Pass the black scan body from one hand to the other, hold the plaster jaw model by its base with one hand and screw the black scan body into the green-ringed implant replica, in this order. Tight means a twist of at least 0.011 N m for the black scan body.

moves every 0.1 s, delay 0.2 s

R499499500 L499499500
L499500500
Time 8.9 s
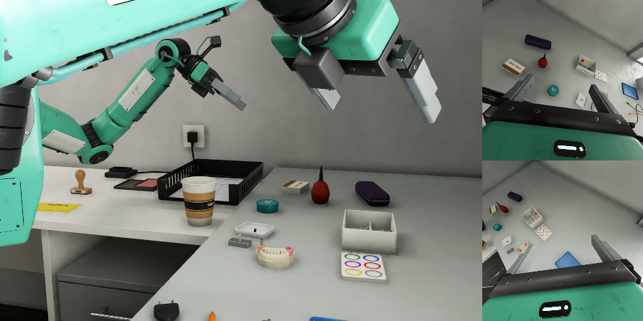C511 R538513375556564552565504425110e450508279 L500525540578558478488478403110e393555577

Re500496500 Le498499499
R498500500
Re497489499 Le495496499
Re496484499 Le493494498
Re495481499 Le492493498
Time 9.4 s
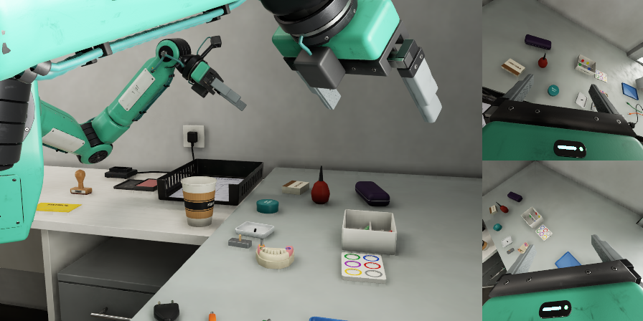C511 R538513375556564552565504425110e449507279 L500525540578558477488478403110e392554577

Re495481499 Le492493498
Re496480499 Le491492498
Re496478499 Le490490497
Re496477500 Le490490497
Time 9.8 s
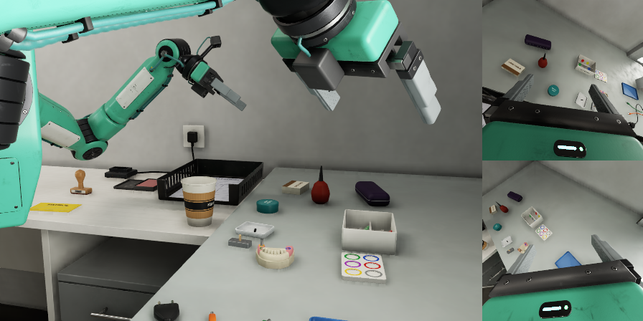C511 R538513375556564552565504425110e446497279 L500525540578558477488478403110e388550576

Re497477500 Le490489497
R498499500e498477500 Le490489497
Re499477500 Le491489496
R498499500e500480500 Le492490497
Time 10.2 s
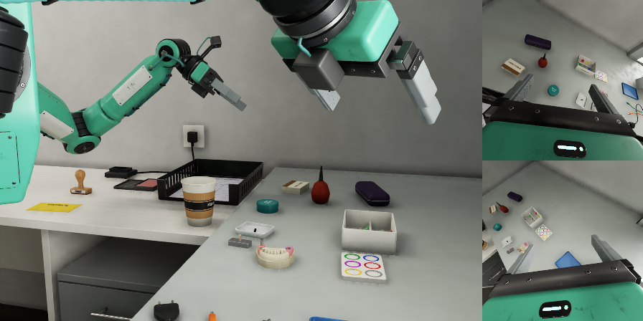C511 R538514375556564552566504425110e444486278 L500525540578558477488478403110e383545575

Re500482500 Le493490497
Re501484500 Le494491497
Re501486500 L499498501e496493498
R498498500e502490500 Le497495498
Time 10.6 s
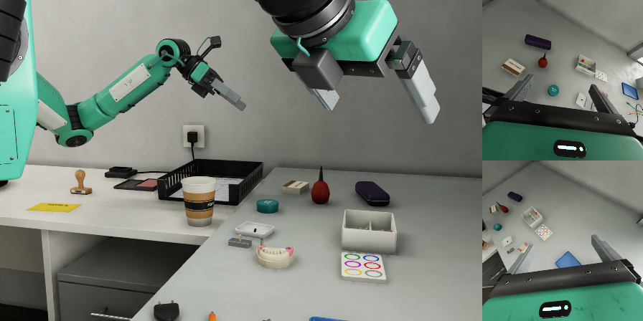C511 R538513375556564552565504424110e443480278 L500525540578558477488478403110e381541574

Re501493500
R499498500
hold
hold
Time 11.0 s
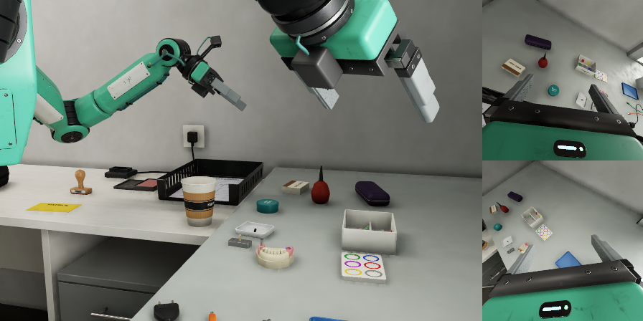C511 R538513375556564552565504424110e443474279 L500525540578558477488478403110e379539573

hold
R497500502501500500460 L499501497502502500460
R496502505501499501460 L500504493505504502460
R494504510501499502460 L501510488509508504460
R492506515502499503460 L502515483512512505460
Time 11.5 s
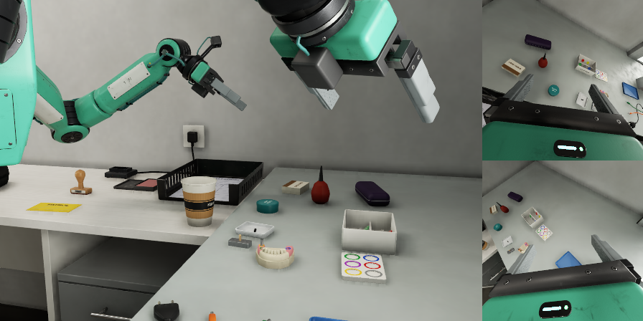C511 R537514376556564553566505425092e444474279 L500526539577559477486480403090e380538573

R489509520503498504460 L503519479515515506460
R486512524503497504474 L503521476518517507474
R484514528504497505500 L503521475519518508500
R483515531504497506500 L503521476519518508500
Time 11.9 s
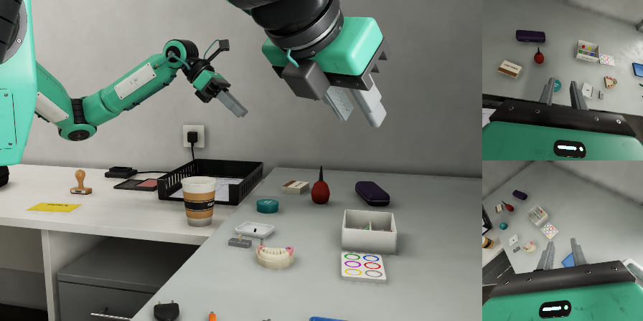C511 R535517382552565555567510426022e447475279 L501532533569568476472495404020e386537573

R482516532504497506500 L503522477518519507500
R483516532505497506500 L503522477518519507500
R482515532505496506500 L503521476517519508500
R482515532504496507500 L503520476515520509500
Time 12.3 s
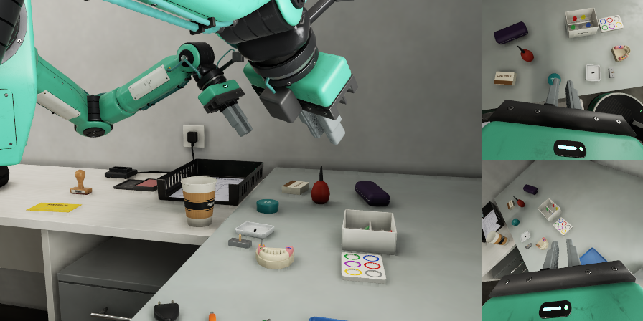C511 R528524395544565561569519430016e457478281 L503542522553582480445516418014e398534571

R482515532504497507500 L503521476512522509500
R482515532505497506500 L503521476510523510500
R482515532505497506500 L502521476510523510500
R482515531504497506500 L502520476509523510500
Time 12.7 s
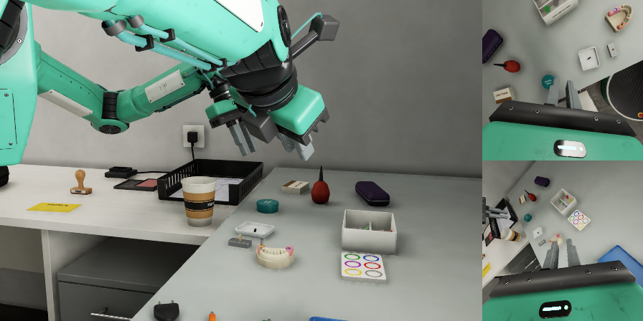C511 R521532409534565568569531435016e469483286 L505552511536592486420523444014e412532567

R482515531504496506500 L502520476509523510500
R482515532504496506500e529518519 L502520476509523510500
R483515532504497506500e529517522 L502520479508521509500
R483514532505497506500 L502522482507519508500
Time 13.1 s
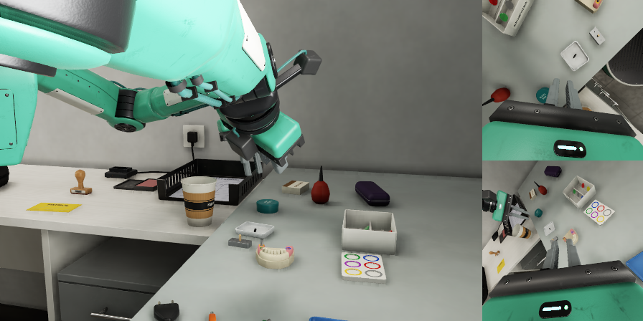C511 R513540425523563574569543442016e485493295 L507563499514599491402513484014e429528557

R483514529504497506500 L501524487506514506500
R484513526503498505500 L500525491504509504500e509509485
R487509521503498504500 L499524495
R490506516503498503500 L498521499500501500500
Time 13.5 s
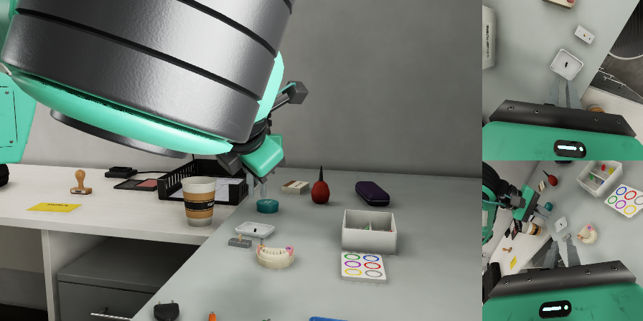C511 R507546437515560579567552447016e493499302 L509572492502600499400502509014e435528551

R493504511 L499514500
R495503507501499501500 L499508500
L499503500
hold
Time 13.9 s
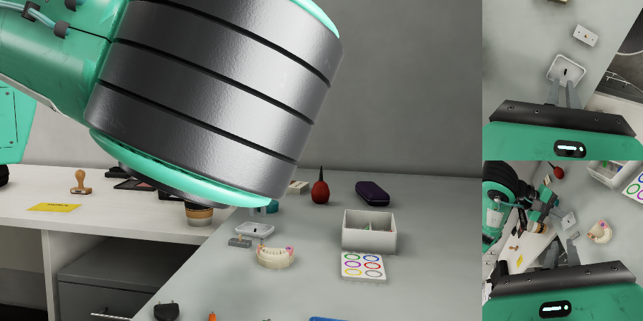C511 R503550445511557581566557451016e497506308 L509582491500600500401500513014e435532548

hold
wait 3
R498498501 L498498501
R497498501
hold
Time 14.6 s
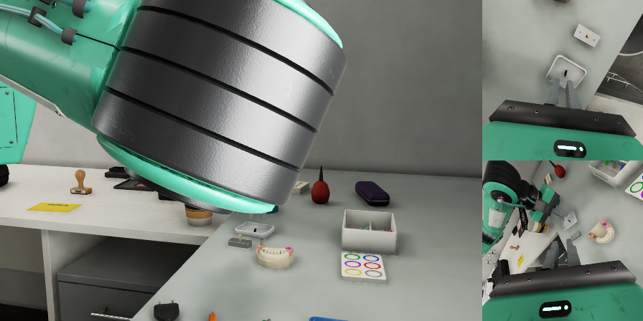C511 R503550445510557582566558452016e497506309 L509583491500600500401500512014e435532548

hold
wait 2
L498501500
L498502500
L498503499
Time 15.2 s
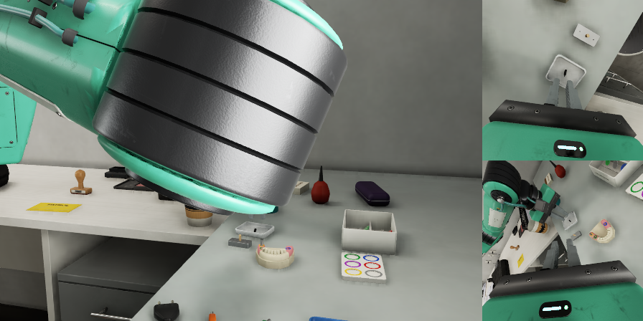C511 R502550445510557582566558452016e498506309 L508582491500600500401500512014e435532548

L498504499
L497505499
L497504500500499501500
L498504500
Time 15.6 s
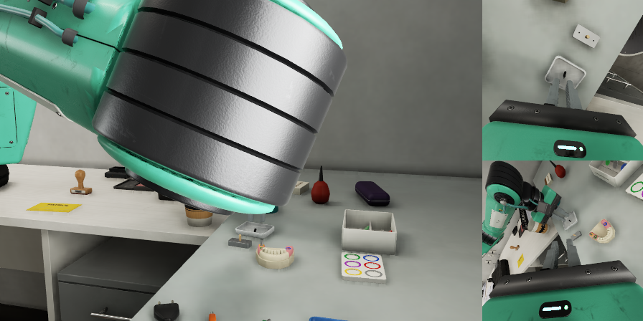C511 R502550445510557582566558452016e498506309 L508584491500600500401500512014e434533548

L498505499500500500500
L498505500
L499504501
L499503500
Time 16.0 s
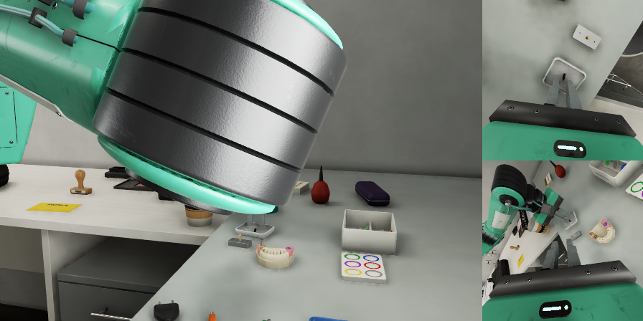C511 R502550445510557582566558452016e498506309 L508586491500600500401500512014e434534547

L499502500
L499502500
L499502500
L499499500
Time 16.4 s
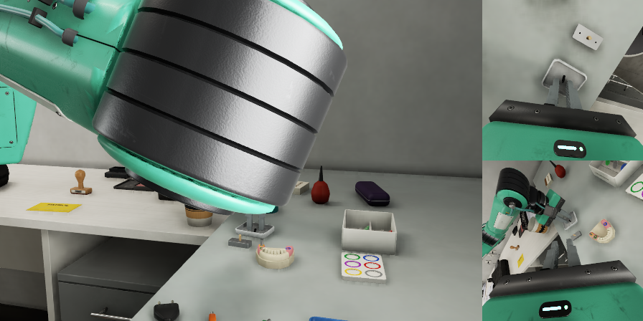C511 R502550445510557582566558452016e498506309 L507588491500600500401500512014e434535547

hold
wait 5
L498498500
hold
L499499500
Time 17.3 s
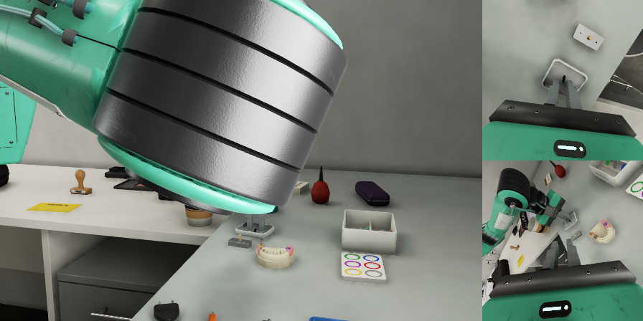C511 R502550445510557582566558452016e498506309 L508589490500600500401500512014e434535547

L499499500500500500486
hold
L499499500
hold
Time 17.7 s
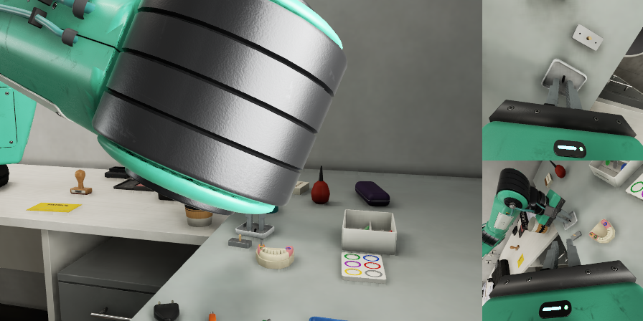C511 R502550445510557582566558452016e498506309 L507588490500600500401500512012e434535547

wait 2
L499496500
R499500502 L499493500
R499501503 L499487501
R499502504 L498482500
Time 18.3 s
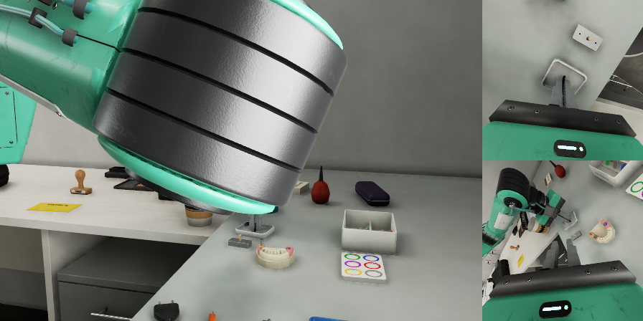C511 R502550445510557582566558452016e498506309 L507588490500600500401500512004e434534547

R499503505 L498478498498500498500
R499503506 L498477495496499496500
R499504507 L498479490492497492500
R500504508 L498483484489496488500
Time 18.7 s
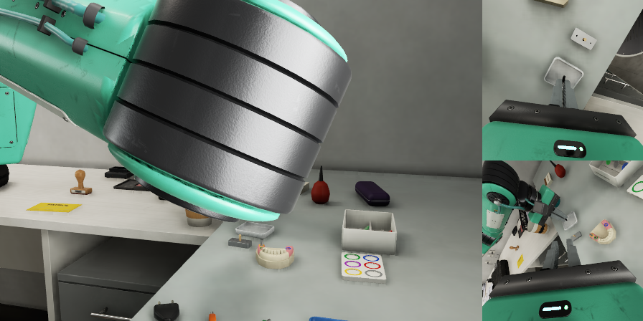C511 R503551447510557582566558452016e498508310 L507581490501600499401501512004e435532548

R500504508 L497487479485495485500
R500505508 L497488476483494483500
R500505508 L497488475482494482500
R500505507 L497487475481494481500
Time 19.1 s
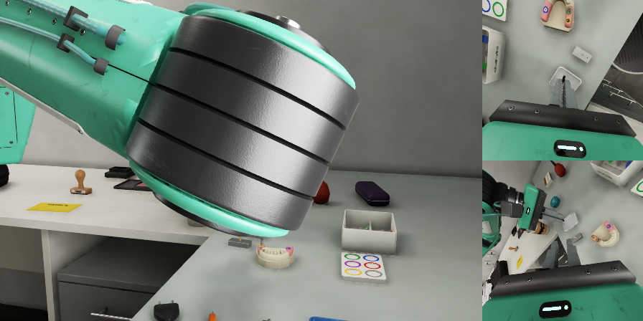C511 R503553450510557582566558452016e500511313 L507573483518597484402519504004e428535552

R500504506 L497487476481494481500e466531498
R500503507 L496487477482494481500
R500503506 L496488480484494483500
R499502504 L497489483486495486500
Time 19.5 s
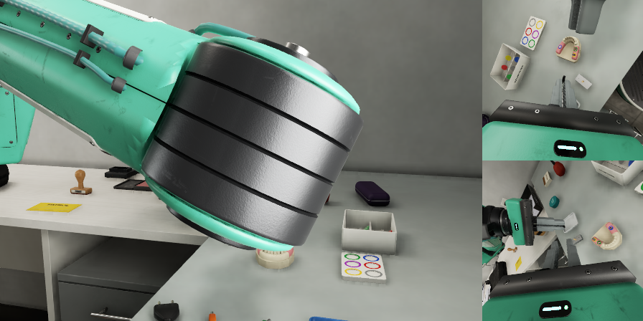C511 R504556453510557582566558452016e502514316 L506568472546580462411544487004e415546553

R499501502 L498492488491497490500
R499501502 L498495493495498494500
R499500501 L498498497497499497500
hold
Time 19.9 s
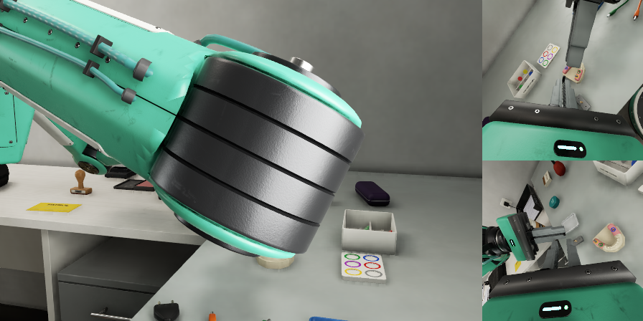C511 R504557455510557582566557452016e502516318 L505564464564560452424558470004e404556550

hold
L499499500
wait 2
R500500502
R501501504499501500500
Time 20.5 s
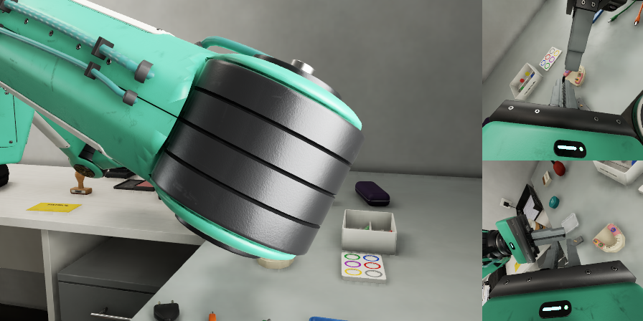C511 R504557455510557582566558452016e503516318 L505563463566557451426559468004e402558549

R502502505
R503503506
R503503507
R502503507
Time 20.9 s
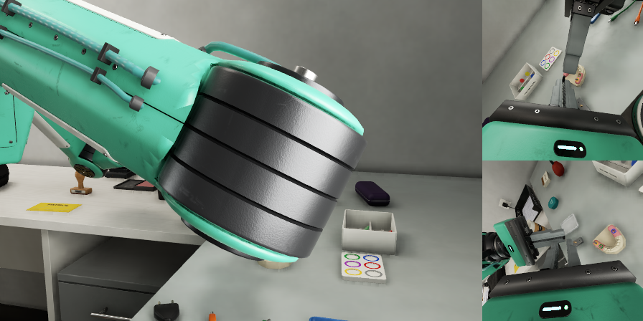C511 R505558457511558581566557451016e503517320 L505563463566557451426559468004e403558549

R501503505
R500502504
R499501503
R499500502
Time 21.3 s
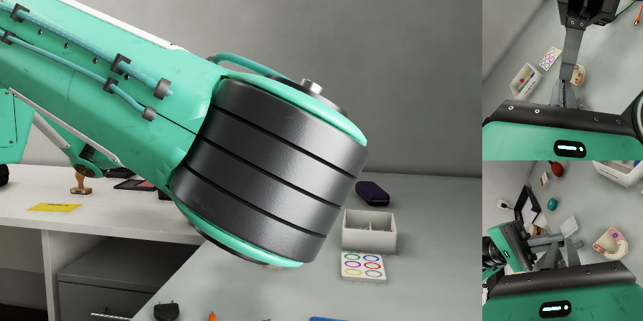C511 R506560459511558581566557451016e504519322 L505563463566557451426559468004e403558549

R499500501
hold
R499499500500500499484
Re503496502
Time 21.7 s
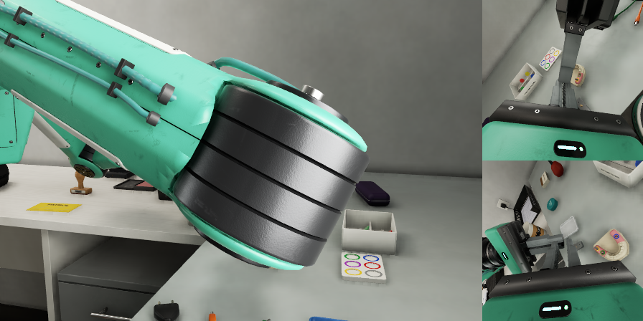C511 R506560460511558581566557451016e505520323 L505563463566557451426559468004e403558549

hold
hold
hold
hold
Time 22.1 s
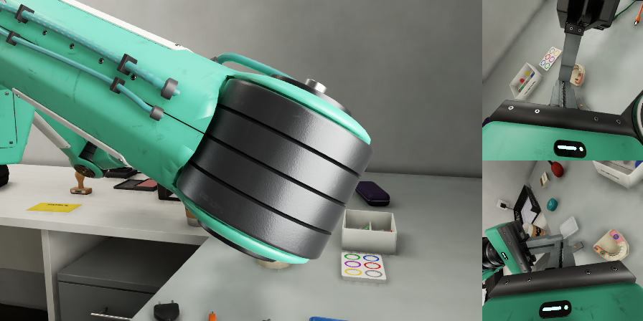C511 R507560460511558581566557451004e505519324 L505563463566557451426559468004e403558549

L499499500500500500516
hold
L499499501
hold
L497498502
L495497504
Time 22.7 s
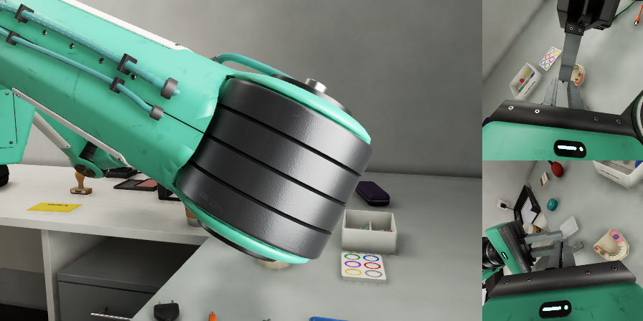C511 R507560460511558581566557451004e505519323 L505563463566557451425559468020e403558549

R499499500499499500500 L493496507
R500500500498498499500 L491496510498500500500
R502500498495495497500 L492496508495501501540
R504500497492490495500 L493497503490502503540
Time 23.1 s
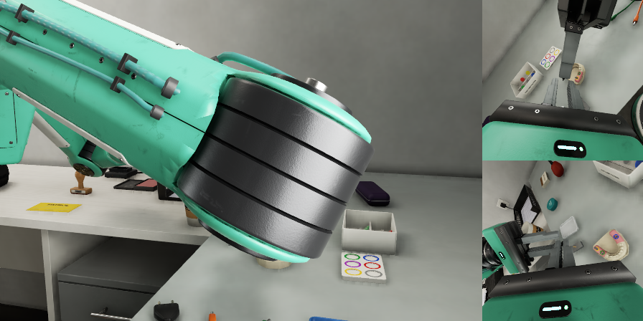C511 R507560460510558581566557451004e506518324 L504562465566557451425559468020e401557551

R507501495489486493500 L495500496485503505540
R509502493487482491500 L498502490481503506537
R510502491486480490500 L500503487478503507500
R511502491485480490500 L500502486476504507500
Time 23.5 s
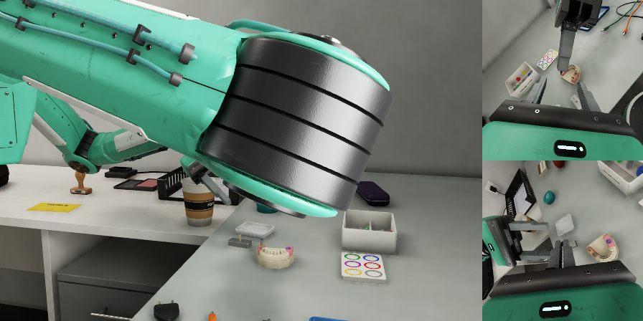C511 R509561459504566575577546455004e509511326 L501562466562552441422550462069e397556554

R511502491485480490500 L501502486475504507500
R511501491485480490500 L501502486475504507500
R511501491485479491500 L501502487478503507500
R511501491486478493500 L500501489481503506500
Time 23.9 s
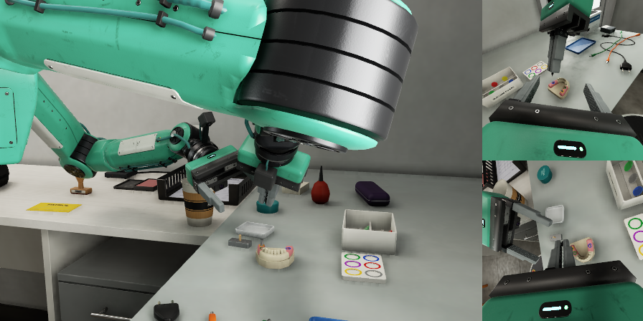C511 R514562455494581558593525474004e515502331 L502563460554534423416525453088e395559551

R511501491487478496500 L500500492485502504500
R511501491488477498500 L499500495490501503500
R510500491489476499500 L499499497495501501500
R511500490489476499500e509492524 L499499499498500500500
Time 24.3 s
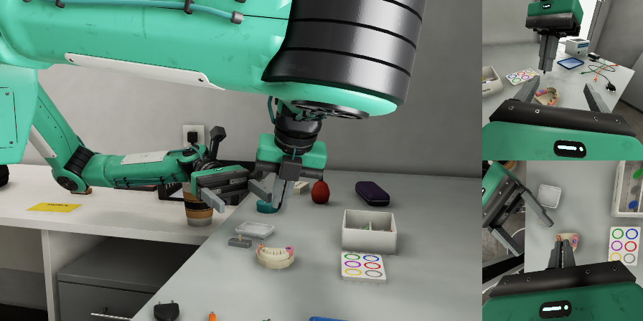C511 R519563450487592536599513502004e519498339 L503564455548514413412504452088e393567543

R511500490489476500500
R511499490489476500500
R510500491489477500500
R510499492490480500500
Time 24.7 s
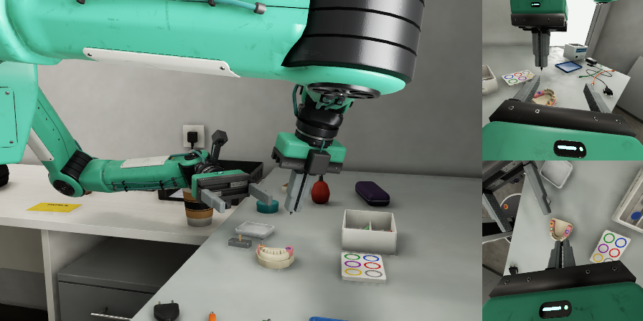C511 R525563446478597514592516536004e522495348 L503564454548510413412500452088e392568541

R508499494493484500500
R504499496496490500500
R502499497497495500500
hold
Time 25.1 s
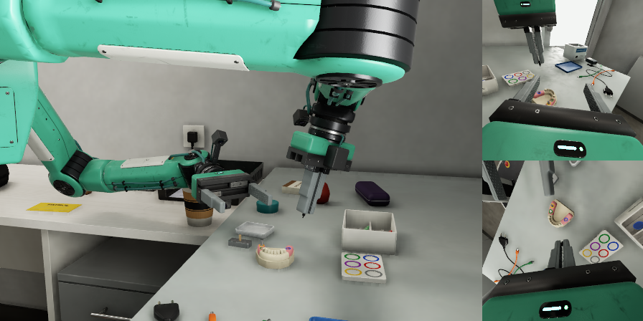C511 R529563443476597493577524559004e525493357 L503564454548510413412500452088e392568541

hold
hold
L499498500
L501496498499500499500
L503491495497498498500e505499499
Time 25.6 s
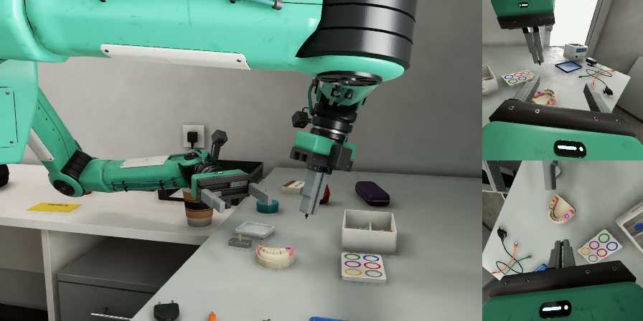C511 R530563442476596489574526562004e525493358 L503564454548510413412500452088e392568541

L506485492495496497500e507497501
L509480491493495496500e509497500
L510477489491493496500e511497499
L513474489491491496500e513496500
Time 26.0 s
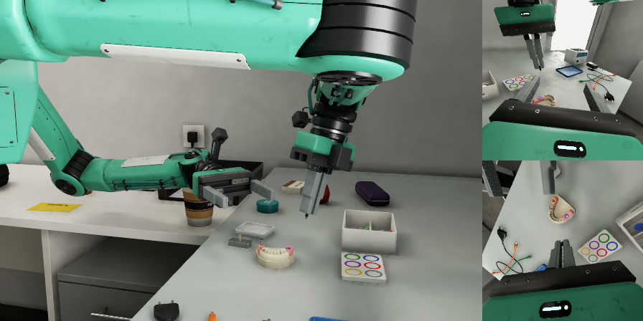C511 R530563442476596489574526562004e525493358 L505561453550505414414501449088e394567541

L514475490490489497500e515496499
L515477491490488498500e516495499
L515481492491486500500e517494498
L515487494493485503500
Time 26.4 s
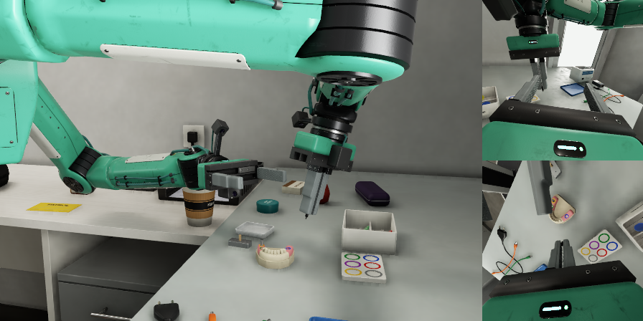C511 R530563442476596489574526562004e525493358 L511550448561491422421497439088e400566541

L514496495495484506500
L512504497497483509500e518491499
L510512499500483511500e518491499
L505521500504484513500e518490499
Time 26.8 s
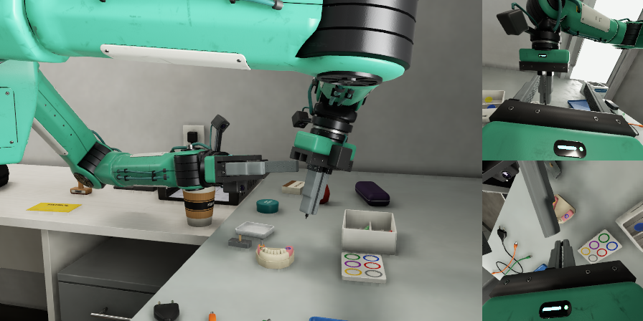C511 R530563442476596489574526562004e525493358 L518545445578486439437487423088e407562541

L501527501507486514500e518489500
L497531503509487515500
L492533505510488516500
L488532506511490516500e515489501
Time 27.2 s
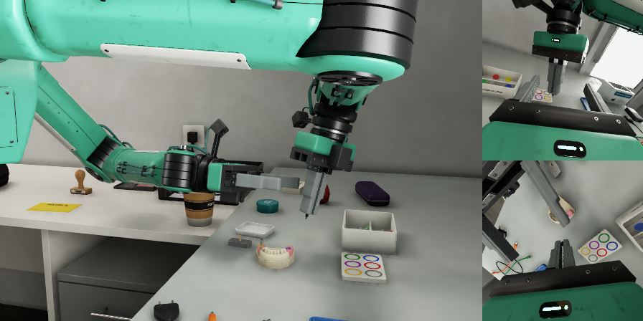C511 R530563442476596489574526562004e525493358 L521554445591504459461482410088e415558540

L487530506511492514500e515489501
L486527507511494512500e512491500
L486521506510495511500e509493500
L488515505508496509500e508494499
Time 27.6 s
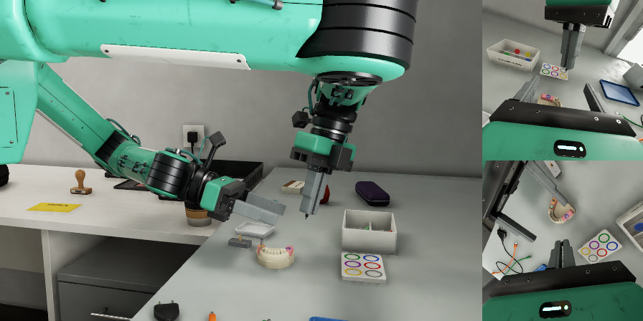C511 R530563442476596489574526562004e525493358 L517569447592531477479490403088e421554540

L492510504505498506500e505496500
L496505503e502498501
L498501501e501499500
L499499500501500500500
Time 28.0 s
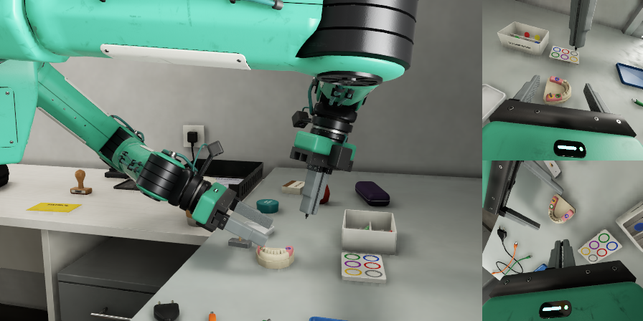C511 R530563442476596489574526562004e525493358 L512577450588545486485500401088e424552540

L499499500
hold
R497499501
R494500503 L500500501
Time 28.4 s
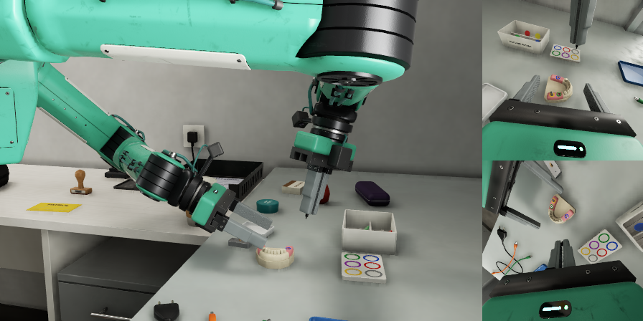C511 R530563442476596489574526562004e525493358 L512577450588546487485500401088e424552540

R489501506 L501503501
R482503511500501499500 L502506501
R476505514500502499500 L503508500499500500500
R473507515 L503510500
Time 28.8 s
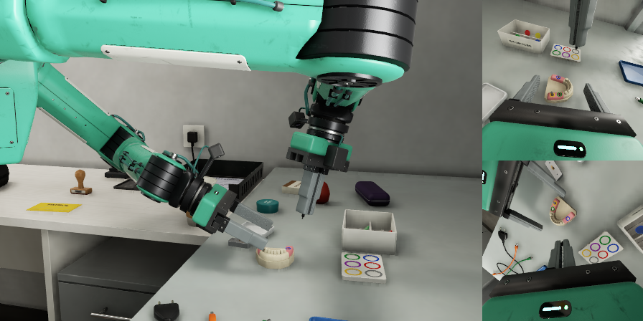C511 R528563443476596489574526562004e525493359 L513578450588546487485500401088e424552540

R474510513500502500500e502503515 L503511501
R479513509e501505511 L503511500
R486514504 L502510499
R491514501 L501507499
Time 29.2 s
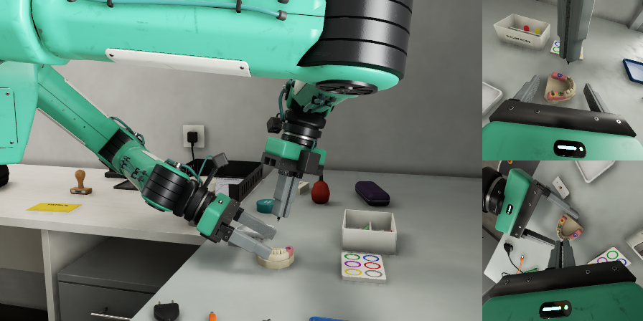C511 R517567449477597489576525560004e526495364 L514582450588546487485500401088e423553539

R495511499 L501505500
R497507499 L501503500
R498504500
L499500500
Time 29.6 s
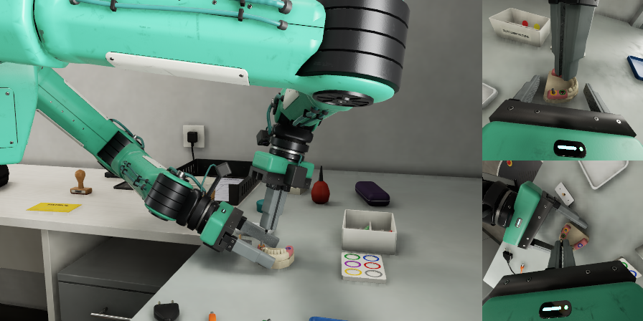C511 R513573450477597490577525559004e526498366 L516586450588546487485500401088e423554538

hold
L499499500500499500460
L499499500500499500460
L499499500500500500460
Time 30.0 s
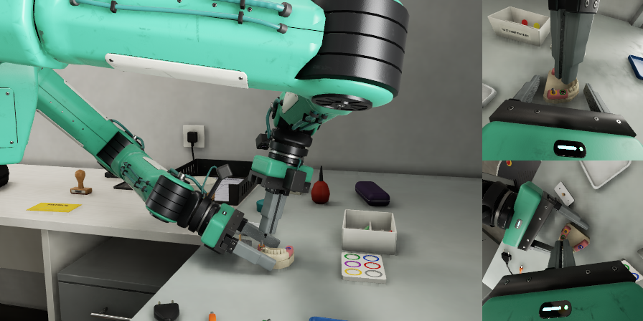C511 R513574450477597490577525559004e525499366 L516587450588546487485500401088e423555538

L499499500500500500490
L499499500500500500490
L499499500500500500490
hold
hold
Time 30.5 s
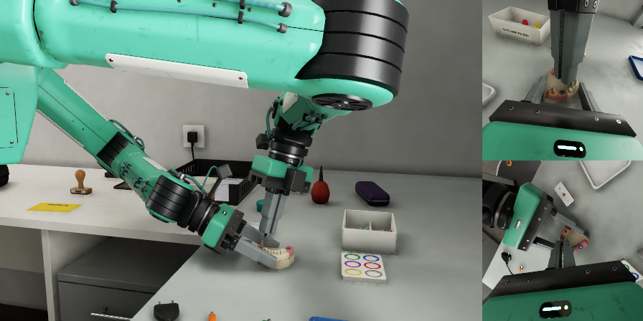C511 R513574450477597490577525559004e525499366 L516587450588546487486500401063e423555537

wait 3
R498501500
R498502500
R498503500499501499500
R498504500
R497504501
R497504501
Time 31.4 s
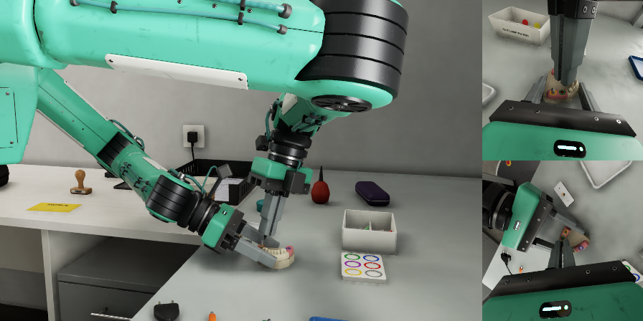C511 R513575450477597489577525559004e525499366 L516587450588546487486500401063e423555537

R498504500
R498504499
R498503499
R498503500
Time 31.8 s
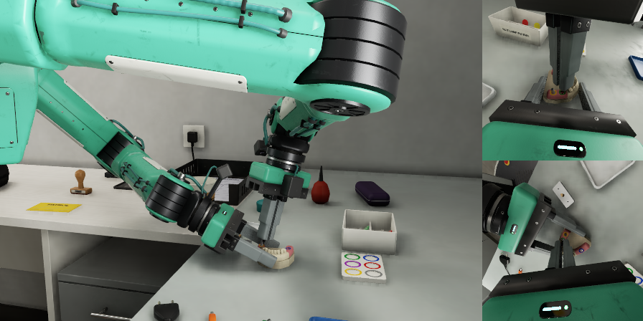C511 R512578450477597489577525558004e525500367 L516587450588546487486500401063e423555537

R498502500
R498501500
hold
R499500500
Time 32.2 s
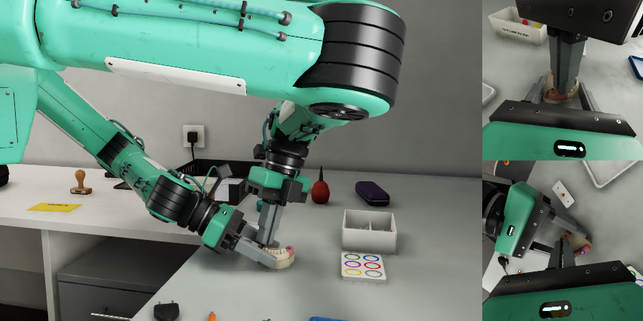C511 R512579450477597489577525558004e525501366 L516587450588546487486500401063e423555537

R498501500
R498501500
R498501500
R498501500 L499499501
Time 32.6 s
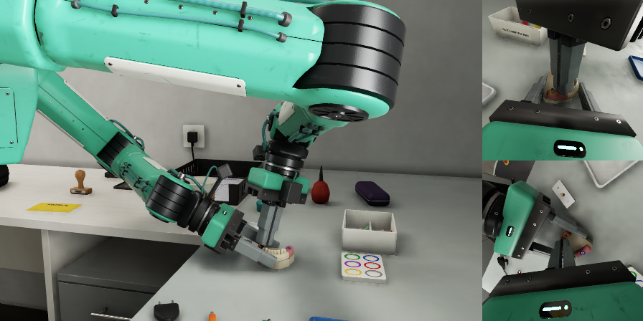C511 R512580450477597489577525558004e525502366 L516587450588546487486500401063e423555537

R498501500
R499499500 L499499500
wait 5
R499499500494522498500
R499499500489545496500
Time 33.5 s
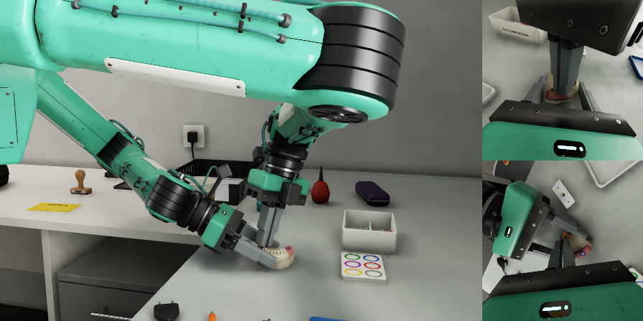C511 R512580450477597489577525558004e525502366 L516587450588546487486500401063e423555537

R499499500487552494500
R499499500487550494500
R499500500489543495500e501496504
R499500500493530497510
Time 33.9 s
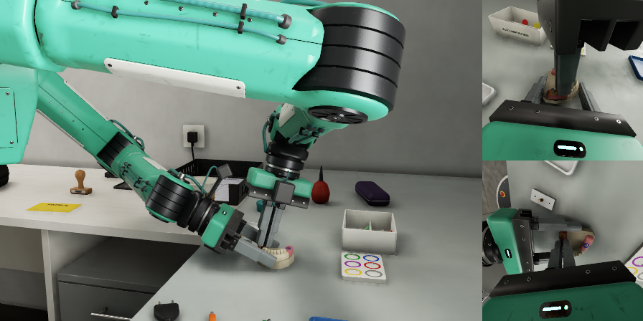C511 R512580450477597489597524507004e525502367 L516587450588546487486500401063e423555537

R499500500501496500509
R499500500509464503500
R499499500512450505500
R499498500512449505500
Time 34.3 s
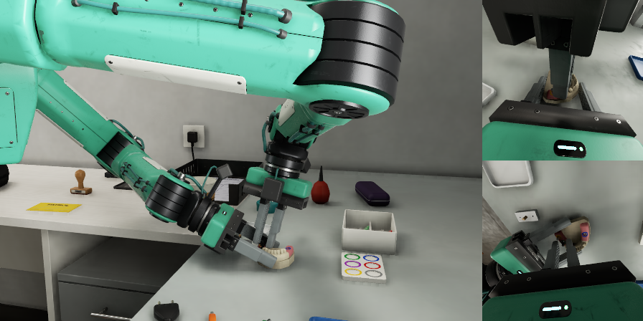C511 R512581450477597489594519471013e525501367 L516587450588546487486500401063e423555537

R499498501511456504500
R499499500508467504500
R499499500504482502500
R499499500502494500500
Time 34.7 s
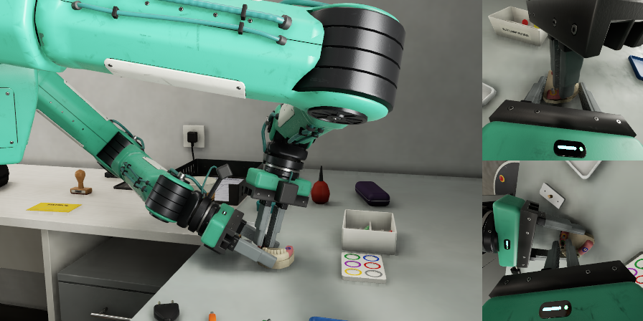C511 R512580450477597489586525544013e525502367 L516587450588546487486500401063e423555537

hold
hold
R498499501
R498499501500500500487
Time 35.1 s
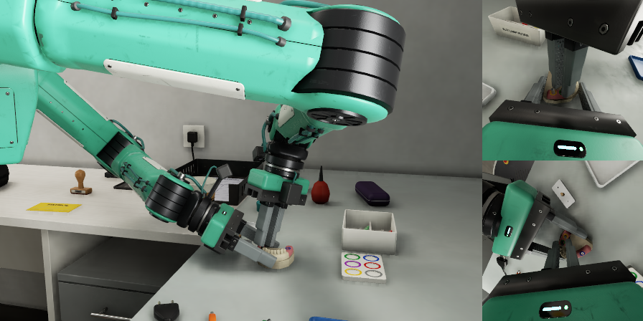C511 R512580450477597489577525559013e525503366 L516587450588546487486500401063e423555537

hold
hold
hold
R498499500499504500500
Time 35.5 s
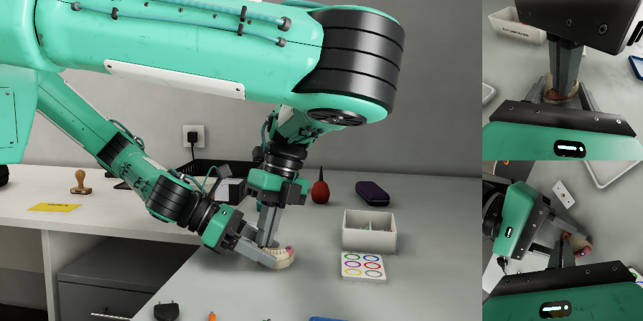C511 R512580450477597489577525559004e525503366 L516587450588546487486500401063e423555537

R498499500494523498500e501496503
R498499500489542496500
R499499500487550495500
R499499500488551494500
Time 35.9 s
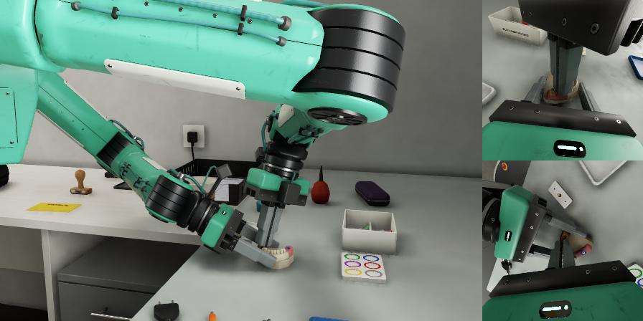C511 R511580450477597489586526545004e525502367 L516587450588546487486500401063e423555537

R499499500489544495500
R498499500493529497510
R498499500501496500509
R499499500509464504500
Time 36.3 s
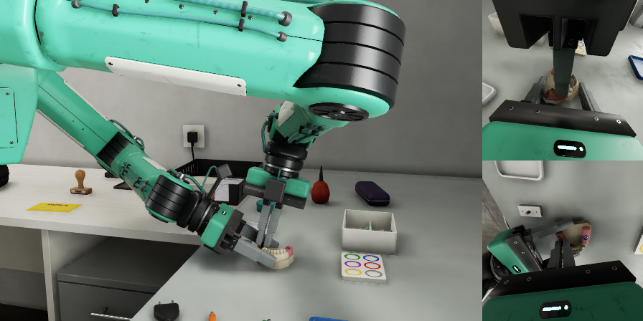C511 R512580450477597489594519472004e525501367 L516587449588546487486500401063e423555537

R500499500512450505500e500501502
R499499500512449505500
R499499501511456505500
R499499501507470503487
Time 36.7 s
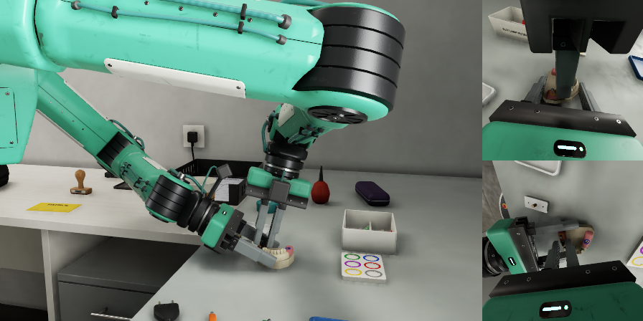C511 R512580450477597489597524509013e525502367 L516587450588546487486500401063e423555537

R499499500499504499500
R498500500491536496500e501497503
R498499499488550495500
R499499500487552495500
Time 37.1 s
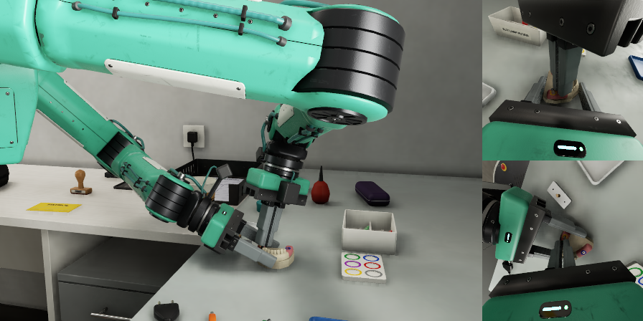C511 R512580450477597489586525545004e525502367 L516587450588546487486500401063e423555537

R499499500489544495500
R498499500493529497510
R498499500501496500509
R498499500509464504500
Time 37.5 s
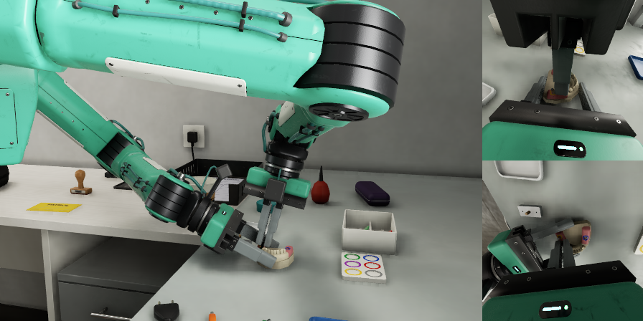C511 R512580450477597489594519472004e525501367 L516587449588546487486500401063e423555537

R499499500512450505500e500501502
R500499500512449505500
R499499500511456505500
R499499500508470503487
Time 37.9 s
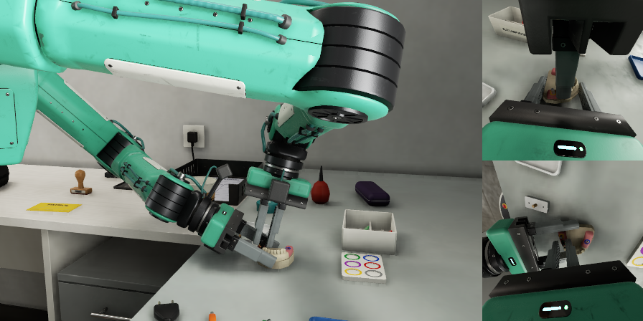C511 R511580450477597489597524509013e525502367 L516587450588546487486500401063e423555537

R499499500499504499500
R499499500491537496500e500499503
R499499500488550495500
R498499500487551495500
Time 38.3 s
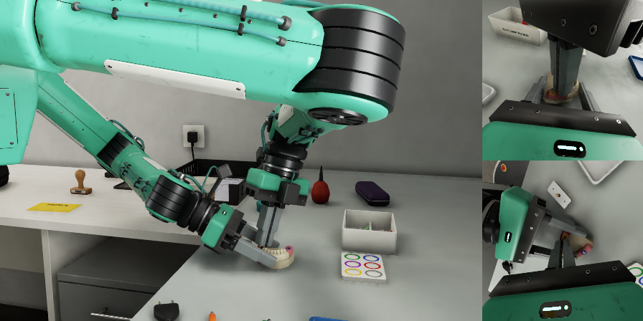C511 R512580450477597489586525545004e525502367 L516587450588546487486500401063e423555537

R498500500489544496500e501498503
R499499500493529497510
R499499500501496500509
R499499500509464503500
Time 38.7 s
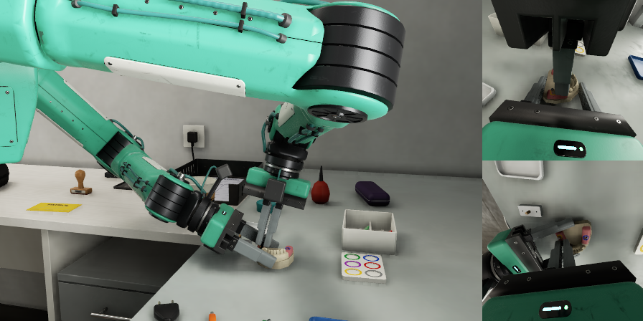C511 R511580450477597489594519472004e525501367 L516587449588546487486500401063e423555537

R499499500512450505500
R499499500512449505500
R499499501511456505500
R499499500507470503487
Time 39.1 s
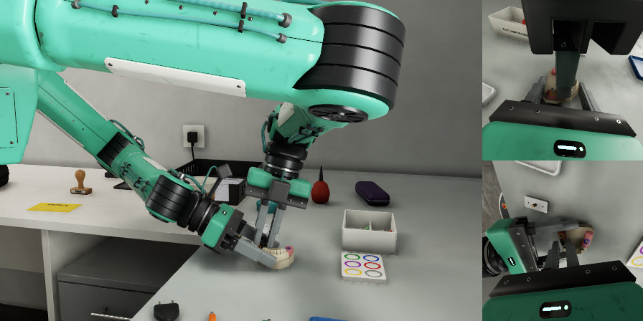C511 R511580450477597489597524510013e525502367 L516587450588546487486500401063e423555537

R499499500499504499500e501496503
R498499500491536496500
R498499500488550495500
R499499500487552495500
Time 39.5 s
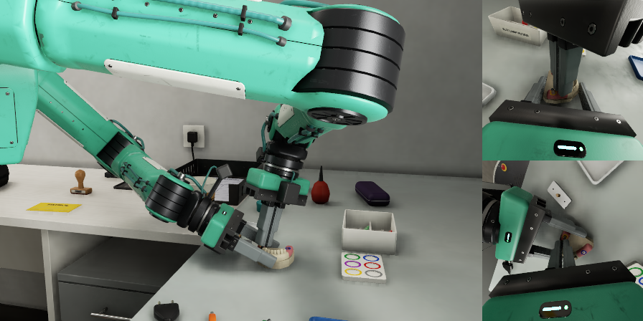C511 R512580450477597489586525545004e525502367 L516587450588546487486500401063e423555537

R499499500489544495500
R499499500492533496500
R498499500495518498500
hold
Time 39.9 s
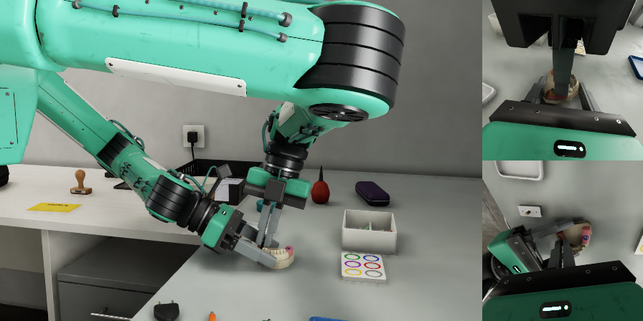C511 R512580450477597489594519472004e525501367 L516587449588546487486500401063e423555537

R498499500500501500500
hold
hold
R499499500502491501510
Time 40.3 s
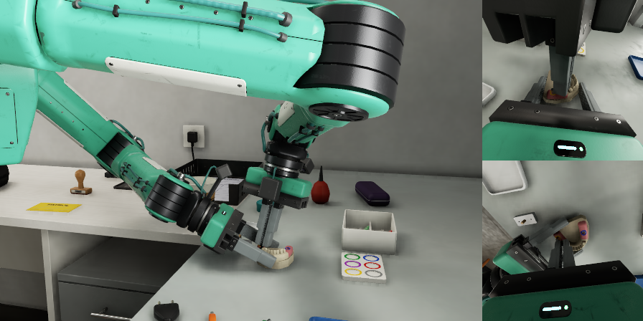C511 R511580450477597489588516456004e525501367 L516587450588546487486500401063e423555537

R499499500504482502509
R499499500507470503500
R499499500510458504500e500501503
R499499500511454505500
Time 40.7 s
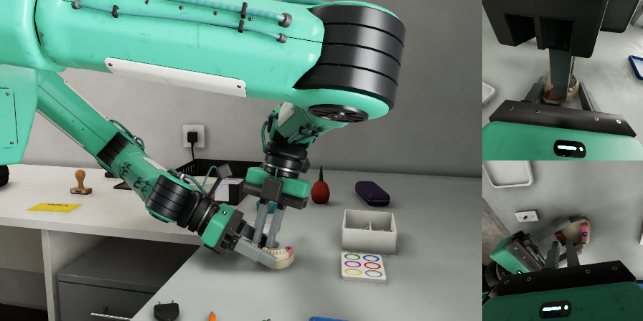C511 R511580450477597489593518469013e525502367 L516587450588546487486500401063e423555537

R499499501511455505500
R499500500509463504500
R499500500506477502487
R499499500498508499500e501496503
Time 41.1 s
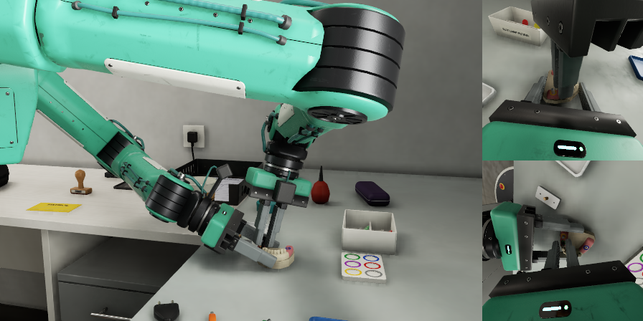C511 R511580450477597489590526536013e525502367 L516587450588546487486500401063e423555537

R499499500491538496500
R499499500488551495500
R499499500487551495500
R499499500489543495500
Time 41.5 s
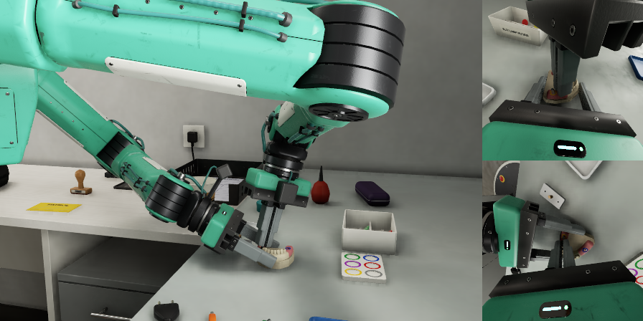C511 R512581450477597489593525528004e525501367 L516587450588546487486500401063e423555537

R499499500493530496510
R499499500501497500509
R499499500508464504500
R499499500512449505500e500501503
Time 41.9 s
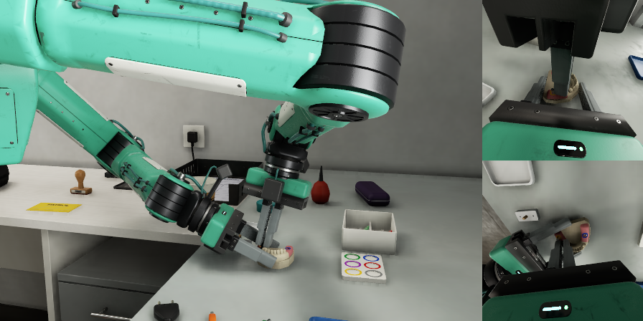C511 R512581450477597489591517463004e525502367 L516587450588546487486500401063e423555537

R499499500513448505500
R499498500511457505500
R498499500507471503487
R499499500499504499500
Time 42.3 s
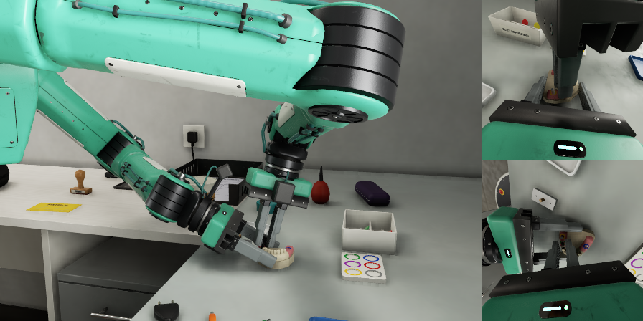C511 R512581450477597489592525530013e525502367 L516587450588546487486500401063e423555537

R499500500491536496500e501497503
R499500500488550495500
R499500500487551495500
R498500500489544495500
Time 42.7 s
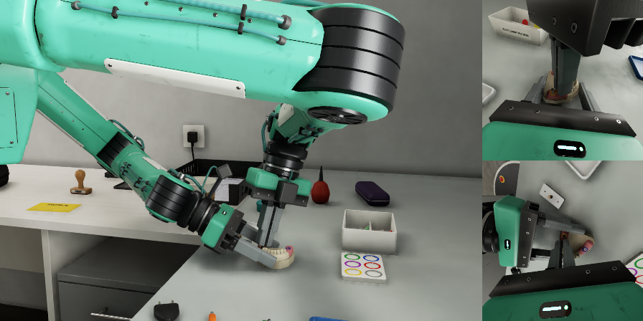C511 R512580450477597489593525528004e525502367 L516587450588546487486500401063e423555537

R498500500493530496510
R498500500501496500509
R499499500509464504500
R499499501512450505500
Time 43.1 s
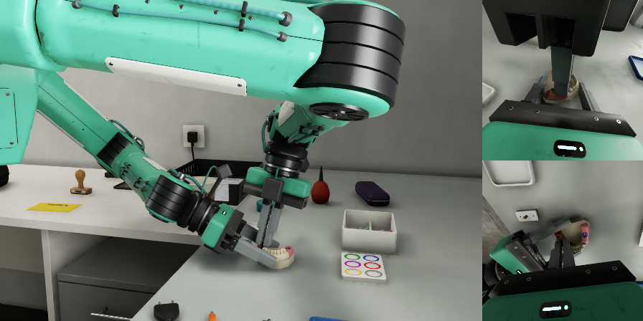C511 R512580450477597489591517463008e525501367 L516587450588546487486500401063e423555537

R499499500512449505500e500500502
R499499500511456505500
R499499500508470503487
R499499500499504499500
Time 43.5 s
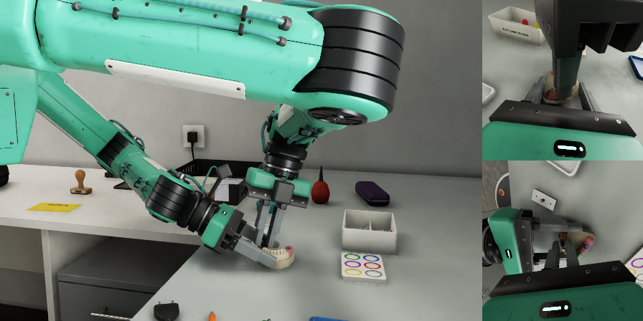C511 R511581450477597488592525529013e525502367 L516587450588546487486500401063e423555537

R499499500491536496500
R499499500487550495500e501497504
R499499500487551495500
R499499500489544495500
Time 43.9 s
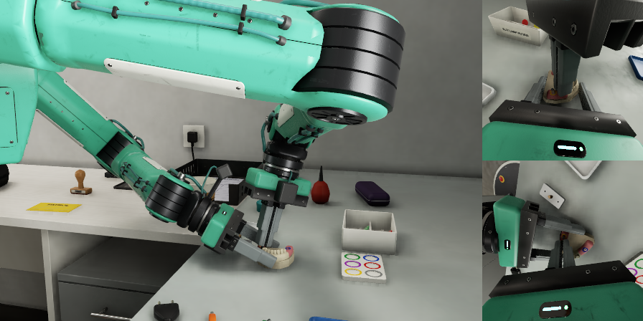C511 R512580450477597489593525528004e525502367 L516587450588546487486500401063e423555537

R499499500492534496500
R499499500496518498500
hold
R498499500500501500500
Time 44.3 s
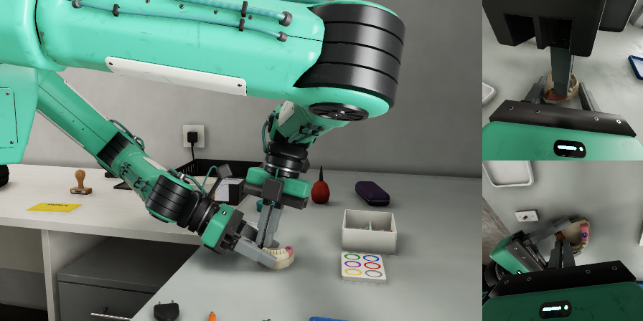C511 R512580450477597489590517461004e525501367 L516587450588546487486500401063e423555537

hold
hold
R499499500505477502510
R499499500510455504509
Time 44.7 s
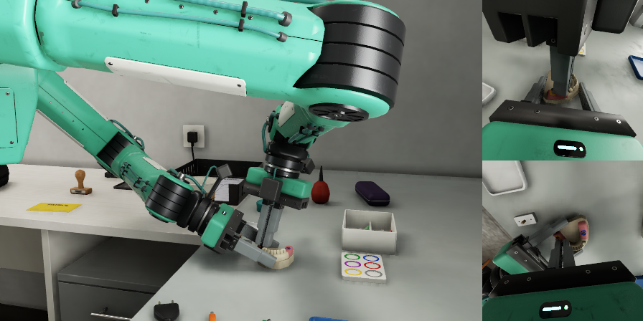C511 R512580450477597489588516456004e525501367 L516587450588546487486500401063e423555537

R499499500513448505500e500500502
R499499501513449506500
R499499500511457505500
R499499500507471503487
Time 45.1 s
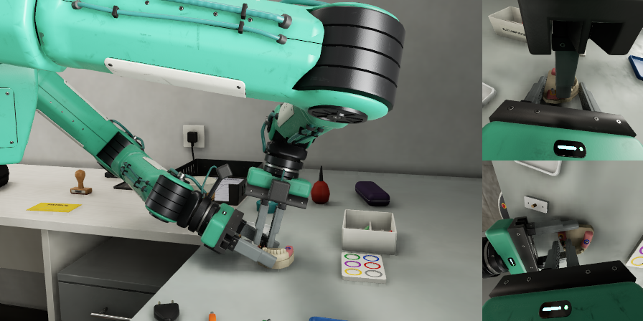C511 R512580450477597489595525520013e525502367 L516587450588546487486500401063e423555537

R499499500499504499500
R499499500491536496500
R499499500487550495500
R499499500487551495500e501497503
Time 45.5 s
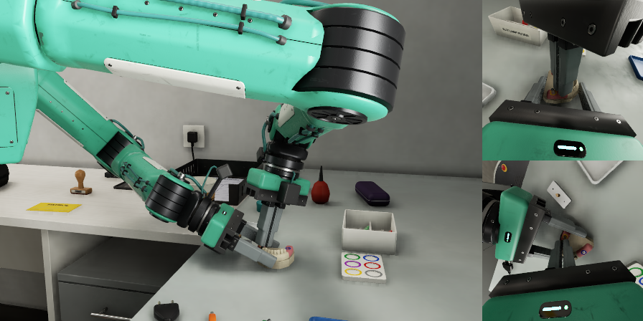C511 R512580450477597489586525545004e525502367 L516587450588546487486500401063e423555537

R499499500489544495500
R499499500493530496510
R498499500501496500509
R498499500509463504500
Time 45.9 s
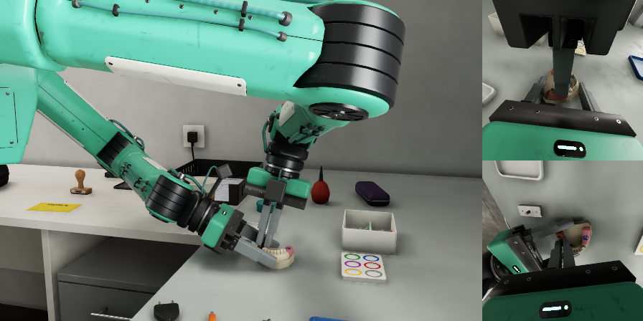C511 R512580450477597489594519472004e525501367 L516587450588546487486500401063e423555537

R499499501512450505500
R500499501513449505500
R499499500511457504500e500500501
R499499499507471503487
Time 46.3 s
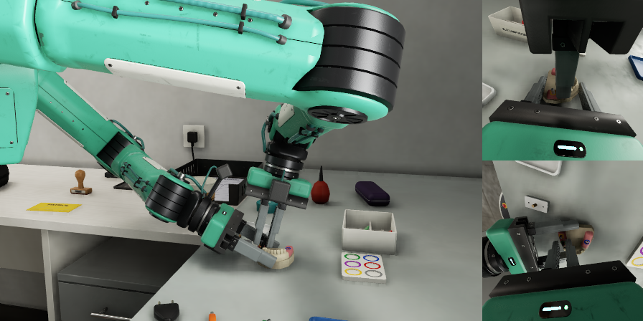C511 R512580450477597489597524510013e525502367 L516587450588546487486500401063e423555537

R499499500499504500500
R499500500491536496500
R498499500487550494500
R498499500487551495500e501497503
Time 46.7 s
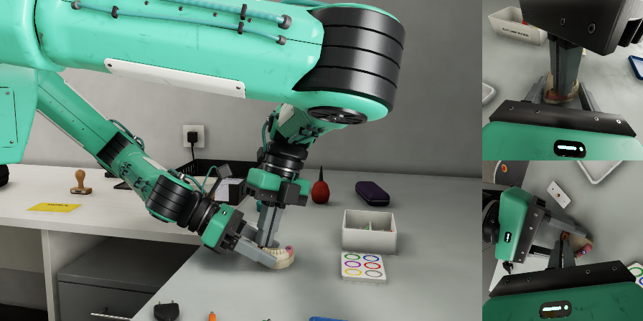C511 R512580450477597489589526537004e525502367 L516587450588546487486500401063e423555537

R499499500490543496500
R499499500493529497510
R499499500501496500509
R498499500509464503500
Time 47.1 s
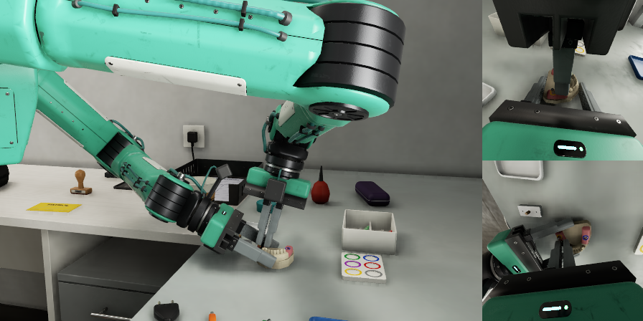C511 R512580450477597489594519472004e525501367 L516587450588546487486500401063e423555537

R499499500512450505500
R499499501512449505500
R499499501511456505500e500501503
R499499500507470503487
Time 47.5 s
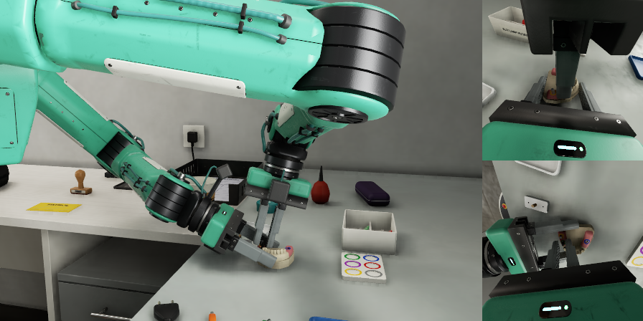C511 R512580450477597489597524510013e525502367 L516587450588546487486500401063e423555537

R499499500499504499500
R499499500491536496500
R499499500488550495500
R499499500487551494500e501496503
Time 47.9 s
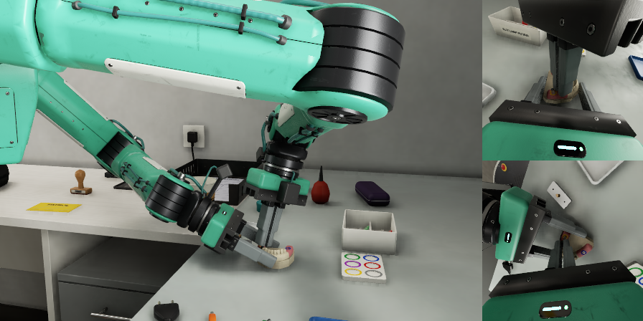C511 R512580450477597489586525545004e525502367 L516587450588546487486500401063e423555537

R499499500489544495500
R499499500493530497510
R498499500501496500509
R498499500509464503500
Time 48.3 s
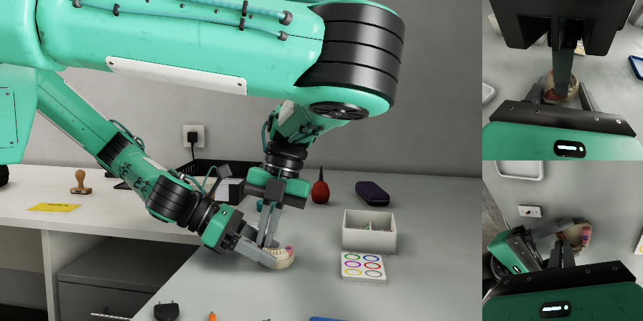C511 R512580450477597489594519472004e525501367 L516587450588546487486500401063e423555537

R499499500512450505500
R500499500512449506500
R499499500511456505500e500500502
R499500500508470503487
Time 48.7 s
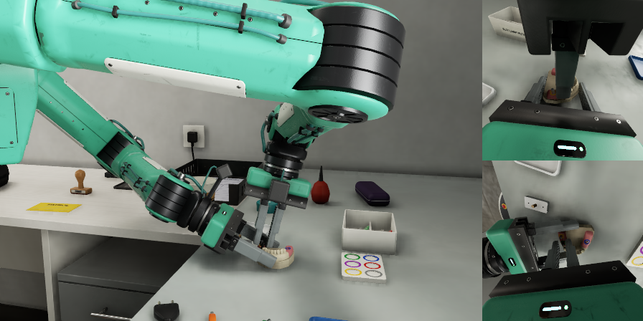C511 R511580450477597489597524509013e525502367 L516587450588546487486500401063e423555537

R499499500499504499500
R499499500491537496500
R499499500488550495500
R499499500487551495500
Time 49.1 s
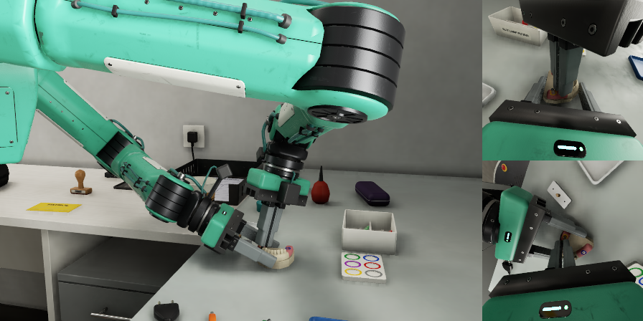C511 R512580450477597489586526545004e525502367 L516587450588546487486500401063e423555537

R499499500489543495500e501497504
R499499501492533496500
R498499500495519498500
hold
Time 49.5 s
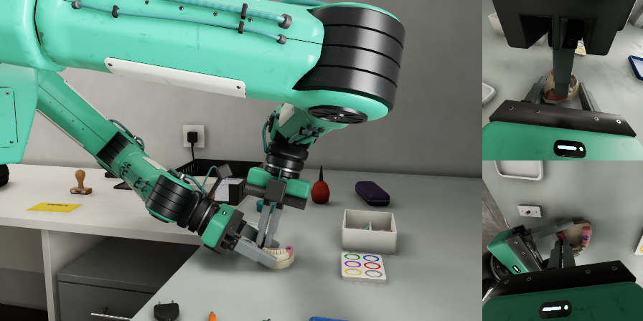C511 R512580450477597489594519472004e525501367 L516587450588546487486500401063e423555537

R499499500
hold
R499499500501496500510
R499499500506478502509
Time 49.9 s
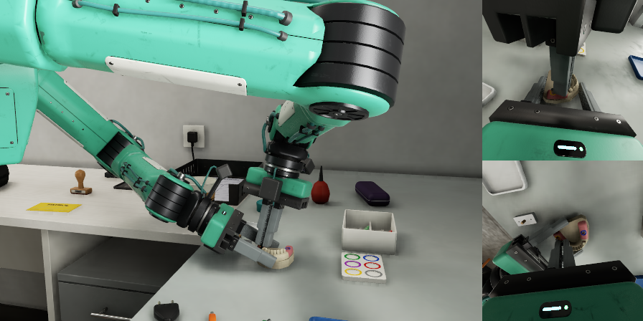C511 R512580450477597489588516456004e525501367 L516587450588546487486500401063e423555537

R499499500510458504500
R499499500512449505500
R499499501513449505500
R499499500511457505500e500500501
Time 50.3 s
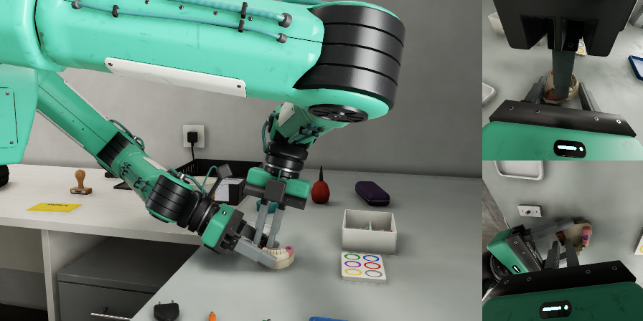C511 R512580450477597488597522489013e525502367 L516587450588546487486500401063e423555537

R498499500507471503487
R499499500499504499500
R499499500491536496500
R499499500488550495500
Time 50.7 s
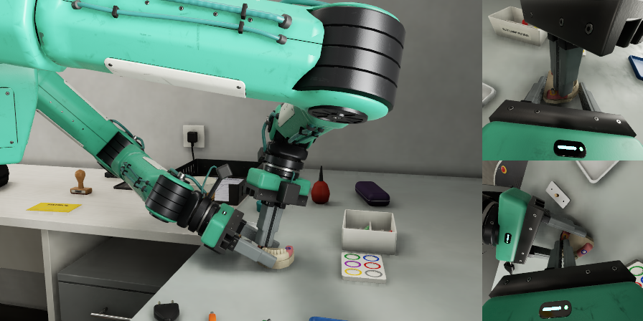C511 R512580450477597489582525552004e525502367 L516587450588546487486500401063e423555537

R499499500488551495500e501497503
R499499500489543495500
R499499500492529496510
R499499500501496500509
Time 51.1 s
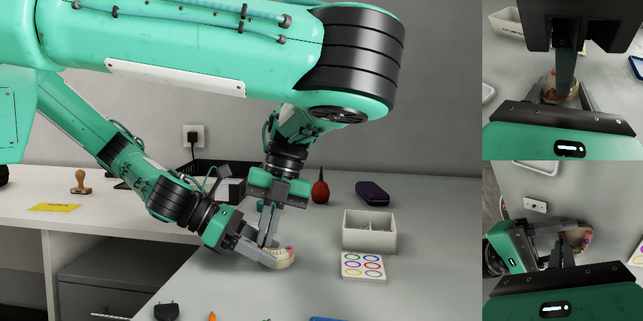C511 R512580450477597489597522487004e525501367 L516587450588546487486500401063e423555537

R498499500509464504500
R498500500512450505500
R499499501513449505500
R499499501511456505500
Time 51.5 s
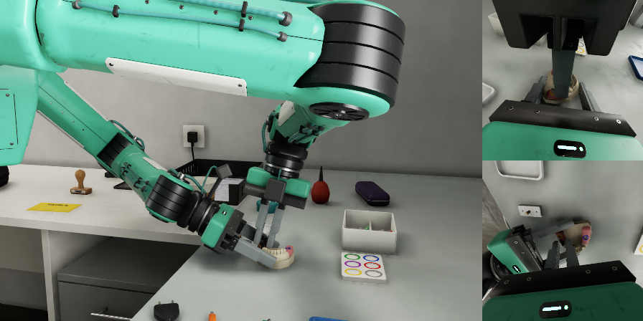C511 R512580450477597489597522489013e525501367 L516587450588546487486500401063e423555537

R499499500507470503487
R499499500499504499500e500499501
R499499500491536496500
R499499500488550495500e501496503
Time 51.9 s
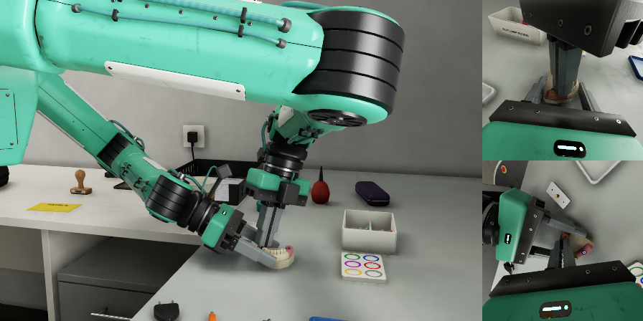C511 R511580450477597489582525552004e525503367 L516587450588546487486500401063e423555537

R499499500487551495500
R499499500489544495500
R499499500493530496510
R499499500501496500509
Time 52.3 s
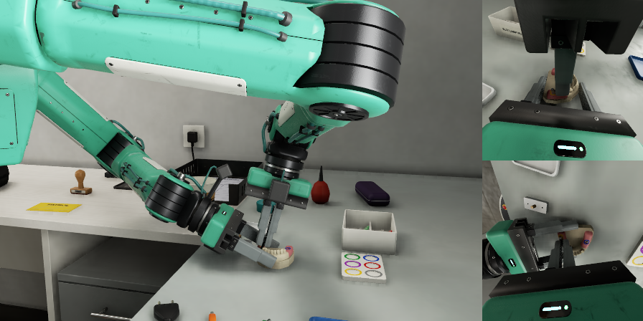C511 R512581450477597489597522488004e525501367 L516587450588546487486500401063e423555537

R499499500509464504500
R499499500512450505500
R499499500512449505500
R498499500511457505500e500500502
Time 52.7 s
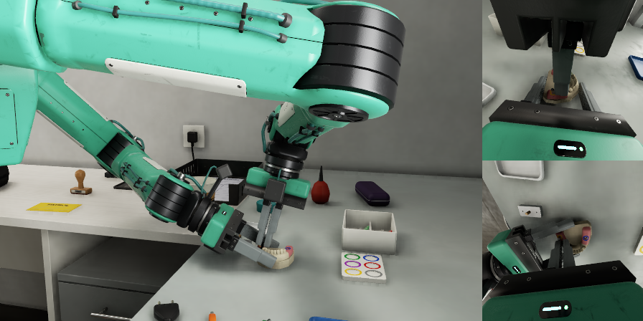C511 R512581450477597489597522489011e525502367 L516587450588546487486500401063e423555537

R499499500507470503487
R499499500499503499500
R499499500491536496500
R499499500488551495500
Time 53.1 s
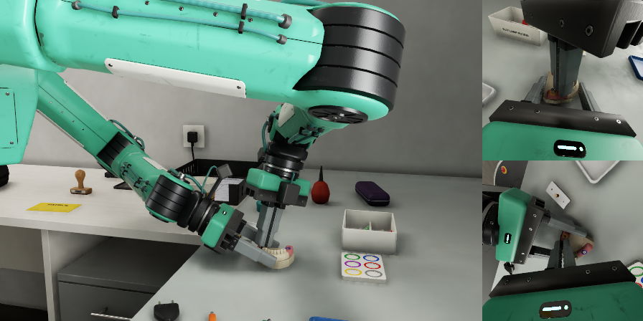C511 R512581450477597488582525551004e525502367 L516587450588546487486500401063e423555537

R499499500488552494500
R499499500489544495500e501496503
R499499500492529497510
R499499500501496500509
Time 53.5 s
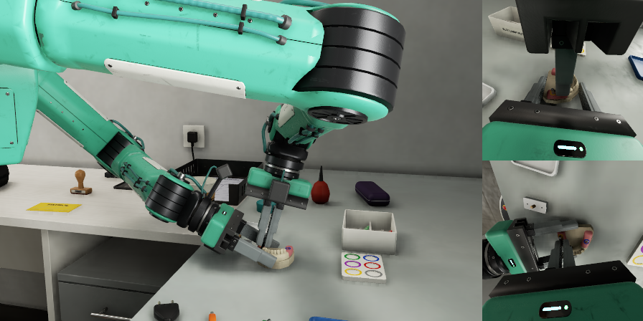C511 R512581450477597489597521487004e525502367 L516587450588546487486500401063e423555537

R499499500509464504500
R498499500512450505500
R499499500512449505500
R499499500511456505500
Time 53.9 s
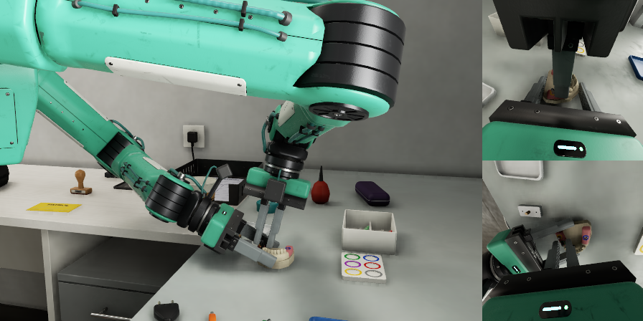C511 R512581450477597489597522489013e525502367 L516587450588546487486500401063e423555537

R499499501508470503487
R499499500499504499500
R499499500491536496500e501496503
R499499500488550495500
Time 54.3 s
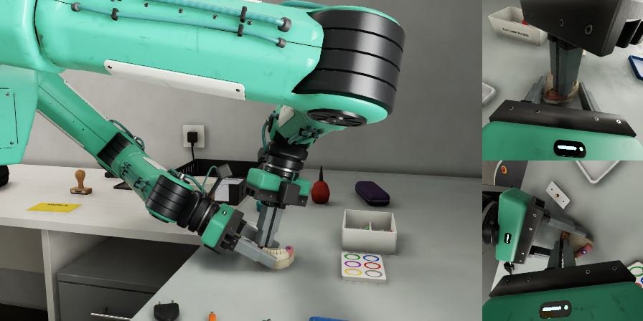C511 R512580450477597489582525552004e525503367 L516587450588546487486500401063e423555537

R499499500487551495500
R499499500489544495500
R499499500492533496500
R499499500495518498500
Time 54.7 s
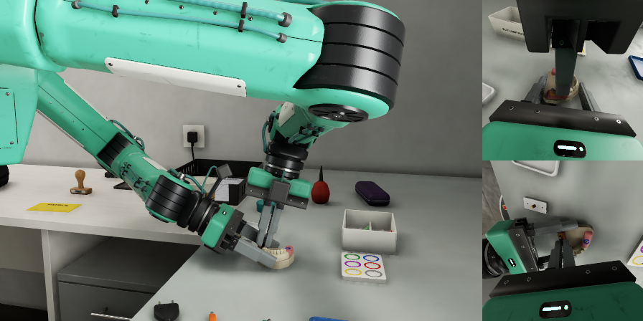C511 R512580450477597489597522488004e525502367 L516587450588546487486500401063e423555537

R499499500498506499500
hold
hold
R498499500506478502510
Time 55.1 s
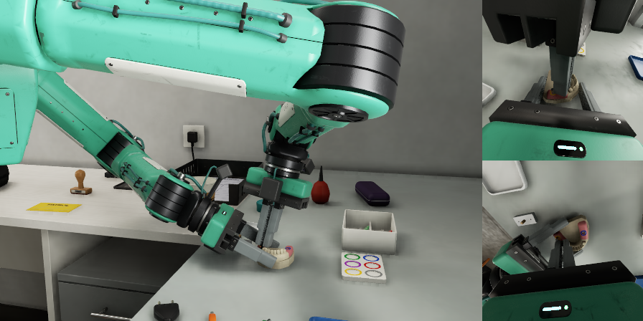C511 R512581450477597488589516456004e525502367 L516587450588546487486500401063e423555537

R498499500511455505509
R499499500512448506500e500501503
R499499501512449505500
R499499501511457504500
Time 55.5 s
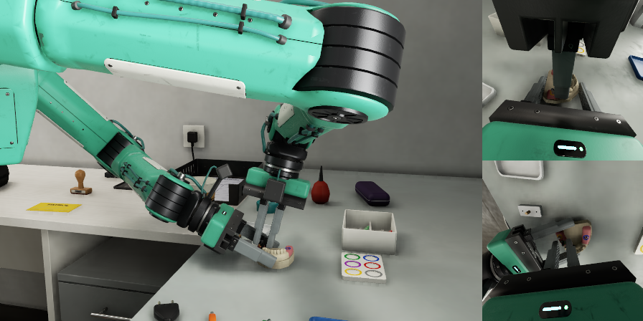C511 R511580450477597489597522489013e525502367 L516587450588546487486500401063e423555537

R499499500508470503487
R499499499499504500500
R499499500491536497500e501497504
R499499500487550495500
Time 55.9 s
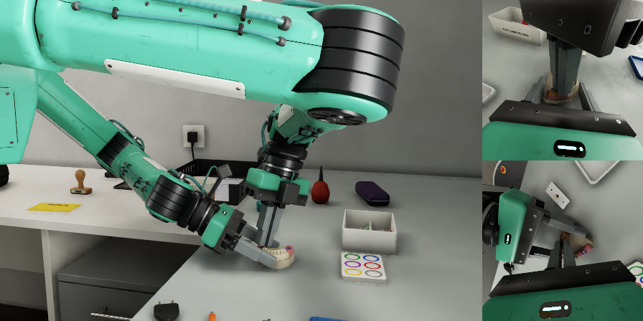C511 R512580450477597489582525552004e525503367 L516587450588546487486500401063e423555537

R498499500487551494500
R498499500489544495500
R498499500493530497510
R499499500501496501509
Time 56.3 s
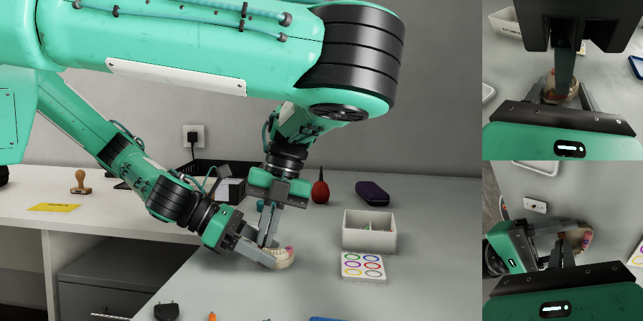C511 R512580450477597489597521488004e525501367 L516587449588546487486500401063e423555537

R499499500509463504500
R499499500512450505500
R499499500512449505500e500500502
R499499500511456504500
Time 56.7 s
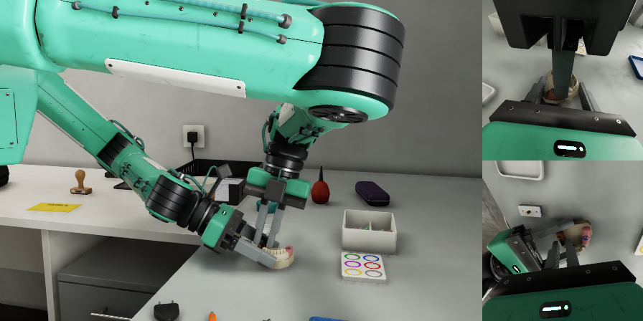C511 R512580450477597489597522489013e525502367 L516587450588546487486500401063e423555537

R499499500508471503487
R499499500499504500500
R499499500491536496500
R498499500487550495500e501497504
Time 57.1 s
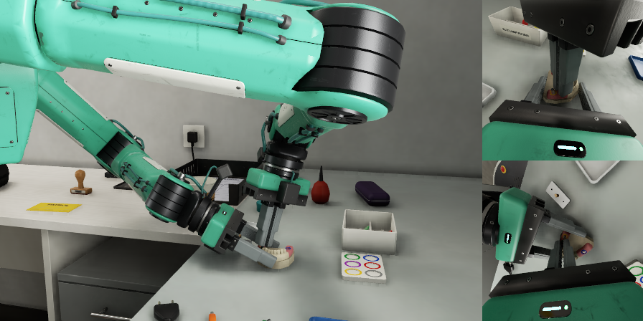C511 R512580450477597489582525552004e525502366 L516587450588546487486500401063e423555537

R498499500487551495500
R499499501489544495500
R499499500493530496510
R499499500501496500509
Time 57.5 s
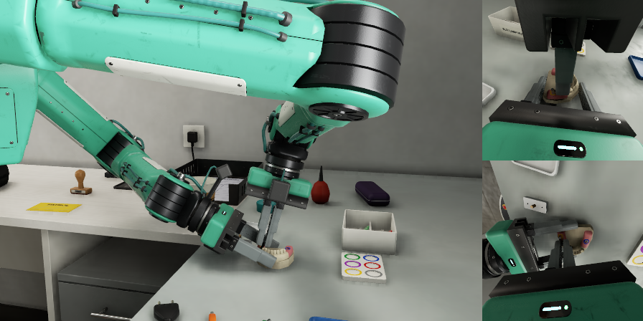C511 R512580450477597488597522487004e525501367 L516587450588546487486500401063e423555537

R499499500509463504500
R499499500512450505500
R499499500513449505500
R499499500511456505500e500500502
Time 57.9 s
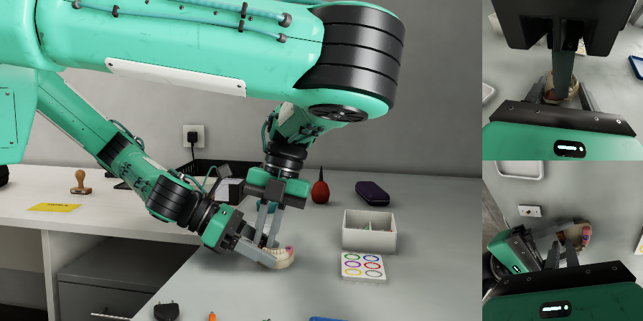C511 R512580450477597489597522489013e525502367 L516587450588546487486500401063e423555537

R498500500507471503487
R499499501499504500500
R499499501491536496500
R499500500488550494500
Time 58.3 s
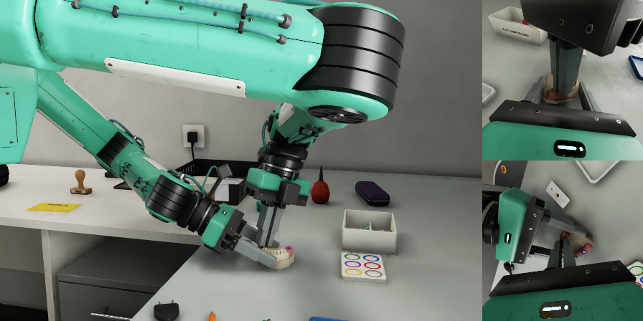C511 R512580450477597489582525552004e525502367 L516587450588546487486500401063e423555537

R499499500488551494500
R499499500489544496500e501496502
R499499500493530497510
R498499500501496500509
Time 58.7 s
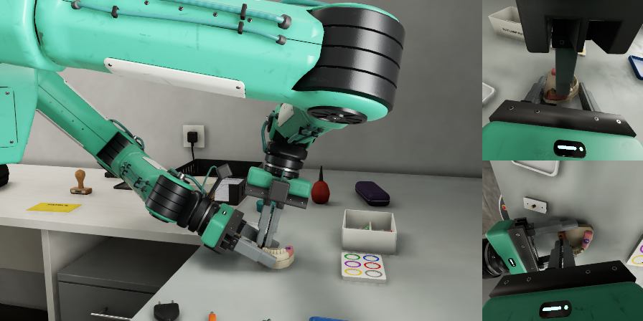C511 R512580450477597489597521487004e525502367 L516587450588546487486500401063e423555537

R498499500509463504500
R499499500512450505500
R500499500512449505500
R499499500511456504500
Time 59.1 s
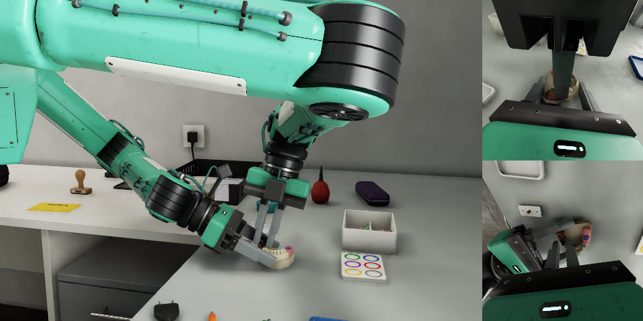C511 R511580450477597489597522489013e525502367 L516587450588546487486500401063e423555537

R499500501508470503487
R499500500499504500500
R498499500491537496500e501496504
R499499500487551494500
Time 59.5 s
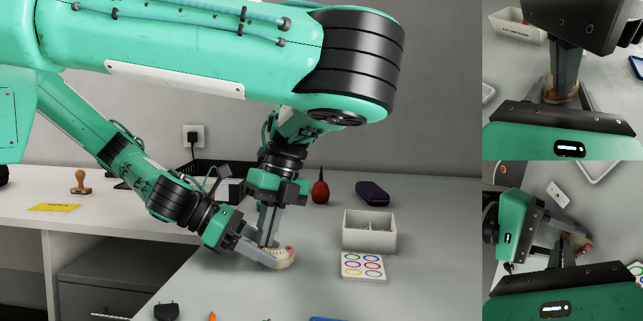C511 R512580450477597489581525552004e525503367 L516587450588546487486500401063e423555537

R499499500487551495500
R499499500490543495500
R499499500492533496500
R498499500495519498500
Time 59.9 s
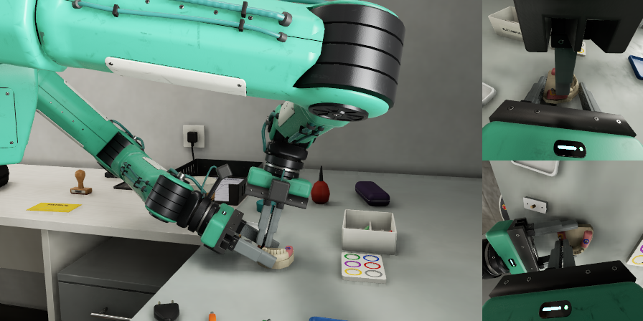C511 R512580450477597488597522487004e525501367 L516587450588546487486500401063e423555537

hold
hold
hold
R499499500506477503510
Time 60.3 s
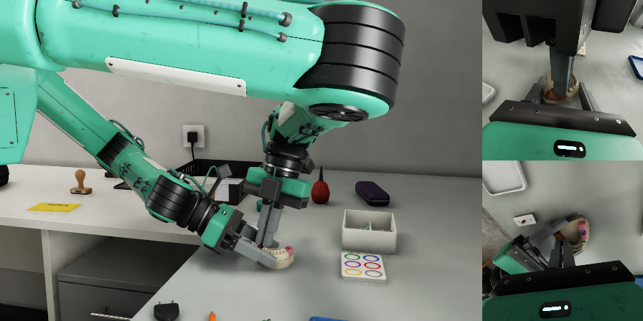C511 R512580450477597489588516456004e525501367 L516587450588546487486500401063e423555537

R499499500511455505509
R499499500513448505500e500500502
R499499501513449505500
R499499501511457505500
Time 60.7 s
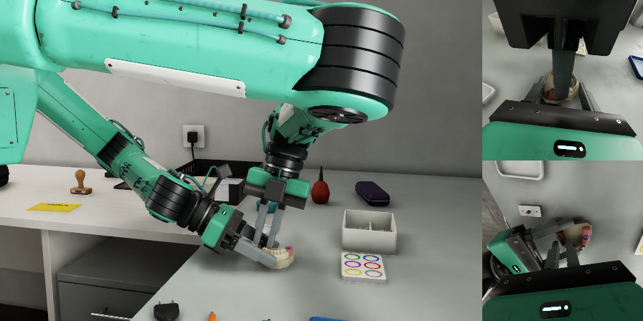C511 R512580450477597489597522489013e525502367 L516587450588546487486500401063e423555537

R499500500507471503487
R499500499499504499500
R499499499491536496500
R499499500487550495500e501497503
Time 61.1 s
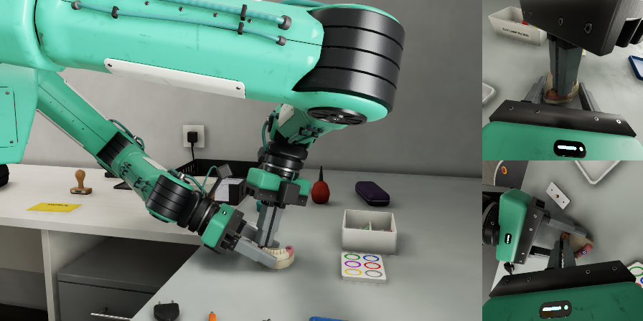C511 R512580450477597489582525552004e525502367 L516587450588546487486500401063e423555537

R499499500487551495500
R499499500489544495500
R499499500493530496510
R498499500501496500509
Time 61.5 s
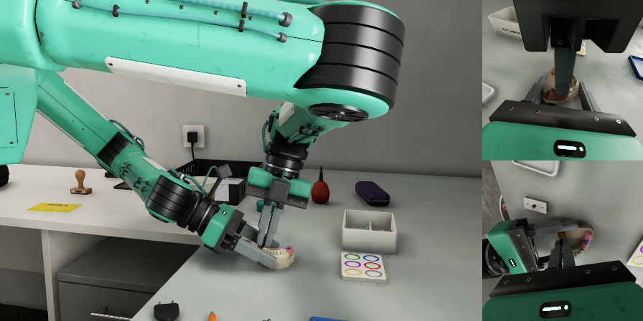C511 R512580450477597489597522488004e525501367 L516587449588546487486500401063e423555537

R499499500509463504500
R499499500512449505500
R499499500512449505500e500501502
R498499500510457505500
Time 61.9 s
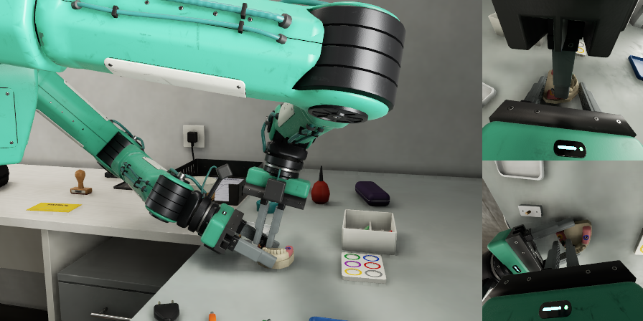C511 R512580450477597489597522489013e525502367 L516587450588546487486500401063e423555537

R499499500507470503488
R499500500499504499500
R499500500491536496500
R499500500488550495500e501496503
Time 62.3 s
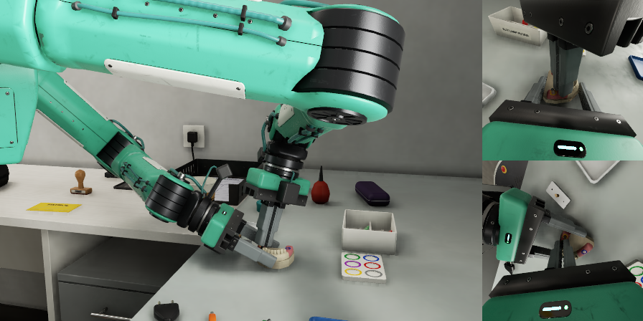C511 R512580450477597488582526552004e525502367 L516587450588546487486500401063e423555537

R499500500488551494500
R499499500489544495500
R499499500493530497510
R499500500501496500509
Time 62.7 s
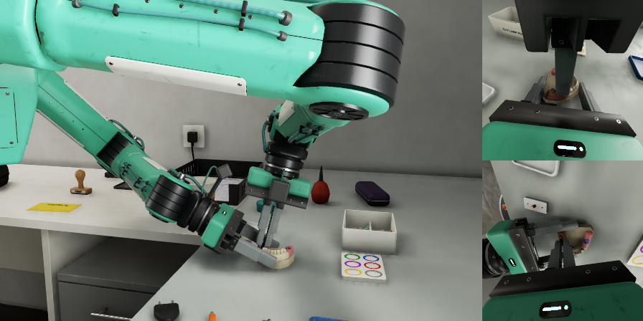C511 R512580450477597489597521488004e525501367 L516587450588546487486500401063e423555537

R499499500509464503500
R499499500512450505500
R499499500512449505500
R499499501511456505500
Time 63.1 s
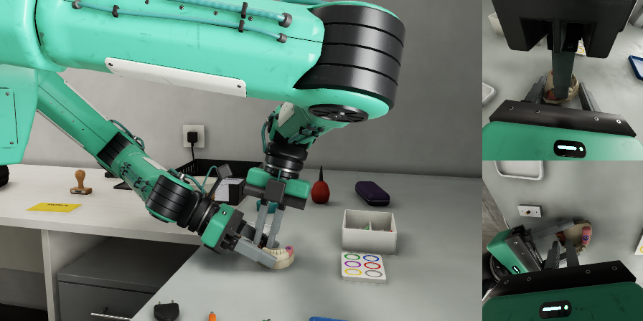C511 R512581450477597489597522489013e525502367 L516587450588546487486500401063e423555537

R498499500507470503487
R499499500499504499500e501496503
R499499500491536496500
R499499500488550495500
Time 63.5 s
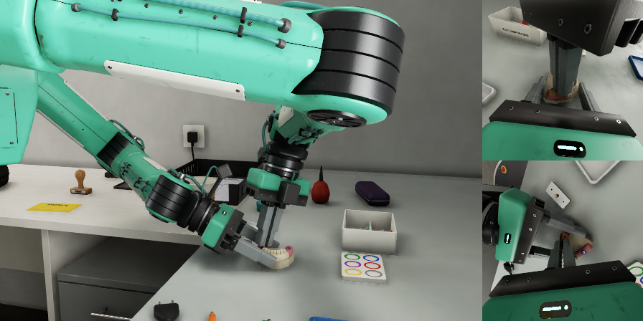C511 R512580450477597489582525552004e525503367 L516587450588546487486500401063e423555537

R499499500488552495500
R498499500489544495500
R498499500492529497510
R498499500501496501509
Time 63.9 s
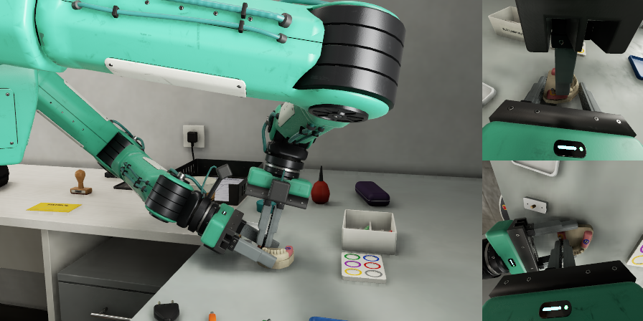C511 R512580450477597489597522487004e525502367 L516587450588546487486500401063e423555537

R499499500509464504500
R499499500512450505500e500500502
R499499500512449505500
R499499500511456505500
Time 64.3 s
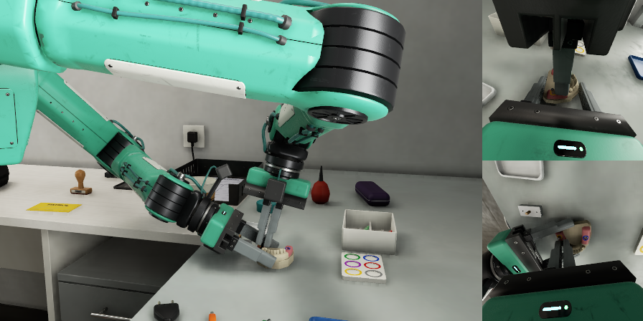C511 R512580450477597489597523499011e525502367 L516587450588546487486500401063e423555537

R499499500508470503487
R499499500499504499500
R498499500491536496500
R498499500488550495500e501496503
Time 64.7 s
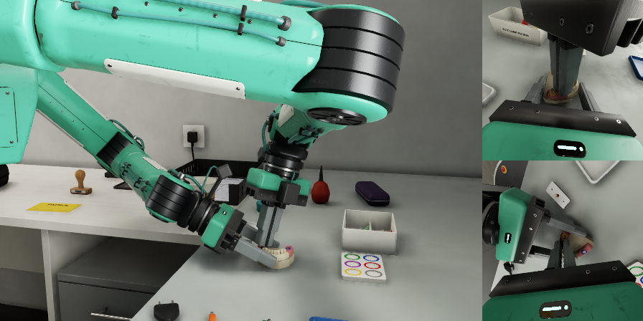C511 R512580450477597489582525552004e525502366 L516587450588546487486500401063e423555537

R499499500487552495500
R499499500489544495500
R499499500492533496500
R499499500496518498500
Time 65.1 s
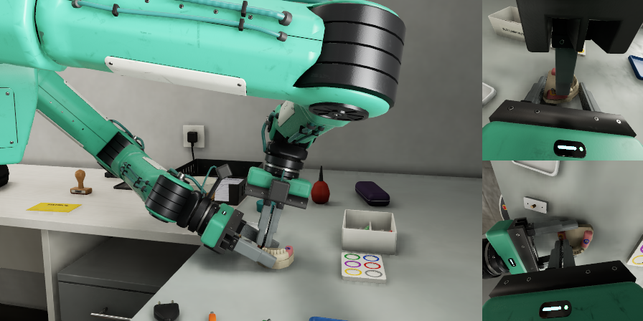C511 R512580450477597489596520479004e525501367 L516587450588546487486500401063e423555537

hold
R499499500499501500500
hold
hold
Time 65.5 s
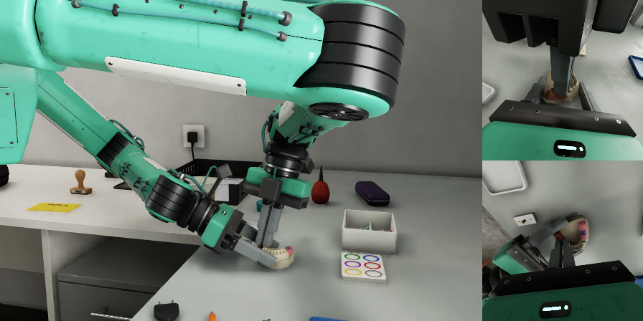C511 R512580450477597489589516456004e525501367 L516587450588546487486500401063e423555537

R499499500506477502510
R498499500511455505509
R498499500513448506500
R499499501513449505500e500501502
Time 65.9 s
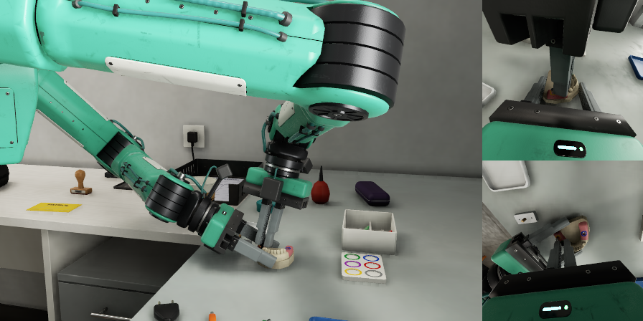C511 R512580450477597489593518469014e525502367 L516587450588546487486500401063e423555537

R499500500511457504500
R499499500507471503487
R499499500499504500500
R499499500491536496500
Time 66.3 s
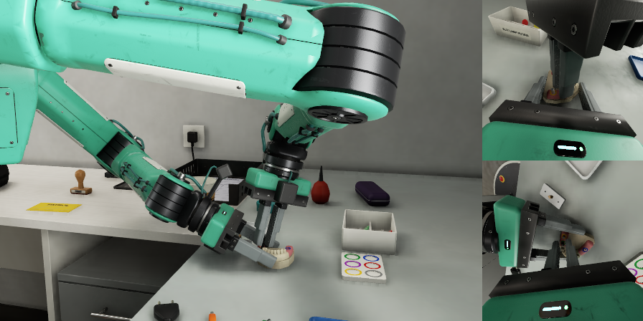C511 R511581450477597489586525544013e525502367 L516587450588546487486500401063e423555537

R499499500487550495500
R499499500487551495500e501496504
R498499500489544495500
R498499500493530496510
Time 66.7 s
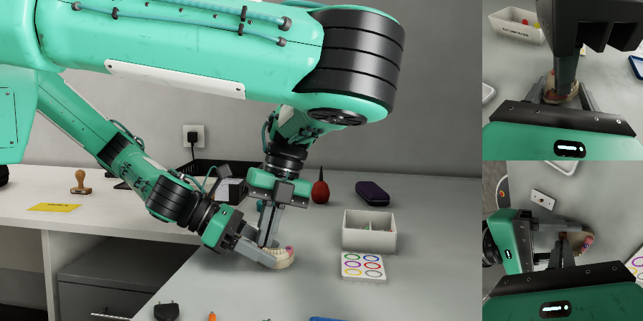C511 R512581450477597489597524507004e525503367 L516587450588546487486500401063e423555537

R498499500501496500509
R499499500509463504500
R499499500512450506500
R500499500512449505500
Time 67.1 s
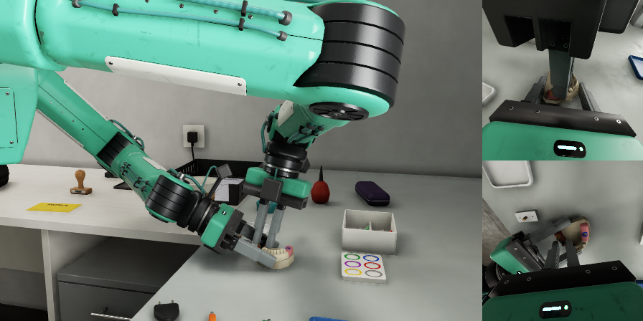C511 R511581450477597489596520479013e525502367 L516587450588546487486500401063e423555537

R499499501511456504500
R498499500508471503487
R499499500499504500500e501497503
R499499500491536497500
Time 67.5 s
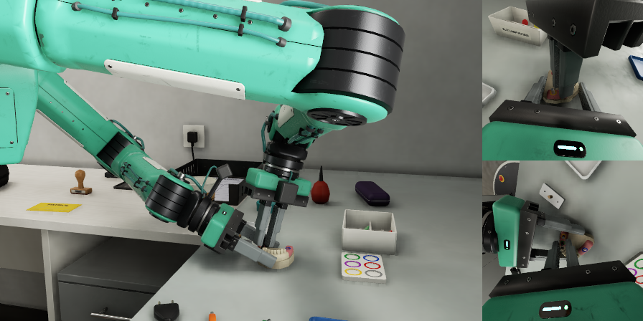C511 R512580450477597489586525544013e525503367 L516587450588546487486500401063e423555537

R499499500487550495500
R499499500487551494500
R499499500489543495500
R499499500493530497510
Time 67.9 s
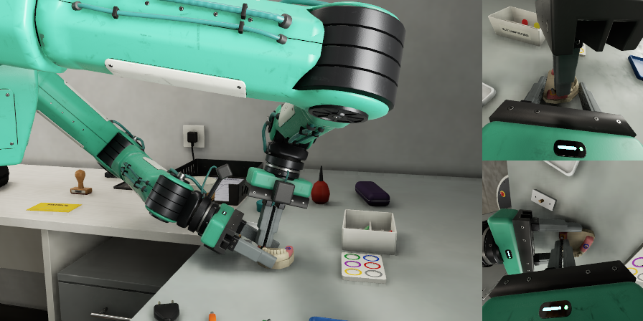C511 R512580450477597489597524507004e525502367 L516587449588546487486500401063e423555537

R499499500501497500509
R499499500509464503500
R499499500512449505500e500500502
R499499500512448505500
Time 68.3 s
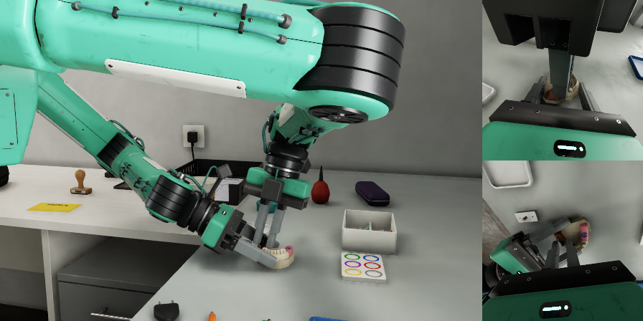C511 R512581450477597489594519471013e525502367 L516587450588546487486500401063e423555537

R499499500511456505500
R498499500507471503487
R499499500499504499500
R498499500491536496500
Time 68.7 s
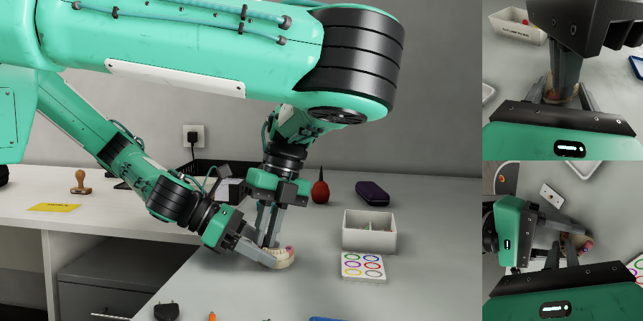C511 R512580450477597489584526549005e525502367 L516587450588546487486500401063e423555537

R499499500488550495500e501496503
R499499501488551495500
R499499501489544495500
R499499500493530497510
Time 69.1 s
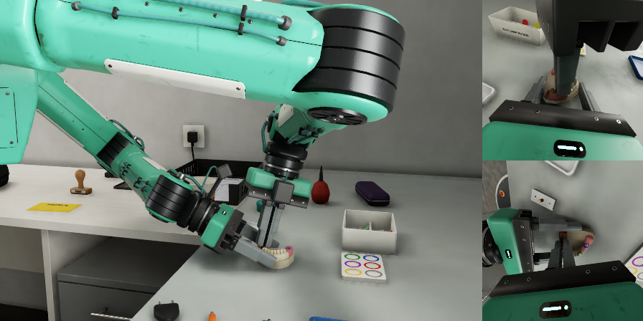C511 R512580450477597489597524507004e525502367 L516587450588546487486500401063e423555537

R499499500501496500509
R499499500509464503500
R499499501513450505500
R499499500513449506500
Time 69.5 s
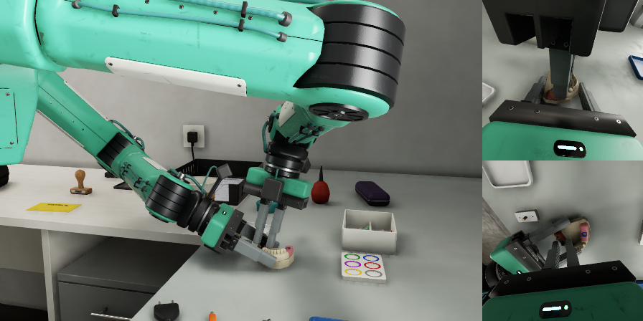C511 R512580450477597489594519471013e525501367 L516587450588546487486500401063e423555537

R499499500510456505500e500500502
R499499500507470503487
R498499500499504499500
R498500500491536496500
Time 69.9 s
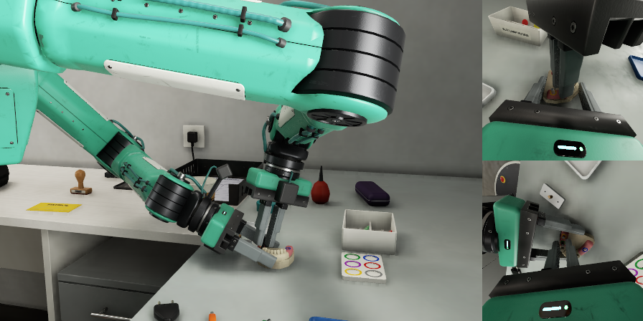C511 R512580450477597489586526544013e525502367 L516587450588546487486500401063e423555537

R499500500488550495500
R499500500487551494500e501497502
R499500500489544495500
R499499500492533496500
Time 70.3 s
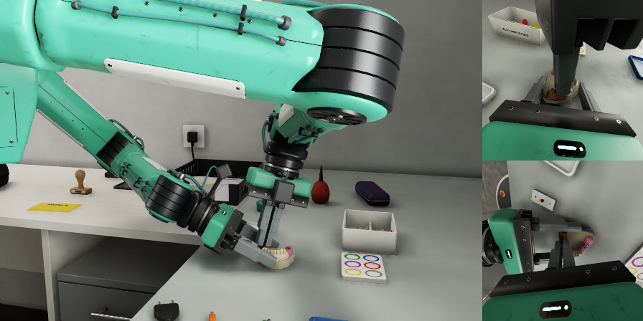C511 R512580450477597489597524507004e525502367 L516587450588546487486500401063e423555537

R498499500496518498500
hold
R498499500499501500500
hold
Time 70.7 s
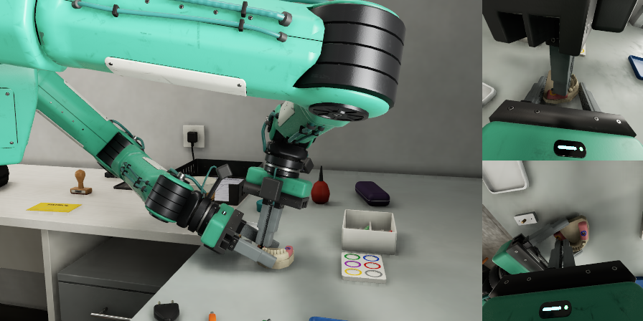C511 R512580450477597489589516457004e525501367 L516587450588546487486500401063e423555537

hold
R499500500502492501510
R499500500505482502509
R499499500508469503500
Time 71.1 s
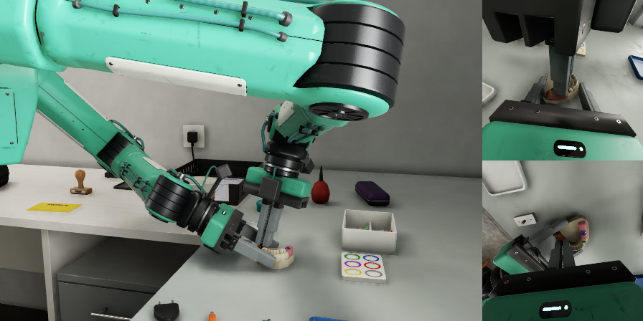C511 R512580450477597488588515456004e525501367 L516587450588546487486500401063e423555537

R499499500510458504500
R499499500511454505500
R499499501511455505500e500500502
R499499500509463504500
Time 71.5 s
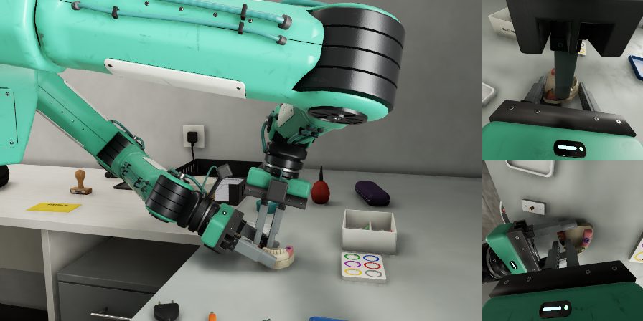C511 R512581450478597489597523501013e525502367 L516587450588546487486500401063e423555537

R499499500505477502487
R499499500498508499500
R499499500491538496500
R499499500488551495500
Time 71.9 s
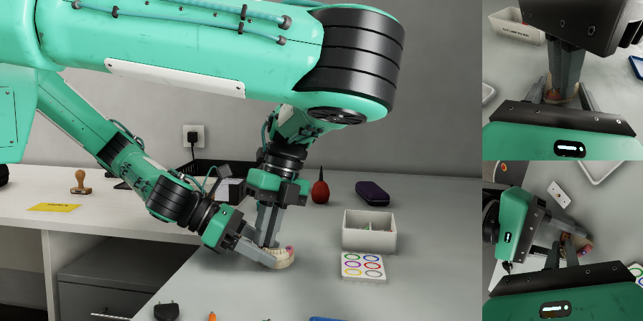C511 R512580450477597488581525553008e525502367 L516587450588546487486500401063e423555537

R499499500487551495500e501497503
R499499500489543495500
R499499501493530496510
R499499500501497500509
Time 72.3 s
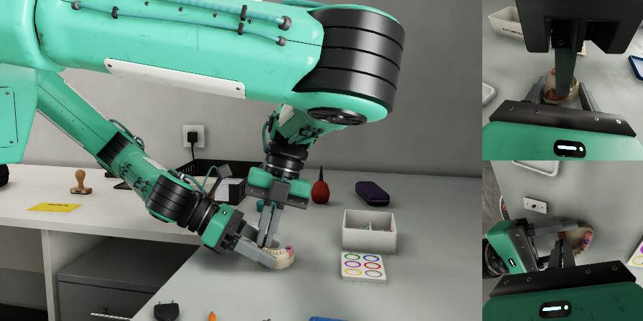C511 R512581450477597489597522488004e525502367 L516587449588546487486500401063e423555537

R499499500509464504500
R499499500512450505500
R499499500513449505500
R499499500511456505500e500500502
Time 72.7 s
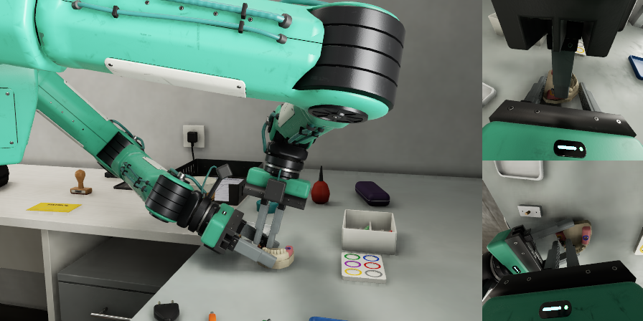C511 R512581450477597489597522489013e525502367 L516587450588546487486500401063e423555537

R499499500507470503487
R499499501499504499500
R499500500491536496500
R499500500488550495500
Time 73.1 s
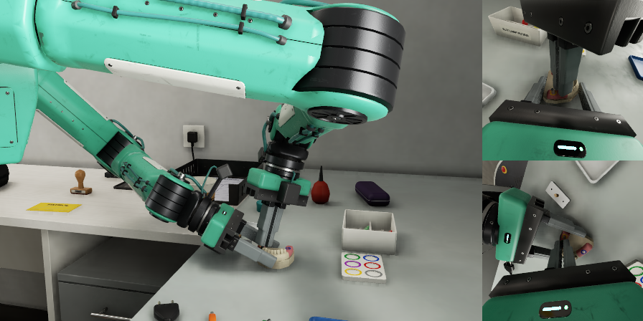C511 R512580450477597489582526552004e525502367 L516587450588546487486500401063e423555537

R499499500487551494500
R499499500489543495500e501497503
R499499500493529497510
R499499500501497500509
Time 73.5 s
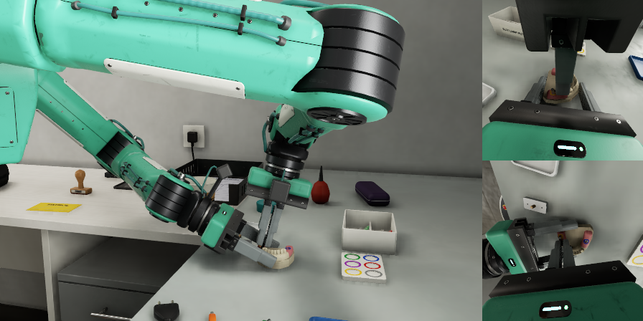C511 R512580450477597488597522487004e525502367 L516587450588546487486500401063e423555537

R499499500509464503500
R498499501513450505500
R498499501513449505500
R499499500510456504500e500501502
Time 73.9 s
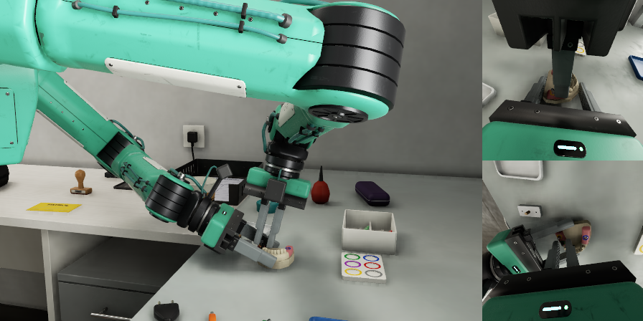C511 R512580450477597489597522489013e525502367 L516587450588546487486500401063e423555537

R499499500507470503487
R499499500499504500500
R499500500491537496500e501497503
R499500500487550495500
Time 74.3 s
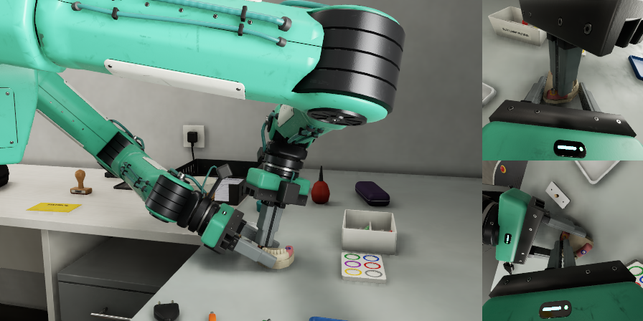C511 R512580450477597489582525552004e525503367 L516587450588546487486500401063e423555537

R499500500487551495500
R499499500489544495500
R499499500492533496500
R499499500496518498500
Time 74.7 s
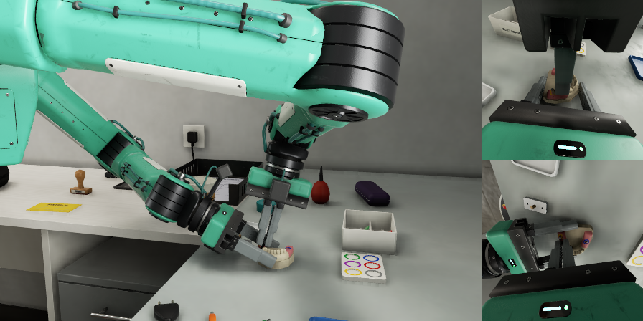C511 R512580450477597488597522487004e525502367 L516587450588546487486500401063e423555537

R499499500499506499500
hold
hold
R499499500505477502510
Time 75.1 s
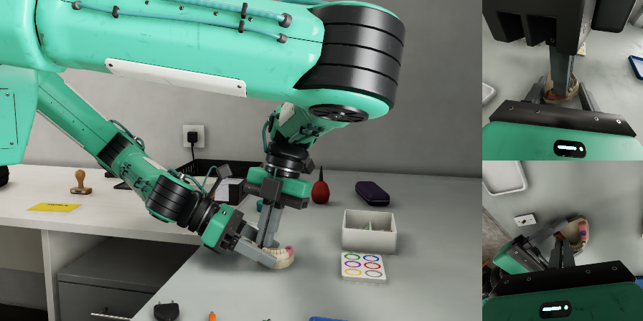C511 R512580450477597489588516456004e525502367 L516587450588546487486500401063e423555537

R498499500511455505509
R499499500513448506500e500500502
R499499500512449505500
R499499501511457504500
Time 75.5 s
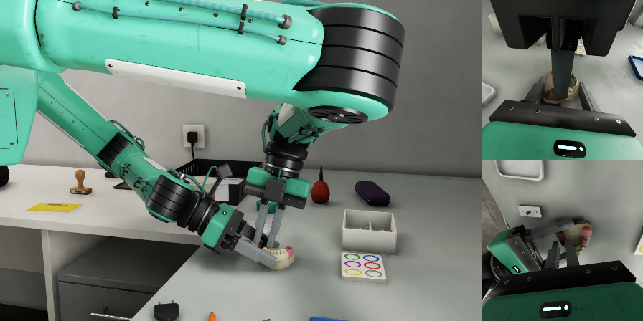C511 R512580450477597489597522489013e525502367 L516587450588546487486500401063e423555537

R499500500508471503487
R499499500499504499500
R499499500491536496500
R499500500487550495500
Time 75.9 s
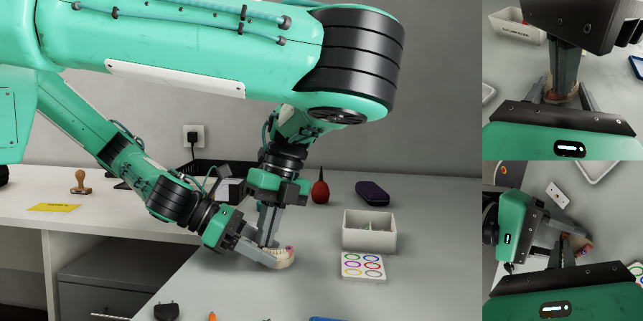C511 R512580450477597489582525552004e525502367 L516587450588546487486500401063e423555537

R499499500487551495500e501496504
R498499500489544495500
R498499500493530496510
R498499500501496500509
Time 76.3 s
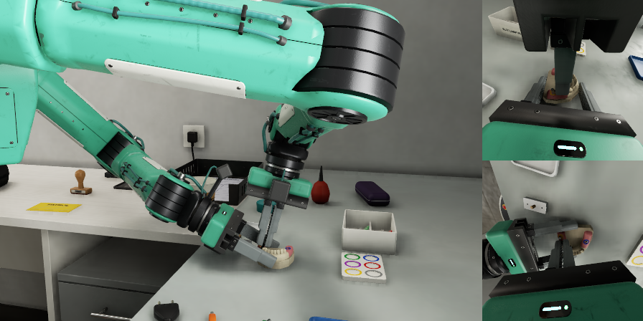C511 R512580450477597488597522488003e525502367 L516587450588546487486500401063e423555537

R499499500509464504500
R499499500512450506500
R500499500513448505500
R499499500511456504500
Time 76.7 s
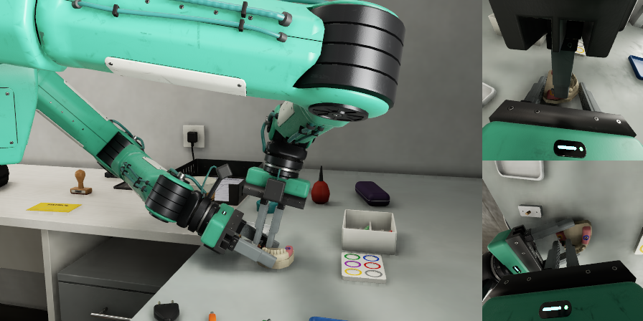C511 R511580450477597489597522489012e525502367 L516587450588546487486500401063e423555537

R499500500507471503488
R499500500499504500500
R499499500491536496500e501496503
R499499500487550495500
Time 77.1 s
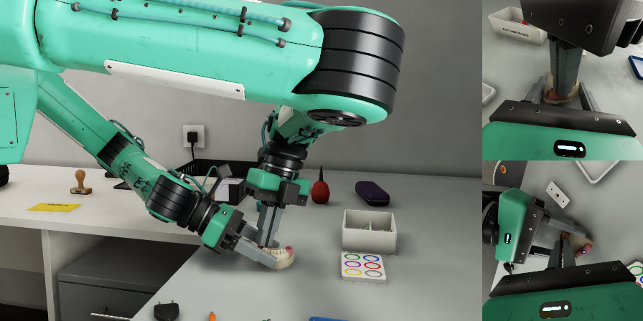C511 R512580450477597489582525552004e525503367 L516587450588546487486500401063e423555537

R499500501487551495500
R499499501490544495500
R499499500493530496510
R499499500501496500509
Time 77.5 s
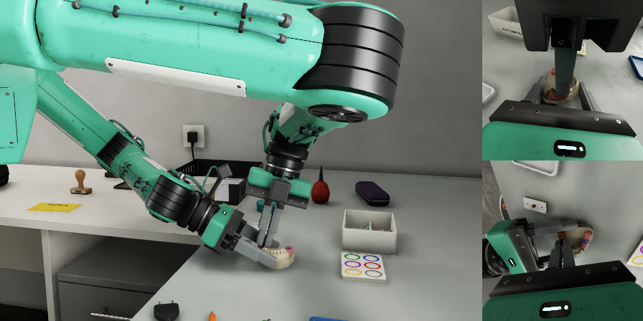C511 R512580450476596488597522488004e525502367 L516587450588546487486500401063e423555537

R499499501509464504500
R499499500512450505500e500501502
R498500500513449505500
R498499500511457504500
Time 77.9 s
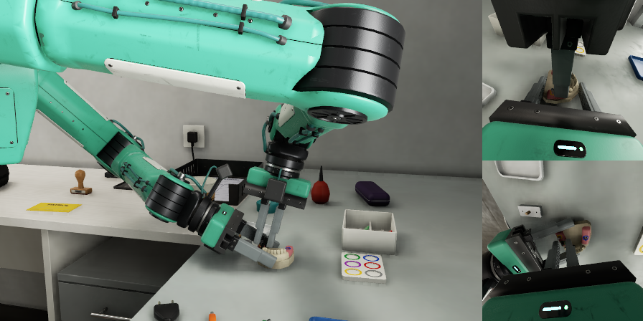C511 R512580450477597489597522489013e525502367 L516587450588546487486500401063e423555537

R499499500507470503487
R499499500499503500500
R499500500491536496500e501496503
R499500500488551495500
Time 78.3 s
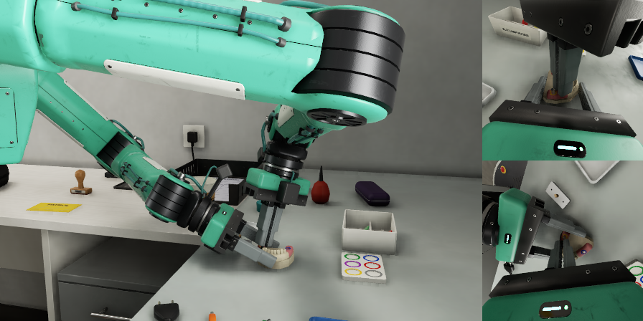C511 R512580450477597489582525552004e525503367 L516587450588546487486500401063e423555537

R499499500487552494500
R499499500489543495500
R499499500493529497510
R499499500501497500509
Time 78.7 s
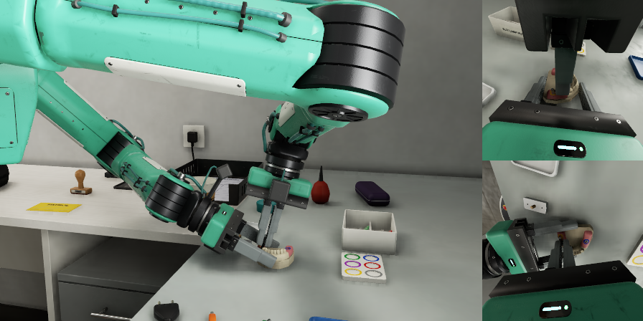C511 R512580450477597489597521487004e525501367 L516587450588546487486500401063e423555537

R499499500509464504500
R498499501512449505500
R499499500513449505500e500500502
R499500500511457505500
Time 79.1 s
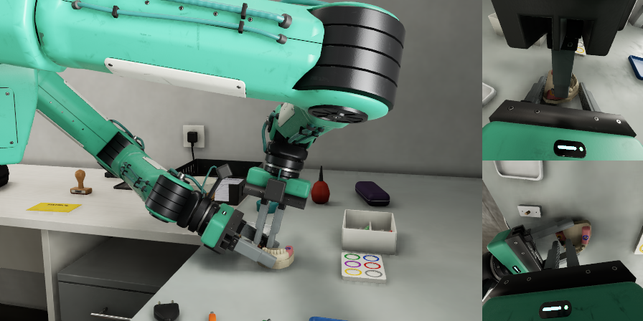C511 R512580450477597489597522489013e525502367 L516587450588546487486500401063e423555537

R499499500507470503487
R499499500499503499500
R499499501491536496500
R499499500488551495500
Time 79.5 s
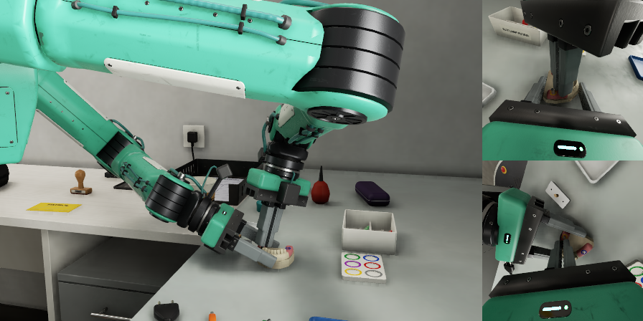C511 R512581450477597488582526552004e525502367 L516587450588546487486500401063e423555537

R499499500488551495500
R499499500489543495500e501497503
R499499500491533496500
R499499501495519498500
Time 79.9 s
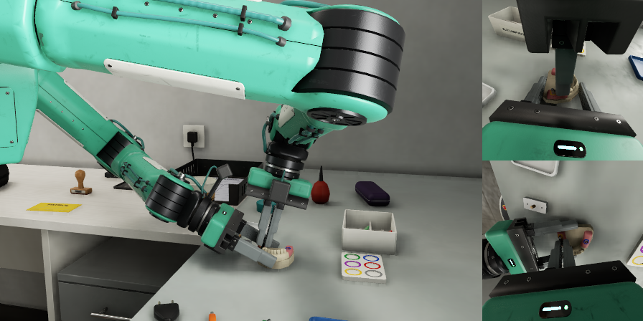C511 R512581450477597489597522488004e525503367 L516587450588546487486500401063e423555537

hold
hold
R499499500506478502510
R499499500512455504509
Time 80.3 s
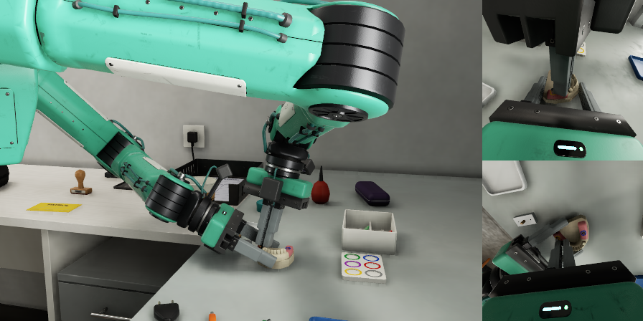C511 R512581450477597488588516456004e525502367 L516587450588546487486500401063e423555537

R499499500513448505500
R498499500512449505500e500500502
R498499500511456505500
R499499500507471503487
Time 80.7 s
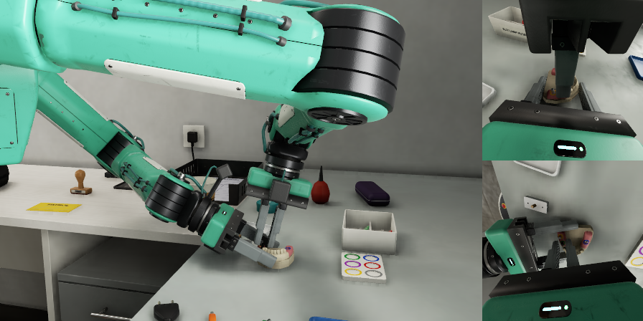C511 R512580450477597489597524510013e525503367 L516587450588546487486500401063e423555537

R499499500499504500500
R499499500491536496500
R499499500488550494500
R499499500488551494500e501496503
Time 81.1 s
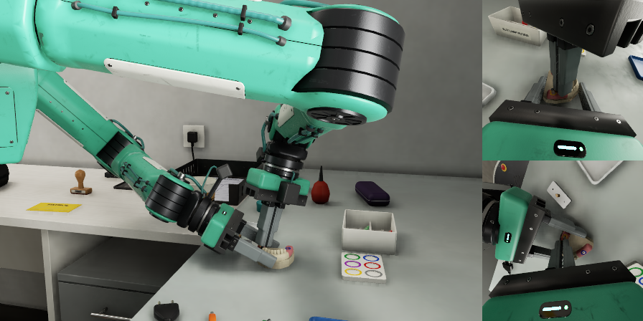C511 R512580450477597489589526537003e525502367 L516587450588546487486500401063e423555537

R499499500489544496500
R499499500492530497510
R499499500501496500509
R499499500509463503500
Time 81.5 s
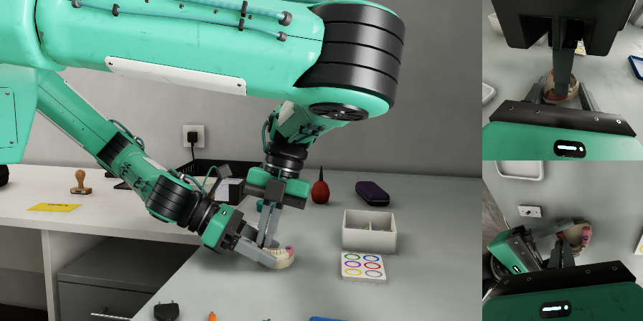C511 R512580450477597489594519472003e525501367 L516587450588546487486500401063e423555537

R499499500512450505500
R499499501513449505500
R499499500511456505500
R498500500507470503488
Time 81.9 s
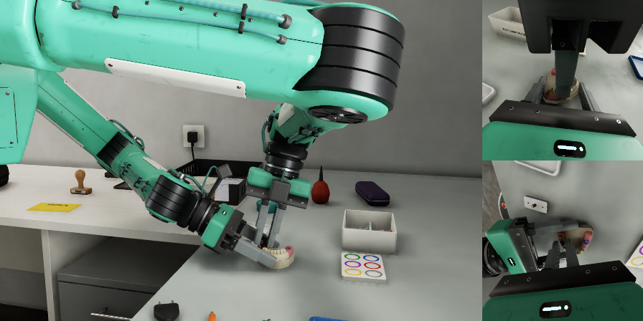C511 R512580450477597488597524510012e525502367 L516587450588546487486500401063e423555537

R499500500499504499500e501497504
R499499500491537496500
R499500500488551495500
R499500500487551495500
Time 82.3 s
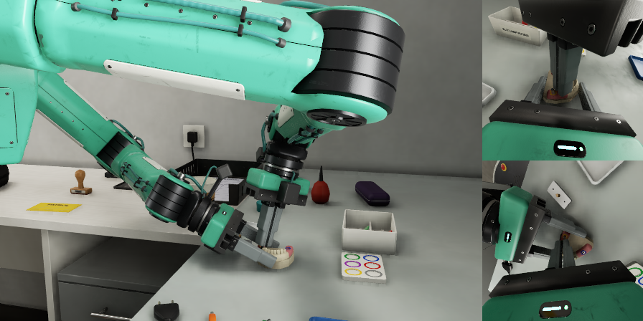C511 R512580450477597489586525545004e525502367 L516587450588546487486500401063e423555537

R499499500489544495500
R499499501493530496510
R499499500501496500509
R499499500509463504500
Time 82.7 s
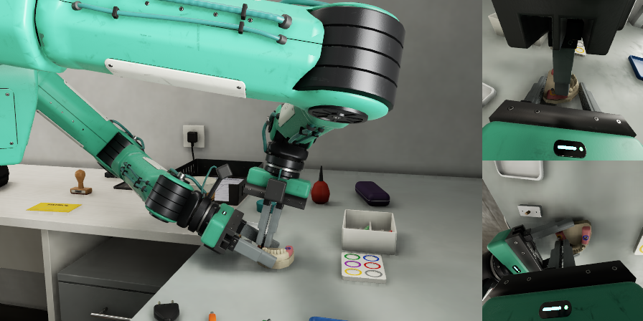C511 R512580450477597489593518467004e525502367 L516587450588546487486500401063e423555537

R499499500512450505500e500500502
R499499500512449505500
R498499501511456505500
R499500500508471503487
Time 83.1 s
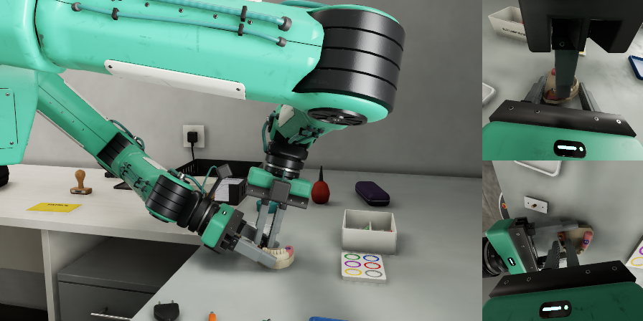C511 R512580450477597488595525520013e525502367 L516587450588546487486500401063e423555537

R499500500499504499500
R499499500491536496500
R499499500487550495500e501496503
R499499500487551495500
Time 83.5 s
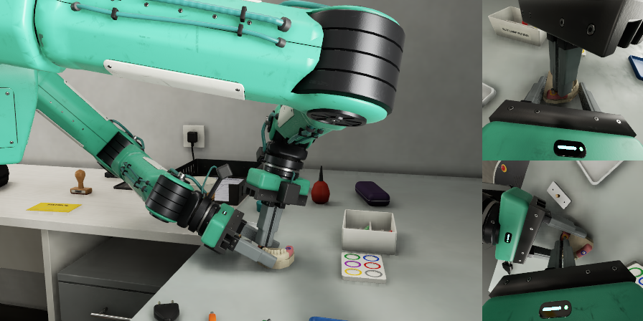C511 R512580450477597489586525545004e525503367 L516587450588546487486500401063e423555537

R499499500489544495500
R499499500493530496510
R499499500501496500509
R499499500509464504500
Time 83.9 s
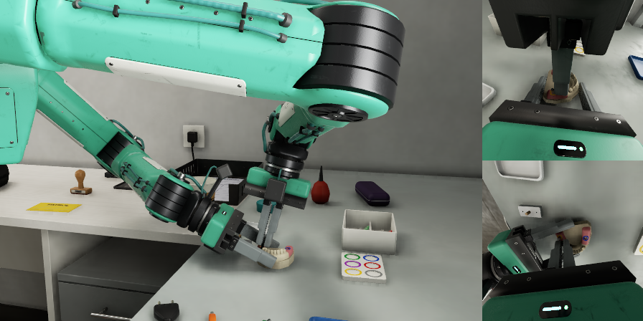C511 R512580450477597488594519472004e525502367 L516587450588546487486500401063e423555537

R499499500512450505500
R499499500513449505500
R498500500511456505500e500501502
R498500500507470503487
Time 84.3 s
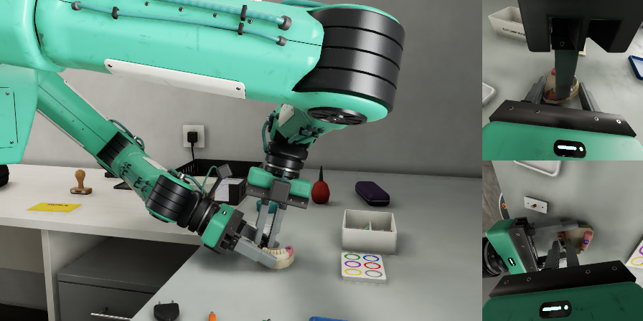C511 R512580450477597489597524510013e525502367 L516587450588546487486500401063e423555537

R499499501499504499500
R499499500491536496500
R499499500488550495500
R499499500488551495500e501496503
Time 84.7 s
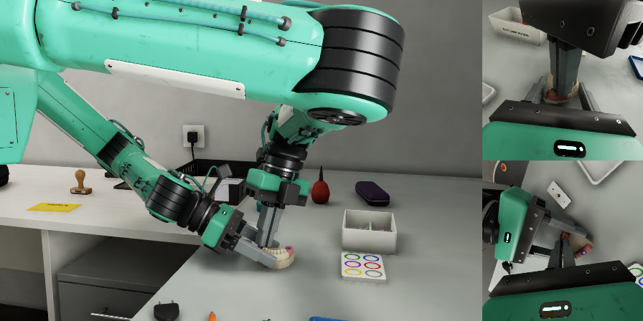C511 R512581450477597489586525545004e525502367 L516587450588546487486500401063e423555537

R499499500489544495500
R499499500491534496500
R499499500495519498500
hold
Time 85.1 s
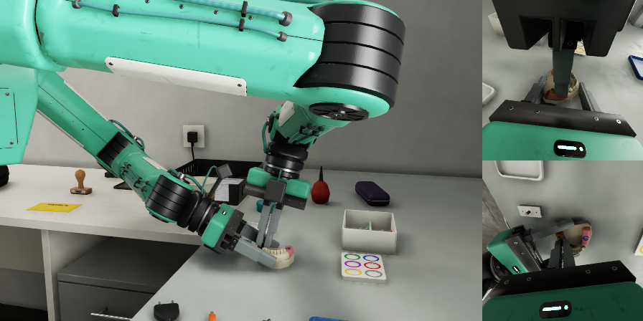C511 R512581450477597489594519472004e525501367 L516587450588546487486500401063e423555537

hold
R499499500506477502510
R499499500511455504509
R499499500513448505500
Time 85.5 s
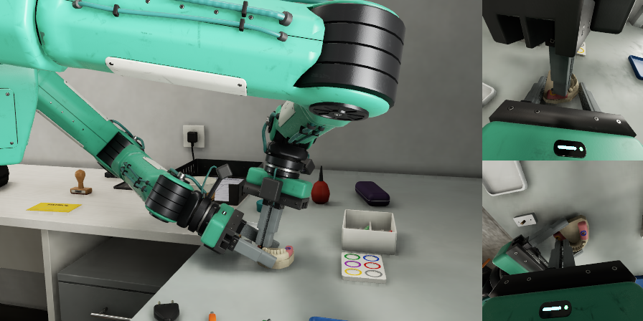C511 R512581450477597489588516456004e525501367 L516587450588546487486500401063e423555537

R499498501513449506500
R499499500510457505500
R499500500507471503488
R498499500499504499500e500499501
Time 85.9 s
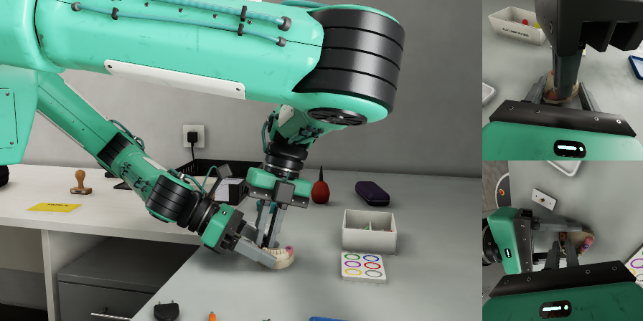C511 R512580450477597489592525530013e525503367 L516587450588546487486500401063e423555537

R499499500491536496500
R499499500488550495500
R499499500488549495500e501497503
R499499500492530496500
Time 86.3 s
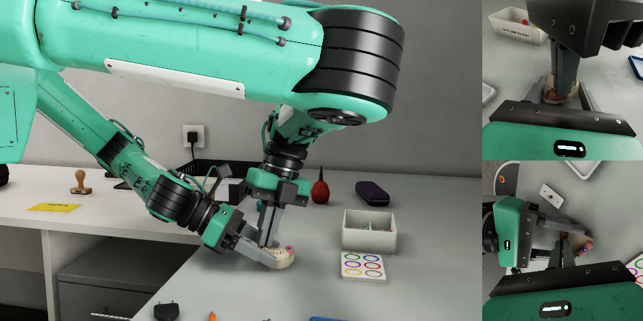C511 R512580450477597489593525528004e525503367 L516587450588546487486500401063e423555537

R499499501497510498500
hold
R499499500
hold
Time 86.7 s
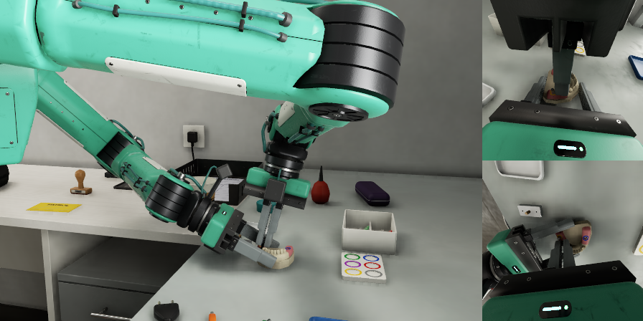C511 R512580450477597488596520480004e525501367 L516587450588546487486500401063e423555537

hold
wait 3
R499499499500500500510
R499499499500500500509
R499499500
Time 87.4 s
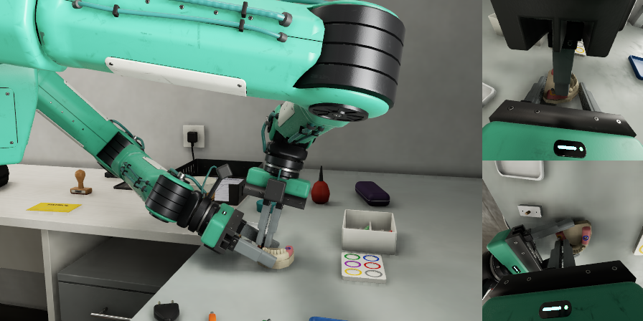C511 R512580450477597488596520480005e525501367 L516587450588546487486500401063e423555537

hold
R499499501503488501500
R499499500508467504500
R499499500510459505500
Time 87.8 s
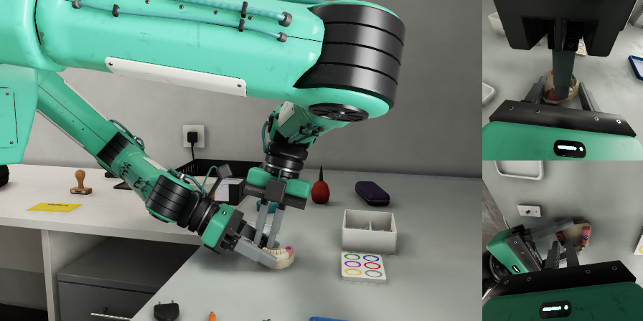C511 R512580450477597489596521482013e525501367 L516587450588546487486500401063e423555537

R499499500509466503500
R499499500505479502500
R499499500502491501500
hold
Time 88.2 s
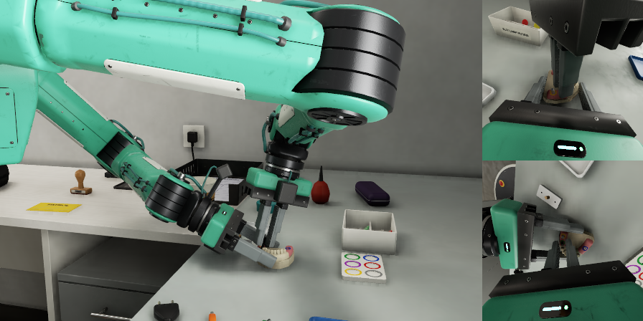C511 R512580450477597489590525535013e525502367 L516587450588546487486500401063e423555537

hold
R498500500500500500487
hold
R499499500
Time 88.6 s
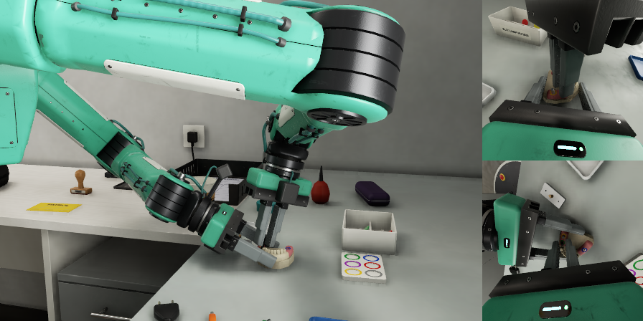C511 R512580450477597489588526539013e525503367 L516587450588546487486500401063e423555537

hold
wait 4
R499499500499503499500
R499499500498509499500
R499499500497512499500
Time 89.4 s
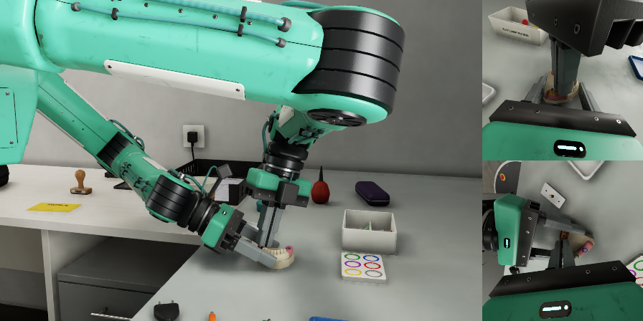C511 R512580450477597489588526539004e525503367 L516587450588546487486500401063e423555537

R499499500497511499500
R499499500498508499500
R499499500499505499500
R499499500499504499500
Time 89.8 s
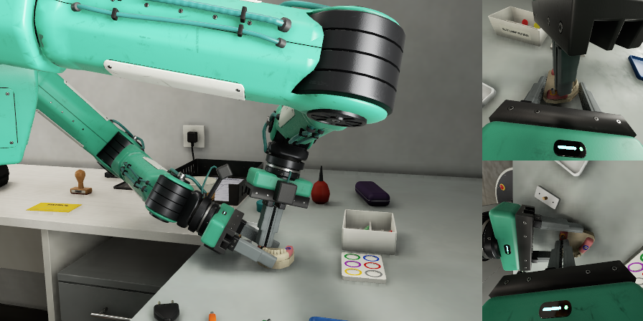C511 R512580450477597489593526525004e525503367 L516587450588546487486500401063e423555537

R499499500499504499500
R499499500500498500500
hold
hold
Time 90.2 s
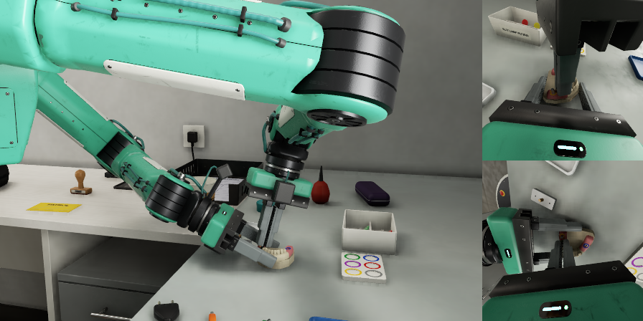C511 R512580450477597489595525518004e525503366 L516587450588546487486500401063e423555537

hold
hold
R499499500500500500510
R499499500500500500506
hold
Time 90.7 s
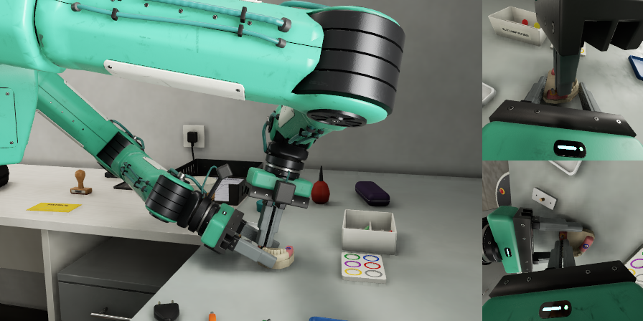C511 R512580450477597488595525521004e525503367 L516587450588546487486500401063e423555537

hold
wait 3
R499499500500499500500
R499499500500498500500
R498499501
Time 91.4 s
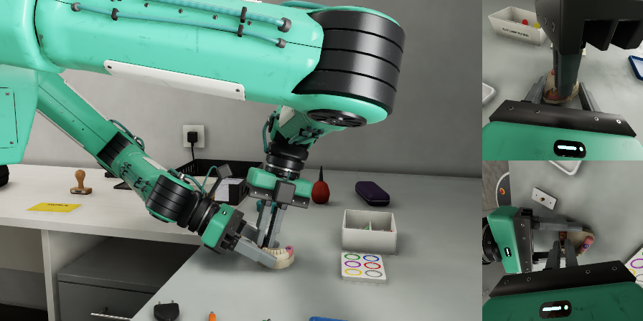C511 R512580450477597488594525521010e525503366 L516587450588546487486500401063e423555537

hold
R499499500
hold
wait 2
R499499500500500500490
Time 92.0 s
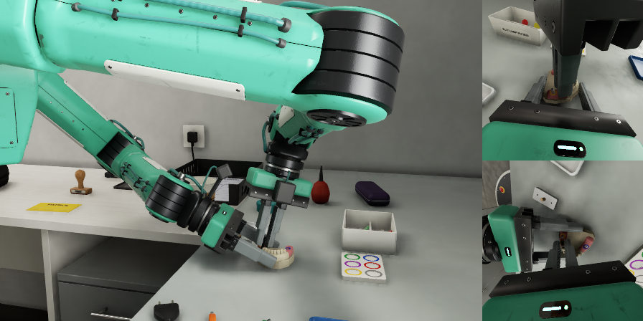C511 R512580450477597488594525522010e525503367 L516587450588546487486500401063e423555537

hold
hold
hold
hold
hold
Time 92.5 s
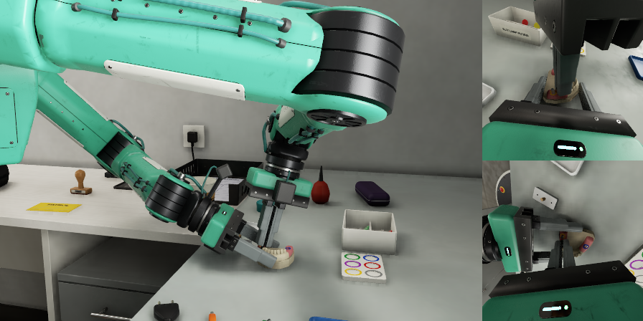C511 R512580450477596488594526522004e525503367 L516587450588546487486500401063e423555537

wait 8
R499499500500502499500
R499499500499506499500
R499499500498508499500
R499499500498508499500
R499499500500499500500
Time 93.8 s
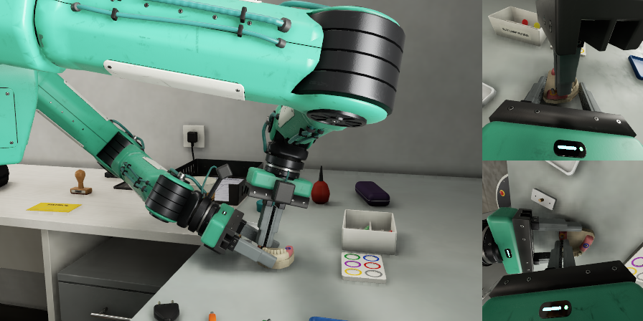C511 R512580450477597489595525517004e525503366 L516587450588546487486500401063e423555537

hold
hold
hold
hold
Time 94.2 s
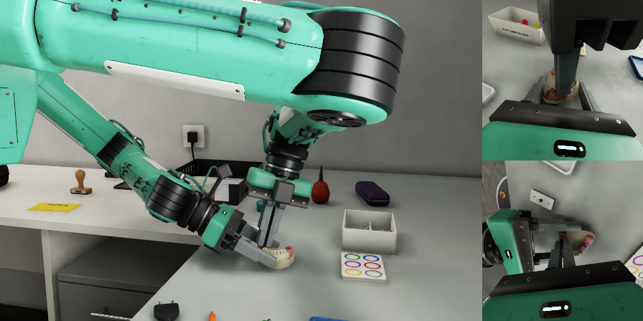C511 R512580450477597488596525516004e525503367 L516587450588546487486500401063e423555537

R499499500500500500510
R499499500500500500506
hold
hold
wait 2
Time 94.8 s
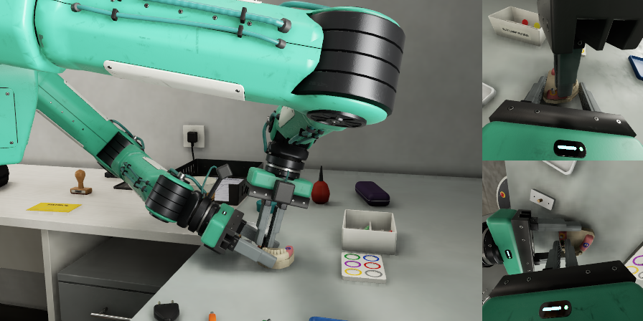C511 R512580450477597488596525516010e525503366 L516587450588546487486500401063e423555537

R499498500500500500503
R499496501
R501492501
R502488501
R502484500502500499500
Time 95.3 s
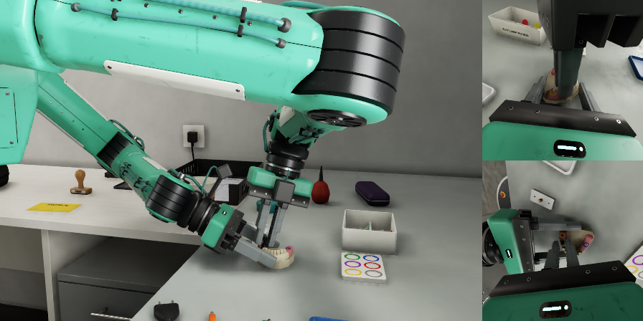C511 R512579450476596488595525516013e525502366 L516587450588546487486500401063e423555537

R501481498504500498500 L499499500500500500523
R498479493507500497500
R496480488510500497500 L498498500
R494481484513500496500 L496496500
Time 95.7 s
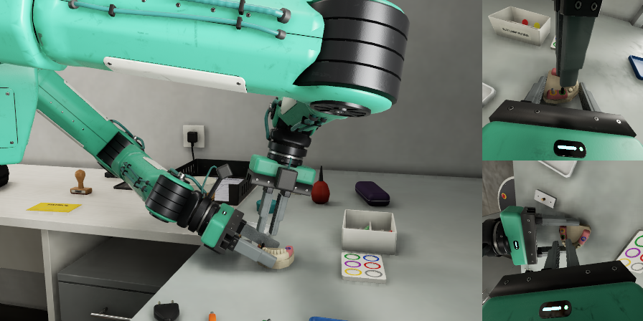C511 R513573449478597491596523517013e525500364 L516587450588546487486500401064e423555537

R492481481515500495500 L494493501
R491481480516500494500 L490489502
R491481480516500494500 L486485503
R492482482515500495500 L482481505
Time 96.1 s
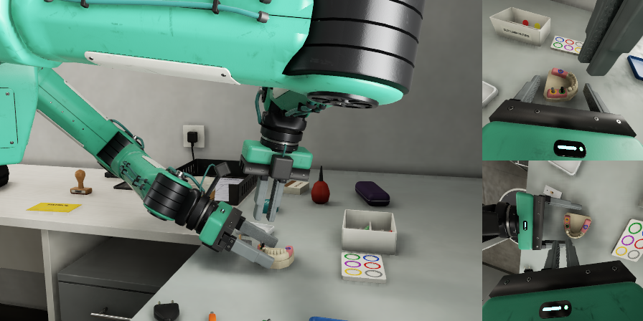C511 R511565443484598510597513520013e521497346 L515585450588546487486500401086e423555538

R493485486513500496500 L478478507
R495490490508500497500 L475475510
R497494494505500498500 L474473513
R498497498 L475474513
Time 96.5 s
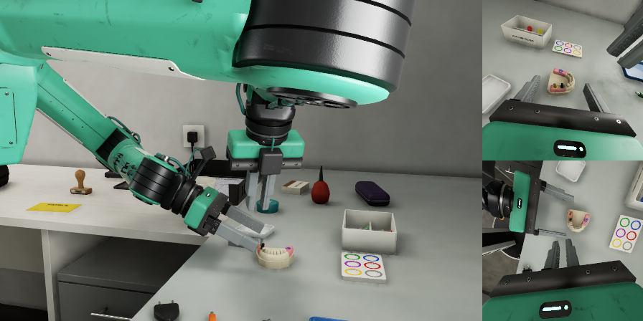C511 R508558435492594532598501522013e512495325 L507578451588546487486500401086e420553543

L478477511
L484484508
L491490505
L496495502
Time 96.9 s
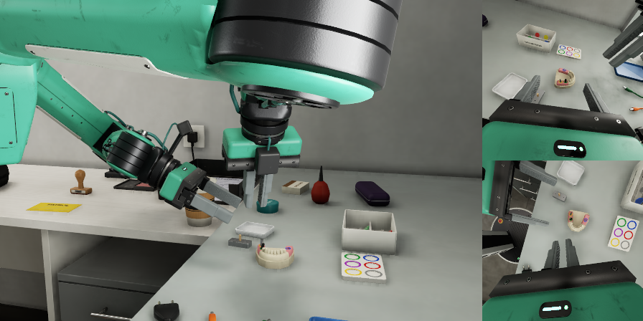C511 R507557433494593537598498522013e509495321 L496567457588546487486499401086e416549550

L498498500
hold
hold
hold
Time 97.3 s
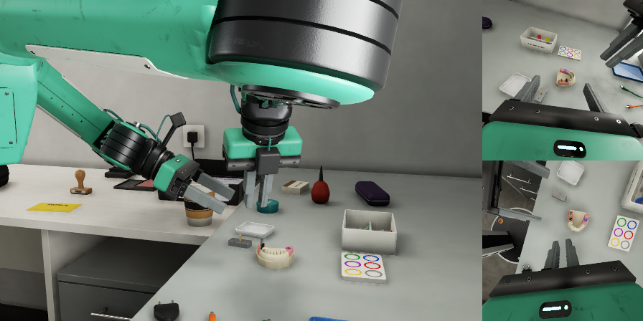C511 R507557433494593536598498522013e509495321 L494564458588546487486500401086e415549551

hold
hold
hold
hold
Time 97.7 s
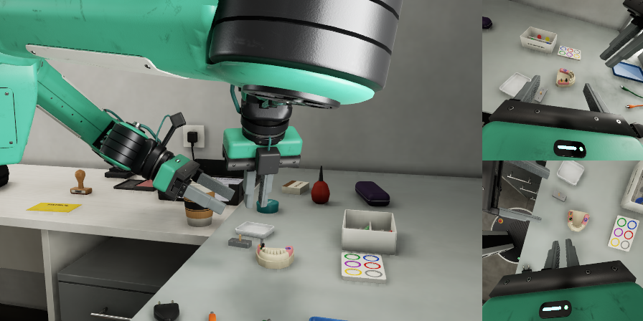C511 R507557433494593536598498522013e509495321 L494564458588546487486500401086e415549551

hold
hold
hold
hold
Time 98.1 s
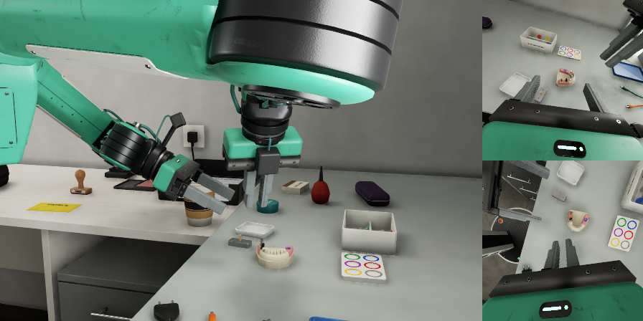C511 R507557433494593536598498522013e510495321 L494564458588546487486500401086e415549551

done
